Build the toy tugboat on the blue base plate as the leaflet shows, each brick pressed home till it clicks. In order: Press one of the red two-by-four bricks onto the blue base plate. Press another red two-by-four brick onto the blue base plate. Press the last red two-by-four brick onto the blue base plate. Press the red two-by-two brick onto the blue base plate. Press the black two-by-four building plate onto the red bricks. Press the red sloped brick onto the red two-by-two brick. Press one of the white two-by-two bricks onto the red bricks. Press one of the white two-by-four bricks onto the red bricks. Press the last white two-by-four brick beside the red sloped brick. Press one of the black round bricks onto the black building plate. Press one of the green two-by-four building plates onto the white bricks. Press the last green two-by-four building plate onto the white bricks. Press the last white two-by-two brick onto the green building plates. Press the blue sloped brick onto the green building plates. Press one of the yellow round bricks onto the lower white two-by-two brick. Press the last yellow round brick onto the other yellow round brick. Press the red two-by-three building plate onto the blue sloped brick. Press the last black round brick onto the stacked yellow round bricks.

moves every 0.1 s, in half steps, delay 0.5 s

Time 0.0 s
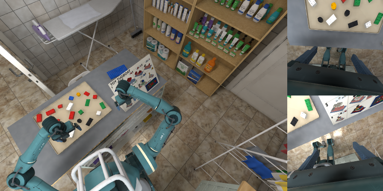C562 R472712349499600500583500556110e537676317 L390720302501600500583499556110e350699248

hold
R500496500 L500496500
R500488500e500488500 L500488500e500488500
R500476500e500474500 L500476500e500476500
R500466500e500464500 L500466500e500464500
R500456500e500460500 L500458500e500458500
R500448500e498456498 L500448500e502454502
R500452500e498456498 L500452500e502456502
R500456500e500458498 L500456500e502458500
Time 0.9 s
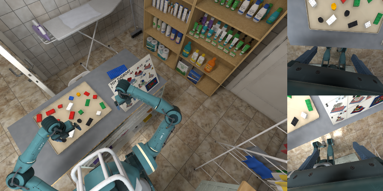C562 R472710349499600500583501556110e537675317 L390718302500600500583499556110e350698248

R500462500e500462500 L500462500e500460500
R500462500e500462500 L500462500e500462500
R500464500e500462500 L500464500e500462500
R500462500e500462500 L500462500e500462500
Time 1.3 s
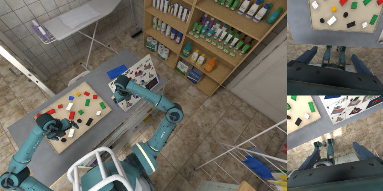C562 R472699349499600500583501556110e537666316 L390707302500600500583499556110e350689248

R500464500e500462502 L500462500e500462500
R500462500e502460502 L500462500e500462500
R500458500e500458500 L500460500e500460500
R500460500e500460500 L500460500e500460500
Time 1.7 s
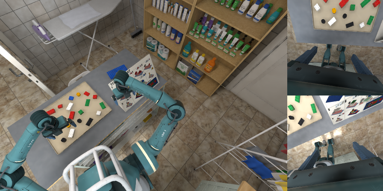C562 R472689349499600500583501556110e537655316 L390698302500600500583499556110e351678248

R500462500e500462500 L500460500e500460500
R500464500e500462500 L500462500e500462500
R500462500e500462500 L500462500e500462500
R500462500e500462500 L500464500e500462500
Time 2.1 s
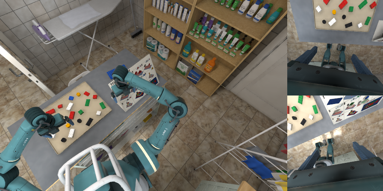C562 R472682349499600500583501556110e537649316 L390690302500600500583499555110e350672248

R500470500e502464502 L500472500e498466498
R500482500e505474503 L500482500e496476499
Re502488502
hold
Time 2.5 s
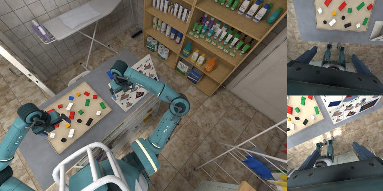C562 R472673349499600500583501556110e537640316 L390681302500600500583499556110e350663248

hold
hold
hold
R503498504511506494500
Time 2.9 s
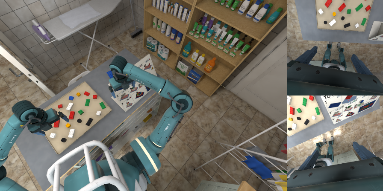C562 R472668349499600500583500556110e537632317 L390676302501600501583499556110e350655247

R503500505522512487500
R503500505526512487500
R505498505526512485500
R505496507524514485500
R504498507524512487500
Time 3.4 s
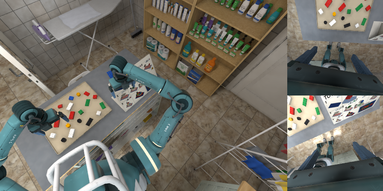C562 R472668349499600500583501556110e537632317 L390676302501600500583499556110e350655248

R503498504515506493500
hold
R500500500
hold
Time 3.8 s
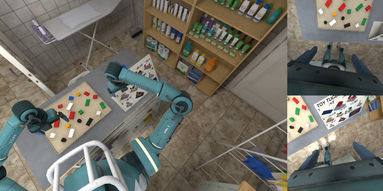C562 R473668351512597520587480545110e535627312 L390676302500600500583499556110e350655248

hold
hold
hold
B500500498
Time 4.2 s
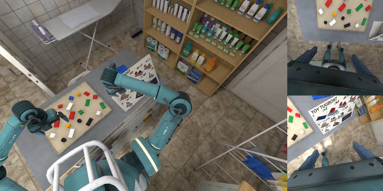C562 R474667351517595528588473539110e534625310 L390676302501600500583499556110e350655248

B500500495
B500500492
B500500489
B501500486
B501500485
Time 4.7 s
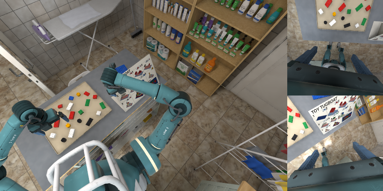C562 R474667351517595527588473539110e534625310 L390676302500600500583499556110e350655248

B500500485
B500500485
B500500486
B500500488
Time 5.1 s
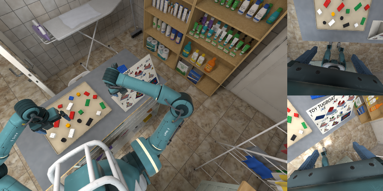C562 R477667351518595527589473537110e536625308 L391676303501600500584499554110e350655250

B500500491
B500500495
hold
hold
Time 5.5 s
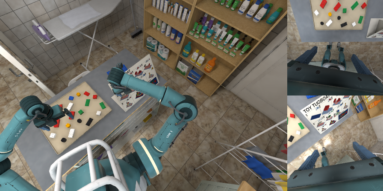C562 R482667350519595526591473533110e539625305 L395676307501600500587499550110e351655256

B501501499
hold
L500500500 B500500498
B500499497
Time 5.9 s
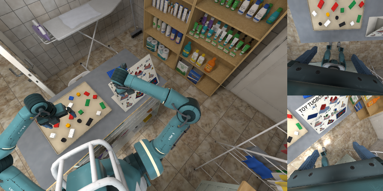C562 R486667350520595526591473530110e541625303 L397676309501600500588499547110e352655259

B500500496
B500500496
B500500496
B500500495
B500500495
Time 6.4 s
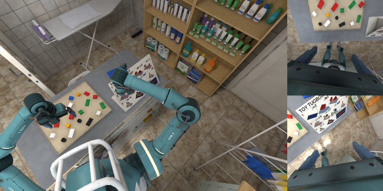C562 R486667350520595525592473530110e541625303 L397676309501600500588499547110e352655259

B500500494
B500500494
B500500493
B500500493
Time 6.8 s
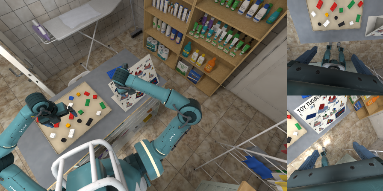C562 R487667350520595525592473529110e542625302 L398676310501600500589499546110e352655261

B500500493
B500500493
B500500492
B501500492
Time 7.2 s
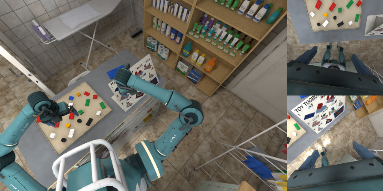C562 R490667349521595525592473527110e544625300 L400676311501600500590499544110e353655263

B501500491
B500500491
B500500491
B500501492
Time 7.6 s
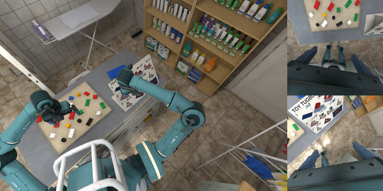C562 R492667349521595524593473525110e545625299 L401676312501600500591499542110e354655265

B500501492
B500500491
B500500491
B500500491
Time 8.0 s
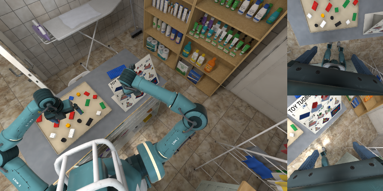C562 R495667348522595524594473522110e547625297 L404676314501600500592499540110e355655268

B500500492
B501500492
B501500492
B500500492
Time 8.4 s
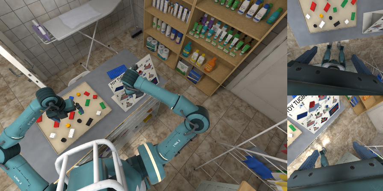C562 R498667347523595523594473520110e548625294 L405676316501600500593499537110e356655271

B500500492
B500500492
B500500493
B500500494
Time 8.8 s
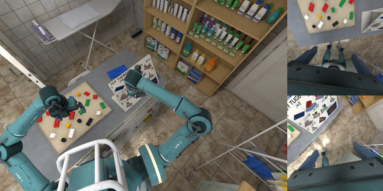C562 R501667346523595523595473517110e550625292 L408676317501600500594499535110e357655274

B500500494
B500500494
B500500495
B500500495
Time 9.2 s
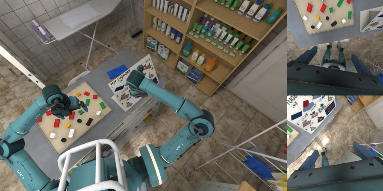C562 R504667345524595522595473515110e551625290 L410676319501600500595499532110e358655277

B500500496
B500500496
B501500497
B501500497
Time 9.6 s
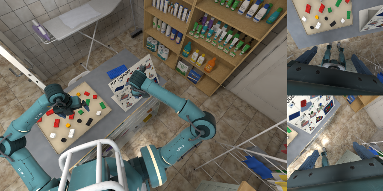C562 R506667344524595522595473513110e553625288 L412676320501600500595499531110e359655279

hold
B500500499
hold
B499500499
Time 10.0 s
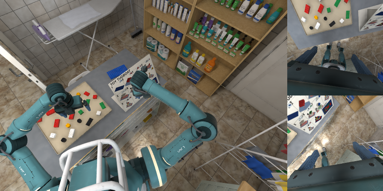C562 R508667344524595521595473512110e553625287 L413676320501600500596499529110e359655280

B500500498
B500500496
B500500495
B500500493
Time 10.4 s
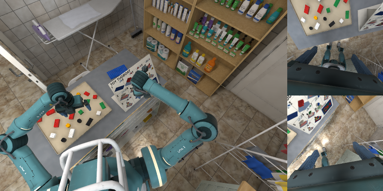C562 R508667344524595521596473511110e554625287 L413676321501600500596499529110e359655281

B500500490
B500500488
B501500487
B501500486
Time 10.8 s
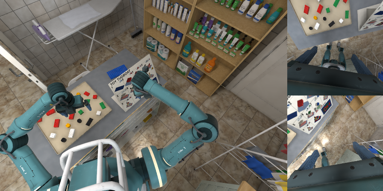C562 R509667343525595521596473511110e554625286 L414676321501600500596499528110e360655282

B500501485
B500501484
B500500483
B501500483
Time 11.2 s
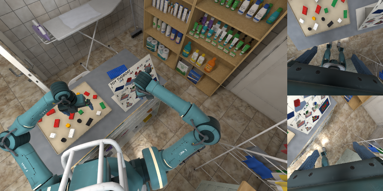C562 R512667342525595520596473508110e555625284 L417676323501600500597499525110e361655284

B501500484
B500500484
B500500485
B500500485
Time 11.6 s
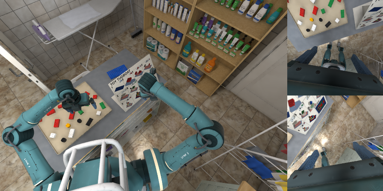C562 R517667340526595519596473504110e558625279 L421676325501600500598499521110e364655289

B500500487
B501500488
B501500490
B500500492
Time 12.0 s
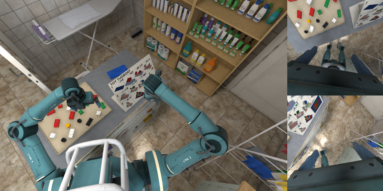C562 R523667337527595518596473499110e560625275 L426676327501600500599499516110e367655294

B500500494
B500500496
hold
hold
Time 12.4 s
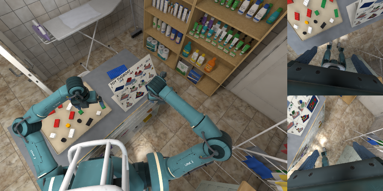C562 R527667335528595517596473495110e562625271 L430676329501600500599499512110e370655298

B500500498
B500500497
B500500496
B500500494
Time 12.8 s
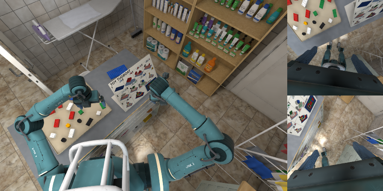C562 R529667333528595516596473493110e562625269 L432676329501600500600499510110e371655300

B500500493
B500500492
B501500491
B501500490
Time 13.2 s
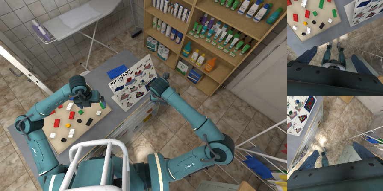C562 R530667333528595516596473492110e563625268 L432676329501600500600499509110e371655301

B500500489
B500501487
B500501486
B500500486
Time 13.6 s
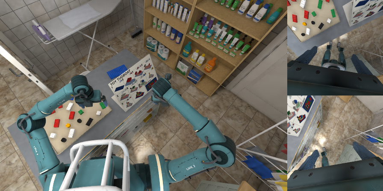C562 R532667331529595515596473490110e564625266 L435676330501600500600499507110e373655304

B500500486
B501500485
B501500484
B500500483
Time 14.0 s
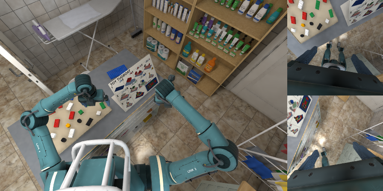C562 R535667329529595514595473487110e564625263 L438676331501600500600499504110e375655306

B500500483
B501500483
B501500483
B500500482
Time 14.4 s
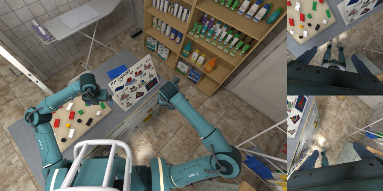C562 R539667326530595513595473483110e566625258 L442676332501600500600499499110e379655310

B500500482
B500500483
B501500483
B501500483
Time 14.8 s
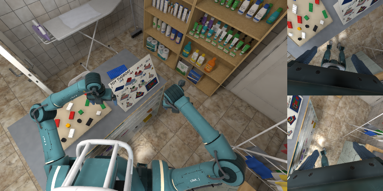C562 R544667322530595511594473478110e567625253 L447676333501600500600499494110e383655315

B500501484
B500501485
B500500485
B500500485
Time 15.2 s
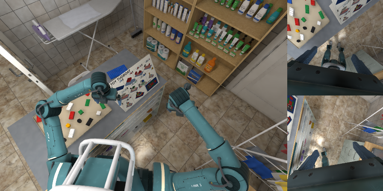C562 R549667317531595510592473473110e568625247 L453676334501600500599499488110e387655319

B501500486
B501500487
B500500488
B500500490
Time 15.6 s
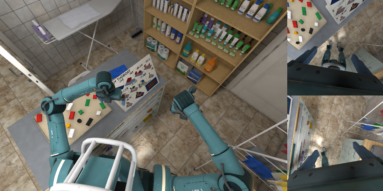C562 R553667313531595508591473468110e568625242 L458676335501600500599499483110e392655323

B500500491
B500500491
B500500492
B500500494
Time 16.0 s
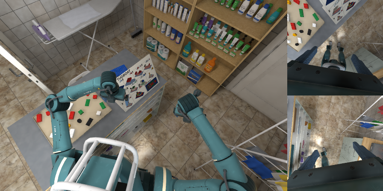C562 R557667310532595507589473464110e569625238 L463676335501600500598499479110e396655326

B500500495
B500500497
B500500498
B500500498
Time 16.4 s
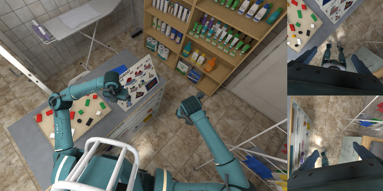C562 R559667307532595506588473461110e569625235 L466676335501600500597499476110e399655328

B501500490
B501500475
B501500463
B501501462
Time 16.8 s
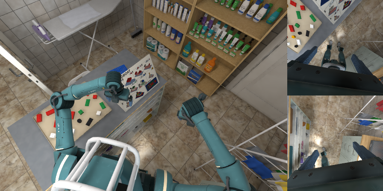C562 R560667305532595505587473460110e569625233 L467676335501600500597499475110e400655329

B501501474
hold
hold
hold
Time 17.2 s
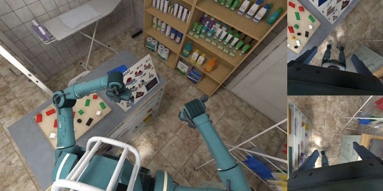C562 R564667300532595504585473455110e569625226 L472676335501600500595499470110e407655333

hold
hold
L488506502500494500460e481496498
L471516506500488500460e458488492
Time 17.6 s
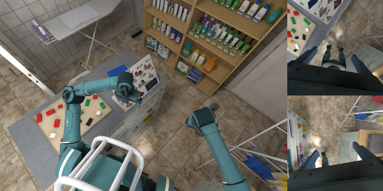C562 R568667294532595502582473450110e568625221 L479676334500600500593499464110e412655336

L447528509500480500460e428484486
L427538510500470500460e407482475
L415544513500464500460e398486469
L411546514500464500460e403508472
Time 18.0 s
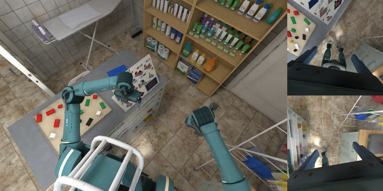C562 R568667294532595502582473450110e568625221 L479676334501600500593499464110e412655336

L409548514500464500462e407528475
L409550514500462500500e413540474
L411548514498462500500e419542471
L411548514498462500500e424544466
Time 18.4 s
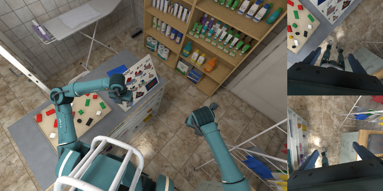C562 R568667294532595502582473450110e568625221 L468682336500600500598500479083e397652333

L409548514500462502500e425546460
L409548512500462502500
L409548512500464502500
L411548514500464502500
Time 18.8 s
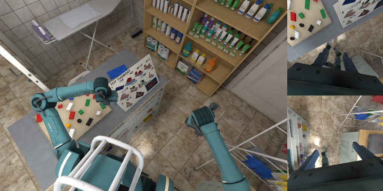C562 R568667294532595502582473450110e568625221 L448693339501600501600499508047e376657326

L411548514500462500500
L411548514500462500500
L411550514500464502500
L409550514500464502500
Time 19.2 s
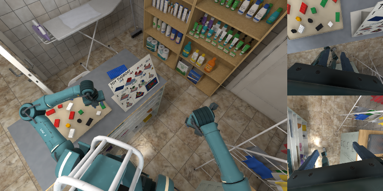C562 R568667294532595502582473450110e568625221 L428704342501600500593499537036e359668318

L409548512500462500500
L411548512500462500500
L411548514500462502500
L409548514500462502500
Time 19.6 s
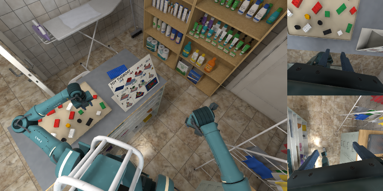C562 R568667294532595502582473450110e568625221 L408714345501600500579499562036e347679305

L409550514500462502500e490522461
L411550514500464502500
L411548514500464502500
L409548512500462502500
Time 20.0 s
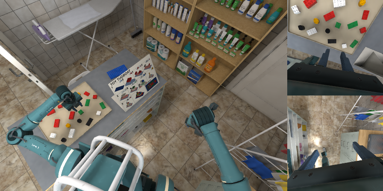C562 R568667294532595502582473450110e568625221 L388725348501600500558499582036e340687292

L411548512500462500500
L411548514500462502500
L411548514500464502500e501504504
L411548514502464502500e502502510
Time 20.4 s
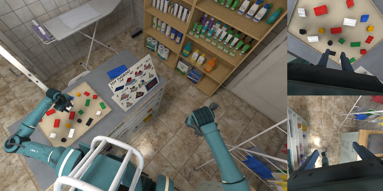C562 R568667294532595502582473450110e568625221 L368736352501600500532500595036e338691284

L411546516502462502500e504496520
L411548516500462502500e508494531
L411550514500462500500
L415548515502464500500
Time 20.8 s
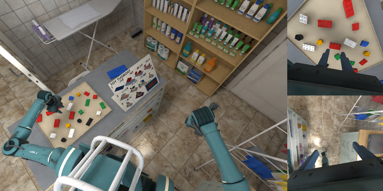C562 R568667294532595502582473450110e568625221 L348747355500600499503501600036e337691281

L427546512502468502500
L445540511501476504500
L467528509500486502500
L487518505
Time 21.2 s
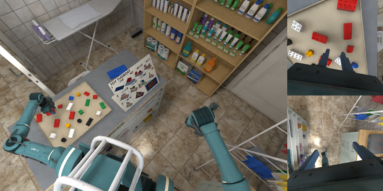C562 R568667294532595502582473450110e568625221 L326760358501600499471501596036e339690287

L496510503
hold
hold
hold
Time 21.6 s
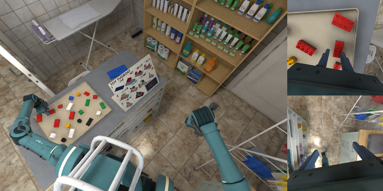C562 R568667294532595502582473450110e568625221 L312769360500600499451501587036e342688297

hold
L505502505502498500500
L510506508
L508512509500498502500
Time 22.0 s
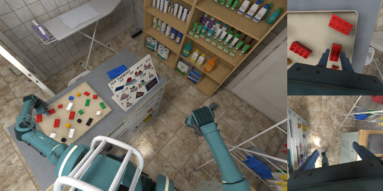C562 R568667294532595502582473450110e568625221 L310772361500600500450500586036e344688301

L505514505
L503508504
hold
L500500500
L500500500500500500464
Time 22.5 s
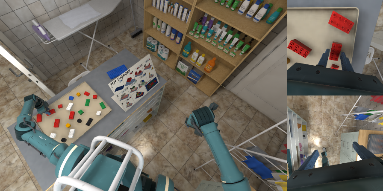C562 R568667294532595502582473450110e568625221 L311772362500600501449500586036e344688301

hold
hold
hold
hold
hold
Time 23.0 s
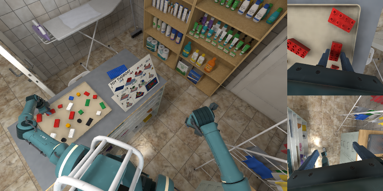C562 R568667294532595502582473450110e568625221 L312774363500600500448499586036e345688302

hold
hold
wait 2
L500490500
L500474500
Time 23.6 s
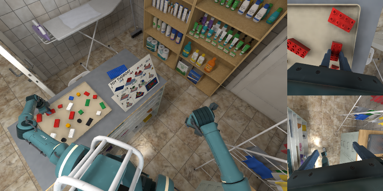C562 R568667294532595502582473450110e568625221 L312774363500600500448500586025e345688302

L500456500
L500444498
L500452500
L500468500
L500486500
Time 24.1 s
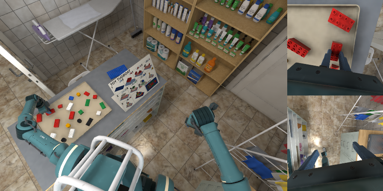C562 R568667294532595502582473450110e568625221 L312772363499600500448499586025e345688302

L500496500
hold
hold
B502499499
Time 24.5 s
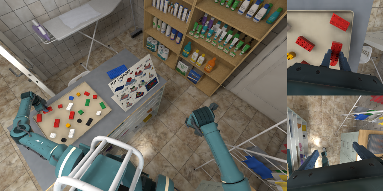C562 R568667294532595502582473450110e568625221 L312762363499600501448499586025e342688296

B509497497
B518493493
B528489489
B536486486
B544484484
B550481481
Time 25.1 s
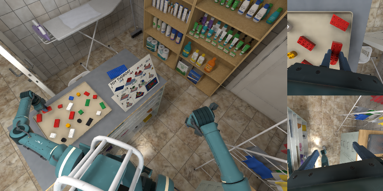C562 R568667294532595502582473450110e569625221 L312761363500600500448499586025e342688296

B555478479
B559477477
B561476476
B562475476
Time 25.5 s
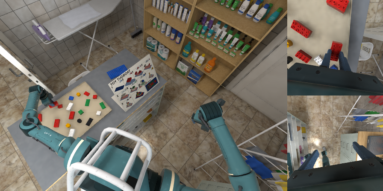C562 R580667301532595501580473447110e580625230 L327761379500600501452499588025e357688314

B561476477
B559477477
B555478478
B551480480
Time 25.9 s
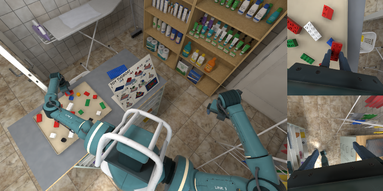C562 R603667313532595498577473442110e598625242 L355761408499600500458499591025e382688342

B545483483
B537486486
B529488489
B520492492
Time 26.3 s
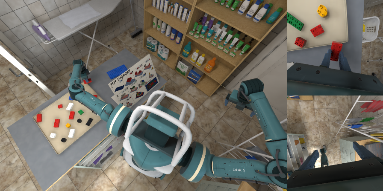C562 R625667323532595496573473437110e613625251 L384761433499600500464499593025e403688362

B511496496
hold
hold
hold
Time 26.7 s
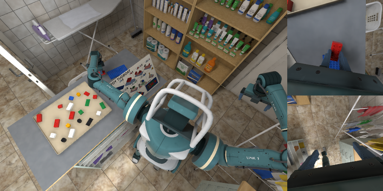C562 R645668330532595494569473433110e629625258 L410761453499600500469500595025e425688381

hold
hold
hold
hold
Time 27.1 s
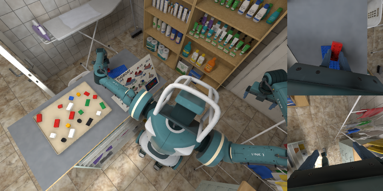C562 R650667331532595494568473432110e633625260 L417761458499600500470499595025e431688386

L511502506500496500500
L525506515500490500500
L546512528500482500500
L560518537500474500500
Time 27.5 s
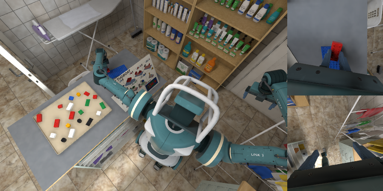C562 R650667331532595494568473432110e633625260 L417761458500600500470499595025e431688386

Re500500500 L560524537500474500500e539504541
L551526531500478500500
L530522518502486500500
L514512509
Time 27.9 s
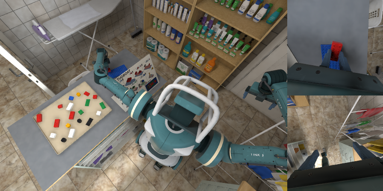C562 R650667331532595494568473432110e633625260 L421762461500600500465500594025e434687390

L502506502
hold
hold
hold
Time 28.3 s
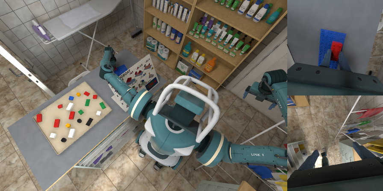C562 R650667331532595494568473432110e633625260 L434767468500600500449500586025e441688397

hold
hold
hold
L507506503
L511512504498500498500
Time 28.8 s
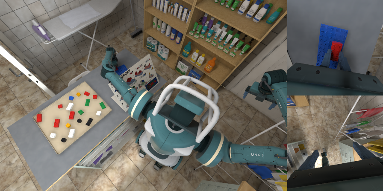C562 R650667331532595494568473432110e633625260 L434768468500600500448500585025e442688398

L509518504
L505518503
L498512500
hold
L498502498
hold
L502500498
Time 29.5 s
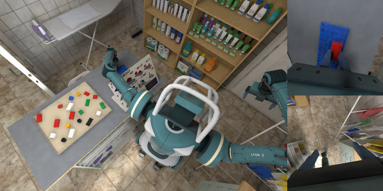C562 R650667331532595494568473432110e633625260 L436771469501600499448501585025e444689399

hold
L502500500
L500502502
hold
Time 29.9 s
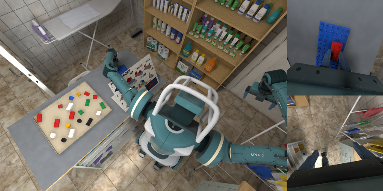C562 R650667331532595494568473432110e633625260 L436772469501600499448501585025e445690400

hold
L500510500
L500520500
L500528500
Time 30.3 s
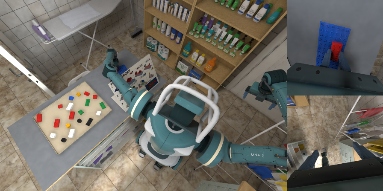C562 R650667331532595494568473432110e633625260 L436772469501600499448501585025e444690400

L500532500
L498532500
L498534500
hold
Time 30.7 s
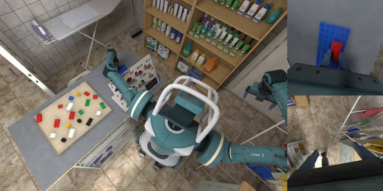C562 R650667331532595494568473432110e633625260 L436773469501600499448501585025e445690400

L500532500
L500518500
L500504500
L500502500
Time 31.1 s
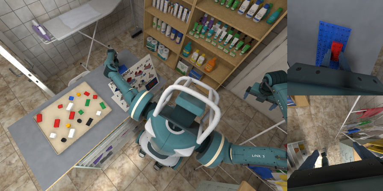C562 R650667330532595494568473432110e634625260 L436774469501600500448500585025e446691401

L500500498
hold
hold
hold
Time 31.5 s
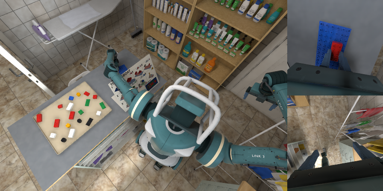C562 R650668330532595494568473432110e634625260 L436774469501600500448500585025e445691400

hold
L500502500500500500515
L500502500500500500504
hold
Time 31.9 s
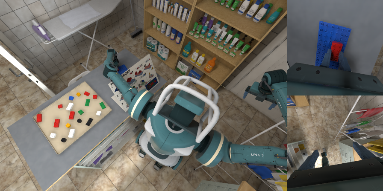C562 R650667331532595494568473432110e633625260 L436774469501600500448501585025e445691400

L500502500
L500494498
L497482496
L487472484500502500500
L472472461500506500500
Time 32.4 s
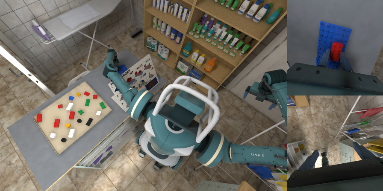C562 R650667331532595494568473432110e633625260 L436774469501600500448501585029e445691400

L455480436500508500500
L443492419500510500500
L437498410498510498538
L435498409498512498500e446512411
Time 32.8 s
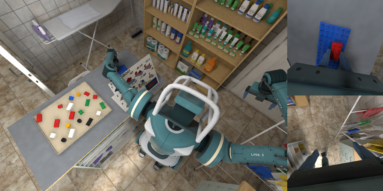C562 R650667331532595494568473432110e633625260 L436772468501600500448501585029e443690399

L435500409500512500500e453514405
L437500410500510500500e463510414
L435500411498510498500e473504414
L435498411498512498500e478502421
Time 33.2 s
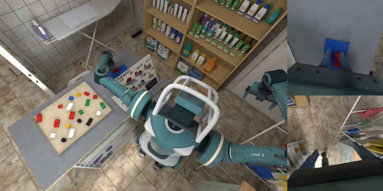C562 R650667331532595494568473432110e633625260 L425767453500600500454500589029e426688380

L437498410498512500500e484500420
L437498410500510500500e488502421
L435500411500510498500
L435500409498512500500
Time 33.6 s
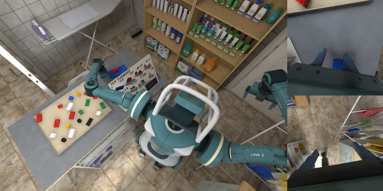C562 R650667331532595494568473432110e633625260 L412767436500600500461500592059e419690364

L435498409498512500500e500494439
L437498410500510500500e504502438
L435500411500510500500e504504448
L435500411500512500500e507502452
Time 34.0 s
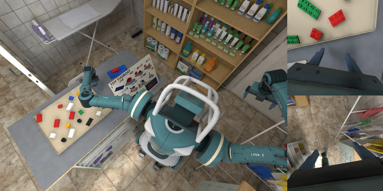C562 R650667331532595494568473432110e633625260 L397767416500600500469500595067e415691346

L435498411500512500500e506500460
L437498410498510498500e508502468
L437498410498510498500e506510476
L435498411500512500500
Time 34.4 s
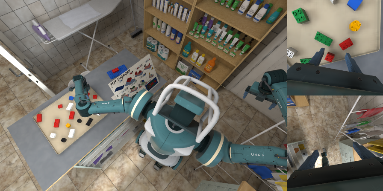C562 R650667331532595494568473432110e633625260 L383766396500600500477500597067e415690332

L438498414500512500500
L443498418498510500500
L452498434498508500500
L467500458500506502500
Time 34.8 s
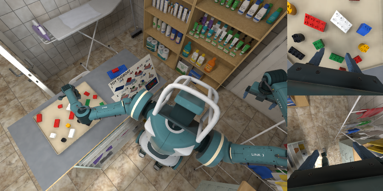C562 R650667331532595494568473432110e634625260 L369766376501600500486500599067e417690323

L483500477
L494498489
hold
hold
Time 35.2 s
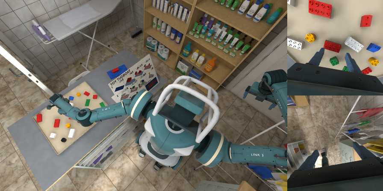C562 R650667331532595494568473432110e633625260 L355766357501600500494500600067e417693320

hold
B496502500
B485508501
B471516503
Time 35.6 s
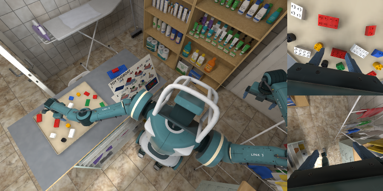C562 R650667331532595494568473432110e633625260 L350766350500600500497500600067e417694321

L493506497500500498500 B462521504
B460521503
B468517502
B482510501
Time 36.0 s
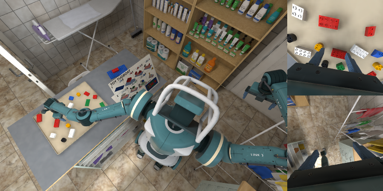C562 R648668330531595494568473432110e631625259 L348765349500600500497500600067e415693320

hold
hold
hold
hold
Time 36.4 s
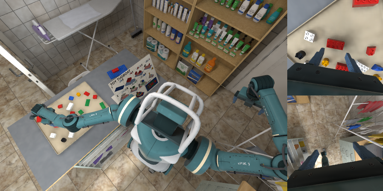C562 R631667323532595494569473433110e618625253 L331767339501600500496500600067e401694313

hold
hold
hold
hold
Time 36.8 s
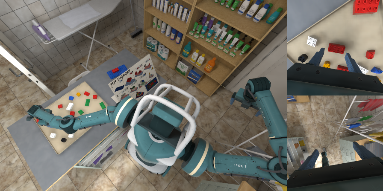C562 R630668322532595494569473433110e614625251 L330766338500600500496500600067e397694310

hold
L501506504500498500500
L502514510
L502528508500496500500
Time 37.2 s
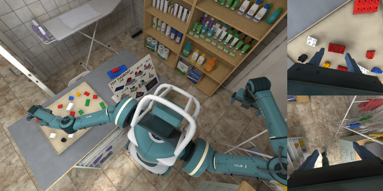C562 R630667322532595494569473433110e614625251 L329766338500600500496500600067e397694310

L501538504500494500500
L500532500
L500520500500498502500
L500510500
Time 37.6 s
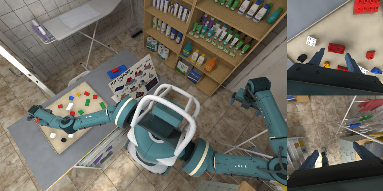C562 R629667322532595494569473433110e614625251 L329767339500600500495500600067e397694310

hold
hold
L500500500500500500460
L500500500500500500460
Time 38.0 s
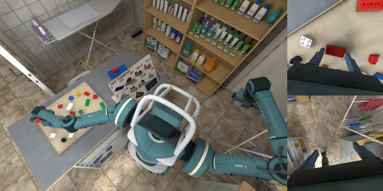C562 R629667322532595494569473433110e614625251 L330774339500600500492500600067e397698313

L500500500500500500460
L500500500500500500460
L500500500500500500490
L500500500500500500490
L500500500500500500490
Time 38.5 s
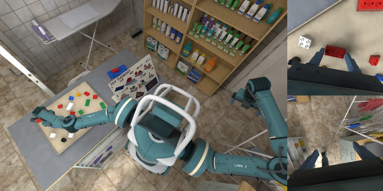C562 R629667322532595494569473433110e614625251 L330774339500600500492500600057e397699313

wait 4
L500486500
L500470502
L507456507
L516452517500504498500
L532462539502510498500
L550476557502516500500
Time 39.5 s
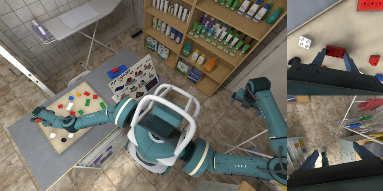C562 R629667322532595494569473433110e614625251 L330774339500600500492500600057e397699313

L563488571500520500500
L570498578500520500500e501488496
L571502582500520500500e499496504
L571500582502520498500e496496513
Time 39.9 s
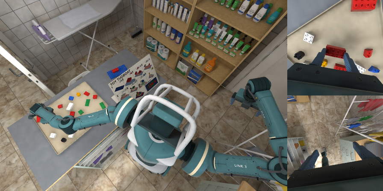C562 R629667322532595494569473433110e614625251 L334764344500600500495500600057e397691308

L573500581502520498500e494496522
L573500581500522498500e492492530
L571500582500522500500e491496538
L571500580500520500500e492500542
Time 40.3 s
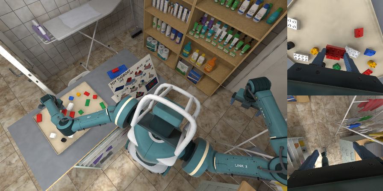C562 R629667322532595494569473433110e614625251 L347762358499600500509500600057e397687306

L571500582502520500500e493500548
L571500582502522498500e494502552
L571500580500522498500e496504560
L573500581500520500500e498502564
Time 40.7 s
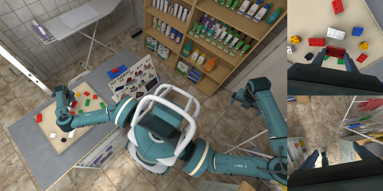C562 R629667322532595494569473433110e614625251 L365762379500600500527500596057e396686313

L573500581500520500500e502504571
L571500582502520500500e505504575
L571500580502520500500e510504573
L571500580500520500500e515508577
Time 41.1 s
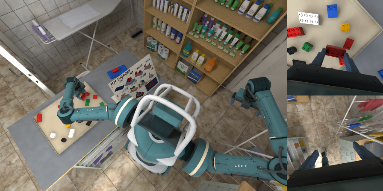C562 R629667322532595494569473433110e614625251 L381762396501600500542500591057e394686325

L571498582500522500500
L571500582500522500500
L573500581502520500500
L571500580502520500500
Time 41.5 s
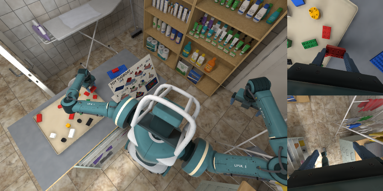C562 R629667322532595494569473433110e614626251 L395762412500600500554500584057e395687337

L571498580500520500500
L573498581500520500500
L573500581502522500500
L568504578502520500500
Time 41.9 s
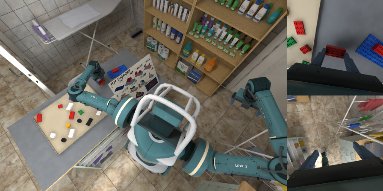C562 R629667322532595494569473433110e614625251 L411762430500600500567500574057e399687356

L558508566500518500500
L545512552500514502500
L526514529502508502500
L513512512
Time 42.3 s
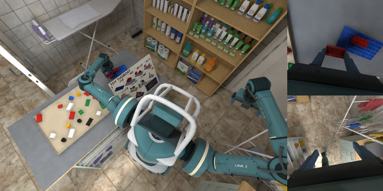C562 R629667322532595494569473433110e614625251 L427762448501600500578499563057e410687375

L503506504
hold
hold
hold
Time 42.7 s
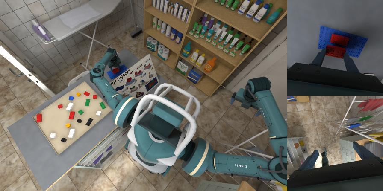C562 R630667322532595494569473433110e614625251 L439764461500600500585500553057e424688389

hold
hold
hold
L500512498498500500500
L501526496
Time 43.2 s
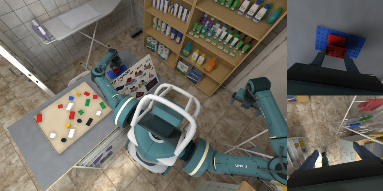C562 R629667322532595494569473433110e614625251 L440765462500600501585499552057e426689391

L502530498
L500528498500502500500
L498516502
L497506505
L496502503
L496502499
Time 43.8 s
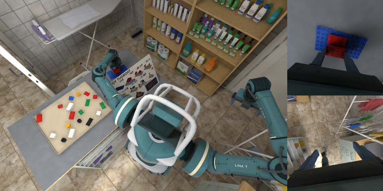C562 R629667322532595494569473433110e614625251 L440768462500600500585500553057e427690391

L498502498
L500502500
hold
hold
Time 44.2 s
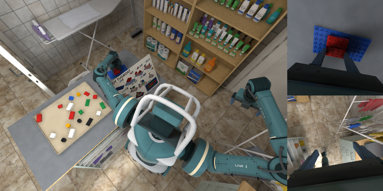C562 R629667322532595494569473433110e614625251 L440772462500600500585500552057e428692392

L500512500
L500520500
L500526500
L500532500
L500532500
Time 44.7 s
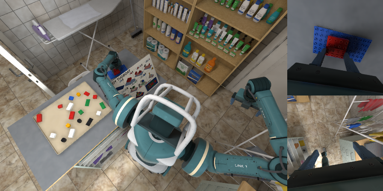C562 R629667322532595494569473433110e614625251 L439772462500600500586500552057e428692392

L500534500
L500534500
L500532500496500503500
L500518500
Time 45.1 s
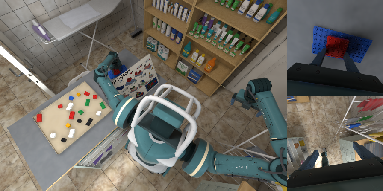C562 R630667321532595495569473433110e614625251 L440773462501600500585499552057e429692392

L500504500
L500502500
L500500498
hold
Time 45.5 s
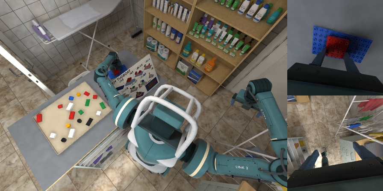C562 R630667321532595495569473433110e614625251 L439773462501600501585499552057e429693393

hold
hold
L500502500498500500514
L500502500498500502504
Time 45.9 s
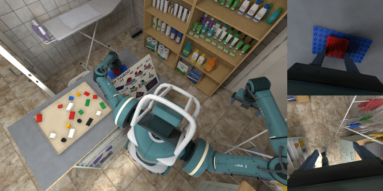C562 R629667322532595494569473433110e614625251 L440773462501600500585499552057e428692392

hold
hold
hold
L500502500
L500500500500500500500
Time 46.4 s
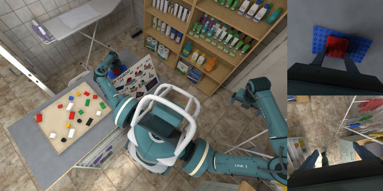C562 R629667322532595494569473433110e614625251 L440773462500600500585500552057e429692392

L500490500
L495478497500498500500
L480472480500490500500
L464474460500484500500
L446484443500480500500
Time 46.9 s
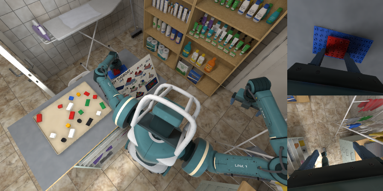C562 R629667322532595494569473433110e614625251 L439773462500600499585500552061e429692392

L435492431500476500506
L430496426500474500500
L430498424500474500500e444494425
L430500424500474498500e450498422
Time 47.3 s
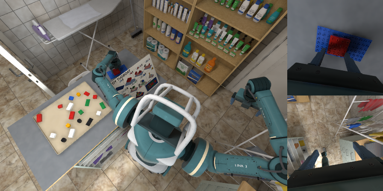C562 R630667322532595494569473433110e614625251 L438769460500600499584500555061e425690390

Re498502500 L430500424500476498500e456502423
L430498424498476500500e463498426
L430500424498474500500e469496425
L428500425500474500500e473496426
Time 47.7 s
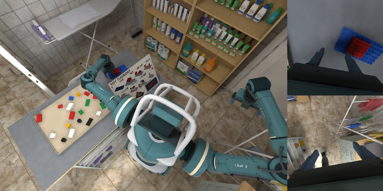C562 R629667322532595494569473433110e614625251 L422767444500600500571500570067e408687372

L430498426500476500500e479496427
L430498424498476500500e484494430
L430498426498474500500e489494433
L435500431500476500500e492494440
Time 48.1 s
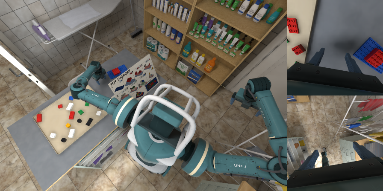C562 R629667322532595494569473433110e614625251 L408766429500600500558500581067e400687358

L443500438500480500500e495496446
L459498455500486500500
L475498474500490500500
L487500488
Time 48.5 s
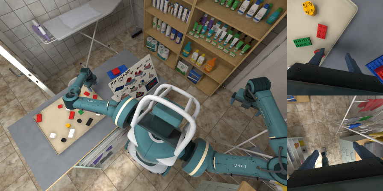C562 R629667322532595494569473433110e614625251 L392766412500600500541500591067e395686342

hold
hold
hold
B499499505
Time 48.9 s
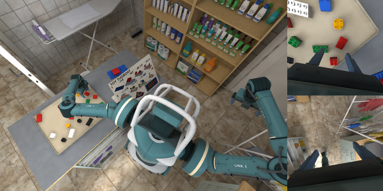C562 R629667322532595494569473433110e614625251 L380766399501600500527500596067e394685330

B496498519
B492497536
B489495550
B487494556
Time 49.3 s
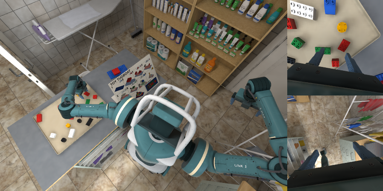C562 R629667322532595494569473433110e614625251 L379766398501600500525500597067e394685329

B487495554
B490496543
B494498526
hold
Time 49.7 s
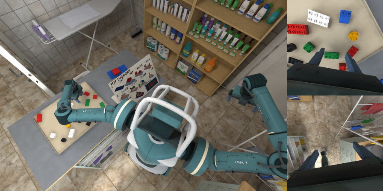C562 R626667329532595497574473438110e615625255 L370766385500600500517500598067e392685321

hold
hold
hold
hold
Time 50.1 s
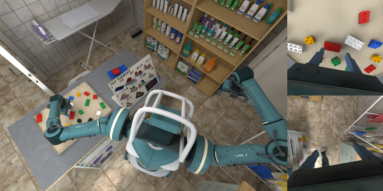C562 R617667339532595502583473451110e618625267 L355766356501600500502500600067e387685293

L500506500
L502516500
L502526500
L502534500
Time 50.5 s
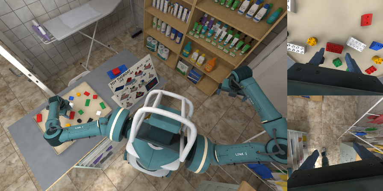C562 R617667340532595502582473450110e618625267 L356766356501600500502500600067e386685293

L500528500
L500518500
L502510500
hold
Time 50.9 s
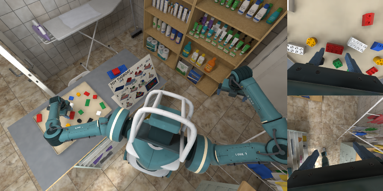C562 R617667340532595502583473451110e618625267 L356769356501600500502500600067e386685294

L500500500
L500500500500500500460
L500500500500500500460
L500500500500500500460
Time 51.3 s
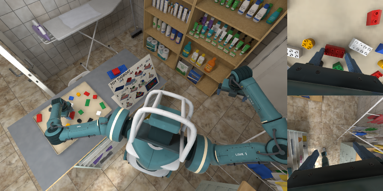C562 R617667340532595502583473451110e618625267 L356774356501600500502500600067e386687295

L500500500500500500460
L500500500500500500490
L500500500500500500490
L500500500500500500490
hold
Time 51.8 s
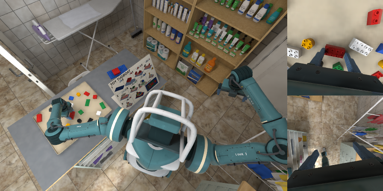C562 R617667340532595502583473451110e618625267 L356774356501600500502500600059e386687295

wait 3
L500488500
L500474500
L500454500e505490483
L500442500e506488478
L500452500
L500468500
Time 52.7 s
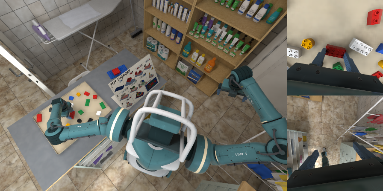C562 R617667340532595502583473451110e618625267 L356774356501600500502500600057e386687295

hold
L500496500
hold
hold
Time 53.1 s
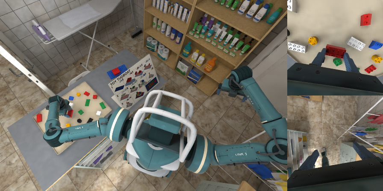C562 R617667340532595502583473451110e618625267 L356763356500600500502500600057e387684292

B500500499
B503501489
B508503472
B512505456
B515506446
B515505445
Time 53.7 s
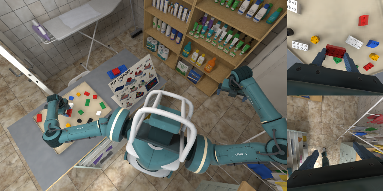C562 R617667340532595502583473451110e618625267 L356760356501600500502500600057e387683291

L500500500 B513505452
B509503467
B504501485
hold
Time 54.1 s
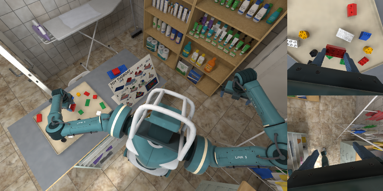C562 R621667334532595499578473444110e617625262 L363760371501600500510500600057e388683304

hold
hold
hold
hold
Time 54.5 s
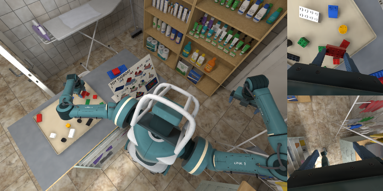C562 R629667324532595495570473434110e614626253 L378760398500600500524500597057e394683328

hold
hold
L508500511500496500500
L519500523500492500500
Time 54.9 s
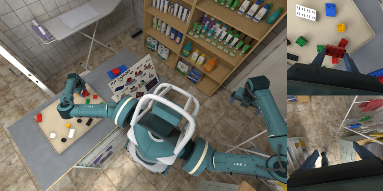C562 R629667324532595495569473433110e614625253 L378760398501600500524500597057e394683328

L533502542500484500500
L547502560500478500500
L557502572500472502500e506508560
L562502577500470502500e510512571
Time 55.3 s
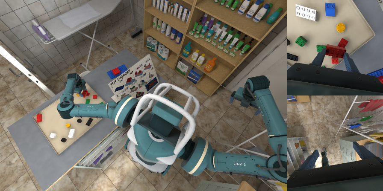C562 R629667324532595494569473433110e614625253 L379761398501600500524500597057e394683328

L563502581502470500500e515510575
L563504583502470500500e519510578
L565504583502470502500
L565502581502470502500
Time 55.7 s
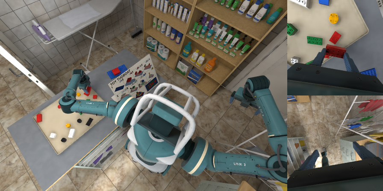C562 R629667324532595494569473433110e614625253 L387761409501600499511500599057e394683336

L563502579500470500500
L563502581500470500500
L563504581502470502500
L560506578502470502500
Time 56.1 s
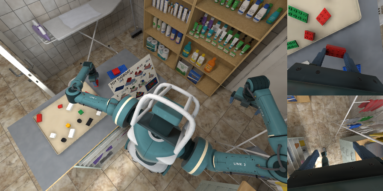C562 R629667324532595494569473433110e614625253 L401761427501600500487500599057e398685353

L551510563502474502500
L538514548502482502500
L522514528502490500500
L509512513
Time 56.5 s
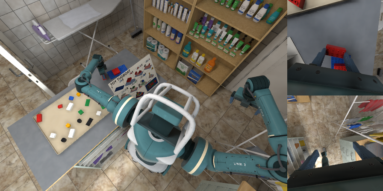C562 R629667324532595494569473433110e614625253 L416762445501600499464501593057e406687371

L501506504
hold
hold
hold
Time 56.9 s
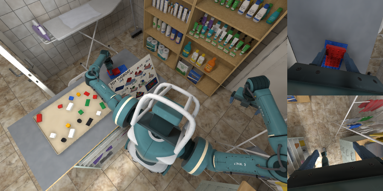C562 R629667324532595494569473433110e614625253 L426764458500600500449500586057e417690385

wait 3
L504512499498500498500
L506524499497500496500
L504528501
L500526502
L502516502
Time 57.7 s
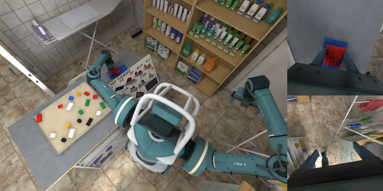C562 R629667324532595494569473433110e614625253 L426766459500600500448500585057e419690386

L505504503
L503502504
L499502504
L498502502
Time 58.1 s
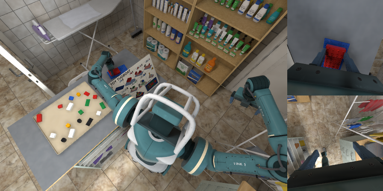C562 R629667324532595494569473433110e614625253 L427770459502600499448502585057e421692388

L500502498
L502502498
hold
hold
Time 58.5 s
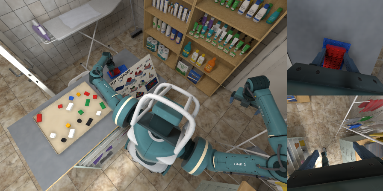C562 R629667324532595494569473433110e614625253 L428772459502600499448502585057e422693389

L500512500
L500522500
L500528500500502500500
L500532500
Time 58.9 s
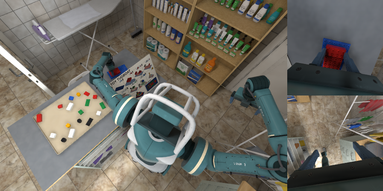C562 R629667324532595494569473433110e614625253 L428772459502600499448502585057e422693389

L500532500
L500536500
hold
L500534500
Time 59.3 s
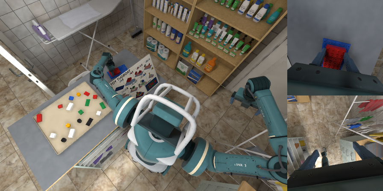C562 R629667323532595495569473433110e614625253 L428773459502600500448501585057e423693389

L500520500
L500506500
L500502500
hold
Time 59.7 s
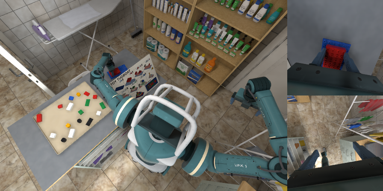C562 R630667323532595495569473433110e614625253 L428773459502600501448501585057e423694389

hold
hold
L500502498498500500514
L500502498498500500504
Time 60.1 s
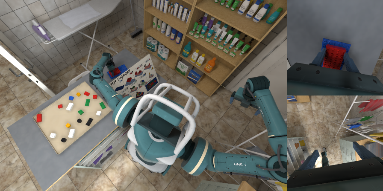C562 R629667324532595494569473433110e614626253 L428773460502600500448501586057e422693389

L500500500
L498490500
L493476495
L471470479500504500500
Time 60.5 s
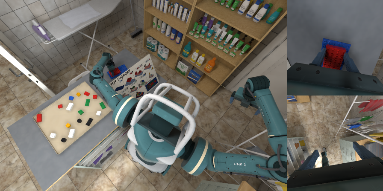C562 R629667324532595494569473433110e614625253 L428773459502600500448501586057e422693389

L446472464500506500500
L423484452500508500500
L411494442500510500506
L408498437498510500500
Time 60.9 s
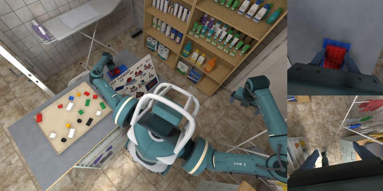C562 R629667324532595494569473433110e614625253 L427771459502600499449502586061e421692388

L408496439498510500500
Re500500498 L406496439500508500500e465492448
L406498437500508500500
L408500439500510500500
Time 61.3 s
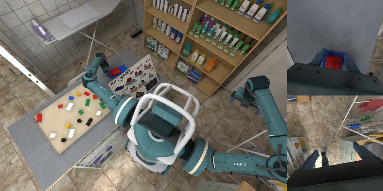C562 R629667324532595494569473433110e614625253 L411767449501600500454501589066e411689378

L406498439498510500500
L406496439498510500500
L408496439500510500500e485500466
L411496442500508502500e489504474
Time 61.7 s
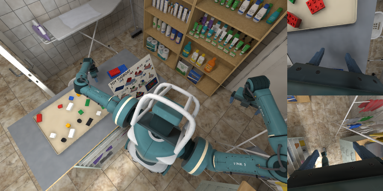C562 R629667324532595494569473433110e614625253 L393766437501600500459501591067e405686369

L420498448500508502500e493504485
L444498462500506500500e496504493
L465498478e500504498
L484500491e500502500
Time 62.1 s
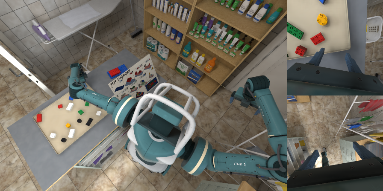C562 R629667324532595494569473433110e613625253 L373766423501600499467501594067e400685360

Le500502500
L500500500
hold
hold
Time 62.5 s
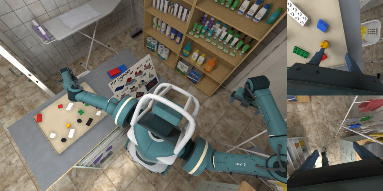C562 R629667324532595494569473433110e613625253 L357766413501600500472500596067e399686356

B495501500
B485503500
L498500498500502500500 B474505500
B465507500
B457509500
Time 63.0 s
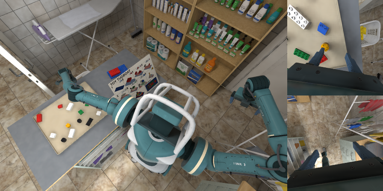C562 R629667324532595494569473433110e613626253 L356766413500600500472500596067e399686356

B449511501
B444512501
B439512500
B437513500
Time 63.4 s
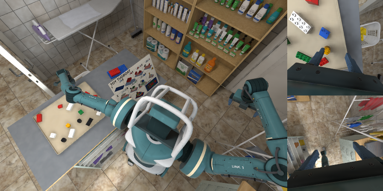C562 R624667318532595494569473433110e606626245 L351765407500600499472500596067e391686349

B436513500
B437513500
B439513500
B442512501
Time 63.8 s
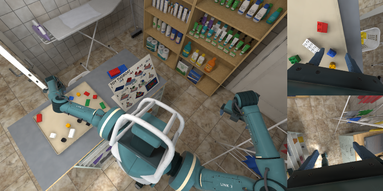C562 R606667302532595494569473433110e588626228 L333766390500600500472500596067e373686331

B448511501
B456509500
B464507500
B473505500
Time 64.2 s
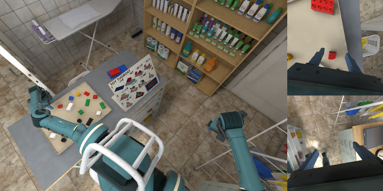C562 R588667284532595495569473433110e573626213 L315766372500600500472500596067e358686315

B483504500
B493502500
hold
hold
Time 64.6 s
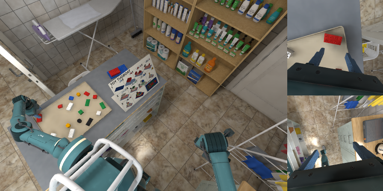C562 R569667265532595495569473433110e553626193 L296766353500600500472500596067e338686295

hold
hold
hold
hold
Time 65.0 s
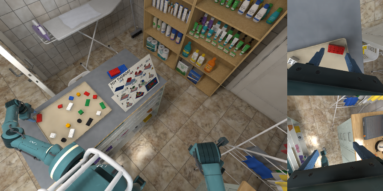C562 R565667260532595495569473433110e550626190 L292766349500600500472500596067e335686292

hold
L501506504
L504516507500498500500
L503530505500496500500
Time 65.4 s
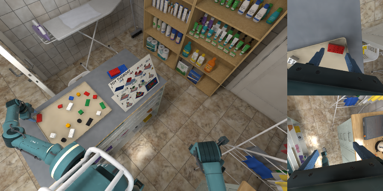C562 R565667261532595495570473433110e550626190 L292765349500600500472500596067e335686292

L500538502502496500500
L500532502502496500500
L500520500
L500510500
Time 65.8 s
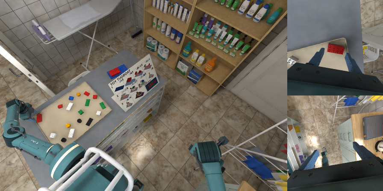C562 R565667261532595495570473434110e550626190 L292766349500600500472500596067e335687293

hold
L500500500
L500500500500500500460
L500500500500500500460
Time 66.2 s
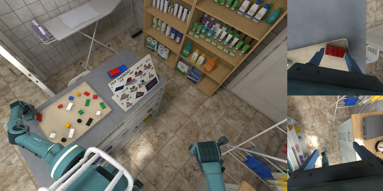C562 R565667261532595495570473434110e550626190 L293774350501600500469500595067e336689296

L500500500500500500460
L500500500500500500460
L500500500500500500490
L500500500500500500490
L500500500500500500490
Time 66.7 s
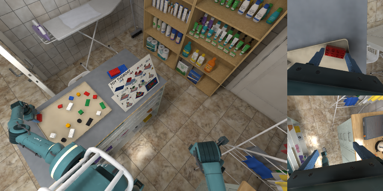C562 R565667261532595495570473434110e550626190 L293774350500600500469500595066e337690297

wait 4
L500488500
L500474500
L500456498
L500444500
L500450500
L500468500
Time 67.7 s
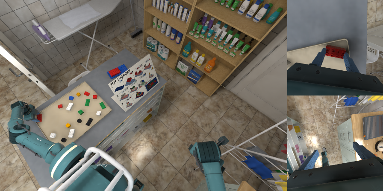C562 R565667261532595495570473434110e550626190 L293774350500600500469500595057e337690297

L500486500
L500496500
hold
hold
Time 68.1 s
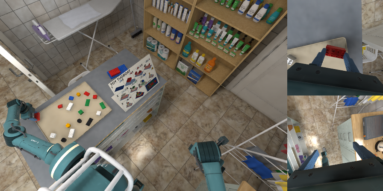C562 R565667261532595495570473434110e550626190 L293765350500600500469500595057e335686293

B501500500
B505499500
B512497500
B521495500
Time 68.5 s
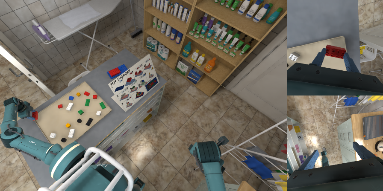C562 R565667261532595495570473434110e550626190 L293761350500600500469500595057e334684291

B531494500
B539492500
B545491500
B551489501
B557488501
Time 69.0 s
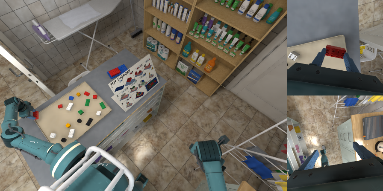C562 R567667262532595495569473433110e552626192 L294761351501600500469500595057e336684293

B561487500
B564487500
B565487500
B566486501
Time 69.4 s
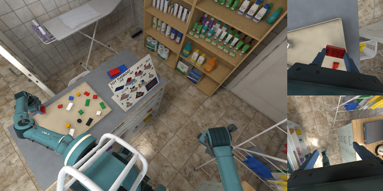C562 R579667274532595495570473434110e563626203 L306761363500600500469500595057e348684305

B566486501
B564487500
B561488500
B557488500
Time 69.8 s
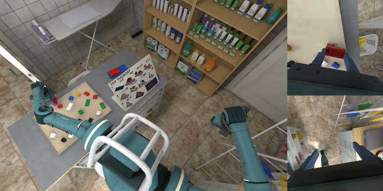C562 R601667297532595495570473434110e588626228 L328761385500600500469500595057e372684329

B552489500
B546490500
B538492501
B531494501
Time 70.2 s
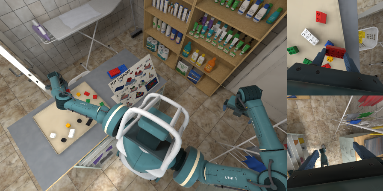C562 R619667315532595495570473434110e604626244 L346761404500600500469500595057e388684345

B523495500
B514497500
hold
hold
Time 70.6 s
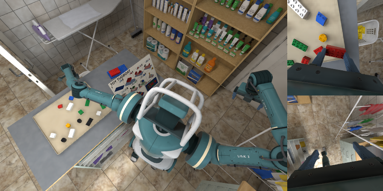C562 R638668334532595495570473434110e624626264 L365761422500600500469500595057e408684365

hold
hold
hold
hold
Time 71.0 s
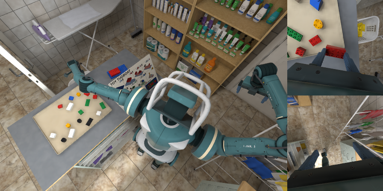C562 R644668340532595495570473434110e629626269 L371761428500600500469500595057e413684370

hold
hold
hold
L511500506
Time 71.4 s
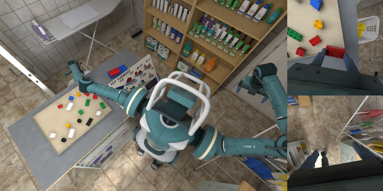C562 R644667340532595495570473434110e629626269 L371761428500600500468500595057e413684369

L525500515500498500500
L546502528500496500500
L567502538500494500500
L580502545500492500500
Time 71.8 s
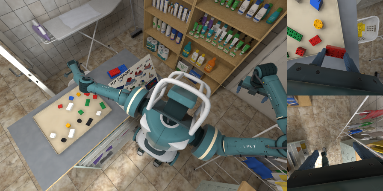C562 R644667340532595495570473434110e629626269 L371761428500600500468500595057e413684369

L587502550500492500500
L590504554500494500500
L590504552502494500500
L590502552502492500500
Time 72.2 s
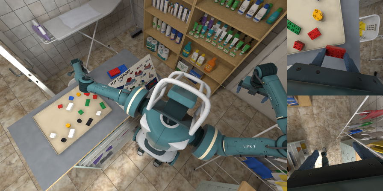C562 R644667340532595495570473434110e629626269 L378761432500600500466500594057e413683370

L590502552500492500500
L590502554500492500500
L590502554500492500500
L590502552500492500500
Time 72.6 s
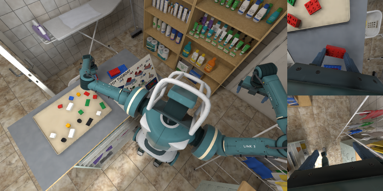C562 R644667340532595495570473434110e629626269 L398761443500600500461500592057e414682373

L590504552502494500500
L590504552502494500500
L585506550500492500500
L571510541500494500500
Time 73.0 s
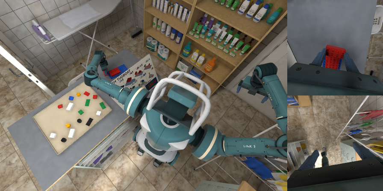C562 R644667340532595495570473434110e629626269 L418762455500600500455500590057e418684382

L555514532502496500500e532506537
L530514518
L512510508500498500500
L502508502
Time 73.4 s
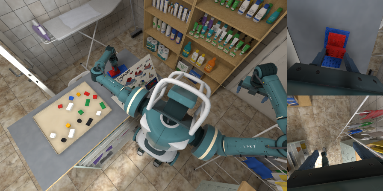C562 R644667340532595495570473434110e629626269 L438762466500600500451500587057e425689392

hold
hold
hold
hold
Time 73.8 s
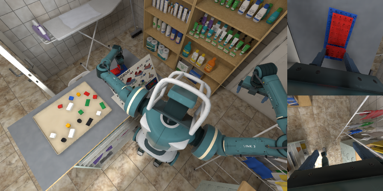C562 R644667340532595495570473434110e629626269 L448765472500600500448500586057e433691400

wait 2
L500510500500500498500
L500522502
L500528502
L498526500
L498516498
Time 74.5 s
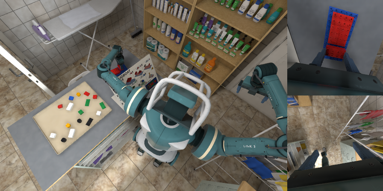C562 R644667340532595495570473434110e629626269 L448766472500600500448500585057e433691401

L497504496
L497502496
L499502496
L502502498
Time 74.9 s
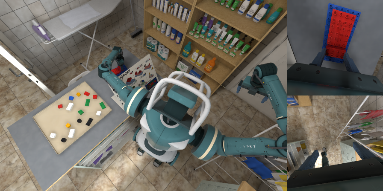C562 R644667340532595495570473434110e629626269 L448771472501600500448501585057e435693402

L500502500
L500502500498500498500
hold
L500500500500500500500
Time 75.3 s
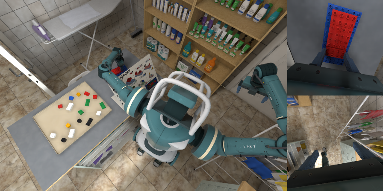C562 R644667340532595495570473434110e629626269 L448772472501600500448501585057e434693402

hold
hold
L500512500
L498522500
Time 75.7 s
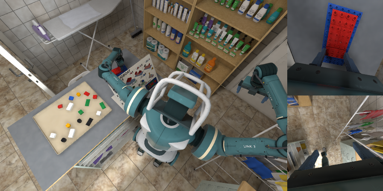C562 R644667340532595495570473434110e629626269 L448772472502600499448502585057e435693402

L498528500
L498532500
L498532500
L498536500
hold
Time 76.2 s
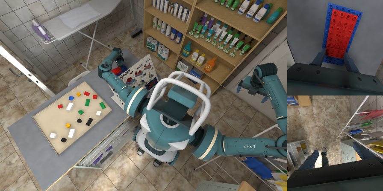C562 R644667340532595495570473434110e629626269 L448772472502600499448501585057e435693402

L498534500
L498520500
L498506500
L498502500
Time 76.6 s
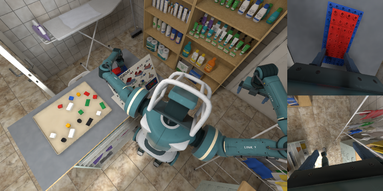C562 R644667339532595495570473434110e629625269 L448773472502600500448501585057e435694402

hold
hold
hold
L500502500498500500514
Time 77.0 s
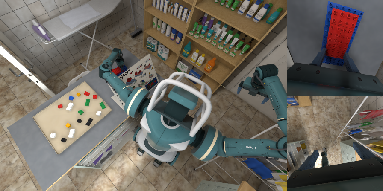C562 R644668339532595495570473434110e629626269 L448773472502600500448501585057e435694402

L500502500498500500504
hold
hold
L500500498
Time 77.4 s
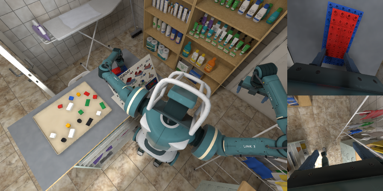C562 R644667340532595495570473434110e629626269 L448773472502600500448501585057e435694402

L500488498
L496476493500502500500
L482472473500506500500
L463476448500512500500
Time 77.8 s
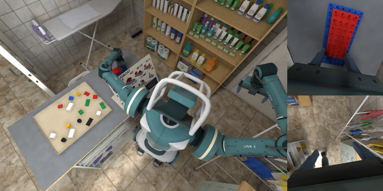C562 R644667340532595495570473434110e629626269 L447773472501600500448501585061e435694402

L449486429500516500500
L440496414500518500481
L437500410500518498500
L439500410498518498500
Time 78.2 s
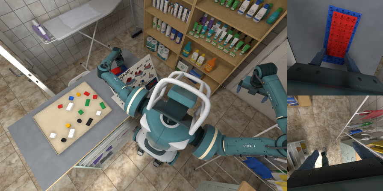C562 R644667340532595495570473434110e629626269 L447770470501600500449501586061e434693401

L439498410498518500500e461474418
L437500410498518500500
L437502410500518498500
L437500408500518500500
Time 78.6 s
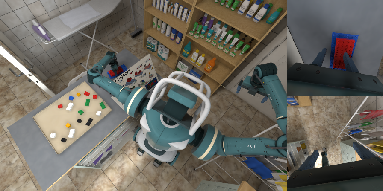C562 R644667340532595495570473434110e629626269 L435767454500600500460500592050e421687387

L437498408498518500500
L439500410498518500500e491484424
L440502412500518500500
L440504412500518498500
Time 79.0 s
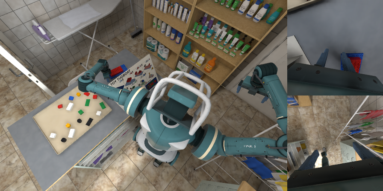C562 R644667340532595495570473434110e629625269 L421767434501600500473500596042e413680369

L446508425500514500500
L460512443500512500500e502502459
L477514466e501508473
L489512484498502500500
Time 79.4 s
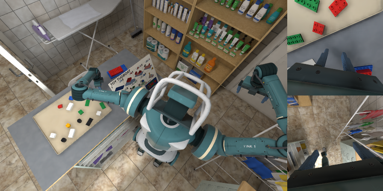C562 R644667340532595495570473434110e629625269 L407768414500600500487500599042e410675351

hold
L500504500
hold
hold
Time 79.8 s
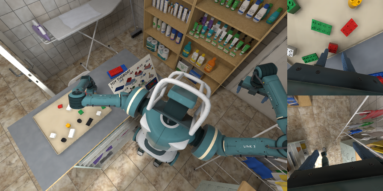C562 R644667340532595495570473434110e629626269 L397770399501600501498499600042e410673338

hold
L502504500
L504508497
L504516499
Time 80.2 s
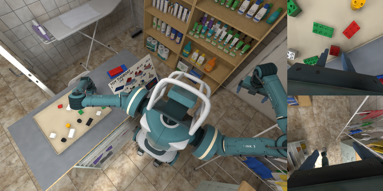C562 R644667340532595495570473434110e629626269 L396771398500600500498500600042e410674337

L502522500
L500518500
L500512500
hold
hold
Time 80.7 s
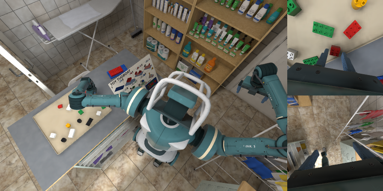C562 R644667340532595495570473434110e629626269 L397772398500600500498500600042e410674338

L500500500500500500460
L500500500500500500460
L500500500500500500463
hold
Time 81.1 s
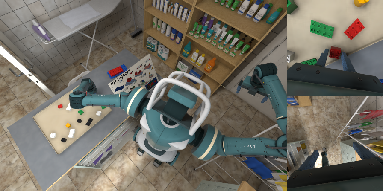C562 R644667340532595495570473434110e629626269 L397776398500600500498500600042e409675339

hold
hold
hold
hold
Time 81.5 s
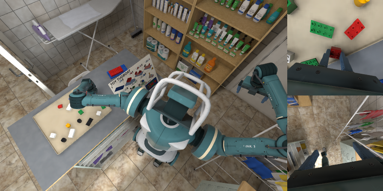C562 R644667340532595495570473434110e629626269 L397776398500600500498500600031e409675339

L500486500
L498470502
L496456509500498500500
L488452523500496500500
L470462547500494500500e497508525
L457478572500490500500e494522554
L452492589500488500500e496534580
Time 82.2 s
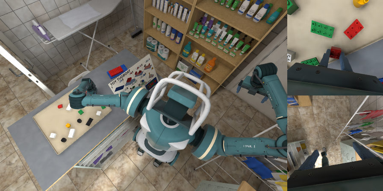C562 R644667340532595495570473434110e629626269 L397774398500600500498500600031e410675339

L454500597500488502500
L461500603500488502500
L470500606500488502500
L489500608500488502500
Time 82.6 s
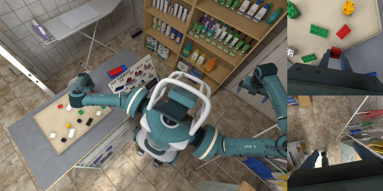C562 R644667340532595495570473434110e629626269 L392765405500600500494500600031e410673340

L506500605500488502500
L530500598501488504500
L550500590503488504500
L570502578502488502500
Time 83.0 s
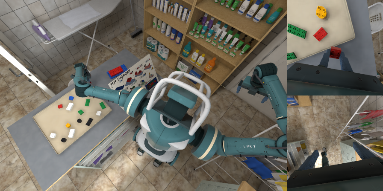C562 R644667340532595495570473434110e629626269 L383764427501600500485501599031e410680360

L585502567500486500500
L595502557500488500500
L601500545500488500500
L605500536502488500500
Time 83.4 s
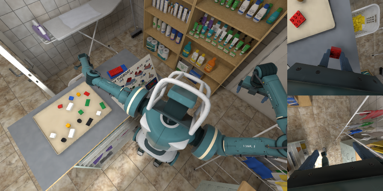C562 R644667340532595495570473434110e629626269 L388764452500600500474500597031e422688388

L606500530502488500500
L605500528500486500500
L605502528500486500500e524498528
L608502530500488500500e531496533
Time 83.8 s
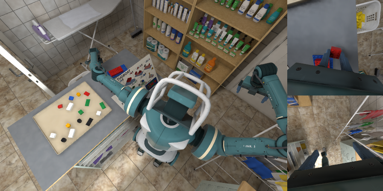C562 R644667340532595495570473434110e629626269 L406764463500600500466500594031e426690393

L605504528502488500500
L592508523502490500500
L571514517500492498500
L541516512
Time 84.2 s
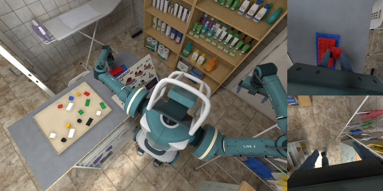C562 R644667340532595495570473434110e629626269 L429764470500600500457500590031e429690397

L518512507500498500500
L506506501
hold
hold
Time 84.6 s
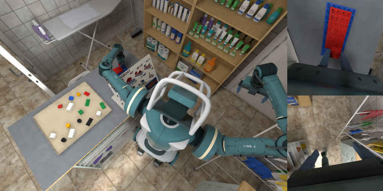C562 R644667340532595495570473434110e629626269 L451765475500600500450500586031e436690403

hold
hold
hold
hold
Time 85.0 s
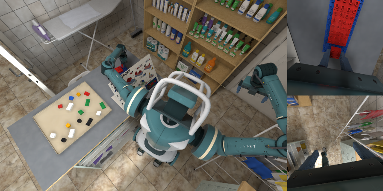C562 R644667340532595495570473434110e629626269 L455767476500600500448500585031e440691406

L498512500500500498500
L496524503499500496500
L498528502
L500526500
L498516498
L495506497
L497502496
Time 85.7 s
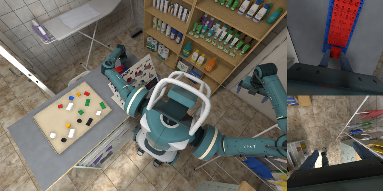C562 R644667340532595495570473434110e629626269 L455770477502600500448501585031e440692407

L501502496
L502502498
L500504500
hold
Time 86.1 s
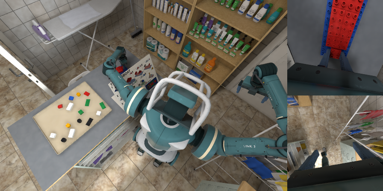C562 R644667340532595495570473434110e629626269 L454774477502600500448501585031e441693407

hold
hold
L498510502
L498518500
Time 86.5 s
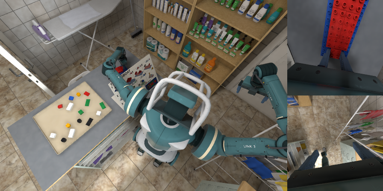C562 R644667340532595495570473434110e629626269 L454774476502600500448501585031e441693407

L498522500
L498522500
L498522500
L498520500
L498512500498500500500
L498504500
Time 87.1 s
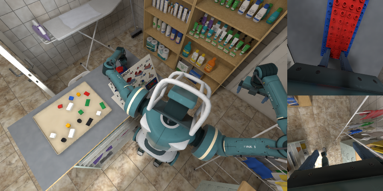C562 R644667340532595495570473434110e629625269 L454775476502600500448501585031e441694407

L498502500
hold
hold
L500502498498500500518
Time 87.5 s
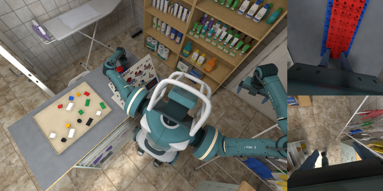C562 R644667339532595495570473434110e629626269 L454775476502600500448501585031e442694407

hold
hold
hold
hold
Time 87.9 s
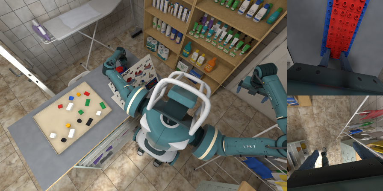C562 R644667340532595495570473434110e629626269 L454775476502600500448501585031e441694407

hold
L500496502
L500488502
L500476500
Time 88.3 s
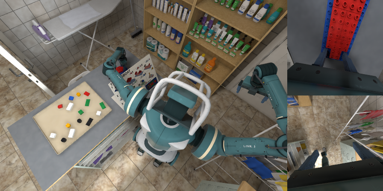C562 R644667340532595495570473434110e629626269 L454775476502600499448502585049e441694407

L500462500
L500462500
L500472500
L500484500
hold
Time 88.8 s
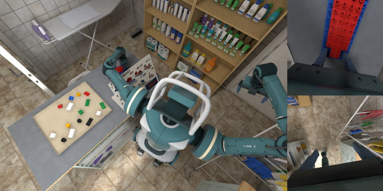C562 R644667340532595495570473434110e629626269 L454774476502600499448502585049e441693407

hold
L500500500500500500487
hold
hold
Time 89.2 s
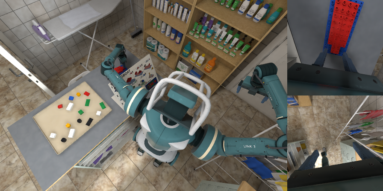C562 R644667340532595495570473434110e629626269 L454766476502600499448502585049e439691406

hold
hold
hold
B497500500
B488501500
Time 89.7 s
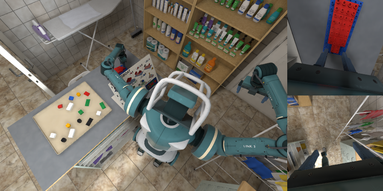C562 R644667340532595495570473434110e629626269 L454766476502600499448502585039e439691406

B476503500
B464504500
B454505500
B446506499
B441507499
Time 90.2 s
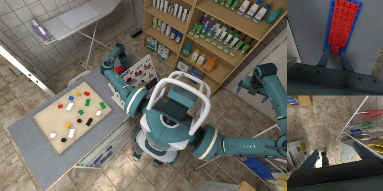C562 R644668340532595495570473434110e629626269 L454766476502600499448502585036e439691405

B439507500
B439506500
B441506499
B447506499
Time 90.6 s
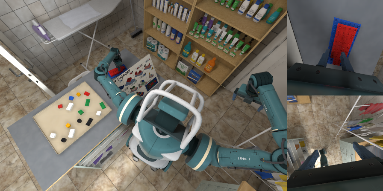C562 R632667326532595495570473434110e619626257 L443766462502600499448502585036e429691394

B455505500
B464504500
B476503500
B488501500
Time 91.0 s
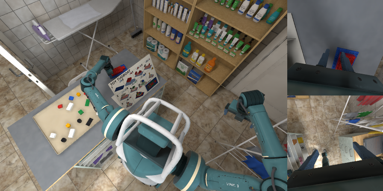C562 R615667305532595495570473434110e602626236 L425766441502600499448502586036e412691373

hold
hold
hold
hold
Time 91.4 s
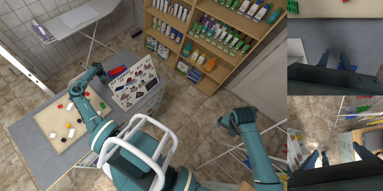C562 R603667290532595495570473434110e589626220 L413766426502600499448502586036e399691357

hold
hold
hold
L497500486500496500500
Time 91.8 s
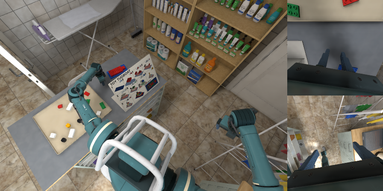C562 R602667289532595495570473434110e587626218 L413766425502600499448502586036e397691355

L493500467500492500500
L486502440500488500500
L479502416500482500500
L476502401500478500500
L477502394500476500500
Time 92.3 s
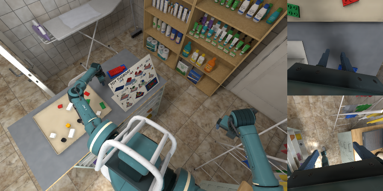C562 R602667289532595495570473434110e587626218 L413766425502600499448502586036e397691355

L476502391500476500500
L476502391500476500500
L476502391498476500500e457488407
L476502391498476500500e464490401
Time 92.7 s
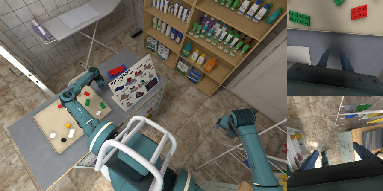C562 R602667289532595495570473434110e587626218 L409766410502600500439501579036e383688340

L476502391500474500500
L476502391500474500500
L477502392498476500500e488478400
L477504396498478500500e497482405
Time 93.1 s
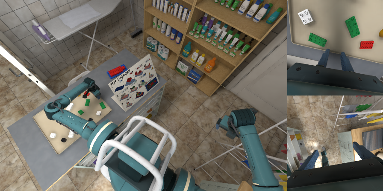C562 R602667289532595495570473434110e587626218 L404767389501600500427500568036e374685325

L480510408498480500500e502480416
L484514430500484500500e506486440
L491516457
L496514480498496500500
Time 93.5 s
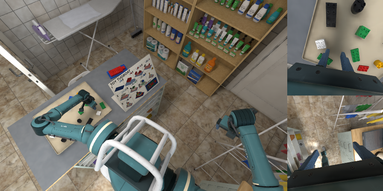C562 R602667289532595495570473434110e587625218 L399767365500600501415500553036e367681303

L499508494
hold
hold
hold
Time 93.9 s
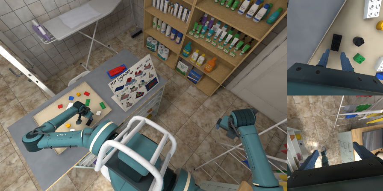C562 R602667288532595495570473434110e587626218 L394770344500600501408500538036e368677283

hold
hold
L496504499
L493510495500502500500
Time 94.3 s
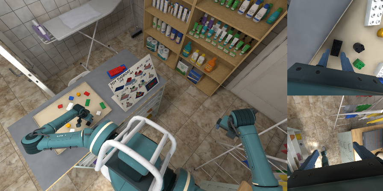C562 R602667289532595495570473434110e587626218 L394771342500600500407500537036e368677284

L495520495
L497526496502502498500
L500524500502502498500
L500516500
L500508500
hold
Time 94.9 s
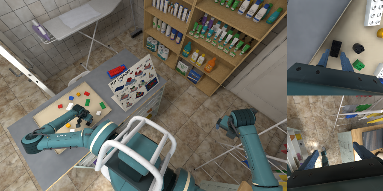C562 R602667289532595495570473434110e587626218 L393773342500600500408500538036e368677284

hold
L500500498500500500464
hold
L500500500
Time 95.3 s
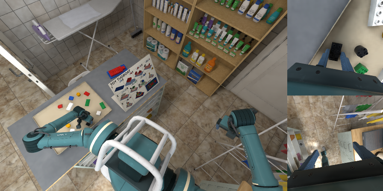C562 R602667289532595495570473434110e587626218 L393777342501600500408501539036e368679286

hold
hold
hold
L500488500
L500474500e503496483
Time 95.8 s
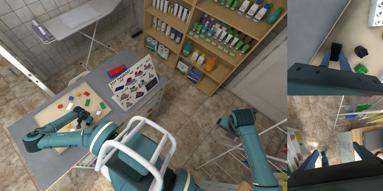C562 R602667289532595495570473434110e587626218 L393777341501600500408500539025e368679285

L500456500e503488475
L500442502e505480473
L500450500e506484478
L500468500
L500486500
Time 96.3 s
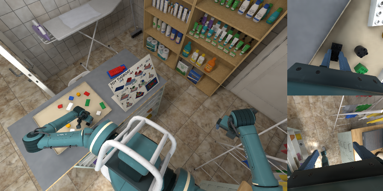C562 R602667289532595495570473434110e587626218 L393775342501600500408501539025e368678284

hold
L500500500
hold
hold
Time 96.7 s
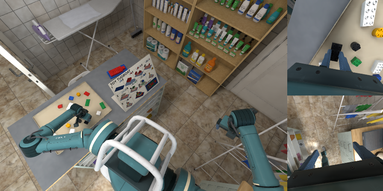C562 R602667289532595495570473434110e587625217 L393766342501600501408500539025e369675279

hold
B504500500
B515499500
B529497500
B542496500
B552495501
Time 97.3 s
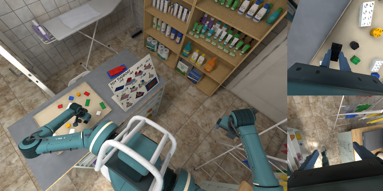C562 R602667289532595495570473434110e587625217 L393764342501600500408500539025e369674279

B557495501
B557495500
B552496500
B544496501
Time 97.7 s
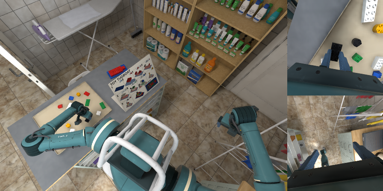C562 R605667293532595495570473434110e591625222 L396764346501600501408501539025e373674284

B532497501
B517498500
hold
hold
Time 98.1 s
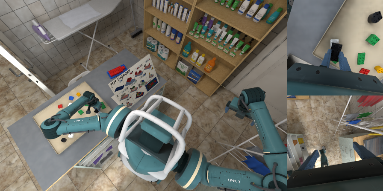C562 R621667313532595495570473434110e606625242 L412764366501600500408500539025e388674303

hold
hold
hold
hold
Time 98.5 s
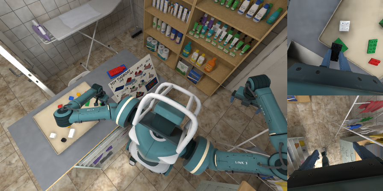C562 R631668326532595494570473434110e615625254 L422764378500600500408500539025e397674314

hold
hold
hold
L493500514500496500500
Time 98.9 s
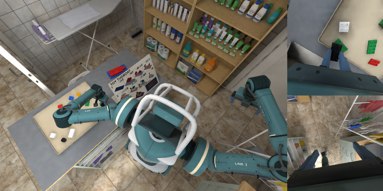C562 R630667324532595495570473434110e615625253 L421764377501600500408500539025e397674314

L485500529500490500500
L477502558500480500500
L474502583500472502500
L479502600500468502500e494526583
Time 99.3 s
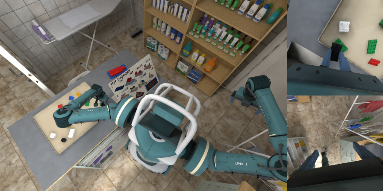C562 R630667324532595495570473434110e615625253 L421764377501600500408500539025e397674314

L487502609500466502500e497530588
L495502611502464500500e504530593
L502502612502464502500e513522597
L512504610500464502500
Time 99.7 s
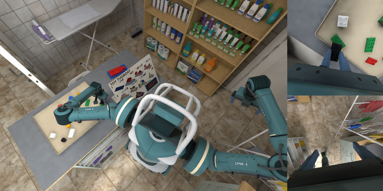C562 R630667324532595495570473434110e615625253 L418764384501600500405501531025e396676320

L518502611500464502500
L522502610500466502500
L526502609502466502500
L529502606502464502500
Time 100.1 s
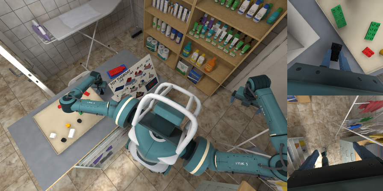C562 R630667325532595495570473434110e615624253 L415764407501600500400501505025e396682339

L531504604502466502500
L526508589502470502500
L520514569502476502500
L511516543500486502500
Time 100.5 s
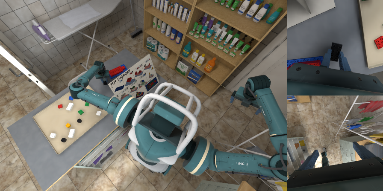C562 R630667324532595495570473434110e615625253 L419765432501600499402501478025e403685363

L504514520
hold
hold
hold
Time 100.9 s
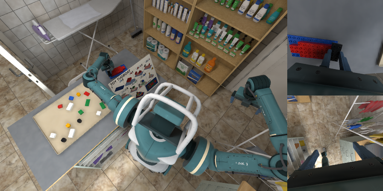C562 R630667325532595495570473434110e615625253 L425765454501600500411501454025e417689382

hold
L500502500
hold
L500500500
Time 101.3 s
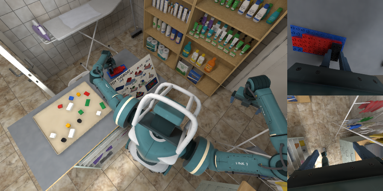C562 R630667324532595495570473434110e615625253 L427768460500600500414500448025e423691388

hold
hold
L502504500
L502508500502500498500
L502510500
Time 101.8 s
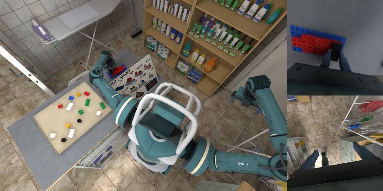C562 R630667324532595495570473434110e615625253 L427768460500600500414500448025e423691388

L500508500502498498500
L498506500
L496504501500500500500
L498502500
L500500498
L502502498
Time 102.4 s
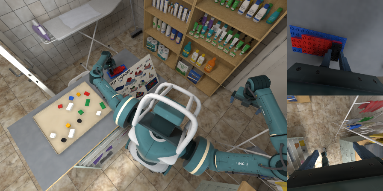C562 R630667324532595495570473434110e615625253 L427770460501600500414501448025e423691388

hold
hold
hold
L502502502
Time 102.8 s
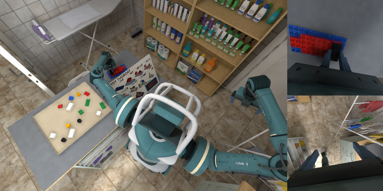C562 R630667324532595495570473434110e615625253 L427771460502600501415502448025e423692388

hold
hold
hold
L500510500
L500520500
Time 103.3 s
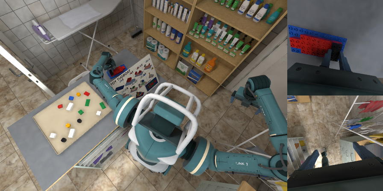C562 R630667324532595495570473434110e615625253 L427771460501600501415502448025e423692388

L500526500
L500532500
L500534500
L500536500
hold
L500534500
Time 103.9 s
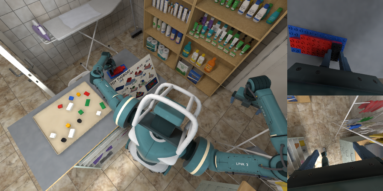C562 R630667324532595495570473434110e615625253 L427771460502600501415502448025e423692388

L500518500
L500504500
L500502500
hold
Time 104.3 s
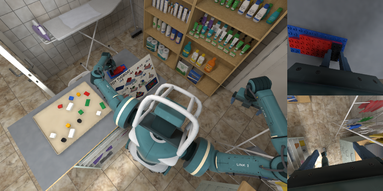C562 R631667323532595495570473434110e615625253 L427772460502600502415502448025e424693389

hold
hold
hold
L498502500500500500514
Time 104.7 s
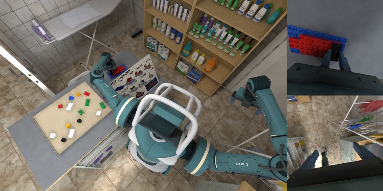C562 R630667324532595495570473434110e615625253 L427772460502600501415502448025e423692388

L498502500500500500504
L498500500
L498486498
L493474493
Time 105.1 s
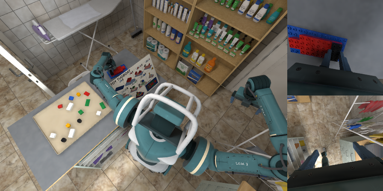C562 R630667324532595495570473434110e615625253 L427772460502600501415502448025e423692388

L475472478500502500500
L451476459500504500500
L432486444500506500500
L422494434498508500513
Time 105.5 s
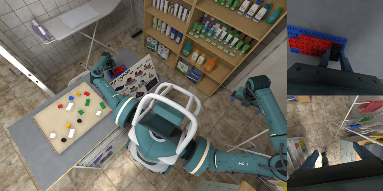C562 R630667325532595495570473434110e615625253 L427772460502600501415502448030e423692388

L419500428498506500500e451490436
L417500429500506500500e455492436
L417500429500508500500e461490436
L417500429498506500500e466492440
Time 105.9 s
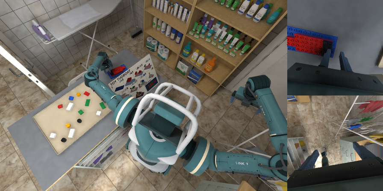C562 R630667325532595495570473434110e615625253 L419766453501600501414502450029e417689383

L417500429498506498500
L417500429500506498500
L415500429500506500500
L417500429498508502500
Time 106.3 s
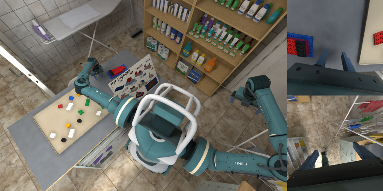C562 R630667324532595495570473434110e615626253 L401766438501600501411501454042e406687368

L417500429498508502500e486502460
L417500431500506500500e489508457
L417500431500506500500e491508467
L417500429498506500500e495506476
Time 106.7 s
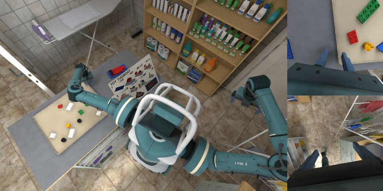C562 R630667325532595495570473434110e615625253 L382766422501600501409502459042e399684355

L421500432498506500500e497510482
L431500440500506500500e496514489
L449500457e501514496
L469498476e498512502
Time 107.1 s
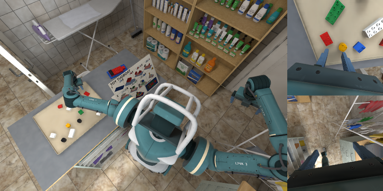C562 R630667324532595495570473434110e615625253 L363766407501600501407501464042e397684345

L486500489498502502500
hold
hold
hold
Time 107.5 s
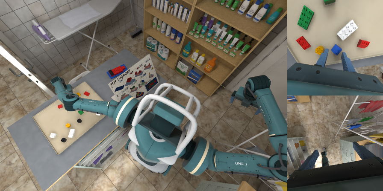C562 R630667324532595495570473434110e615626253 L346766392501600501405501468042e396687341

B495501500
B483503499
B469506499
B457508499
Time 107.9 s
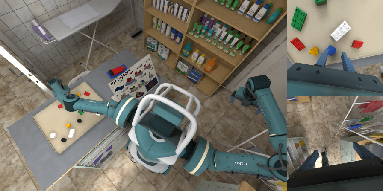C562 R630667324532595495570473434110e615626253 L344766390500600500405500469042e396688341

B453509499
B458508499
B471506499
B488503499
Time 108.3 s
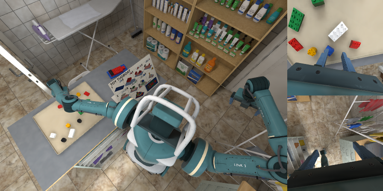C562 R628668322532595494570473434110e613626251 L341766388499600500405499469042e394688339

L503498505500500500500
hold
hold
hold
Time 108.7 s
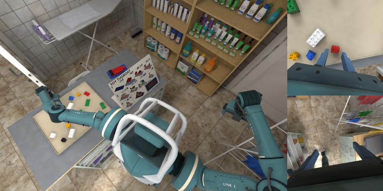C562 R613667306532595495570473433110e599626237 L327766373500600500405500469042e380688325

hold
hold
hold
hold
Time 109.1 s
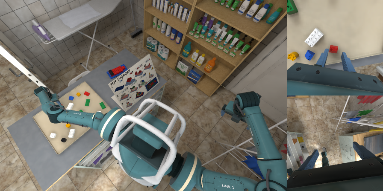C562 R613668306532595494569473433110e597626234 L327766374500600500405500469042e378688323

L501502506
L502508512
L503520514500498500500
L504532511500496500500
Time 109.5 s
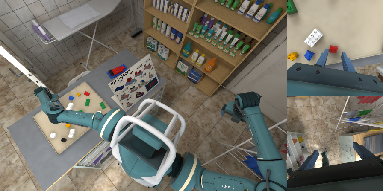C562 R612667306532595495569473433110e597626234 L327766373500600500405500469042e378688324

L504540507
L500540502
L498530500
L500518500
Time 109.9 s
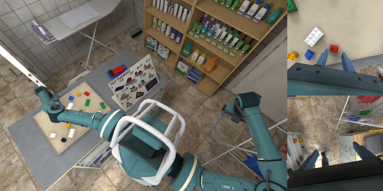C562 R612667305532595495569473433110e597626234 L327767375500600500405500469042e379689325

L500508500
hold
hold
L500500500500500500460
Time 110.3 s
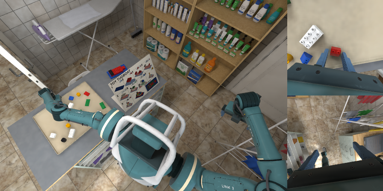C562 R612667305532595495569473433110e597626234 L327776376500600500405500468042e380695329

L500500500500500500460
L500500500500500500460
L500500500500500500467
hold
hold
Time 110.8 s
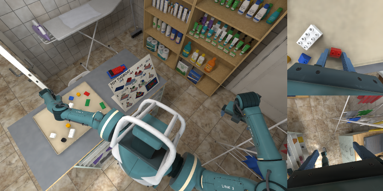C562 R612667305532595495569473433110e597626234 L327777376500600500405500468042e380695330

hold
hold
L500490500
L500476500
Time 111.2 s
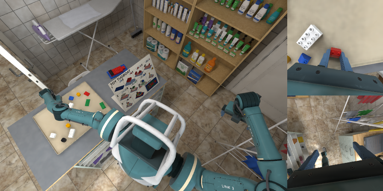C562 R612667305532595495569473433110e597626234 L327777376500600500405500468031e380695330

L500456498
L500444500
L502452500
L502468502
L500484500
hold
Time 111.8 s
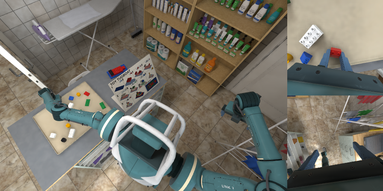C562 R612667306532595495569473433110e597626234 L327774376500600500405500468031e380693329

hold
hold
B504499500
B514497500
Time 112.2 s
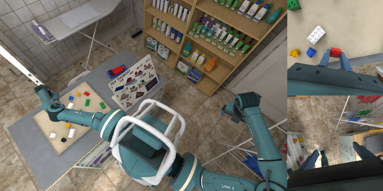C562 R612667305532595495569473433110e597626234 L327764376500600500405500468031e379687326

B528494500
B541491500
B551489500
B555489500
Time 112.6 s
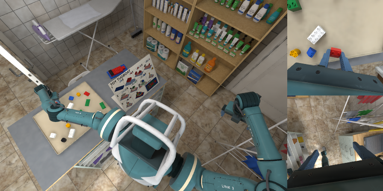C562 R612667305532595495569473433110e597626234 L327764376500600500405500468031e379687326

B555489500
B551489500
B543491500
B531493500
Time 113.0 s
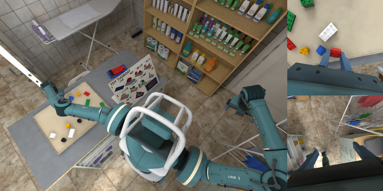C562 R622667315532595495569473433110e605626242 L337764386500600501405500468031e387687334

B517496500
hold
hold
L498500498
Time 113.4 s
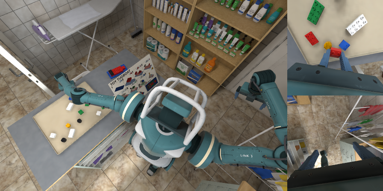C562 R640667333532595494569473433110e623626260 L355764403500600500405500468031e404687351

hold
hold
hold
hold
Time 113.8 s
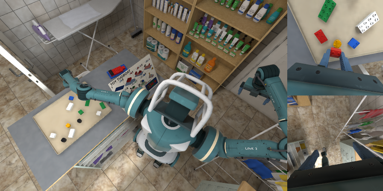C562 R644667337532595494569473433110e629626266 L359764408500600500405500468031e411687357

L508500511500494500500
L520500527500486500500
L535500544500476500500
L548500558500468500500
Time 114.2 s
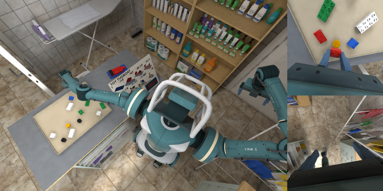C562 R645667337532595494569473433110e629626266 L359764408500600500405500468031e411687357

L557500562500464502500
L559500562500462502500
L563500561502462500500
L565502559502462500500e507502525
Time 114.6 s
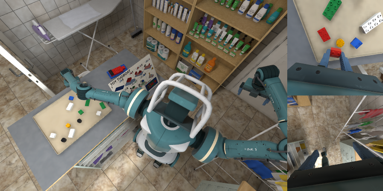C562 R644667337532595495569473433110e629626266 L364764413500600500409500458031e411686360

L566502556502462500500e507504527
L568500556502462500500e509502527
L569500552500462500500e511502526
L569500552500462500500e514504528
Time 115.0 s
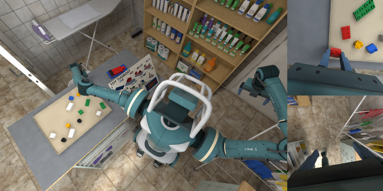C562 R645667337532595495569473433110e629626266 L375764425500600500422500437031e413683364

L569500552500462500500
L571500549500462500500
L572500547500460500500
L574500546502462500500
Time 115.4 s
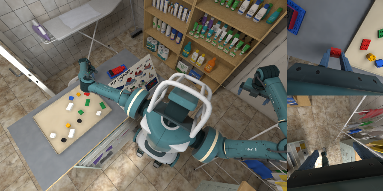C562 R644667337532595495569473433110e629626266 L390764438500600501444500417031e415684370

L574500546502462500500
L574500546500462502500
L574502544500462500500
L576502544502462500500
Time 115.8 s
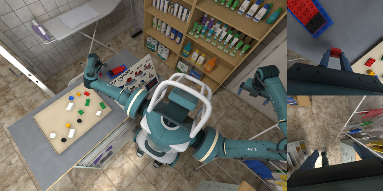C562 R644667337532595495569473433110e629626266 L408764450500600500474500403031e419685379

L574500544502462500500
L576500542500462500500
L576500542500462500500
L574502543502462502500
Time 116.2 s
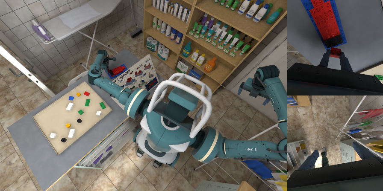C562 R644667337532595495569473433110e629626266 L423764459500600500499500400031e423687385

L567508538502464502500e545506544
L556514534502470500500
L537514521502484500500
L516514509500494500500
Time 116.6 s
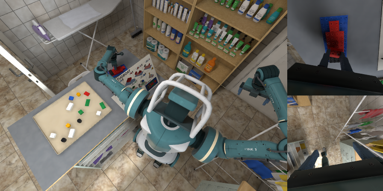C562 R644667337532595495569473433110e629626266 L439764468500600500528500404031e430690395

hold
L500502500
hold
hold
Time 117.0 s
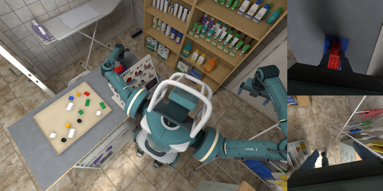C562 R645667337532595495569473433110e629625266 L453766476500600500551500414031e440692403

hold
hold
hold
L502506500500500498500
L502510500
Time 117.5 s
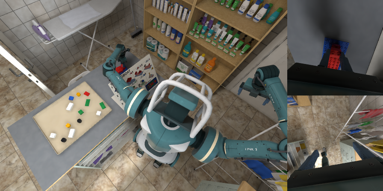C562 R644667337532595495569473433110e629625266 L454767477500600500552500414031e442693405

L502512502500500498500
L502512502
L500508500
hold
L496502499
L497502496
hold
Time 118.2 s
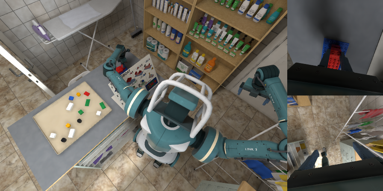C562 R644667337532595495569473433110e629625266 L455769477501600500552499414031e442694405

L502500500
hold
L502502502
hold
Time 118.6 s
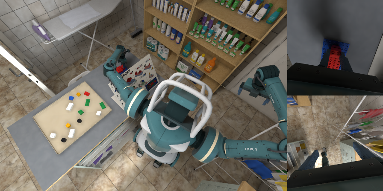C562 R644667337532595495569473433110e629625266 L454770477502600500552499414031e443694405

hold
hold
L500510500
L500516500
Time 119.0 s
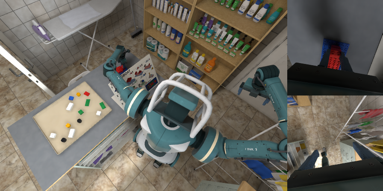C562 R644667337532595495569473433110e629625266 L454770476501600500552499414031e442694405

L500522500
L500524500
L500522500
L500520500
L500512500498500500500
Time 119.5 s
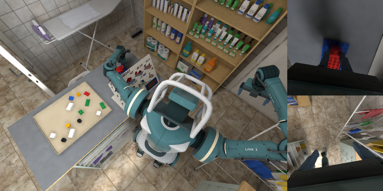C562 R645667337532595495569473433110e629625266 L455771476502600500552499414031e443694405

L500504500
L500502500
hold
hold
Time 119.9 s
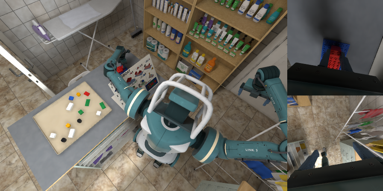C562 R645667336532595495569473433110e629625266 L455771476502600501552500415031e443695405

L500502500500500500518
hold
hold
hold
L500490500
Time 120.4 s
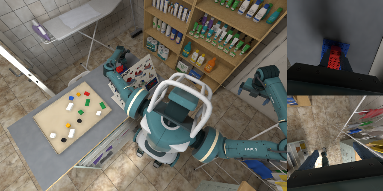C562 R645667337532595495569473433110e629625266 L455771476502600501552499415031e442695405

L500478500
L496468493500504500500
L489464478498512500500
L472470452498522500500
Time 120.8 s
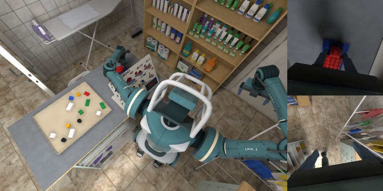C562 R644667337532595495569473433110e629625266 L455772477502600501552500415049e442695405

L459484427500530500500
L449496408500536500500
L448502404498538498500
L448504404498538498493e441480418
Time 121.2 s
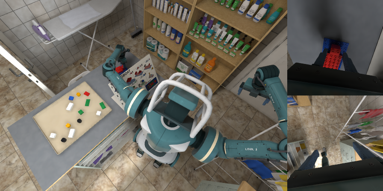C562 R645667337532595494569473433110e629625266 L454767476502600501551500414049e440693404

L448506404498538500500e448482412
L446504405498538500500
L448504404498538498500
L448506402498538500500
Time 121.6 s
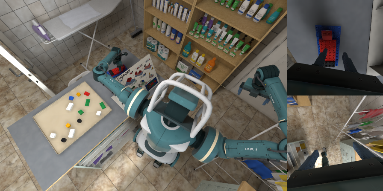C562 R644667337532595494569473433110e629625266 L446763461501600501531500405049e427688391

L448504404500538500500e478482409
L447502407500538500500
L446504405498538498500
L449504406498536500500e498480417
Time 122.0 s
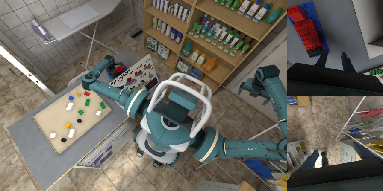C562 R644667337532595494569473433110e629625266 L434764440501600500502500400042e415683372

L452504412500536500500e503486420
L461502428500530500500e506488436
L474500452498520500500e506490456
L485502474498510500500
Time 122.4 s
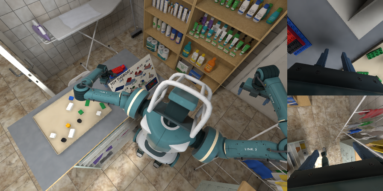C562 R644667337532595494569473433110e629626266 L423765419500600500473500404042e410678352

L494502491
hold
hold
B501499504
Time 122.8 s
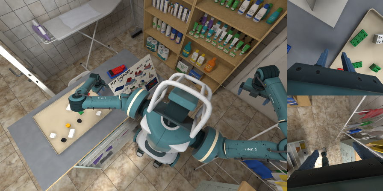C562 R644667337532595495569473433110e629626266 L412766400500600500449500414042e411674334

L500500500 B507495515
B515490531
B523485547
B528481558
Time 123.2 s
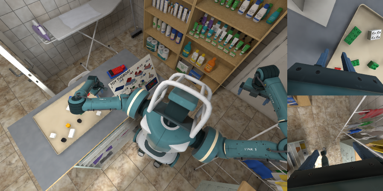C562 R644667337532595495569473433110e629626266 L410766397500600500445500416042e411674331

B532479565
B533479567
B532480565
B529482559
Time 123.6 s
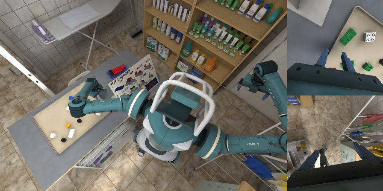C562 R646667347532595497574473438110e634626272 L409766390500600500451500413042e413674327

B523485549
B516489535
B508494518
hold
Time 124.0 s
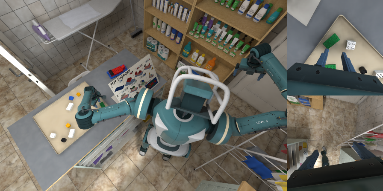C562 R650667377532595503585473454110e652626300 L409766373500600500469500405042e425674312

hold
hold
hold
hold
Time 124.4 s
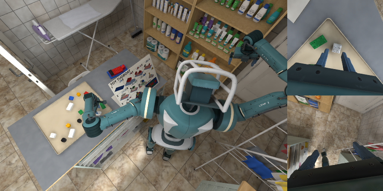C562 R649667398531595507590473466110e662626325 L410766361500600500482500402042e436674301

hold
hold
L500510500
L500522498500502500500
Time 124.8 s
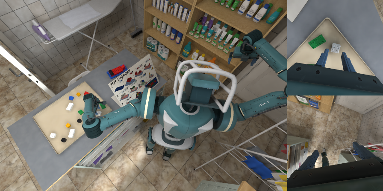C562 R649667397532595507590473466110e662626326 L410766360500600500482500402042e436674301

L500538498
L500548498500504500500
L500540498
L500526498
L500512498
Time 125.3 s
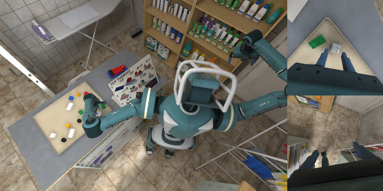C562 R649667397531595507590473466110e662626326 L410767360500600500482500402042e436674301

hold
hold
L500500500500500500460
L500500500500500500460
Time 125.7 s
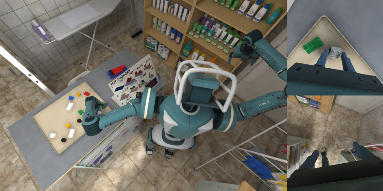C562 R649667397531595507590473466110e662626326 L410776360500600500480500402042e434677304

L500500500500500500460
L500500500500500500467
hold
hold
hold
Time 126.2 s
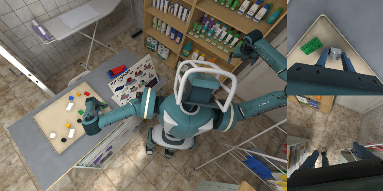C562 R649667397531595507590473466110e662626326 L410777360500600500480500402042e433677304

hold
Le504518489
Le509538476
Le513550471
Re500498498 Le515554473
L500502500e517558474
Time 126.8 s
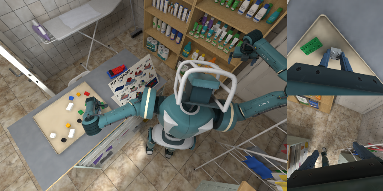C562 R649667397531595507590473466110e662626326 L410777360500600500480500402031e433677304

Le518558478
Le519558482
Le520558486
L500502502e518552490
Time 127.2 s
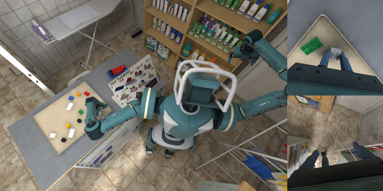C562 R649667397531595508590473466110e662626326 L410777360500600500480500402031e435684300

Le511532496
hold
hold
L500488500e496480499
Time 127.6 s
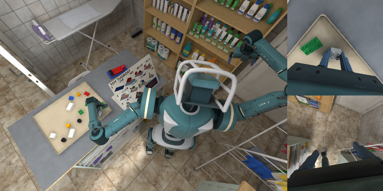C562 R649667397531595507590473466110e662626326 L410777360500600500480500402031e439697295

L500474502e490458500
L500458508500498500500e485444505
L498450519500494500500e484454511
L498456543500490500500e477478529
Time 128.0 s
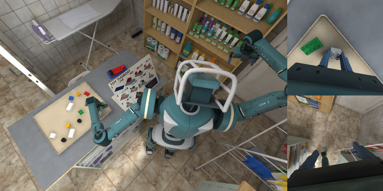C562 R649667397531595508590473466110e662626326 L410777360500600500480500402031e442704294

L497472566500486500500
L497486586500484500500
L497492600502482500500
L500496604502480502500e464508587
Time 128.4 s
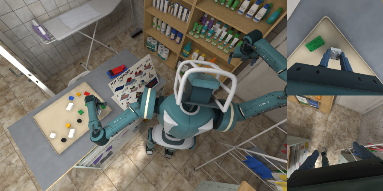C562 R649667397531595507590473466110e662626326 L410770361500600500481500402031e440696295

L504496603500480502500e470506587
L508496602500480500500e475500593
L512496602500480500500
L514496601502480502500
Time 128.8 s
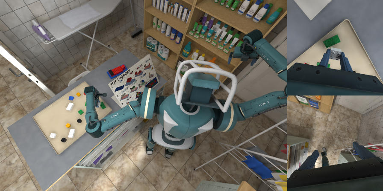C562 R649667397532595508590473466110e662626326 L409764377500600500492500400031e433693305

L518496602502480502500
L522494602500480502500
L526494599500480502500
L530496598502480500500
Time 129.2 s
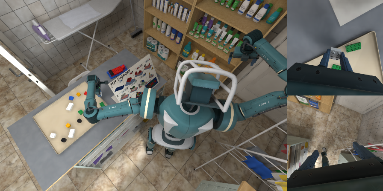C562 R649667397532595508590473466110e662625326 L411764400501600500508500400031e426694325

L534496597502480500500
L537494595502480502500
L541494594500480502500
Re500502500 L545496591500482502500e547490595
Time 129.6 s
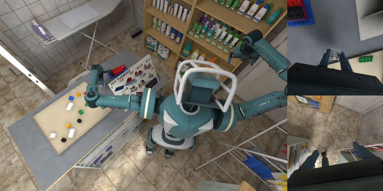C562 R649667397532595508590473466110e662625326 L416762425500600500525500403031e425689353

L546498589502482502500
L539502574502484500500
L529510553500488500500
L516512531502494500500
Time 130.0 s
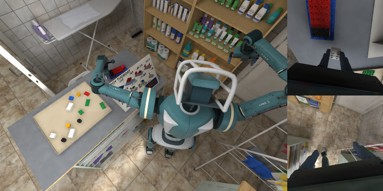C562 R649667397532595508590473466110e662625326 L424761446500600500540500409031e432686374

L507512515502498500500
L501508504
hold
hold
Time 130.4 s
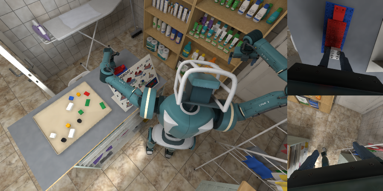C562 R649667397531595507590473466110e662626326 L433762461500600500550500414031e441686388

hold
hold
hold
hold
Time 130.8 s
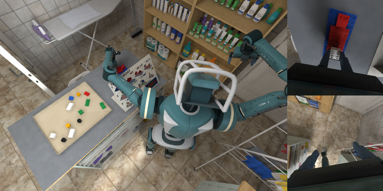C562 R649667397531595507590473466110e662626326 L434764464500600501552500414031e445688393

hold
Re500500500 Le505486505
Le510478508
Le510480508
Le510482510
Le510482508
L500498500e510482510
L500498500e512482510
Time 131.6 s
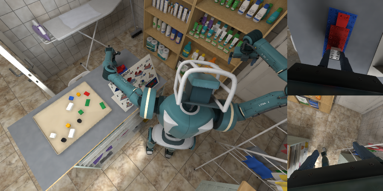C562 R649667397532595508590473466110e662625326 L434764464500600500552500414031e446685394

hold
hold
hold
L500510502498500502500
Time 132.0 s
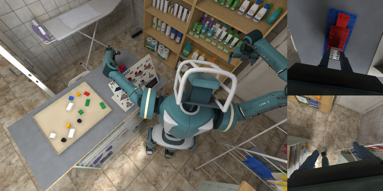C562 R649667397532595507590473466110e662626326 L434764464500600500552500414031e447682395

L501520504
L501524504498500502500e506524509
L500524502e501526504
L497516496
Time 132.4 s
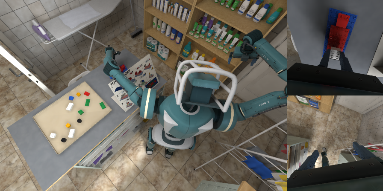C562 R649667397531595507590473466110e662625326 L434764464500600500552500415031e449680396

L495506495
L497500496
L502502498e493506495
Le493508493
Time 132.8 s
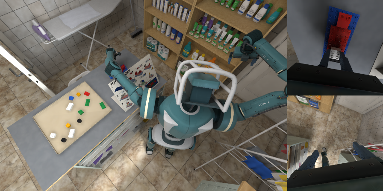C562 R649667397531595507590473466110e662626326 L434768465499600499552500415031e450683398

hold
hold
hold
L498510500
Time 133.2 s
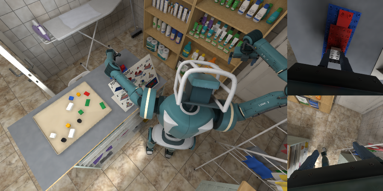C562 R649667397531595508590473466110e662626326 L434769464499600499552500415031e450685398

L498518500
Re498500500 L500520500e500520500
L500522500
L500522500
L500520500
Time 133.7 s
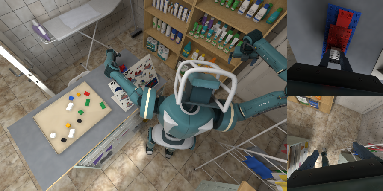C562 R649667397531595507590473466110e662625326 L434770464499600499552500415031e449686397

L500512500
L500504500
L500502500
hold
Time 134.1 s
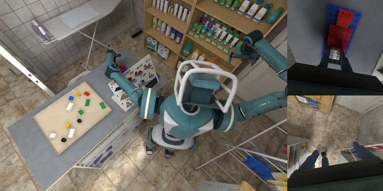C562 R649667397531595508590473466110e662625326 L434771464499600500552500415031e449688397

hold
L500502500498500500518
hold
hold
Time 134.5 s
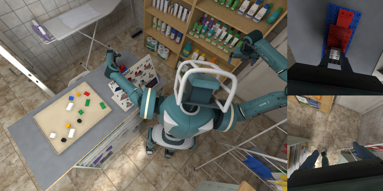C562 R649667397531595508590473466110e662626326 L434771464499600500552500415031e448687396

hold
Re500500502 L500492500e493502493
L500480500e489500488
L494470491e480490480
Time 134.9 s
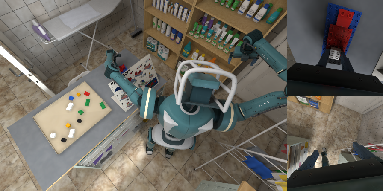C562 R649667397532595507590473466110e662626326 L434771464499600499552500415041e448688397

L489466476500502500500e467484466
L476472450500504500500e448490441
L464486423500506498500e439494418
L455496409500508498500e441498406
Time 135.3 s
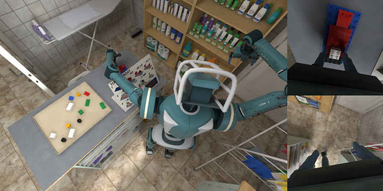C562 R649667397531595507590473466110e662625326 L434770464499600499552500415049e448688396

L454500403500510498500e448504402
L456502403500508498519
L456504403500508500500
L454502403500508500500
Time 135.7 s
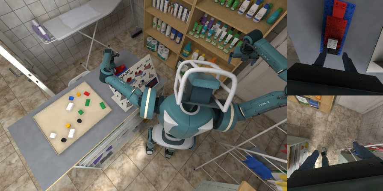C562 R649667397531595507590473466110e662626326 L430763456498600499550500413049e441686388

L454502403498508498500
L455502405498508498500e492526406
L454504403498508500500e497526405
L455502405500508500500e503520412
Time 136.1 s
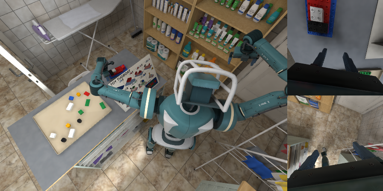C562 R649667397531595507590473466110e662625326 L420763435499600500544500410057e429686366

L454502403500508498500e508514417
L454502403498508498500e513514422
L454502403498508500500e515510430
L455502405500508500500e517506433
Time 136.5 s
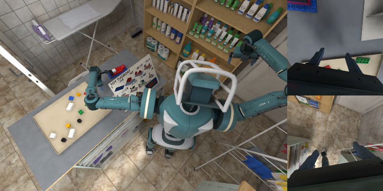C562 R649667397531595507590473466110e662626326 L409764414499600500538500408068e424691344

L454502403500508498500e520504437
L454502403500508498500e520502445
L454502403498508500500e521498449
L454500403498508500500e518498458
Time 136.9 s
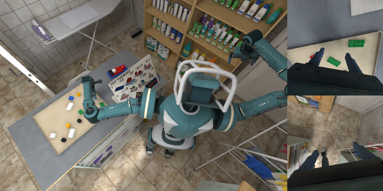C562 R649667397531595507590473466110e662625326 L399764392499600500532500405068e426695325

L455500405500508500500e519500462
L455502405500508500500e520502466
L454502403500508500500e515498473
L454502403500508500500e509498482
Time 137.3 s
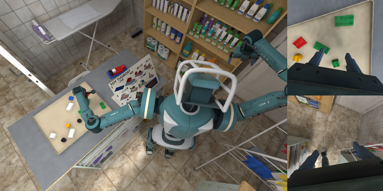C562 R649667397531595507590473466110e662626326 L389764370500600500526500404068e430696311

L454502403498508500500e506500489
L457500409498508500500e501502496
L459500414500508500500e498504502
L466500429500506500500e497506507
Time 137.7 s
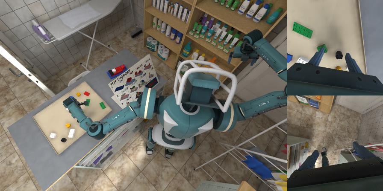C562 R649667397531595508590473466110e662626326 L378765349500600500520500402068e435696302

L479502453
L489500476498502500500
L494500491
hold
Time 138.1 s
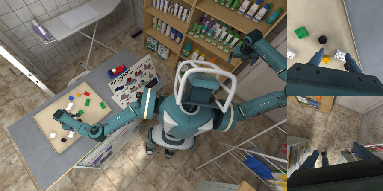C562 R649667397531595507590473466110e662626326 L367765326500600500513500401068e436697300

hold
hold
B498502496
B491506484
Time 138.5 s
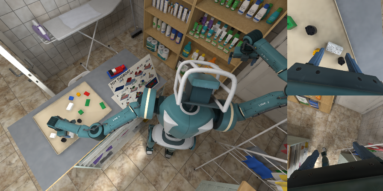C562 R649667397531595507590473466110e662626326 L364765319500600500511500401068e436697301

B483512469
B475519454
B470524443
B466527435
B465528432
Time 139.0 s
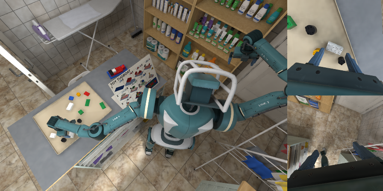C562 R649667397531595507590473466110e662626325 L364765320500600500511500401068e435697301

B466527434
B469524441
B474520451
B481514465
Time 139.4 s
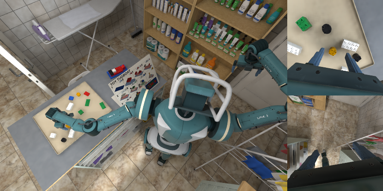C562 R649667376532595503585473454110e652626303 L356765337500600500498500400068e425697309

B489508480
hold
hold
hold
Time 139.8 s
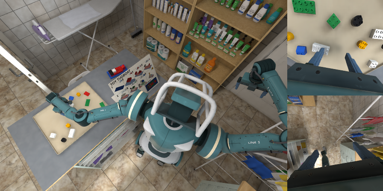C562 R643667344532595497574473438110e633626272 L349765364500600500478500402068e411697323

hold
hold
hold
hold
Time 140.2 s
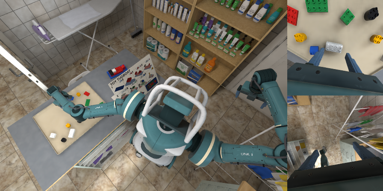C562 R640667333532595495569473433110e624626262 L347766374500600500471500404068e406697329

L501506504
L500516508
L500530508500498500500
L500538502
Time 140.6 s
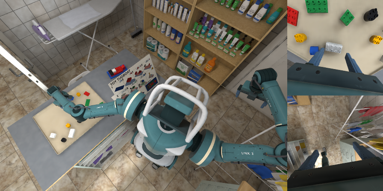C562 R640667333532595494569473433110e624626262 L348765374500600500471500404068e406697329

L500532500500498500500
L500522500
hold
L500504500
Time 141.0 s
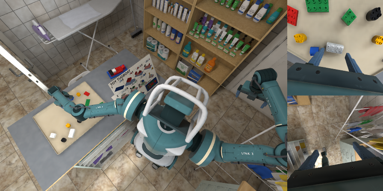C562 R640667333532595494569473433110e624626262 L348769375500600500472500404068e406699331

L500500500500500500460
L500500500500500500460
L500500500500500500460
L500500500500500500460
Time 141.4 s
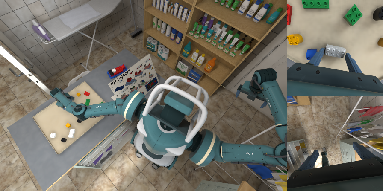C562 R640667333532595494569473433110e624626262 L348774375500600500473500404068e407701332

L500500500500500500490
L500500500500500500490
L500500500500500500490
hold
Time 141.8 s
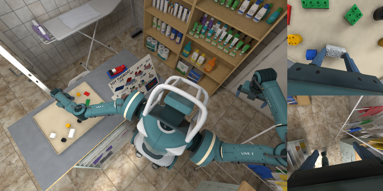C562 R640667333532595494569473433110e624626262 L348774375500600500473500404057e407702332

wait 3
L500486500
L500470502
L507456507500498500500
L518450519502494500500
L538460537502490500500
L556474556500484500500e499488494
L569486572500482500500e499500506
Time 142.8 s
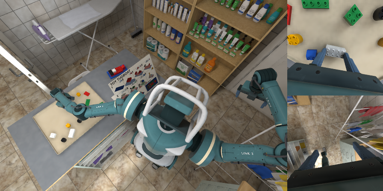C562 R640667333532595494569473433110e624626262 L348772375500600500473500404057e406700331

L575494579500482500500
L577498579500480500500
L576498577502480500500
L577496579502480498500e498504539
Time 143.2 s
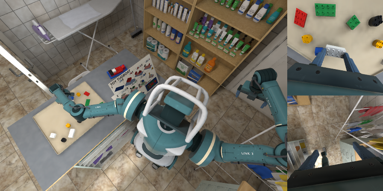C562 R640667333532595494569473433110e624626262 L352763379500600500477500403057e406695328

L576496577500480498500e499504545
L577496579500480500500e500504553
L575496579500480500500
L577496579502480500500
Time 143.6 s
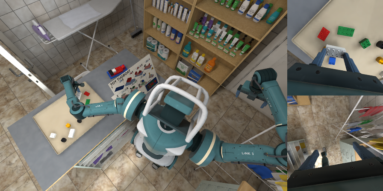C562 R640667333532595494569473433110e624625262 L368761396499600500491500400057e406694332

L577498579502480500500e508498564
L577496579502482500500e512496571
L577494579502480500500e516494572
L576496577500480500500e523494575
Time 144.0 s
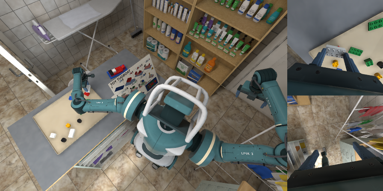C562 R640667333532595494569473433110e624626262 L386760413500600500507500400057e406695341

L575496579500480500500
L575496579502480502500
L576498577502482502500
L577496579502482500500
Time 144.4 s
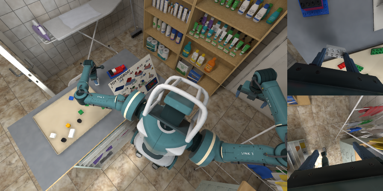C562 R640667333532595494569473433110e624626262 L403759430500600500521500402057e407693356

L574498577500480500500
L564504565500484500500
L549510551502488500500
L529512531502492500500
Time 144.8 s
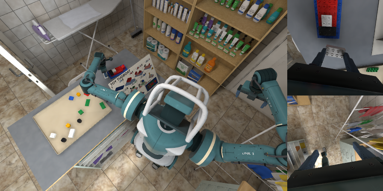C562 R640667333532595494569473433110e625625262 L420759448500600500537500407057e414690374

L513510512
L503506504
hold
hold
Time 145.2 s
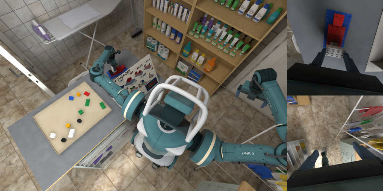C562 R640667333532595494569473433110e625625262 L436759464500600500549500413057e426686392

hold
hold
hold
hold
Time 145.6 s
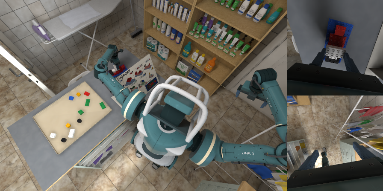C562 R640667333532595494569473433110e625625262 L440761468500600500552500415057e431686396

L502512502498500498500
L506524501496500499500
L504528501
L500526500
L496516499
L495506497500502498500
L499502496
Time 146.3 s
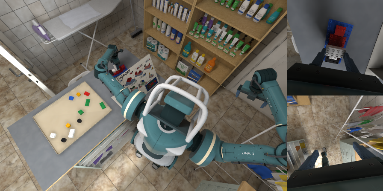C562 R640667333532595494569473433110e625625262 L440762468501600500552499415057e431686397

L501502496500500500500
L500502498
hold
hold
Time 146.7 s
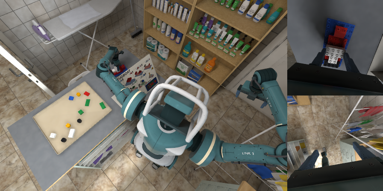C562 R640667333532595494569473433110e625625262 L440767468501600498552498415057e433688398

hold
L500512500
L498522500
L498528500
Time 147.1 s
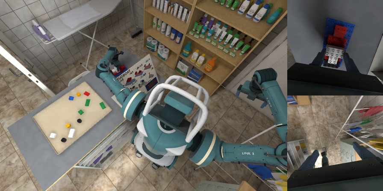C562 R640667333532595494569473433110e625625262 L440767468502600498551498414057e433688398

L498532500
L498532500
L498536500
hold
L498532500
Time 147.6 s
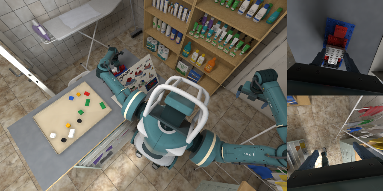C562 R641667332532595495569473433110e625625262 L440768468502600499552498414057e433688398

L498518500
L498504500
L500502500
hold
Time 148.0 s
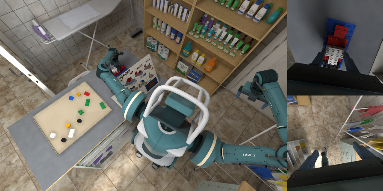C562 R641667332532595495569473433110e625625262 L440769468502600500552499414057e434688399

hold
L500502498
L500502498498500500514
L500502498498500500504
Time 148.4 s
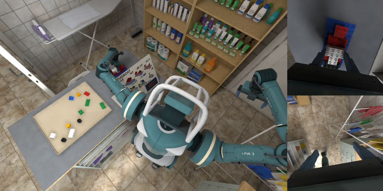C562 R640667333532595494569473433110e624625262 L440769468502600499551498414057e433688398

L500500500
L498488498498502500500
L495476493500504500500
L478472474500510500500
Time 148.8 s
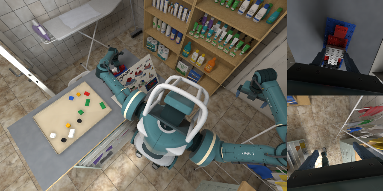C562 R640667333532595494569473433110e624625262 L440769468501600499552498414060e433688398

L462478450500518498500
L443490430500524498500
L435500417498528500506e436516415
L432502414498530500500e443524409
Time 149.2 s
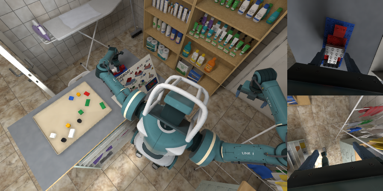C562 R640667333532595494569473433110e625625262 L440767467501600498551498414061e433688398

L432504414500530500500
L432506416500530500500
L430504414498528500500
L430502414498528498500e475508413
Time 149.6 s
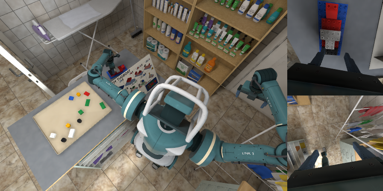C562 R640667333532595494569473433110e625625262 L430763455501600499537498407061e422687387

L430504414500530500500e481510412
L432504416500530500500e487504413
L432504414500528500500e492504420
L430504414500528500500e497502423
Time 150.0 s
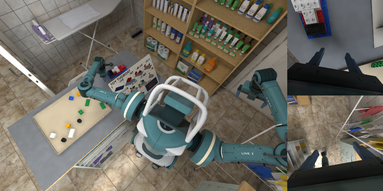C562 R640667333532595494569473433110e624626262 L414764436500600499515499401067e410692366

L432504416500530498500e501496431
L430504414498530498500e504494436
L430502414498530500500e506496440
L435502419500528500500e509500443
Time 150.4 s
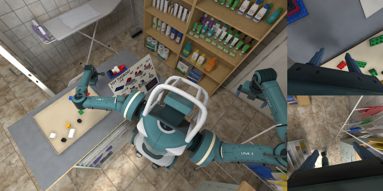C562 R640667333532595494569473433110e624626262 L397765414500600500490500401067e405694342

L443502428500524500500e508502458
L457504447500518500500
L473502469500512500500
L489500486
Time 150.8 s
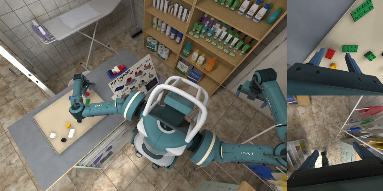C562 R640667333532595494569473433110e624626262 L381765396500600499467499406067e406693327

hold
hold
hold
L500502500 B501499504
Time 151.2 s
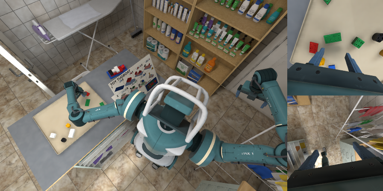C562 R640667333532595495569473433110e624625262 L372766384500600500455500411067e407693321

B503497516
L500500500 B505493531
B507490546
B509488557
B511487565
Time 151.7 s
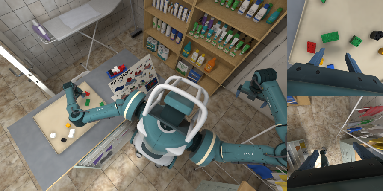C562 R640667333532595494569473433110e624626262 L371766383500600500454500411067e408693320

B511487567
B511487565
B509488559
B507490548
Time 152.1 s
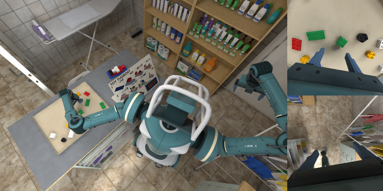C562 R640667346532595498576473441110e630626271 L367766366500600500464500407067e409693310

B505493535
B503497519
hold
hold
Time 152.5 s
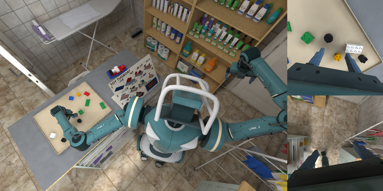C562 R635667370532595504586473458110e641626294 L363766334500600500483500401067e417693287

hold
hold
hold
hold
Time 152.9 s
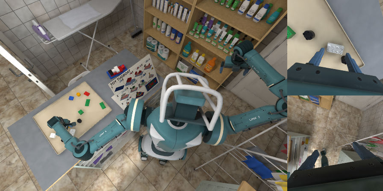C562 R631667380531595507590473466110e644626308 L364766319500600500492500400067e422693276

hold
L498506498
L497514496
L498526498
L500536498
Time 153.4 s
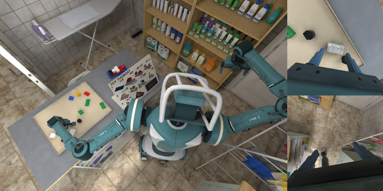C562 R631667379532595507590473466110e644626308 L364766320500600500492500400067e422693276

L500530500
L500520500
hold
hold
L500500500500500500460
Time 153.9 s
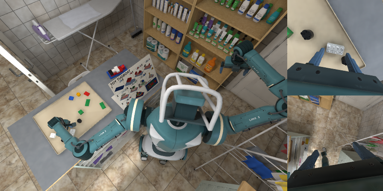C562 R631667379531595507590473466110e644626308 L363769319500600500492500400067e422694277

L500500500500500500460
L500500500500500500460
hold
hold
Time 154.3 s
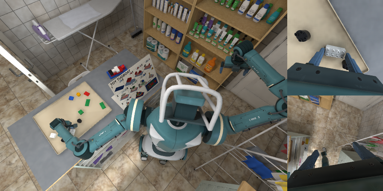C562 R631667379531595507590473466110e644626308 L363774319500600500492500400067e421696277

hold
L500500500500500500460
L500500500500500500490
L500500500500500500490
L500500500500500500490
hold
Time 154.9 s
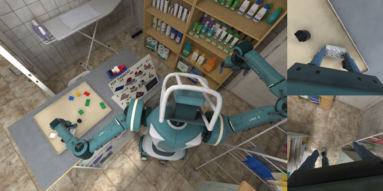C562 R631667379532595507590473466110e644626308 L363774319500600500492500400058e421696277

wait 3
L500488500
L500474500
L500456500e503486493
L500444500
L500450500
L500468500
L500484500
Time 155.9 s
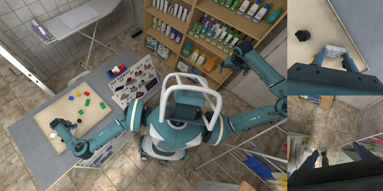C562 R631667379532595507590473466110e644626308 L363773319500600500492500400057e421696277

hold
hold
hold
B500500496
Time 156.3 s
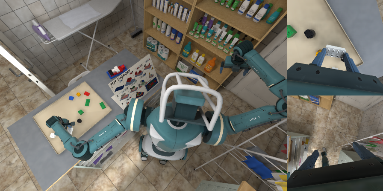C562 R631667379532595507590473466110e644625308 L363763319499600500492500400057e422691275

B501501484
B502501469
B502501454
B503501442
B504502435
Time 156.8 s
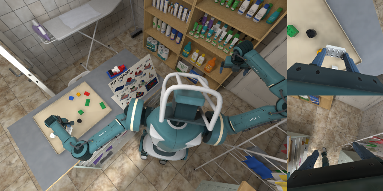C562 R631667379532595507590473466110e644625308 L363760319500600500492500400057e422690275

B504502433
B503502435
B503501441
B503501451
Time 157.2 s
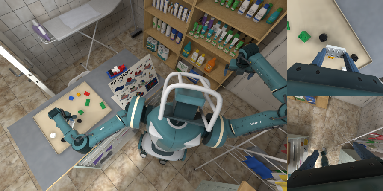C562 R637667372532595505586473458110e644625299 L365761335500600500483500401057e420690286

B502501464
B501501480
hold
hold
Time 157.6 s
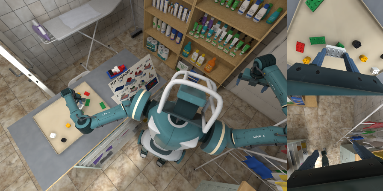C562 R649667352532595498576473441110e641625279 L376761371500600500464500407057e420690312

hold
hold
hold
L508500511500496500500
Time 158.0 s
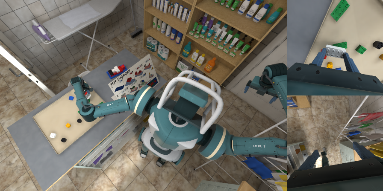C562 R654667339532595494569473433110e638625268 L385761391500600500453500412057e422690327

L519500525500492500500
L533498544500484500500
L547498562500476500500
L558498576500474500500e493504546
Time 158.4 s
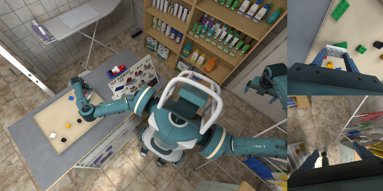C562 R654667339532595494569473433110e638625268 L385761390500600500453500412057e422690326

L561498582500472500500e493510556
L564498585502470500500e494504562
L564498585500468502500e497502568
L564496585500468502500e500500573
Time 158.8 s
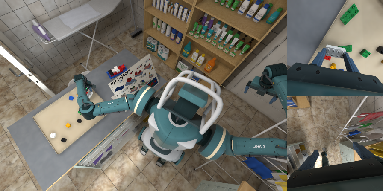C562 R654667339532595494569473433110e638625268 L392760400500600500464500407057e420689332

L564496585502470500500e505502575
L563498583502470500500e509502576
L564498585502470500500e514496579
L564498585502470500500e519496586
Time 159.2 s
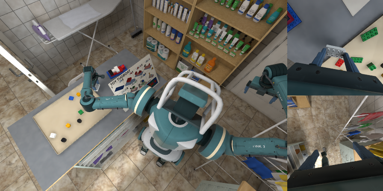C562 R654667339532595494569473433110e638625268 L406760418500600500487500401057e419690346

L563496583500470500500e525494587
L561496584500470502500e533494585
L563496583502470502500e539496584
L563498583502470500500
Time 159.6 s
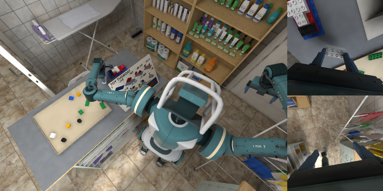C562 R654667339532595494569473433110e638625268 L419759434500600500507500400057e420690358

L561500582502470500500
L552506569502474500500
L539512551502482502500
L520512531502490502500
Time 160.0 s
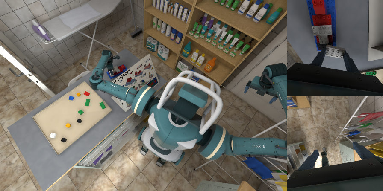C562 R654667339532595494569473433110e638626269 L433758453500600500530500405057e426689377

L509510513500496500500
L503506504
hold
L500500500
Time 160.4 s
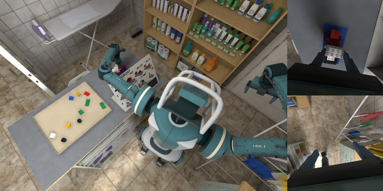C562 R654667340532595494569473433110e638625268 L445759469500600500549500413057e437687395

hold
hold
hold
hold
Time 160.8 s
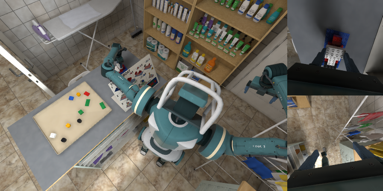C562 R654667339532595494569473433110e638625268 L447761472500600500552500415057e441687400

L498508502498500498500
L499516504
L501520504500500498500
L498518500
L497510496
L495506497
L495508497
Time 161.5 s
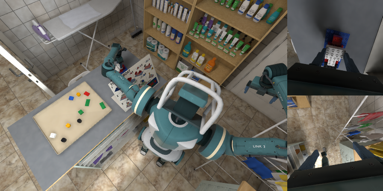C562 R654667339532595494569473433110e638625268 L447762473501600499552499414057e442687400

L500512498
L502510498
L502504498
hold
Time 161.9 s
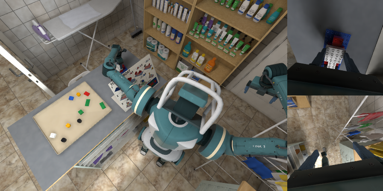C562 R654667339532595494569473433110e638625268 L447765473502600499552498414057e443688401

L500502500
hold
hold
hold
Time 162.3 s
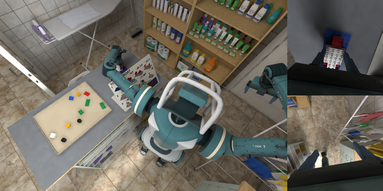C562 R654667339532595494569473433110e638625268 L447767472502600499552498414057e443688402

hold
L500512500
L500522500
L500528500
L500532500
L500530500
L500534500
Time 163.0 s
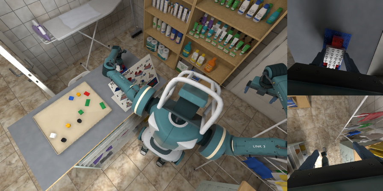C562 R654667339532595494569473433110e638625268 L447768472502600499552498414057e443688401

L500536500
L500532500
L500518500
L500506500
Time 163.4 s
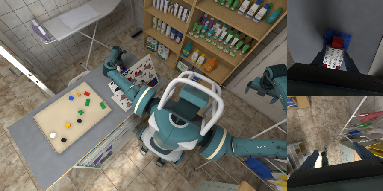C562 R655667338532595495569473433110e638625268 L447769472501600500552499415057e443689402

L500502500
hold
hold
L500502500498500500514
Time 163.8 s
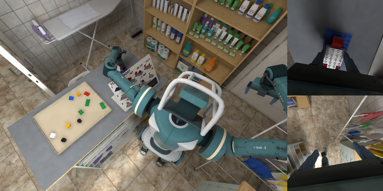C562 R655668338532595495569473433110e638625268 L447769472501600500552499415057e444689402

L500502500498500500504
hold
hold
hold
hold
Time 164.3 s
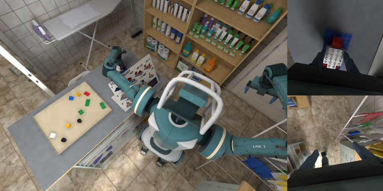C562 R654667339532595494569473433110e638625268 L447769472501600500552499415057e443689402

L500500500
L500490500498502500500
L497478495498504498500
L483474477500510500500
L467478456500520500500
L453490438500526500500
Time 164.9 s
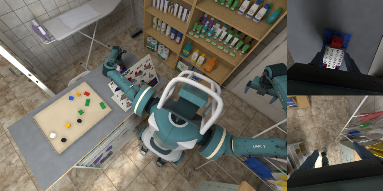C562 R654667339532595494569473433110e638625268 L447769472501600499552499415061e443689402

L442500424500530500481
L439506418500534500500e451510416
L439506416500534500500e454510413
L439508416500534498500
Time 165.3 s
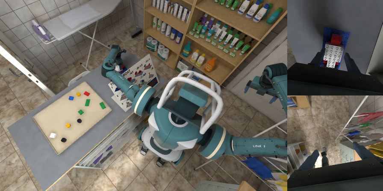C562 R654667340532595494569473433110e638625268 L445765470501600499548498412061e440688399

L437506419500532500500
L444506425500530500500
L450506432498526500500e485504434
L464504452498520500500
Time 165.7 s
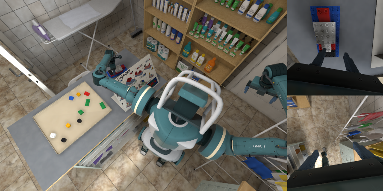C562 R654667339532595494569473433110e638625268 L433764454500600499527499404051e428689382

L478502472500512500500
L489502486
hold
hold
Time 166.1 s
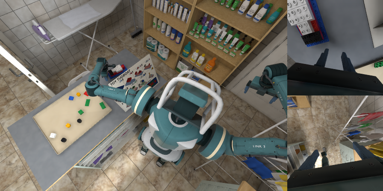C562 R654667339532595494569473433110e638625268 L420765437500600500502500400042e421689364

hold
B500500503
B501499513
B502498526
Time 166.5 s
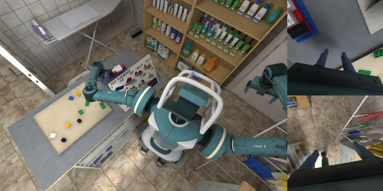C562 R654667339532595494569473433110e638625268 L414766429500600500492500400042e420689357

L500500500 B502497540
B503496551
B504496560
B504495567
B504495571
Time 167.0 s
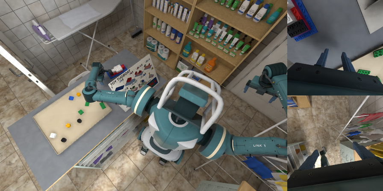C562 R654667341532595495570473434110e639625270 L412766427500600500494500400042e419689355

B505495573
B505495571
B504495568
B504495562
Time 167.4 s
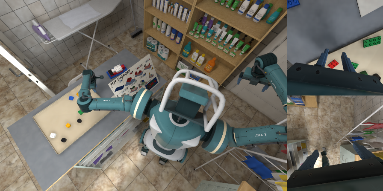C562 R648667362532595500581473447110e646625292 L395766403500600500512500401042e414689331

B503496553
B503497542
B502498530
B501499517
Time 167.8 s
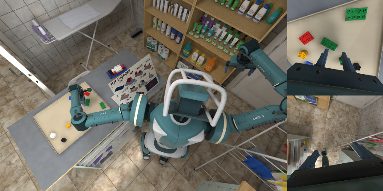C562 R635667385532595507590473466110e649625317 L379766370500600500533500406042e414689303

hold
hold
hold
hold
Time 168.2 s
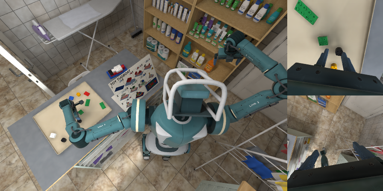C562 R625667398530595512594473479110e649625330 L373766347500600500546500411042e417689289

hold
L503504504
L504510507
L504522507500502500500
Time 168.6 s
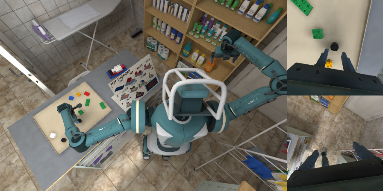C562 R622667401530595513595473482110e648625333 L372766343500600500549500413042e417689286

L501532504
L500538502
L502536500
L500526500
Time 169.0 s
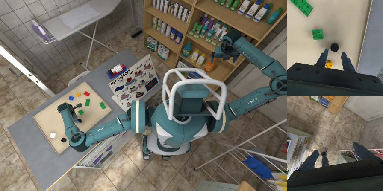C562 R622667401530595513595473482110e648625333 L373767343500600500549500413042e417689286

L500516500
L500508500
hold
hold
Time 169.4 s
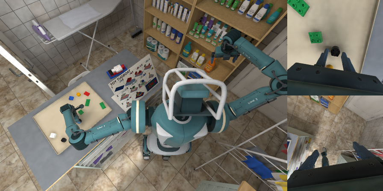C562 R622667401530595513595473482110e648625333 L373774344500600500548500412042e416690289

L500500500500500500460
L500500500500500500460
L500500500500500500460
hold
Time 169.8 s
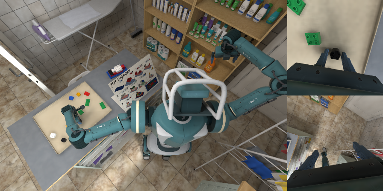C562 R622667401530595513595473482110e648625333 L373777344500600500548500412042e415690290

hold
hold
L500488500
L500474500e504504489
L500456500
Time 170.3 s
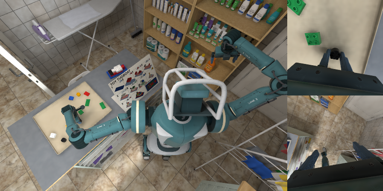C562 R622667401530595513595473482110e648625333 L373777344500600500548500412030e415690290

L500444500
L500450500
L500468500
L500486500
L500496500
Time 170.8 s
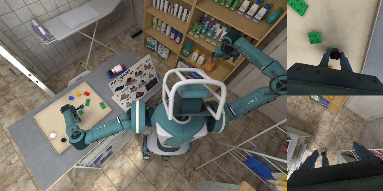C562 R622667401530595513595473482110e648625333 L373773344500600500548500412030e416690289

hold
hold
B500500499
B500500491
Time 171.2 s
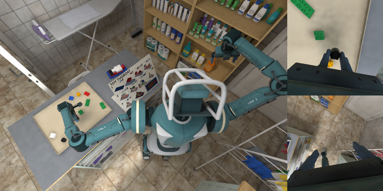C562 R622667401530595513595473482110e648625333 L373764344500600500548500412030e417688286

B501500475
B502501459
B502501446
B502501438
B503501435
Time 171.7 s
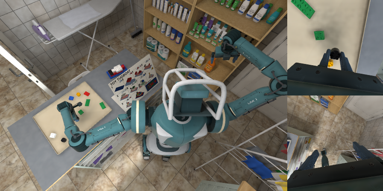C562 R623667400530595513594473481110e648625332 L373763346500600500547500412030e417688287

B503501437
B502501444
B502501455
B501501470
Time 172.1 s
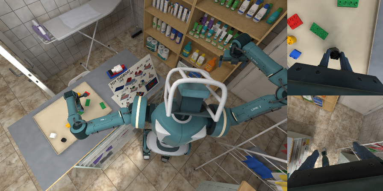C562 R636667388531595508590473467110e651625316 L381763373500600500533500406030e415688309

B500500487
hold
hold
hold
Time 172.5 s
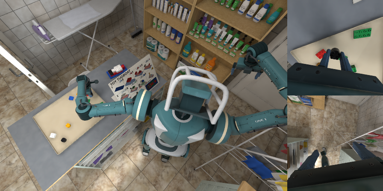C562 R649667372532595502583473452110e650625299 L395763401500600500516500401030e417688332

hold
hold
L506500509500498500500
L513498524500496500500
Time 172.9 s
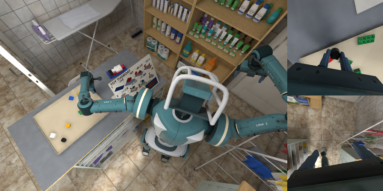C562 R650667369532595502582473450110e650625296 L397763404500600500514500401030e418688335

L523498546500490500500
L533498565500486500500
L540498578500484500500
L543496585500482502500
L544496589500482502500
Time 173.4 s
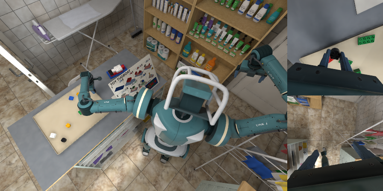C562 R650667369532595502582473450110e650625297 L398763405500600500515500401030e418688335

L546496589502482500500
L546496589502482500500
L546496587500482500500
L544498587500482502500
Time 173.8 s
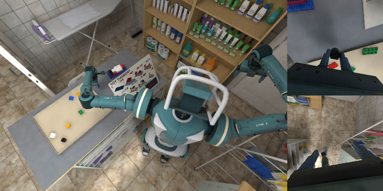C562 R650667369532595501582473450110e650625297 L405763418500600500524500403030e418688347

L543500585502482502500
Re500500500 L536506568502486500500e540498568
L526510550500490500500
L514508530
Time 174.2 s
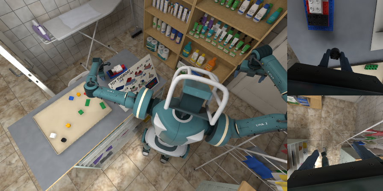C562 R650667369532595502582473450110e650625297 L415762438500600500537500407030e422687366

L506512511
hold
hold
L500500500
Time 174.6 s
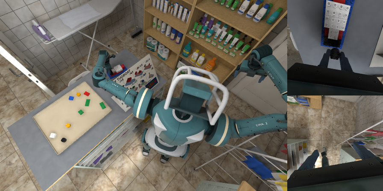C562 R650667369532595501582473450110e650625297 L424763456500600500549499413030e431688384

hold
hold
hold
hold
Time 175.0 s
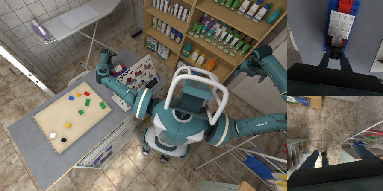C562 R650667369532595502582473450110e650625297 L426764460500600500551500414030e434688388

L496508499500498500500
L494516499498496498500
L496518499
L500518500500500500500
L504512501
L505504503
L503502505
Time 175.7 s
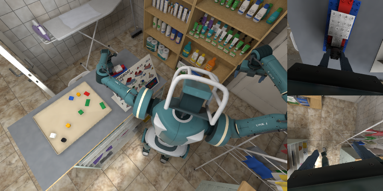C562 R650667369532595501582473450110e650625297 L426765460500600500551500414030e434689388

L499502504
hold
L500502498
hold
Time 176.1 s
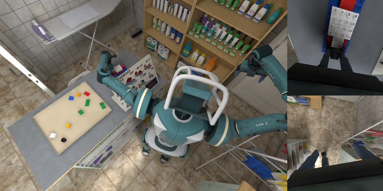C562 R650667369532595501582473450110e650625297 L426769460501600499552499415030e435690390

hold
hold
L500510500
L500516500
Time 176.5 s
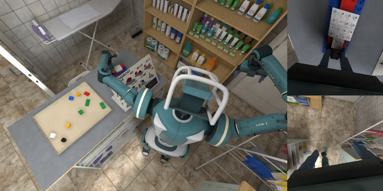C562 R650667369532595501582473450110e650625297 L426769460501600499552499415030e436690391

L500520500
L500524500
hold
hold
L500512500
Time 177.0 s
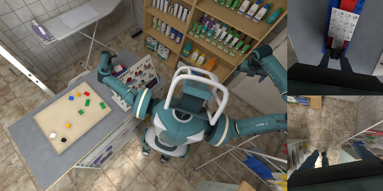C562 R650667369532595502582473450110e650625297 L426769460501600499552499415030e436690391

L500504500
L500502500
hold
hold
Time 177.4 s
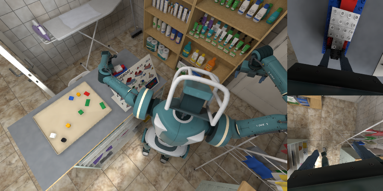C562 R651667369532595502582473450110e650625297 L426770460501600500552499415030e436691391

L500500500498500500518
hold
hold
hold
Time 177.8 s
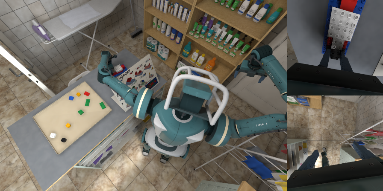C562 R650667369532595501582473450110e650625297 L426770460501600499552499415030e436690391

hold
hold
L500494500
L500482500
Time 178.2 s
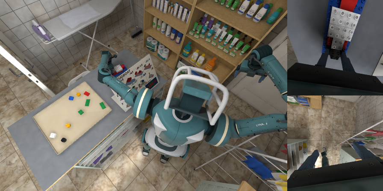C562 R650667369532595501582473450110e650625297 L426770460500600499552499415043e436691391

L497472495502502500500
L493464483500504500500
L480468463500508500500
L466484440500514500500
L454496421500518498500
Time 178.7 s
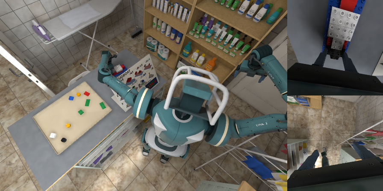C562 R650667369532595501582473450110e650625297 L426769460500600498552499415048e436690390

L450504412500520498500
L450506410500520500519
L450508412500520500500
L450508412500520500500e479506416
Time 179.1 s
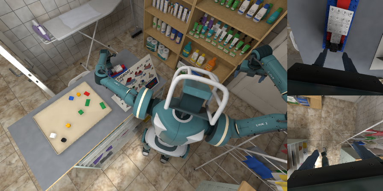C562 R650667369532595501582473450110e650625297 L423762454500600499548499412048e429688380

L450506410498518498500e484508418
L450506410498518498500e489504423
L448508412500520500500e493498426
L450506412500520500500e497500425
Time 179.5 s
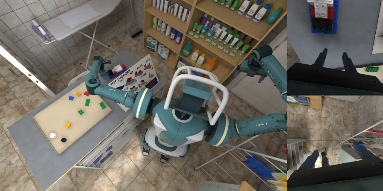C562 R650667369532595501582473450110e650625297 L412763435500600500534500406056e420688361

L450506412500518500500e502500428
L450508412500518500500e504500436
L450510412500520498500e507502442
L454512421498518500500e508504449
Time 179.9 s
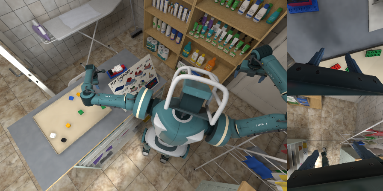C562 R650667369532595501582473450110e650625297 L402764418500600500522500402067e418689348

L466516440500514500500
L478516460500508500500
L488514480
L495510493
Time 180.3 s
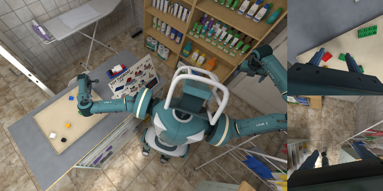C562 R650667369532595502582473450110e650625297 L390766399500600501507501400067e418688332

hold
hold
hold
hold
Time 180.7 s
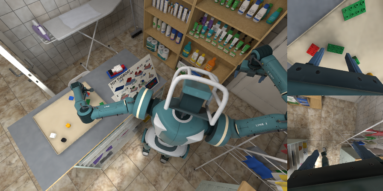C562 R650667369532595501582473450110e650626297 L382769384500600501496501400067e420690324

hold
L503506504500502500500
L503512505
L501522506498502498500
L501530504
L500526502
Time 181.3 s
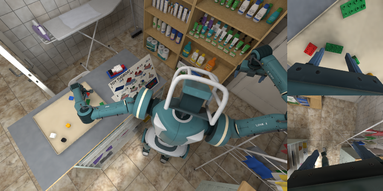C562 R650667369532595501582473450110e650626297 L382770384500600501496501400067e419690324

L500516500
L500508500
hold
hold
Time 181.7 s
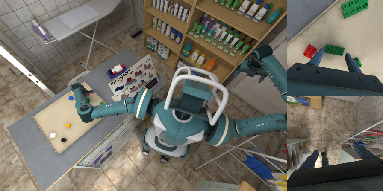C562 R650667369532595501582473450110e650626297 L382775385501600499495499400067e419691327

L500500500500502500460
L502500500500502500460
L502500498500500500460
hold
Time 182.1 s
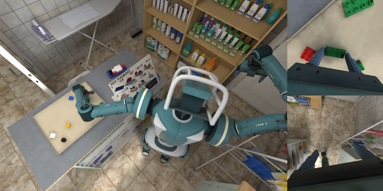C562 R650667369532595502582473450110e650626297 L382777385501600499495499400067e419692327

L498500500
L498500500500500500460
L500500502500500500490
L500500500500500500490
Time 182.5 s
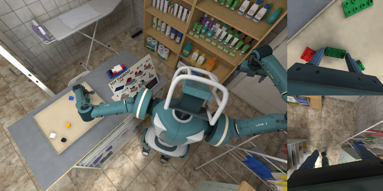C562 R650667369532595501582473450110e650626297 L382777385501600499494500400067e419692327

L500500500500500500490
hold
hold
hold
hold
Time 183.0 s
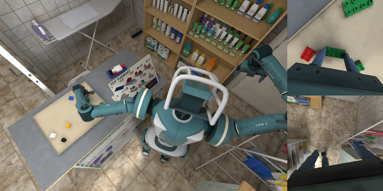C562 R650667369532595501582473450110e650626297 L382777385501600500494500400057e419692327

L500488500e502502491
L500474500
L500456500
L500444500
L500452500
L502468502
L500486500
hold
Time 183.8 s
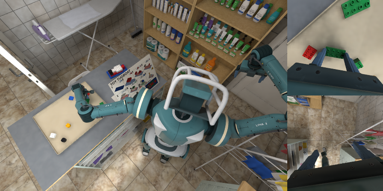C562 R650667369532595501582473450110e650626297 L382773385500600500494500400057e419692326

L500500500
hold
B500500499
B501502490
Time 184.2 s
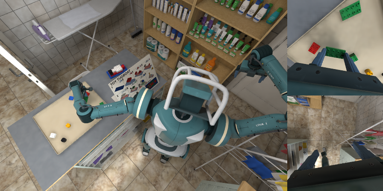C562 R650667369532595501582473450110e650626297 L382764385500600500494500400057e419687324

B503505473
B506507456
B507508446
B507509445
B506508454
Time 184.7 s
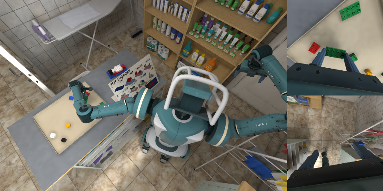C562 R650667369532595501582473450110e650626296 L382764385500600500494500400057e419687324

B504505470
B501502488
hold
hold
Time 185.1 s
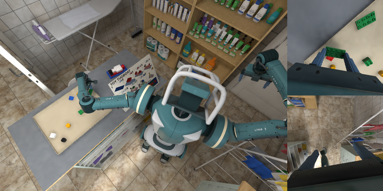C562 R655667359532595498576473440110e646626287 L391764407501600500482500402057e420687342

hold
hold
hold
hold
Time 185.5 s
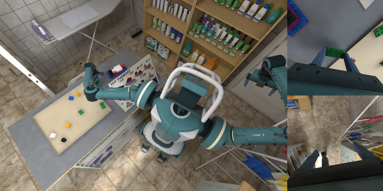C562 R658667351532595494569473433110e642626280 L400764424500600499473499404057e423687356

L508500509500504500500
L519498523500510500500
L533496542500518500500
L548494558500524500500
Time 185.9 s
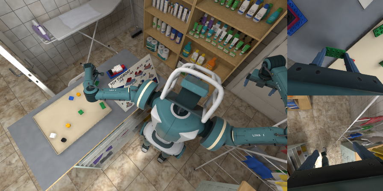C562 R658667351532595495569473433110e642626280 L400764424500600499473500404057e423687356

L559494570500530500500e507508554
L562494577500534500500
L563494579500534500500
L565494579500534500500
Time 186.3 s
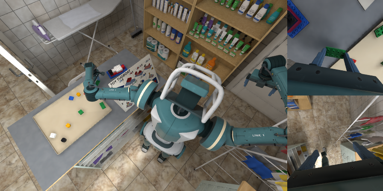C562 R658667351532595495569473433110e642626280 L402764426500600500470500405057e423687357

L565492579502534500500
L565494579502534500500
L563496579500532500500
L562496577500532500500
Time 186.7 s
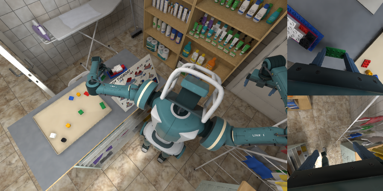C562 R658667351532595494569473433110e642626280 L414762441500600499449500414057e424687369

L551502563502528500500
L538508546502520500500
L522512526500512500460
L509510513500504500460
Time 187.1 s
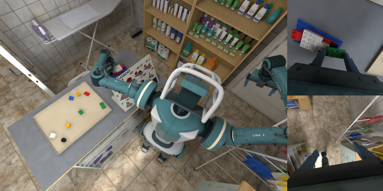C562 R658667351532595495569473433110e642626280 L428761458500600500428500430057e428687385

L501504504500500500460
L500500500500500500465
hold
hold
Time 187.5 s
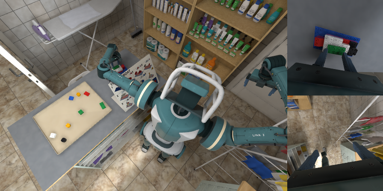C562 R658667351532595495569473433110e642626280 L440761472500600500416500446047e436688399

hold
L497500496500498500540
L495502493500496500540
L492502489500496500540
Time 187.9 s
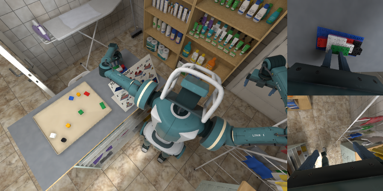C562 R658667351532595495569473433110e642626280 L441763474500600500414500448017e437688401

L489502488500496500540
L490502490500496500540
L492502491500496500540
hold
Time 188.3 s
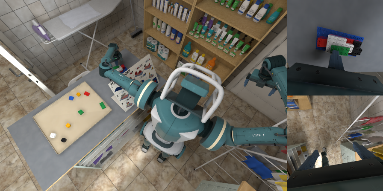C562 R658667351532595494569473433110e642626280 L441762473500600500415500448000e437688401

hold
L500504500
L500510500
L500512500
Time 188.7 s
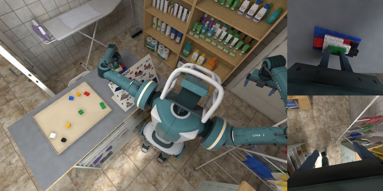C562 R658667351532595495569473433110e642626280 L439763471500600500417500445035e436688399

L500512500
L500508500
hold
hold
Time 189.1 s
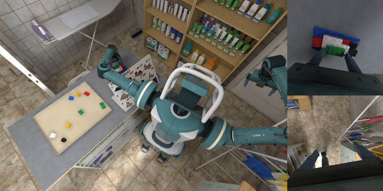C562 R658667351532595494569473433110e642626280 L438764470500600500417500444066e435688399

L500500500500500500460
L500500500500500500460
L500500500500500500460
L500500500500500500460
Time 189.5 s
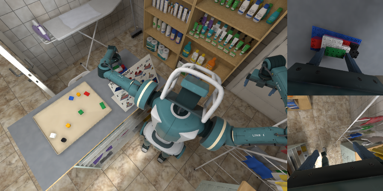C562 R658667351532595494569473433110e642626280 L438766470500600500417500444066e436688399

L500500500500500500490
L500500500500500500490
L500500500500500500490
hold
hold
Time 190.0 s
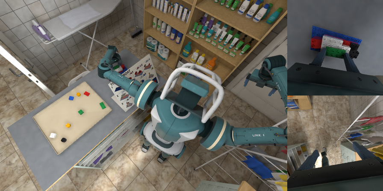C562 R658667351532595495569473433110e642626280 L438766470500600500417500444057e436688399

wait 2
L500494500
L500488502
L508488511500504500500
L516492517500506500500
L515496515500506502500
L508500511
L505500505
hold
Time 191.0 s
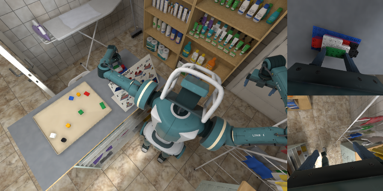C562 R658667351532595495569473433110e642626280 L438764471500600500417500444057e436688399

hold
hold
hold
hold
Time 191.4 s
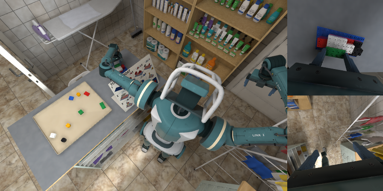C562 R658667351532595494569473433110e642626280 L441763474499600500415500448057e437688401

hold
L500504500
L500508500500502498500
L500510500
L498510500
L498506502
L498504502
L498502498
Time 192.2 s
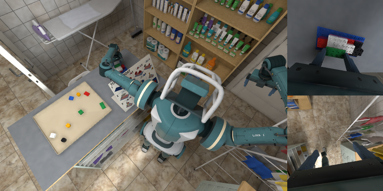C562 R658667351532595495569473433110e642626280 L441764474500600500415500448057e438688402

hold
L502502498
hold
L502502500
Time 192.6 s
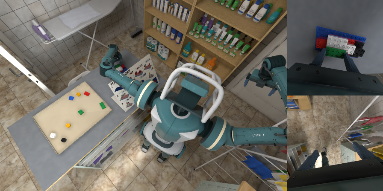C562 R658667351532595495569473433110e642626280 L441766474500600500414500448057e438688402

L500502502
hold
hold
L500512500
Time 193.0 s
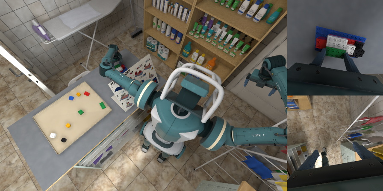C562 R658667351532595495569473433110e642626280 L441766474500600500414500448057e438688402

L500522500502500500500
L500528500
L500532500
L500532500
L500536500
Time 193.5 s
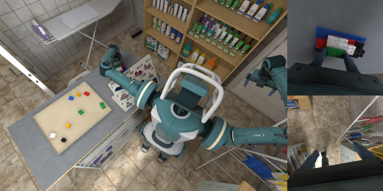C562 R658667351532595495569473433110e642626280 L441766474500600500414500448057e438688402

hold
L500534500
L500520500
L500506500
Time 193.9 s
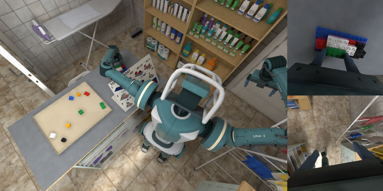C562 R658667350532595495569473433110e642625280 L441767474501600502415501448057e438688403

L500502500
hold
hold
hold
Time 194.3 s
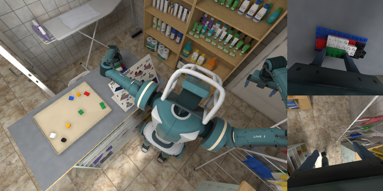C562 R658668350532595495569473433110e642626280 L441767474501600502415502448057e438688403

hold
L500502500498500500515
L500502500498500500504
hold
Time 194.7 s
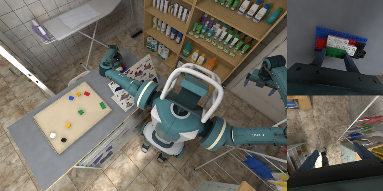C562 R658667351532595494569473433110e642626280 L441767474501600501415501448057e438688402

hold
L498502500
L498496500
L498488500
L500474500
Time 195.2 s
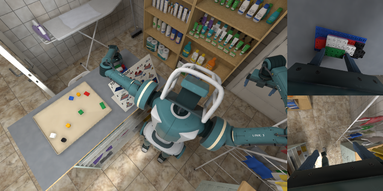C562 R658667351532595495569473433110e642626280 L441767474501600501415501448062e438688402

L500466500
L500472500
L502482500
L500492500
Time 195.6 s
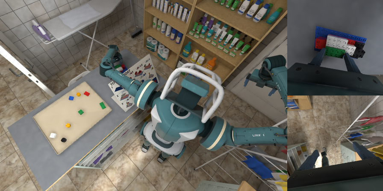C562 R658667351532595494569473433110e642626280 L441766474501600500415501448061e438688402

L500498500500500500506
hold
hold
hold
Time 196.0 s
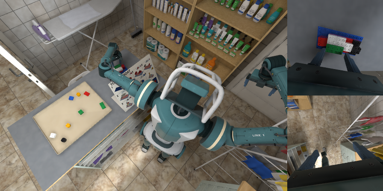C562 R658667351532595494569473433110e642626280 L441760474501600501415501448061e437688400

hold
hold
B499499505
B498497519
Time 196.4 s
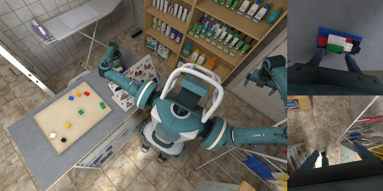C562 R658667351532595494569473433110e642626280 L441759474501600501415501448067e437688400

B496494537
B494491551
B493490556
B494491552
B496493540
B498496523
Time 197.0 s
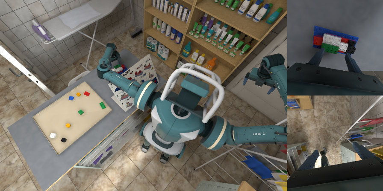C562 R656667356532595496573473438110e644626284 L433760466501600500418501443067e432688393

hold
hold
hold
hold
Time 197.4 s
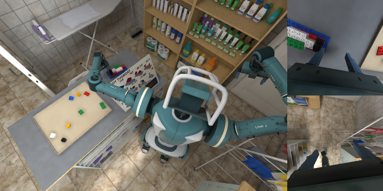C562 R650667369532595501582473449110e650626296 L412759443501600501427501431067e424688371

hold
L501502485500492500500
L502504471500482500500
L503504455500472500500
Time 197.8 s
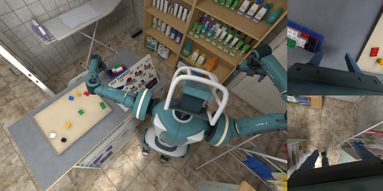C562 R650667370532595502582473451110e650626297 L411760442501600501428501430067e423688369

L503506444500466500500
L504506440500462500500
L504508440500462500500
L504508440500462500500
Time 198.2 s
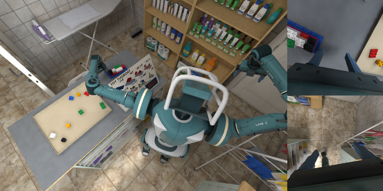C562 R650667370532595502583473451110e650626297 L411760439501600501433501426067e422687366

L504506440500462500500
L504506440500462500500e495496442
L502508440500464500500
L504508440500464498500
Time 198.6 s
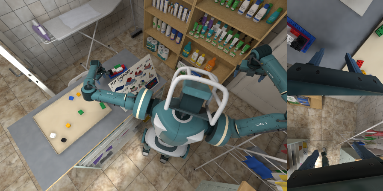C562 R650667370532595502583473451110e650626297 L412761427500600501453501412067e419686357

L504508440500462498500
L504506440500462500500
L504506440498464500500
L502506440500464500500e508494447
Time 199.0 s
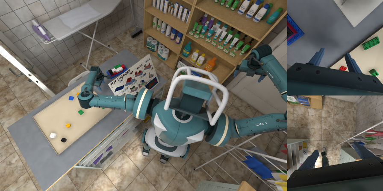C562 R650667370532595502583473451110e650626297 L413763414500600501480501402067e417684344

L502508440500462500500e510498445
L504510440500462500500
L505512442500464500500
L505514444500464498500
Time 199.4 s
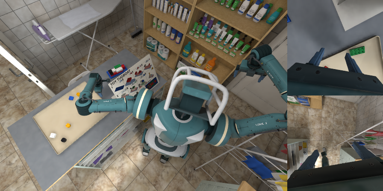C562 R650667370532595502583473451110e650626297 L414764401500600501509501400067e418681332

L504516450500468498500
L502516467498480500500
L499514486
L501508496
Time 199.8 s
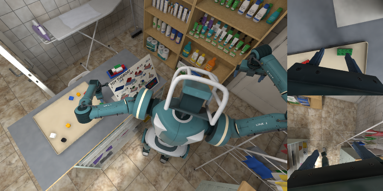C562 R650667370532595502583473451110e650625297 L414766387500600501537501407067e420679321

L500502500500500500500
hold
hold
L500500500
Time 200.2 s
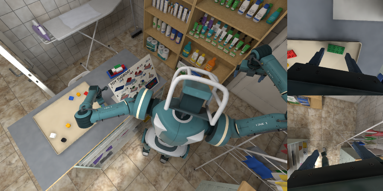C562 R650667370532595502583473450110e650625297 L415770378500600500555500416067e422677314

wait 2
L500506500
L500514498
L500522498
L500528498500502500500e497516505
L500524498
L500516500
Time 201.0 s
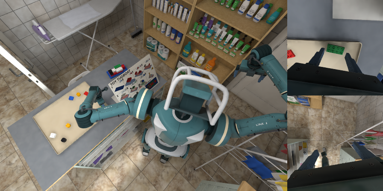C562 R650667370532595502583473451110e650625297 L415771378500600500555500416067e422677314

hold
L500502500
L500500500500500500460
L500500498500500500460
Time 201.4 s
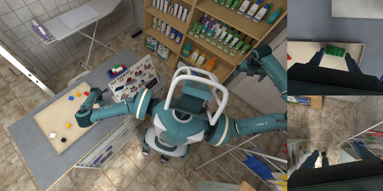C562 R650667370532595502583473451110e650626297 L415776378500600500554500416067e422680315

L500500500500500500460
L500500500500500500490
L500500500500500500490
L500500500500500500490
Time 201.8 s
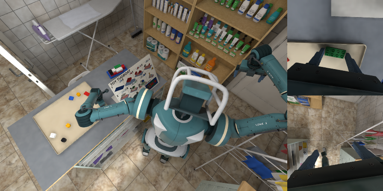C562 R650667370532595502583473451110e650626297 L415777378500600500554500416067e421680316

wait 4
L500484500
L498468502
L494456509500504500500
L486450523500510500500
L470460545500520500500e492504522
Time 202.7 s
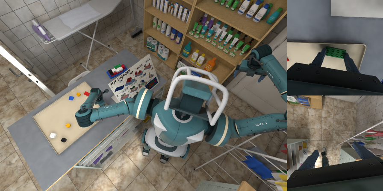C562 R650667370532595502583473451110e650626297 L415777378500600500554500416057e421680316

L456476568500530500500e483520548
L449488581500536500500
L446494586500538500500
L448494588500538500500
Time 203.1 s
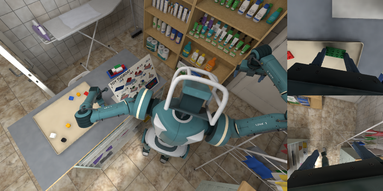C562 R650667370532595502583473451110e650626297 L414771379500600500553500415057e422678314

L451494591500538500500
L460496596500538502500
L469496600500538502500
L481494602500538502500
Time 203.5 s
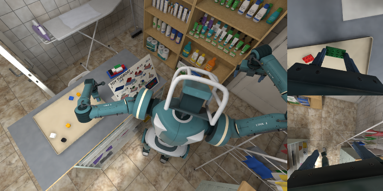C562 R650667370532595502583473451110e650625297 L404764395501600500531500405057e418681329

L496492603500538502500
L517494598500538502500
L535494595500538502500
L552494586500538502500
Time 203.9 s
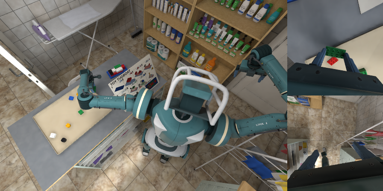C562 R650667370532595502583473451110e650625297 L395763412501600500505500400057e418684345

L568494574500538500500
L580494564500538500500
L587494556502538500500
L591496549502538500500
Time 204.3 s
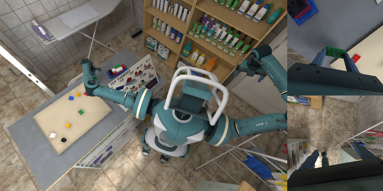C562 R650667370532595502583473451110e650625297 L395762435501600500476500403057e423687368

L594498543500536500500e520494531
L597498538500536498500e522494530
L596498534500538498500e523494532
L585504528500534500500e524500530
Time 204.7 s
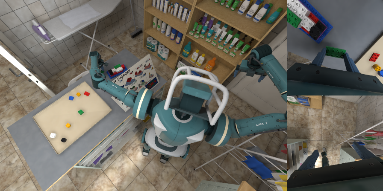C562 R650667370532595502583473451110e650625297 L409761452500600500449500414057e429690381

L568508523500526500500
L542514514500516500500
L518514507
L504508501
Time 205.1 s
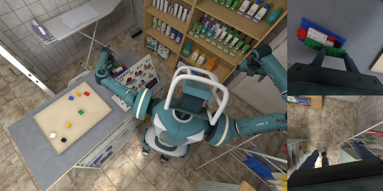C562 R650667370532595502582473450110e650626297 L433760462500600501424501435057e435689389

hold
hold
L500500500
hold
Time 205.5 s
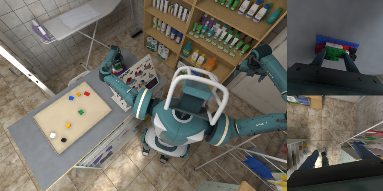C562 R650667370532595502583473451110e650625297 L445761466500600501414500448057e439689393

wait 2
L500506500
L500512502
L500514502
L500514502502500500500
L498508502
L497502505
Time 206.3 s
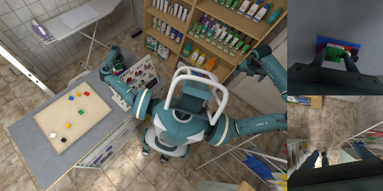C562 R650667370532595502583473451110e650625297 L446762467500600501414500449057e439690393

L496502503
L496502499
L498502498
L500502500
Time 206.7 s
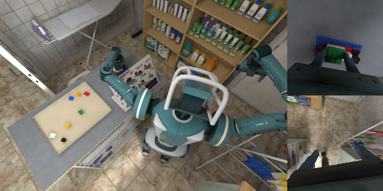C562 R650667370532595502583473451110e650625297 L446765467500600501414501449057e440691394

hold
hold
L500512500
L500520500
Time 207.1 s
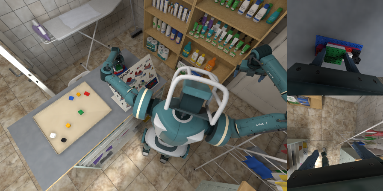C562 R650667370532595502583473451110e650625297 L445766467500600502414501449057e440691394

L500526500
L500532500
L500534500
L500534500
hold
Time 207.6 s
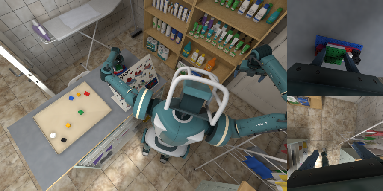C562 R650667370532595502583473450110e650625297 L445766467500600502414501449057e440691394

L500532500
L500518500
L500502500
L500500500
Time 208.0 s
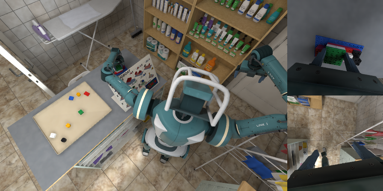C562 R650667369532595502583473450110e650625297 L445767467500600502414502448057e440692395

hold
hold
hold
hold
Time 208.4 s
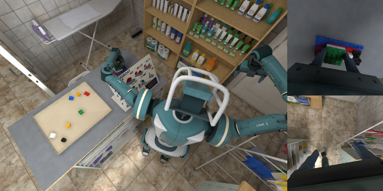C562 R650667370532595502583473450110e650626297 L445767467501600502414502448057e440691394

L500500500498500500515
L500500500498500500504
hold
L500500500
L500498500
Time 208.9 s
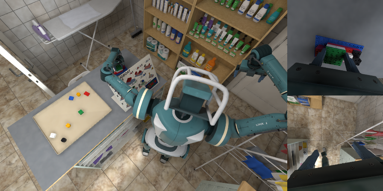C562 R650667370532595502583473451110e650625297 L445767467501600502414502449057e440691394

L500488498
L495476493
L480474473500504500500
L466478450500510500500
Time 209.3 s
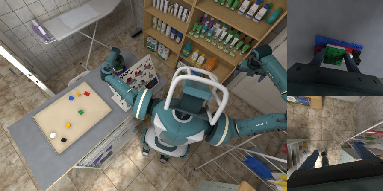C562 R650667370532595502583473451110e650625297 L445767467501600501414501449061e440691395

L451490428500512500500
L443498418500514500481
L440502412498514498500
L440504412498514498500
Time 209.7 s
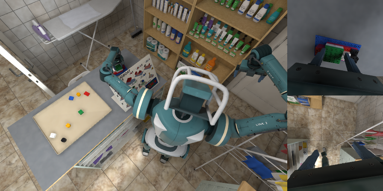C562 R650667370532595502583473451110e650625297 L444763466500600501414501449061e439690393

L440504412498514500500
L438504412498514500500e471498416
Re498504500 L440504412500514498500e477502415
L440504412500514498500e481498416
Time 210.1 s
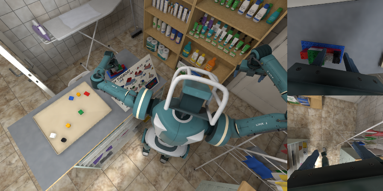C562 R650667370532595502583473451110e650625297 L433761450500600502409501458050e428688379

L440502414498514500500e489494423
L440504412498514500500e493496426
L440504414498514498500e498498429
L440504412498514498500e502496430
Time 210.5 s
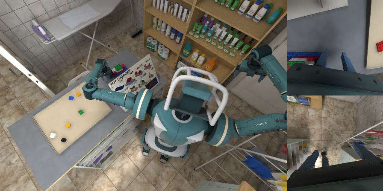C562 R650668370532595502583473451110e650626297 L419762430500600501405500468042e420687360

L440502412500514500500e505494434
L440502412500514500500e508494437
L440502412498514500500e510496445
L438502412498514500500e512500447
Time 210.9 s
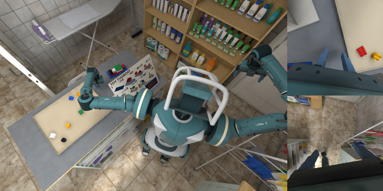C562 R650667370532595502583473451110e650626297 L406763411500600501402501478042e417686342

L440504412500514500500e511504453
L440504412500514500500e512506457
L440502414498514500500e511506465
L440502414498514500500
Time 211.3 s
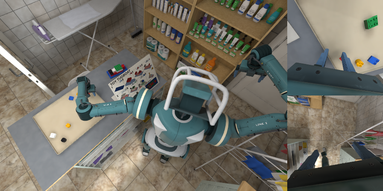C562 R650667370532595502583473450110e650626297 L392764392501600501401501489042e418685327

L440504412498516500500
L440504414500514500500
L443502419500514500500
L451502426498512500500e503518495
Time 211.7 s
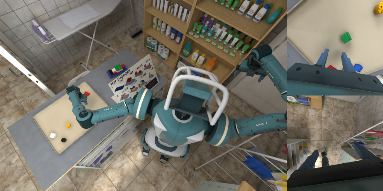C562 R650667370532595502583473451110e650625297 L378764372500600501400500500042e421686316

L463502446498508500500
L477500468500506500500
L491500487
L497500496
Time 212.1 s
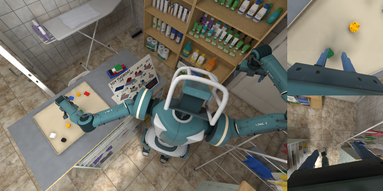C562 R650667370532595502583473451110e650626297 L365765353500600500401500511042e423687311

hold
hold
B499500500
B493504500
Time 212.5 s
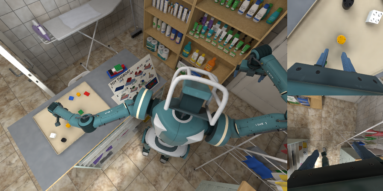C562 R650667370532595502583473451110e650626297 L358765343501600500402501517042e423691311

B480509500
B466515499
B456520499
B451523499
B450524499
B454522499
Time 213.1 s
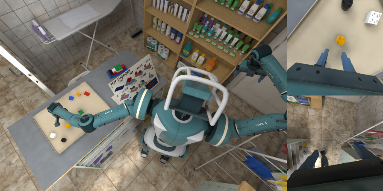C562 R649668369532595501583473451110e647626294 L357765342500600500401500517042e420691308

B462517500
B474512500
B488506500
hold
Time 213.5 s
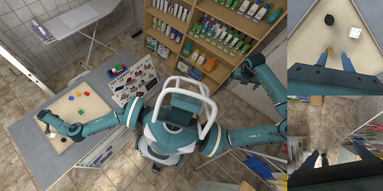C562 R635667355532595502582473450110e635626282 L343765329500600500402500517042e408691297

hold
hold
hold
hold
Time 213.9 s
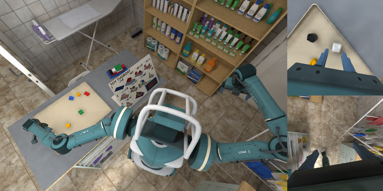C562 R620667340533595502582473450110e621626268 L329766315501600500402500518042e394691283

hold
hold
hold
L500506500
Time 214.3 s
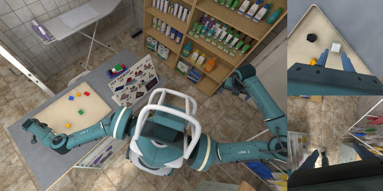C562 R621667342532595502582473450110e621626269 L329765316500600500402500518042e394691284

L500514500500498500500
L498526500
L498534500500496500500
L498538502
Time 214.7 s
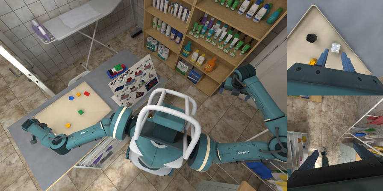C562 R621667341532595502582473450110e621626269 L329765315500600500402500518042e394691283

L498538502
L500528500
L500516498
L500508500
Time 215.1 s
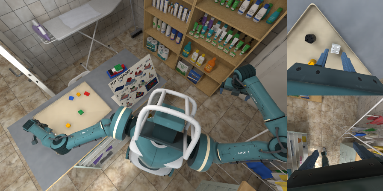C562 R621667341532595502582473450110e621626269 L329769315500600500401500517042e394692284

hold
hold
L500500500500498500460
L500500500500498500460
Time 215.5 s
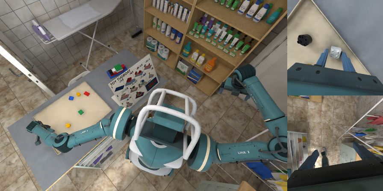C562 R621667341532595502582473450110e621626269 L329777315500600500401500515042e393697287

L500500500500500500460
hold
hold
hold
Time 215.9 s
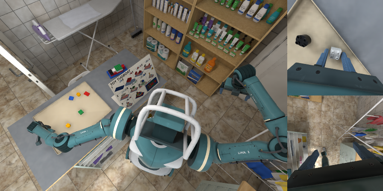C562 R621667341532595502582473450110e621626269 L329777316500600500401500515040e393697287

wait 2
L500488500
L500474500
L500456500
L500442500
L502450500
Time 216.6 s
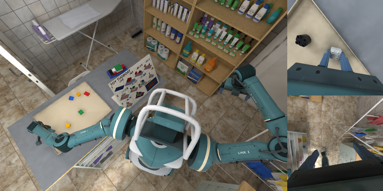C562 R621667341532595502582473450110e621626269 L329777316500600500401500515031e393697287

L500468500
L500486500
hold
L500500500
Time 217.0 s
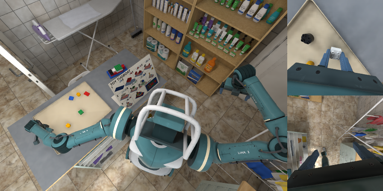C562 R621667341532595502582473450110e621626269 L329770316500600500401500515031e393694285

hold
B501500499
B503501489
B507503472
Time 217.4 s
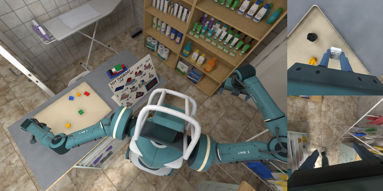C562 R621667341532595502582473450110e621626269 L329764315500600500401500515031e394689284

B511505455
B514506446
B514506445
B512505452
B509503466
B504501485
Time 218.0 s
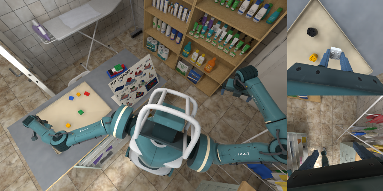C562 R623667338532595500580473447110e621626266 L330764324500600500402500519031e394689290

hold
hold
hold
hold
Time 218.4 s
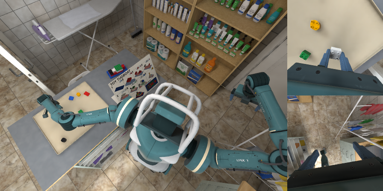C562 R632667326532595495570473434110e616626254 L341764363500600500407500536031e398689320

hold
hold
hold
L510500510500502500500
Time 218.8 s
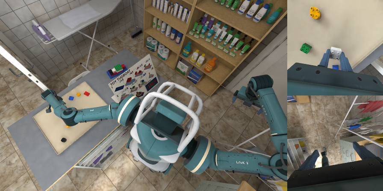C562 R633667325532595494569473433110e616626254 L342764365500600500407500537031e398689320

L521498524500504500500
L539498541500508500500
L557498560500510500500
L567496572500512500500
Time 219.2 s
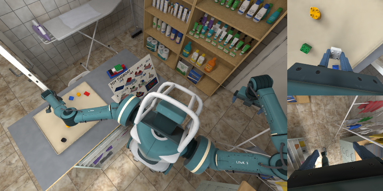C562 R633667325532595494569473433110e616626254 L342764366500600500407500537031e398689320

L570496578502514500500e496492523
L573496579502514498500e499498525
L573496579500514498500e497500537
L573496579500514500500e498496543
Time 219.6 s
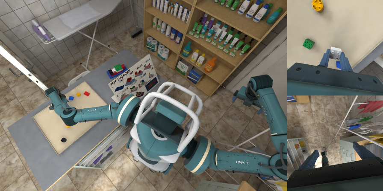C562 R633667325532595494569473433110e616626254 L350763374500600500409500542031e398686321

L575496581500516500500e501496545
L575496579500516500500e502498551
L573496579500514500500e503504558
L572498577502514500500
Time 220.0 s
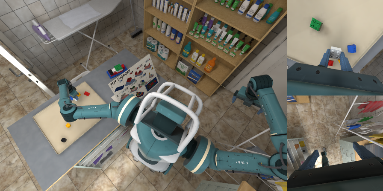C562 R633667325532595494569473433110e616626254 L365762389500600500413500550031e398685325

L573496579502514500500
L573496579500514500500
L573496579500514500500
L573496579500514500500e521512573
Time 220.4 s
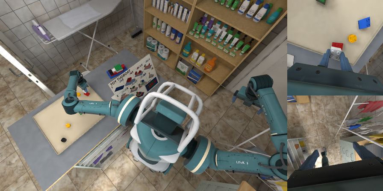C562 R633667325532595494569473433110e616626254 L381761407500600500420500560031e398684336

L573496579500514500500
L573496579502514500500
L573496579502514500500
L572496577500514500500
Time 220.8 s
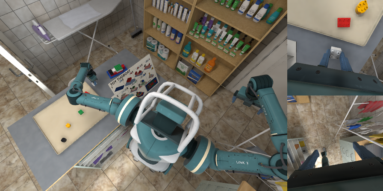C562 R633667325532595494569473433110e616626254 L398761424500600500427500568031e400685350

L572496577500514500500
L573496579502514502500
L572498577502514502500
L562504565500512500500
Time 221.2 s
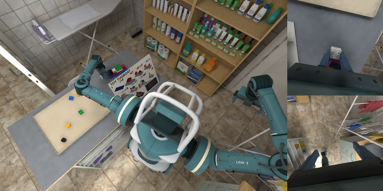C562 R633667325532595494569473433110e616626254 L414760442500600500435500576031e406687367

L547510550500510500500
L526512529
L511512514
hold
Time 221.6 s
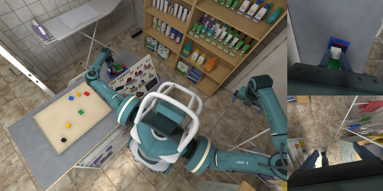C562 R633667325532595494569473433110e616626254 L430759459500600500443500582031e419689384

hold
L500500500
hold
hold
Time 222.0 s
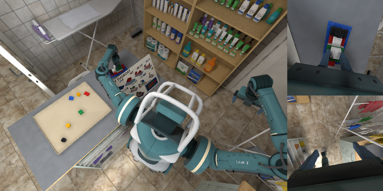C562 R633667325532595494569473433110e616626254 L439761469500600500448500585031e431691395

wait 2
L502506500500502500500
L504510501500502498500
L502508502
L500504500
L500502498
hold
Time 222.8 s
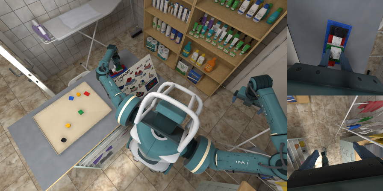C562 R633667325532595494569473433110e616626254 L439762469500600500448500585031e432692395

L500502498e500490502
L502502498e500490502
L502500500e500502502
L500502502e502504502
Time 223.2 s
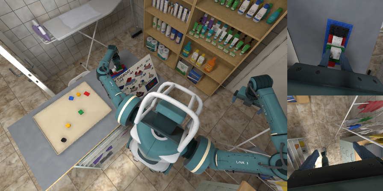C562 R633667325532595494569473433110e616626254 L440763469501600500449501586031e433692396

hold
hold
hold
L500510500
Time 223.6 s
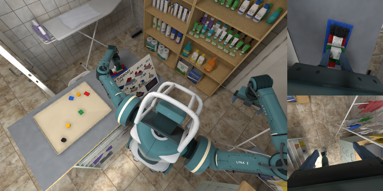C562 R633667325532595494569473433110e616626254 L440763469501600500449501586031e433692396

L500516500
L500522500
L500522500
hold
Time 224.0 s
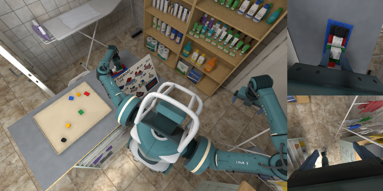C562 R633667325532595494569473433110e616626254 L440763469501600500449501586031e433692396

hold
L500512500
L500504500
L500502500
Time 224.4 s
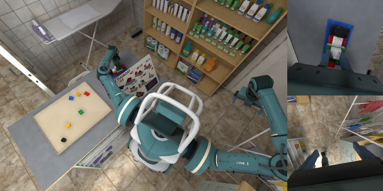C562 R633667324532595495569473433110e616626254 L440764469501600500448500586031e433692396

hold
hold
L500502500500502500518
hold
hold
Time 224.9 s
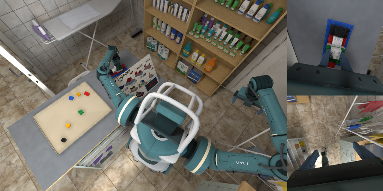C562 R633667325532595494569473433110e616626254 L440764469501600500448500586031e433692396

hold
L500492500
L500478500
L493470493
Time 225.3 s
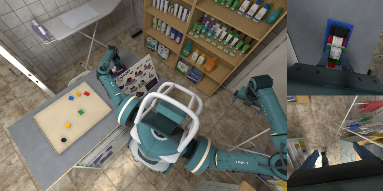C562 R633667325532595494569473433110e616626254 L440765469501600500449500586040e433692396

L478468484498504500500
L457474466498510500500
L433490448500514500500
L418504437500514500500
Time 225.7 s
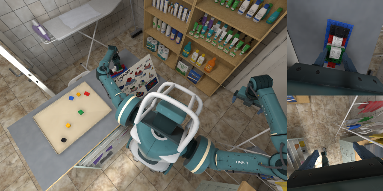C562 R633667325532595494569473433110e616626254 L440763469501600500449500586049e433692396

L413510432500516500500
L415510433500516498493
L415510433498516498500
L415510433498516500500
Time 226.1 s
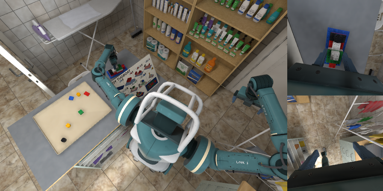C562 R633667325532595494569473433110e616626254 L433757463501600500454501589049e427689392

L413510432498516500500
Re500500502 L413508432500516500500e470498441
L415510433500516500500e472500442
L415510433500516500500e477500447
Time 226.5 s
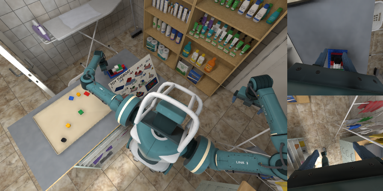C562 R633667325532595494569473433110e616626254 L414759449501600500465500594042e413688377

L413510434498516500500e483500454
L415510433498514500500e486500460
L415508433500514500500e486502462
L415508433500516500500e489504467
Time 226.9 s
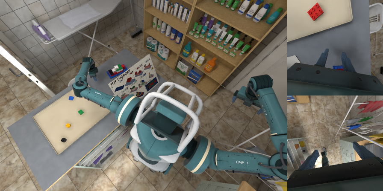C562 R633667325532595494569473433110e616626254 L395761434500600500477500597042e405686364

L415508433500516500500e493506475
Re498500500 L415510433500516500500e497514482
L415510433498516500500e498522490
L425514441498516500500
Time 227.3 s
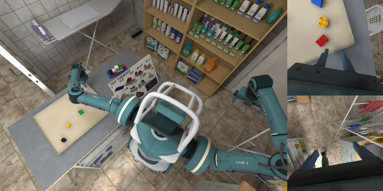C562 R633667325532595494569473433110e616626254 L376764419500600500488500599042e401686353

L437518451500512500500
L457518468500508500500
L478514484
L493510495498502502500
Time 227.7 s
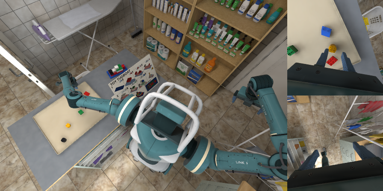C562 R633667325532595494569473433110e616626254 L357766404500600500501500600042e399688347

L498504498
hold
hold
hold
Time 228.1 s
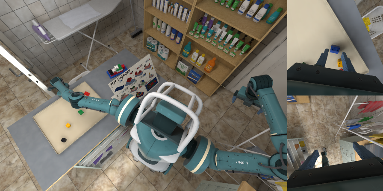C562 R633667325532595494569473433110e616626254 L345770395501600500509500600042e400694348

hold
L504506501
L509512502502498500500
L507522503
L502530502500498500500
L500526502
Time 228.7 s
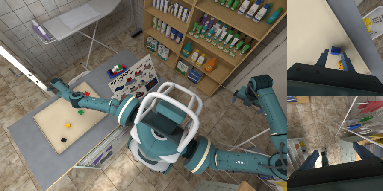C562 R633667325532595494569473433110e616626254 L344771395500600500509500600042e400695349

L500518500
hold
hold
hold
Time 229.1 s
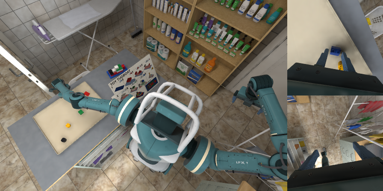C562 R633667325532595494569473433110e616626254 L345774395500600500508500600042e400696348

L500500502500500500460
L500500502500500500460
L502500500500500500460
hold
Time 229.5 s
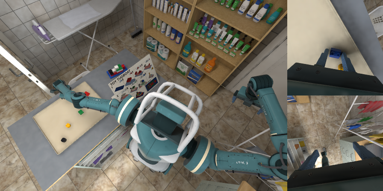C562 R633667325532595494569473433110e616626254 L345778395500600500508500600042e401699350

hold
hold
hold
hold
hold
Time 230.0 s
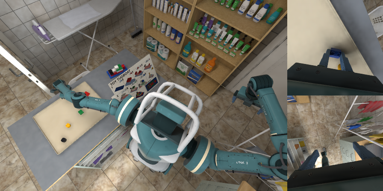C562 R633667325532595494569473433110e616626254 L346778395500600500508500600031e401698350

L498490500
L498474500
L500456500
L502444500
L500452500
L500468500
L500484500
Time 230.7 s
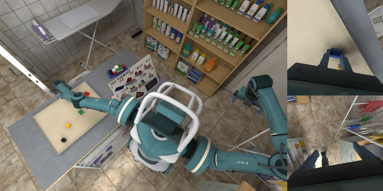C562 R633667325532595494569473433110e616626254 L345776395500600500508500600031e400697349

hold
L500500500
hold
B501500500
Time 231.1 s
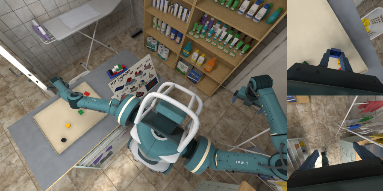C562 R633667325532595494569473433110e616626254 L345766395500600500508500600031e399691347

B510498500
B524496501
B535495501
B536494501
B527495501
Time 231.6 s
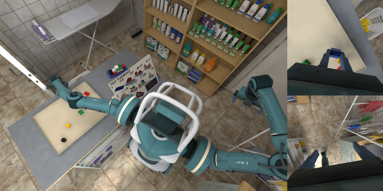C562 R633667325532595494569473433110e616626254 L345764395500600500508500600031e399690346

hold
hold
hold
hold
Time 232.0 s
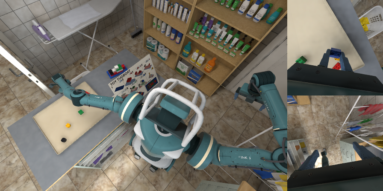C562 R639667331532595495569473433110e622626261 L351764401500600500508500600031e405690352

hold
hold
hold
hold
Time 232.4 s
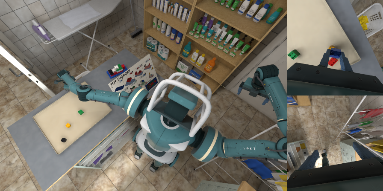C562 R644667337532595494569473433110e628626266 L356764406500600500507500600031e410690357

hold
hold
L510498508500498500500
L524498518500496500500
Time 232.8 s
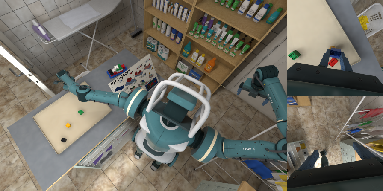C562 R644667337532595494569473433110e627626266 L356764406500600500507500600031e410690357

L543496532500492500500
L562494545500488500500
L574494557500486500500
L581492561502484500500
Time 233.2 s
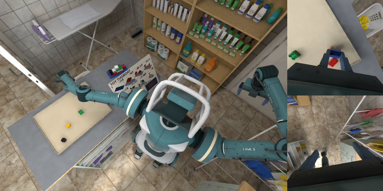C562 R644667337532595494569473433110e627626266 L356764406500600500507500600031e410690357

L584492563502484500500e503490516
L583492561500484500500e504500522
L584492563500484500500
L584492563502484500500
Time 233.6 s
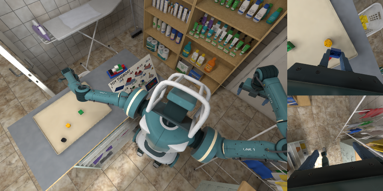C562 R643667337532595494569473433110e627626266 L365763413500600500501500600031e410686356

L583492561500484500500
L584492563500484498500
L584492563502484500500
L584492563502484500500
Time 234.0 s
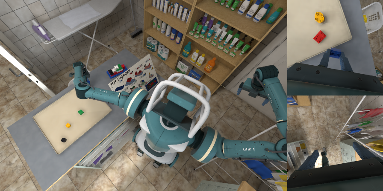C562 R643667337532595494569473433110e627626266 L386761428500600500488500599031e411683362

L583492561500484500500
L581492561500484500500
L584492563500484500500
L584492563502484500500
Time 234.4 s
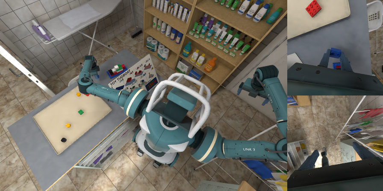C562 R644667337532595494569473433110e627626266 L402759440500600500477500597031e413683369

L584492563502484500500
L579494560500484500500
L567502552500486502500
L552508539502490502500
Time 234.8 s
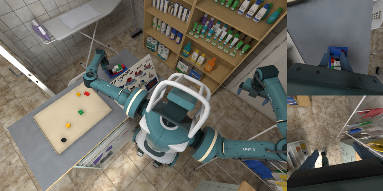C562 R644667337532595494569473433110e627626266 L421757454500600500465500594031e418685381

L531510522
L512510510
hold
hold
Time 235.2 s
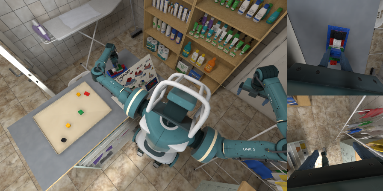C562 R644667337532595494569473433110e627626266 L441756469500600499452501588031e431690397

L500502500
hold
hold
hold
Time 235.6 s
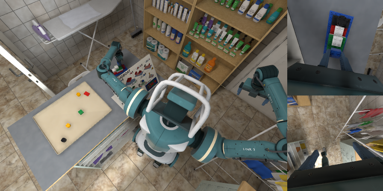C562 R644667337532595494569473433110e627626266 L447757473500600500449500586031e434691400

hold
L500510500498498498500e505498507
L500522500e507498507
L498526500500500498500
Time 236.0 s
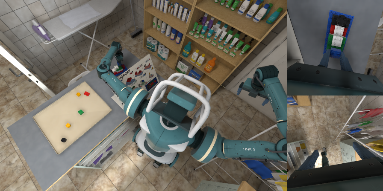C562 R643667337532595494569473433110e627626266 L447758473500600501450500586031e434691400

L498524498
L495516497
L495506497
L497502496
L501502496
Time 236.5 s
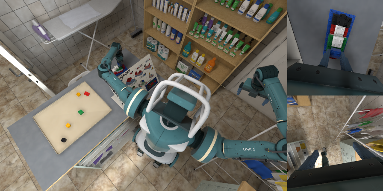C562 R644667337532595494569473433110e627626266 L447762473501600499449501586031e435691401

L500502498
L500502500
hold
hold
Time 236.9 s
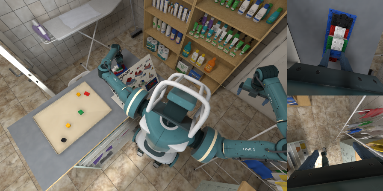C562 R643667337532595494569473433110e627626266 L446764473501600499449501586031e435692401

L500508502
L500516502
L500520500
L500524500
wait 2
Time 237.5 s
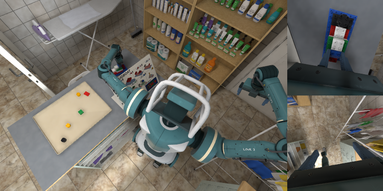C562 R643667337532595494569473433110e627626266 L446764472501600499449501586031e434692400

L500510500
L500502500
L500500500
hold
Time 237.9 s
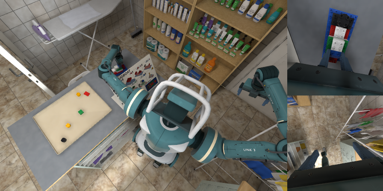C562 R644667336532595495569473433110e627626266 L446765472501600500449501586031e435692401

L500500500
hold
L500500500500500500518
hold
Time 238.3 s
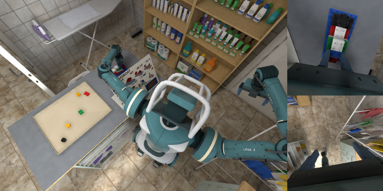C562 R643667337532595494569473433110e627626266 L446765472501600500449501586031e435692400

hold
hold
L500498500
L500488500
L498476500
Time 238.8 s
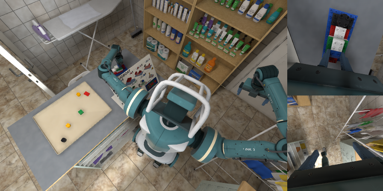C562 R643667337532595494569473433110e627626266 L446765472501600500449501586036e435692401

L493464493500502500500
L483460485500504500500
L459470467500508500500
L437482449498512500500
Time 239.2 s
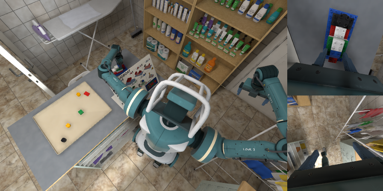C562 R643667337532595494569473433110e627626266 L446765472501600500449501586049e435692400

L425492439498514500500
L420498436500514498493
L420500434500514498500
L420502434498514500500
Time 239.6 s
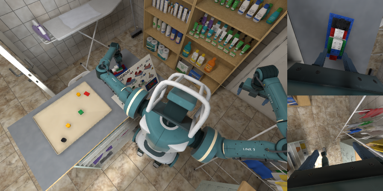C562 R644667337532595494569473433110e627626266 L444758471501600500450501587049e432690398

L420504434498514500500e468494439
L420506434500512500500
L420508434500512500500
L420508434498514500500
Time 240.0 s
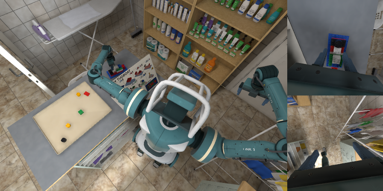C562 R643667337532595494569473433110e627626266 L428755458501600500459501591047e421687385

L420510434498514500500
L420512436500514500500e487500456
L420514436500514500500e490504459
L422516436500514500500e491504467
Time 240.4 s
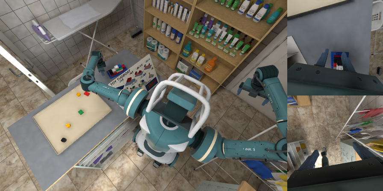C562 R644667337532595494569473433110e627626266 L411756444501600500469501595042e414684371

L422518436500514500500e494508469
L422520436500514500500e495512474
L422522436498514500500e498516480
L425524439500514500500
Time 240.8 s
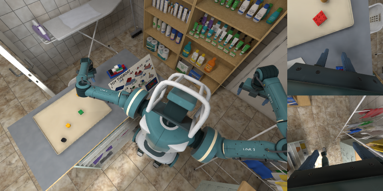C562 R644667337532595494569473433110e627626266 L393759430501600499480501598042e410683360

L439526451500510500500
L456524464500508500500
L476520482
L490514492498502502500
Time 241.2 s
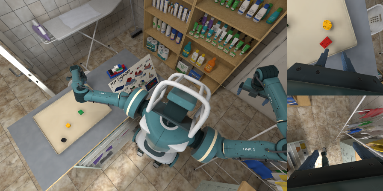C562 R643667337532595494569473433110e627626266 L373763414501600500492500600042e409685352

L498508498
hold
hold
hold
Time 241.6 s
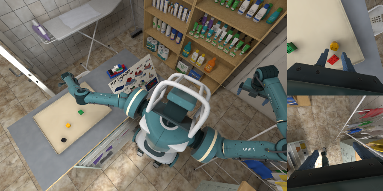C562 R643667337532595494569473433110e627626266 L361769404501600500499500600042e409690352

hold
L500506500
L500512500502500500500
L498522502
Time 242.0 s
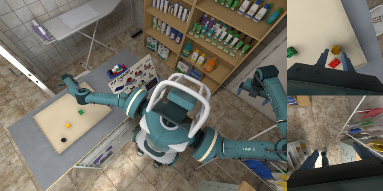C562 R643667337532595494569473433110e627626266 L360771403500600499500501600042e409690353

L498528502
L501524504500502500500
L500516500
L500508500
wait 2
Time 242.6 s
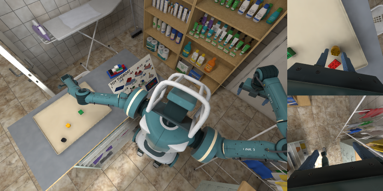C562 R644667337532595494569473433110e627626266 L360773403500600500499500600042e409692353

L500500500500500500460
L500500500500500500460
L500500500500500500462
hold
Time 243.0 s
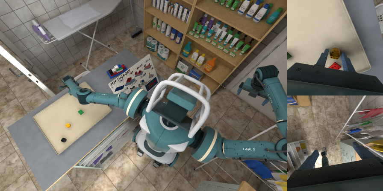C562 R643667337532595494569473433110e627626266 L360777404500600500500500600042e410694355

hold
hold
hold
hold
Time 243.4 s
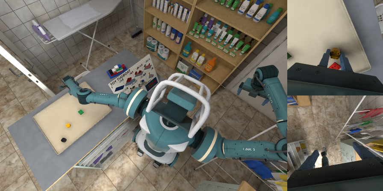C562 R643667337532595494569473433110e627626266 L360777404500600500500500600031e410694355

L500486500
L500470500
L507456505500498500500
L520448517500494500500
L542456537500490500500e498472490
L563470553500486500500
L576480563500484500500
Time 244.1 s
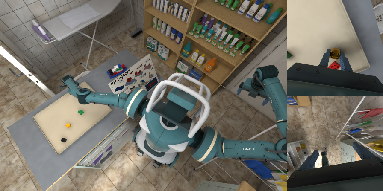C562 R643667337532595494569473433110e627626266 L360774404500600500500500600030e409692354

L581486570502482500500
L583488571502482498500
L583488571500482498500e507500537
L583486571500482500500
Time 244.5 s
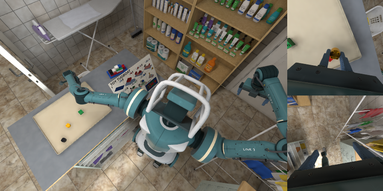C562 R643667337532595494569473433110e627626266 L367765410500600500495500600030e409687352

L583486571502482500500
L583488569500482500500
L583488571500482500500
L581488572502482500500
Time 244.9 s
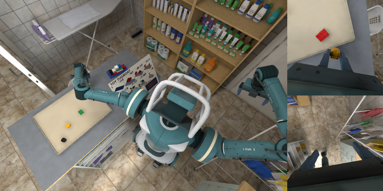C562 R644667337532595494569473433110e627626266 L385762425500600500481500598030e410683357

L581488570502484500500
L583488571500484500500
L581490570500482502500
L569498560502484502500
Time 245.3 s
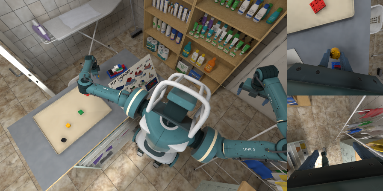C562 R643667337532595494569473433110e627626266 L404759440500600500468500595030e412683367

L556504546502488500500
L534508526
L513510512
L503508504500500500500
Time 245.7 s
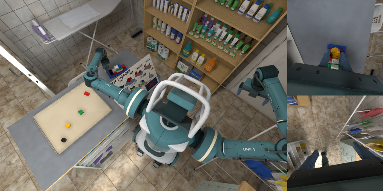C562 R643667337532595494569473433110e627626266 L422756456501600500456500590030e418685380

hold
L500500500
hold
hold
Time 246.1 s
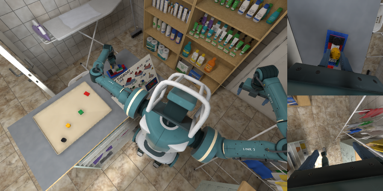C562 R644667337532595494569473433110e627626266 L432757464500600500449500586030e425688390

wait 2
L500512500500500498500
L502526500
L502530500498500498500
L502528500
L504518501
L507506503
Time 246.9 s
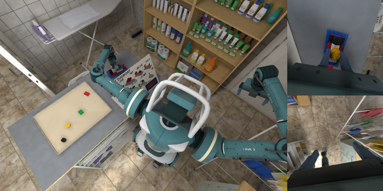C562 R643667337532595494569473433110e627626266 L432757464500600500449500586030e425688391

L505504503
L500508502
L498508502
L498504502
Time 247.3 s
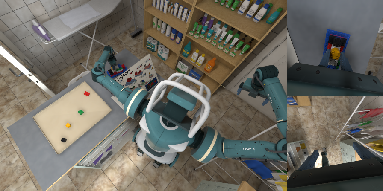C562 R643667337532595494569473433110e627626266 L433763464502600499449502586030e427690392

hold
L500502500
hold
hold
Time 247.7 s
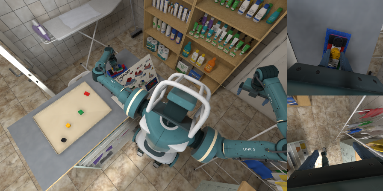C562 R644667337532595494569473433110e627626266 L433765465502600499449502586030e427690393

L500510498
L500516498
L500518500
L500522500
L500518500
hold
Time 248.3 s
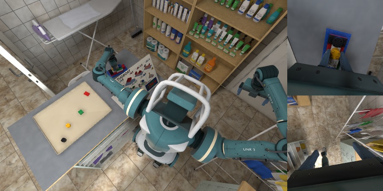C562 R644667337532595494569473433110e627626266 L433766465502600499449502586030e427690393

L500508500
L500500500
L500498500
hold
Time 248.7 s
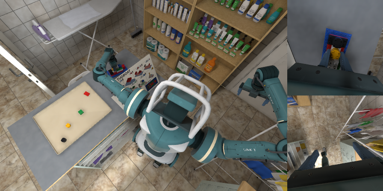C562 R644667336532595495569473433110e627626266 L433767465502600500449501586030e428691394

hold
hold
L500498500500500500518
hold
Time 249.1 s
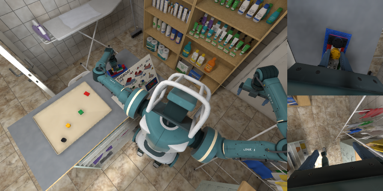C562 R643667337532595494569473433110e627626266 L433767465502600499449501586030e428690394

hold
hold
hold
L500488500
L498474498
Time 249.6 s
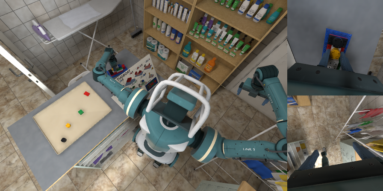C562 R643667337532595494569473433110e627626266 L433766465502600499449502586037e428690394

L492464491
L486460482500498500500
L468470463500494500500
L450486443500492500500e458484443
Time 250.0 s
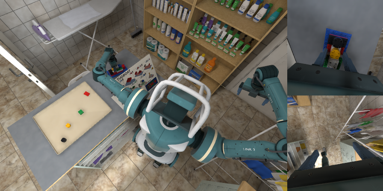C562 R643667337532595494569473433110e627626266 L433766465502600499449502586048e428690394

L437498429500492500500e456486431
L432504424500492500493e459488429
L432508422500492500500
L432510422500492500500
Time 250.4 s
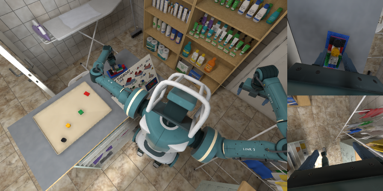C562 R644667337532595494569473433110e627626266 L431758462502600500448501585048e425688390

L432508422498490500500
L432508422498490500500
L432508422500490500500e485492434
L432508422500492500500e488498437
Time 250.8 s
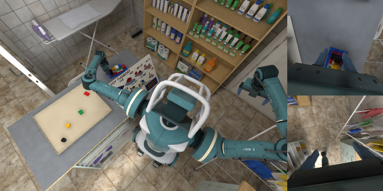C562 R643667337532595494569473433110e627626266 L417758447501600500443501582043e416685376

L432508422500492500500e492494440
L432508422500490500500e495496444
L432506422500490500500e496500450
L432506424498490500500e499500455
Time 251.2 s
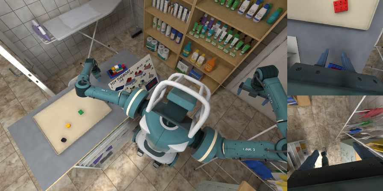C562 R644667337532595494569473433110e627626266 L399760427501600500436500577041e410681357

L432508424498492500500e500502461
L432508422500492500500e500508461
L432506422500490500500e501510465
L432508422500490500500e504516467
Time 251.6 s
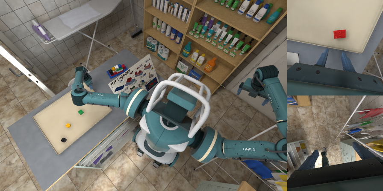C562 R644667337532595494569473433110e627626266 L384762410501600500431500572041e409680344

L432508422500490500500
L434508423498492500500
L437506427498492502500
L443504438500492502500
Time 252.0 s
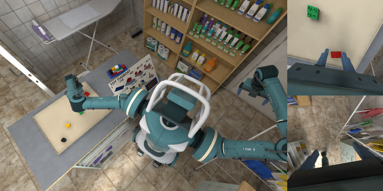C562 R644667337532595494569473433110e627626266 L369764393501600500426501567041e409681335

L458504453500494500500
L476504472
L489502488
hold
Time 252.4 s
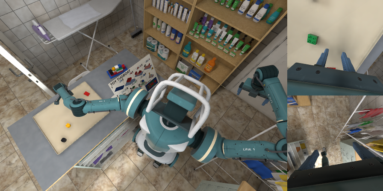C562 R643667337532595494569473433110e627626266 L355765378501600500422501563041e409685332

hold
B500500501
B505496511
B514490528
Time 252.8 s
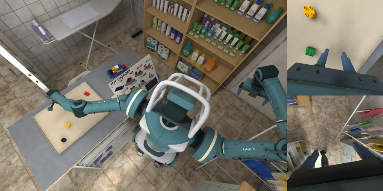C562 R643667337532595494569473433110e627626266 L348766369501600500420501560041e409688332

B523484545
B528481555
B528480556
B524483548
B516488534
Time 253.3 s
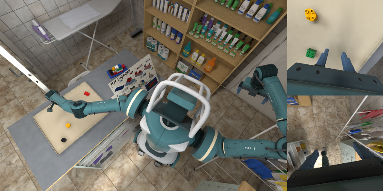C562 R644667340532595495571473435110e629626267 L347767365501600500419501558041e409689331

B507495515
hold
hold
hold
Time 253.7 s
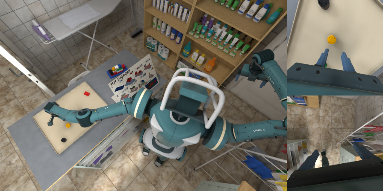C562 R650667365532595500580473447110e645626289 L353766341501600500410500544041e419689318

hold
hold
hold
hold
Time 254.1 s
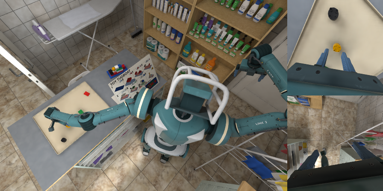C562 R650667371532595502583473451110e651626298 L355766335501600500408500540041e423689313

L496504501
L494510499
L494522501500498500500
L496534501
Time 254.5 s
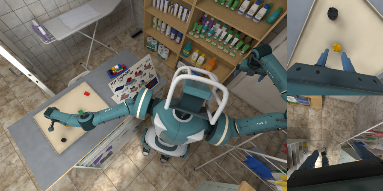C562 R650667371532595502583473451110e650626298 L355766335501600500408500540041e423689313

L498538500
L500536498498498502500
L500526500
L500516500500500500500
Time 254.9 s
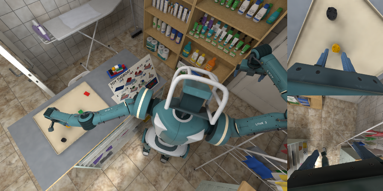C562 R650667371532595502583473451110e650626298 L354768335501600500408500540041e422690314

L500508500
hold
hold
L500500500500500500460
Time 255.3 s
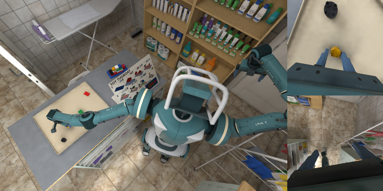C562 R650667371532595502583473451110e650626298 L353776335500600500408500538041e422695317

hold
hold
hold
hold
hold
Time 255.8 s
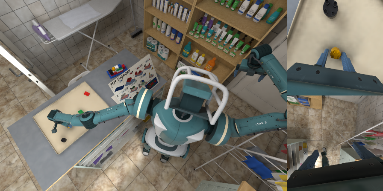C562 R650667371532595502583473451110e650626298 L353777335500600500408500538041e422697318

L500486500
L500468502
L502452508500502500500
L502446522
L509458545500506500500
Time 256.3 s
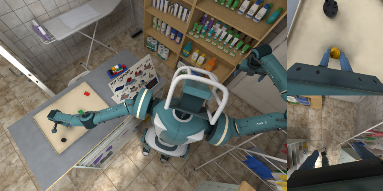C562 R650667371532595502583473451110e650626298 L353777335500600500408500538030e422697318

L514476571500510500500
L520486590500512500500
L526492603500512500500
L535494603502512500500e490494531
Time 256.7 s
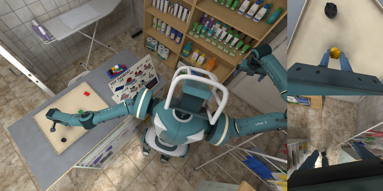C562 R650667371532595502583473451110e650626298 L353771336500600500408500539030e422692316

L541492602502514500500
L545492601500514500500
L548492599500512500500
L550494598500512500500
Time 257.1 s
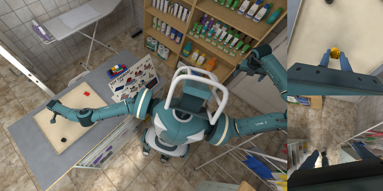C562 R650667371532595502583473451110e650626298 L356764350500600500411500545030e421685319

L554494595502514500500e495498538
L557492595502514500500e496502540
L559492592500512500500e497504545
L561492590500512500500e499506545
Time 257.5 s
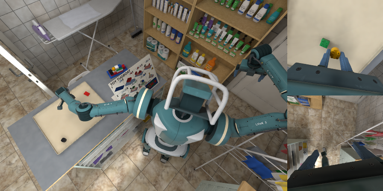C562 R650667371532595502583473451110e650626298 L367762375500600500416500555030e419682329

L565492589502514500500
L566492589502514498500
L566494587500514500500
L568494586500512500500
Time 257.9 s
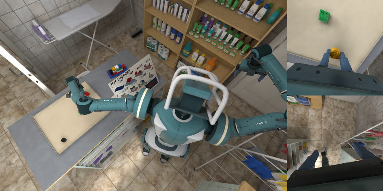C562 R650667371532595502583473451110e650626298 L377761394500600500422500562030e418681335

L570492586500512500500
L568492586500514500500
L568492584500514500500
L568492586500514500500
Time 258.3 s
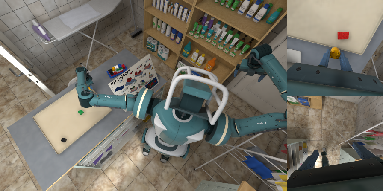C562 R650667371532595502583473451110e650626298 L392759414500600501428500570030e418683346

L568492586500512500500
L568494586500512500500
L568496584502512500500e542514577
L559502572502512502500e542508567
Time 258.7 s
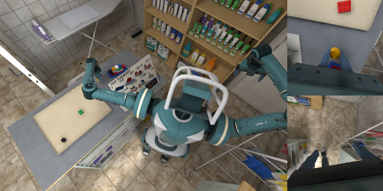C562 R650667371532595502583473451110e650626298 L409757435500600500437500578030e422686365

L546506556502510502500e538508556
L527512533e525506534
L511512514
L501508504500500500500
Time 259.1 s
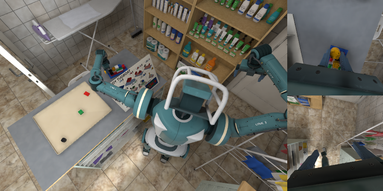C562 R650667371532595502583473451110e650626298 L424755454501600500445501583030e430690382

hold
hold
L502500500
hold
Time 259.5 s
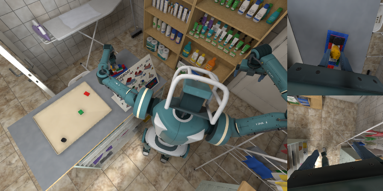C562 R650667371532595502583473451110e651625298 L433756464500600500449500586030e435691390

hold
hold
L500504500
L500510500
L502514500
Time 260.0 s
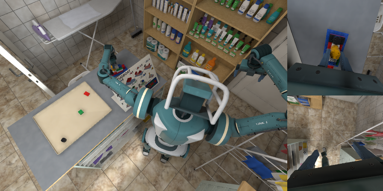C562 R650667371532595502583473451110e651625298 L433757465500600500450500586030e436692390

L502512500
L504506501
L505502503
L503502504
L499502504
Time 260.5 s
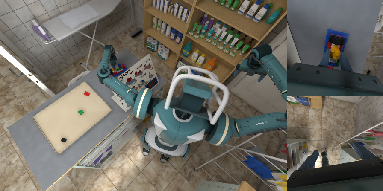C562 R650667371532595502583473451110e651625298 L433759465500600500449500586030e436692391

L498502502
L500502500
hold
hold
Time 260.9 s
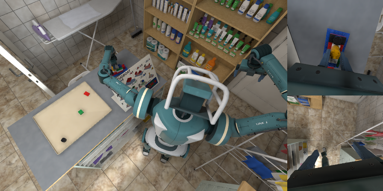C562 R650667371532595502583473451110e651625298 L434760465500600500449500586030e437692391

L500508498
L500516498
L500520498
L500524498
hold
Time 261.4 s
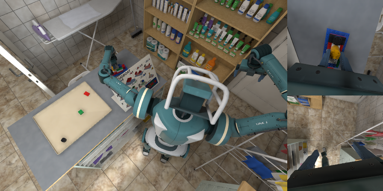C562 R650667371532595502583473451110e651625298 L434761466500600500449500586030e437693391

hold
L500510498
L500502498
L500500498
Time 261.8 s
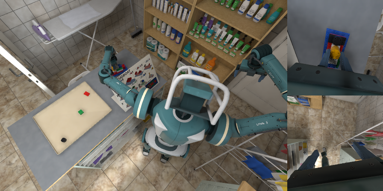C562 R650667371532595502583473451110e651625298 L434762466500600501449499586030e437693391

hold
hold
L500500500498500498500
hold
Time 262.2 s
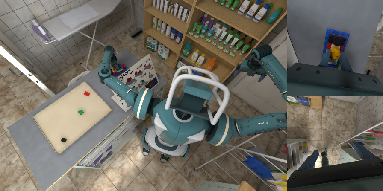C562 R650667371532595502583473451110e651625298 L434762466500600501449499586030e437693391

L500500500500500500518
hold
hold
hold
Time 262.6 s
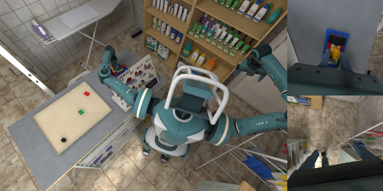C562 R650667371532595502583473451110e651625298 L434762465500600500449500586030e437693391

hold
hold
L500492500
L500478500
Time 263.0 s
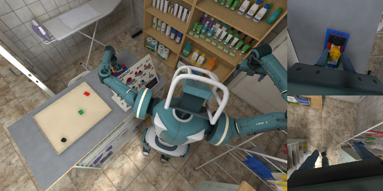C562 R650667371532595502583473451110e651625298 L433762465500600500449500586046e437693391

L495468495500504500500
L485462485498510500500
L467466468498520500500
L446482445500528500500
L431496428500534498500
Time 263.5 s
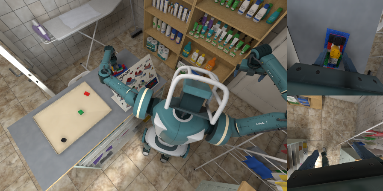C562 R650667371532595502583473451110e651625298 L434760465500600500449500586048e437693391

L423504421500536498500
L423508421500538500487
L423512421498538500500e471490436
L423514421498538498500e475494438
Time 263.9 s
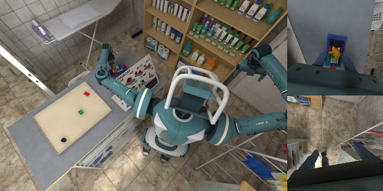C562 R650667371532595502583473451110e651625298 L426753458500600500462500593048e431690384

L423518421500536498500e478494441
L423522421500536498500
L425526421498538500500
L426528423498538500500
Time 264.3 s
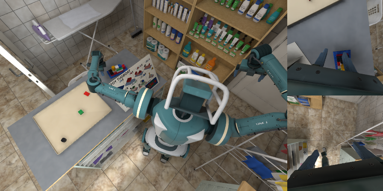C562 R650667371532595502583473451110e651625298 L411754443500600500487500599043e424687372

L426530425500538500500
L433534432500536500500
L446536445500530500500e496512491
L464532464498520500500
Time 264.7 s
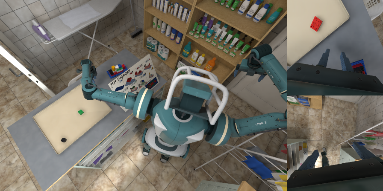C562 R650667371532595502583473451110e650626298 L394759426500600500515500599035e420685359

L482522483498510500500
L495512495
hold
hold
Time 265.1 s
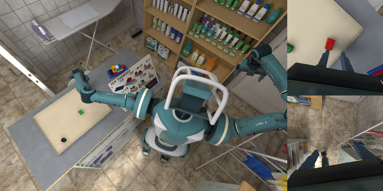C562 R650667371532595502583473451110e650626298 L379766410500600500541500591035e419684352

hold
hold
hold
L504506501
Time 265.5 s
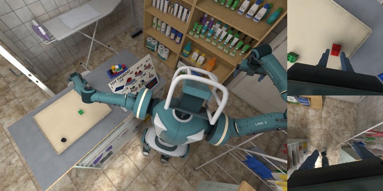C562 R650667371532595502583473451110e650626298 L375770406500600500548500588035e419686353

L508512500
L506522501502500500500
L504530501
L502526502
L500518500
hold
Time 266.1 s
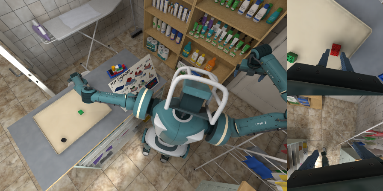C562 R650667371532595502583473451110e650626298 L376771407500600500547500588035e419686353

L500502500
hold
L500500500500500500465
hold
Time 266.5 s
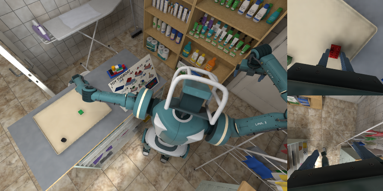C562 R650667371532595502583473451110e650626298 L377777407500600500547500588035e419687355

hold
hold
hold
hold
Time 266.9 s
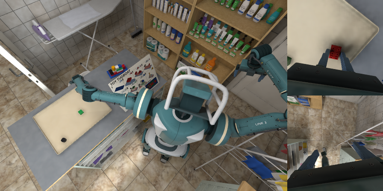C562 R650667371532595502583473451110e650626298 L377777407500600500547499588030e419687355

L500488500
L500472502
L501454506500496500500
L503440514500490500500
L509446533500486500500
L514458552500480500500
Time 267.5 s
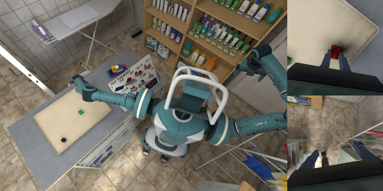C562 R650667371532595502583473451110e650626298 L377777407500600500547500588024e419687355

L528468572500474500500
L543472583500470500500
L553476583500470502500
L561480580500470502500
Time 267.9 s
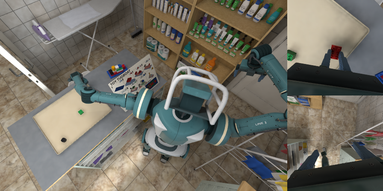C562 R650667371532595502583473451110e650626298 L377768408500600501544499590024e419685352

L568482576500470500500
L574484573500468500500
L577488568500468500500
L578490564502470500500
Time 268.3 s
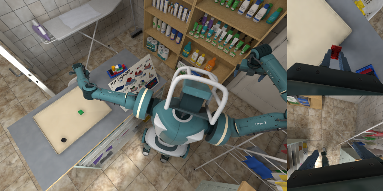C562 R650667371532595502583473451110e650626298 L383759423501600500527499596024e420685360

L579490562502470500500
L581492561500470502500e525502546
L585494559500470502500e528500549
L587496558502470500500e530502549
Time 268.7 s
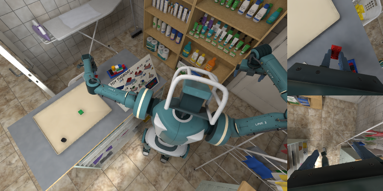C562 R650667371532595502583473451110e650626298 L398755440500600500503500600024e424688370

L584498555502468500500e534506550
L582498553502470500500e536502550
L570504543500476500500e537502544
L551510533500482500500
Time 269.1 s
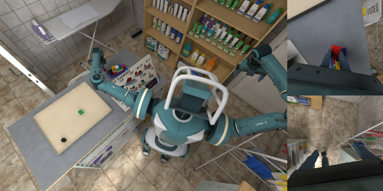C562 R650667371532595502583473451110e650626298 L416753454500600500480500598024e429689380

L530512518502490500500
L512512508502496500500
L502508502
hold
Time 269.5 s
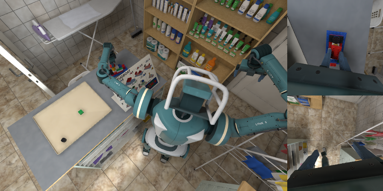C562 R650667371532595502583473451110e650626298 L437752467500600500456500590024e438690393

hold
hold
hold
hold
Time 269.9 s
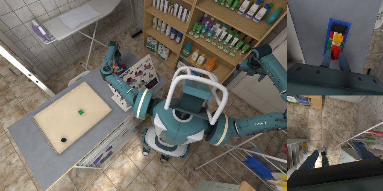C562 R650667371532595502583473451110e650626298 L443754471500600500450500586024e441691396

hold
Re504490499 L500508500497500496500e507494507
L500516500497500495500
L500518502
L496518501
L496510499
L495504497
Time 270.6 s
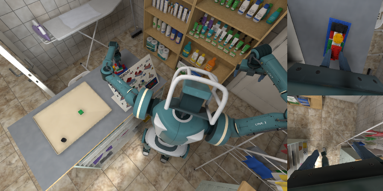C562 R650667371532595502583473451110e650626298 L443755471500600500450500586024e441691396

L497502496
L501502496
L502502498
hold
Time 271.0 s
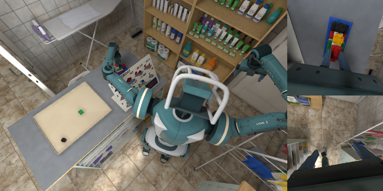C562 R650667371532595502583473451110e651625298 L442759471503600499450502586024e442691397

L498502502
hold
L500500500
hold
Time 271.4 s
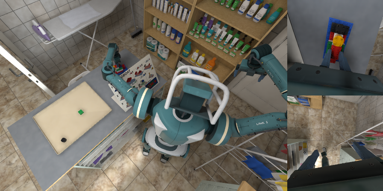C562 R650667371532595502583473451110e651625298 L442759470503600499450502586024e442691397

hold
L500510500
L500518500
L500522500
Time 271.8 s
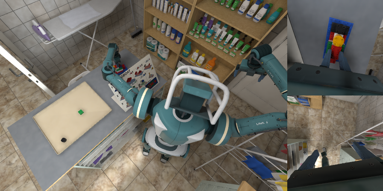C562 R650667371532595502583473451110e651625298 L442759470503600499450502586024e442692397

L500526500
L500526500
L500528500
hold
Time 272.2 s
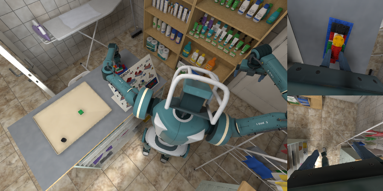C562 R650667371532595502583473451110e651625298 L442760470503600499450502586024e442692397

L500526500
L500514500
L500504500
L500502500
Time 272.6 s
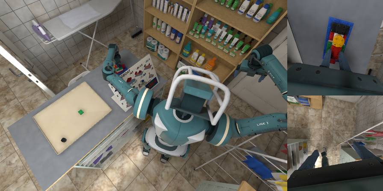C562 R651667370532595502583473451110e651625298 L442760470503600500449501586024e442692397

hold
hold
hold
L500500500500500498514
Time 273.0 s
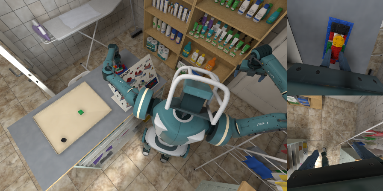C562 R650667371532595502583473451110e651625298 L442760470502600500450501586024e442692397

L500500500500500498504
L500502500498500500500
hold
L500500500
L500488500
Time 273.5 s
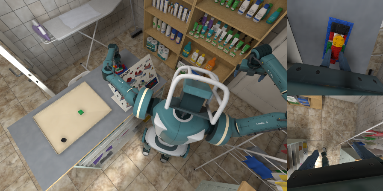C562 R650667371532595502583473451110e651625298 L442760470502600500450502586024e442692397

L500474498
L489466488
L473466475500498500500
L450478455
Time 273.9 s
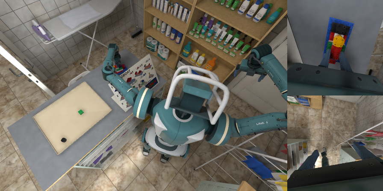C562 R650667371532595502583473451110e651625298 L442760470502600499450502586029e442692397

L432490436500498500500
L424498427
L424502427500498500513
L422506428
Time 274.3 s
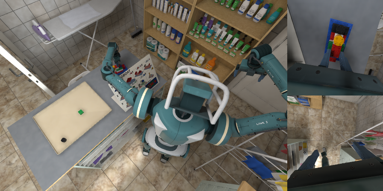C562 R650667371532595502583473451110e651625298 L441756469502600499450502586028e440690395

L422508428498498500500
L422510426
L424512425500498500500
L424514427
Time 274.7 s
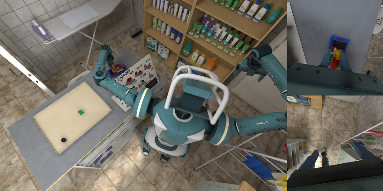C562 R650667371532595502583473451110e651625298 L427753457502600500448501586028e430688382

L424516427498498502500e484496450
L422518428498498502500
L422520428500498500500
L424522427500498500500
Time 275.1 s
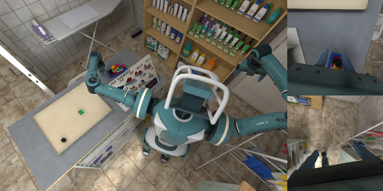C562 R650667371532595502583473451110e651625298 L410754440502600499447502585041e423686368

L427522431500498502500
L430522432
L437520439498498500500e498510490
L455514456
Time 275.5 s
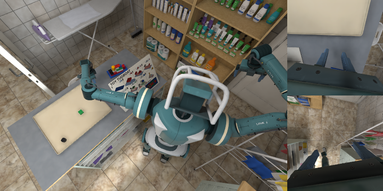C562 R650667371532595502583473451110e651625298 L391759422501600499446501584041e419684355

L473510475500498500500
hold
L498502498
L500500500
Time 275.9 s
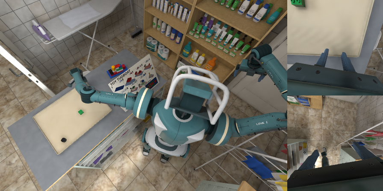C562 R650667371532595502583473451110e651625298 L375764407500600500445501583041e418685351

hold
hold
B500500507
B501499521
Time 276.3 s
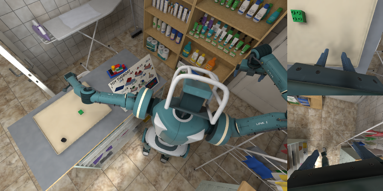C562 R650667371532595502583473451110e651625298 L370766402501600499443501582041e418686352

B502497536
B504496548
B504496557
B505496565
B505496571
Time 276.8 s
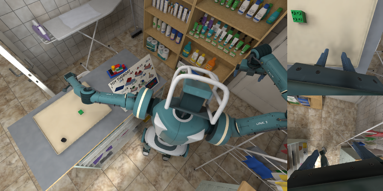C562 R650667372532595502583473451110e651625299 L369765401500600499443501582041e418685351

B505495571
B505495569
B505496565
B504497557
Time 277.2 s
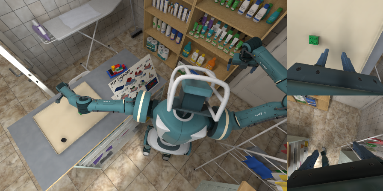C562 R642667386532595506589473463110e653625314 L360765376500600499432501573041e415685334

B503497545
B502498533
B501499519
hold
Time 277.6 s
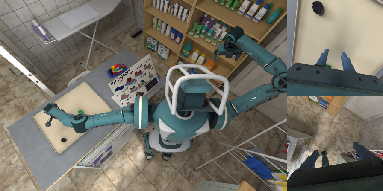C562 R623667409529595514595473486110e651625345 L352765331501600500416501555041e417685300

hold
hold
hold
hold
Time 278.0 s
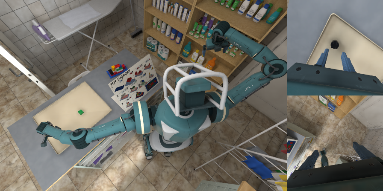C562 R612667419527595517596473497110e648625356 L352766309501600500410501544041e419685288

L498506502
L495512503500498500500
L495522503500496500500
L498534500500496502500
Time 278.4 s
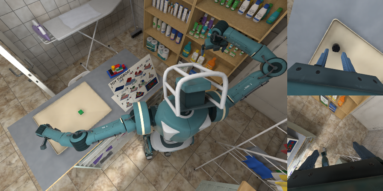C562 R611667419527595518596473498110e647625357 L352765307501600500410501543041e419685287

L500540500
L500538500500498500500
L498526500
L498516500
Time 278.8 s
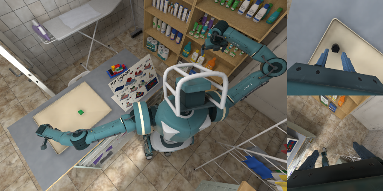C562 R611667420527595518596473498110e647625357 L351768307501600500409501542041e418687290

hold
hold
hold
hold
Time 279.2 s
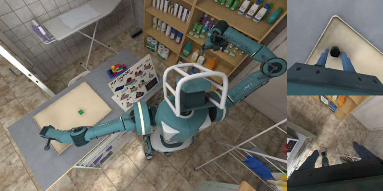C562 R611667419527595518596473498110e647625357 L351776307500600500408500540041e417688293

L500500500500500500460
hold
hold
hold
hold
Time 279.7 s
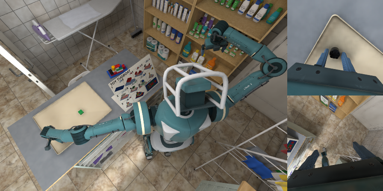C562 R611667420527595518596473498110e647625357 L351777307500600500408500540041e417689295

hold
L502490500
L502476500
L500458500
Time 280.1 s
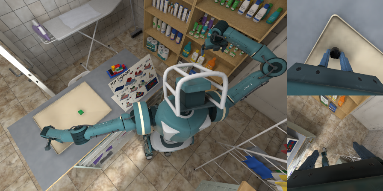C562 R611667420527595518596473498110e647625357 L351777307500600500408500540030e417689295

L500446500
L502452500
L500468500
L500484500
hold
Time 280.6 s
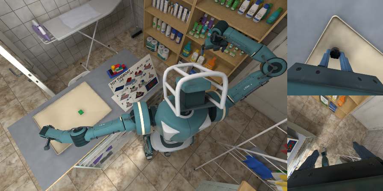C562 R611667420527595518596473498110e647625357 L351773307500600500409500540030e418688293

hold
hold
B500500497
B500500489
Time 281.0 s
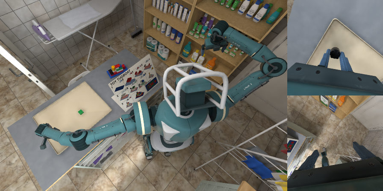C562 R611667420527595518596473498110e647625357 L351764307500600500409500540030e419685288

B499501478
B499502466
B499502455
B498502446
B498502438
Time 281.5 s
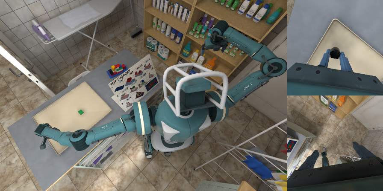C562 R611667419527595517596473498110e648625355 L351764309500600500409500541030e419685290

B498503432
B498503428
B498503425
B498503424
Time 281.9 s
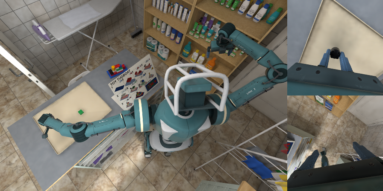C562 R620667412529595515596473489110e651625346 L351764327500600500413500549030e417685301

B498503425
B498503428
B498503433
B498502439
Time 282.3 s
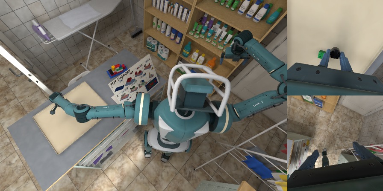C562 R638667395531595509591473469110e654625324 L357764367500600500425500566030e416685327

B498502447
L500500500 B499502457
B499501466
B499501478
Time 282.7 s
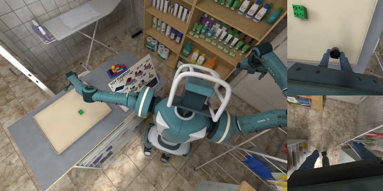C562 R654667371532595501582473449110e653625298 L373764409500600500442500582030e422685357

B500500489
hold
hold
hold
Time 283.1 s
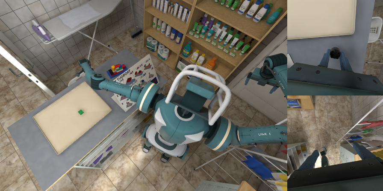C562 R661667352532595496572473436110e648625281 L391764436500600500457500590030e430685377

hold
L507492505
L516480511500498500500
L530464518500496500500
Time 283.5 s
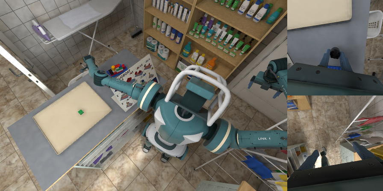C562 R662667347532595495569473433110e647625276 L396764442500600500461500592030e433685382

L544450528500494500500
L558444535500494500500
L567444542500494500500
L574454546500494500500
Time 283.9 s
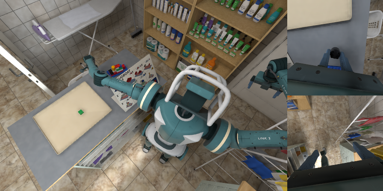C562 R662667347532595494569473433110e647625276 L397763443500600500461500592030e433684381

L579470550500494500500
L579494550500494500500
L574514546500494500500
L558526537502494500500
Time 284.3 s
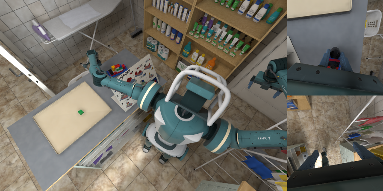C562 R662667347532595494569473433110e646625276 L408751450500600500457500590030e432681381

L540534525
L520528510
L507516505
L500508502
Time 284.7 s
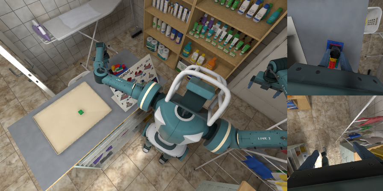C562 R662667347532595494569473433110e646625276 L423746459500600500453500588030e434681385

hold
hold
hold
hold
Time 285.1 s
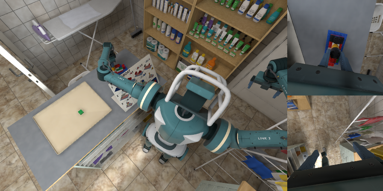C562 R662667347532595494569473433110e646625276 L433752465500600500451500587030e437683391

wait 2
L502504502
L505508503
L505510505498500498500
L503510505
hold
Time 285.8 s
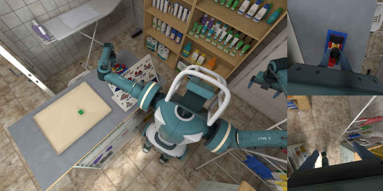C562 R662667347532595494569473433110e647625276 L433753465500600500451500587030e437683391

L498502500
L498502498
L499502496
hold
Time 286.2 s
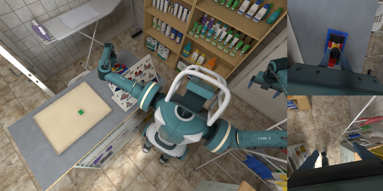C562 R662667347532595494569473433110e647625276 L433755466501600499451501587030e438684392

L502500500
hold
L502500502
hold
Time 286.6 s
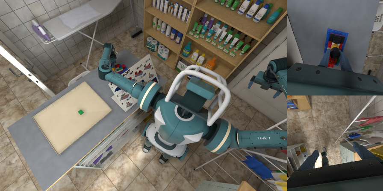C562 R662667347532595494569473433110e647625276 L433756466501600499451501587030e438684393

hold
hold
L500508500
L500516500
L500520500
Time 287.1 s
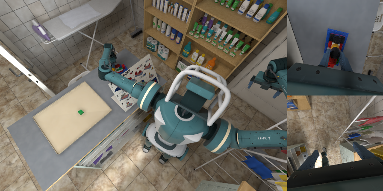C562 R662667347532595494569473433110e646625276 L434756466501600499451501587030e438684393

L500522500
hold
hold
L500510500
L500502500
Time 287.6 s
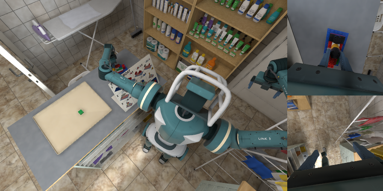C562 R663667347532595495569473433110e646625276 L434757466501600500450500587030e438684393

L500500500
hold
hold
L500500500500500500518
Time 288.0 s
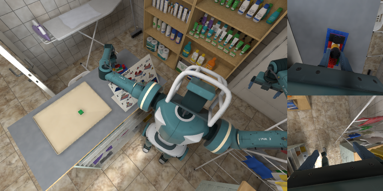C562 R663668347532595495569473433110e647625276 L434757466501600500450500587030e439684393

hold
hold
hold
hold
hold
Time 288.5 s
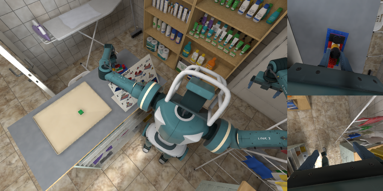C562 R662667347532595494569473433110e646625276 L434757466501600500451501587030e438684393

L500494500
L500482500
L500464500
L502446498
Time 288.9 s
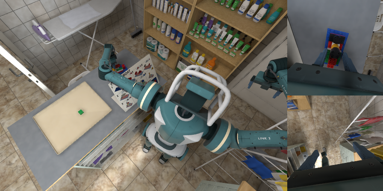C562 R662667347532595494569473433110e646625276 L434757466501600499451501587048e438684393

L512436487e486498478
L524436469
L534444455
L539454448
L536464454
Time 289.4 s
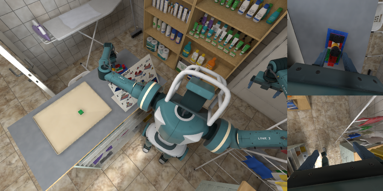C562 R662667347532595494569473433110e646625276 L434753466501600500451501587048e438684392

L524478467
L513488481
hold
hold
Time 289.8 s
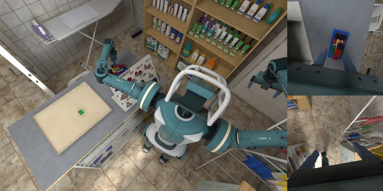C562 R662667347532595494569473433110e647625276 L438739459500600500451500587048e434682384

hold
hold
hold
hold
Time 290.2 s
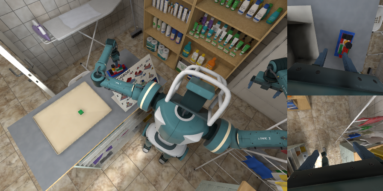C562 R662667347532595494569473433110e647625276 L444733452500600500451500587048e432680378

hold
hold
hold
hold
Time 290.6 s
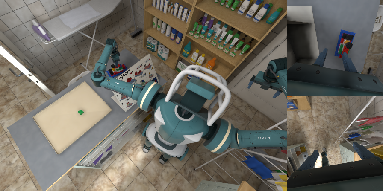C562 R662667347532595494569473433110e647625276 L444733452500600499451501587048e432680378

hold
hold
hold
hold
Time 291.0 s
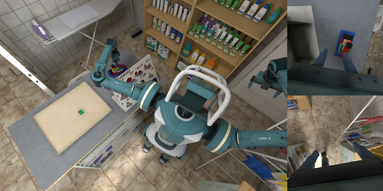C562 R662667347532595494569473433110e647625276 L444733452500600499451501587048e432680378

hold
hold
hold
hold
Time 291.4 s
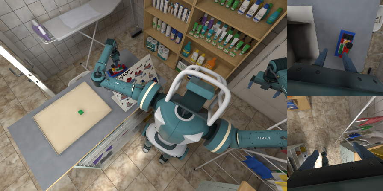C562 R662667347532595494569473433110e647625276 L444733452500600499451501587048e432680378

done
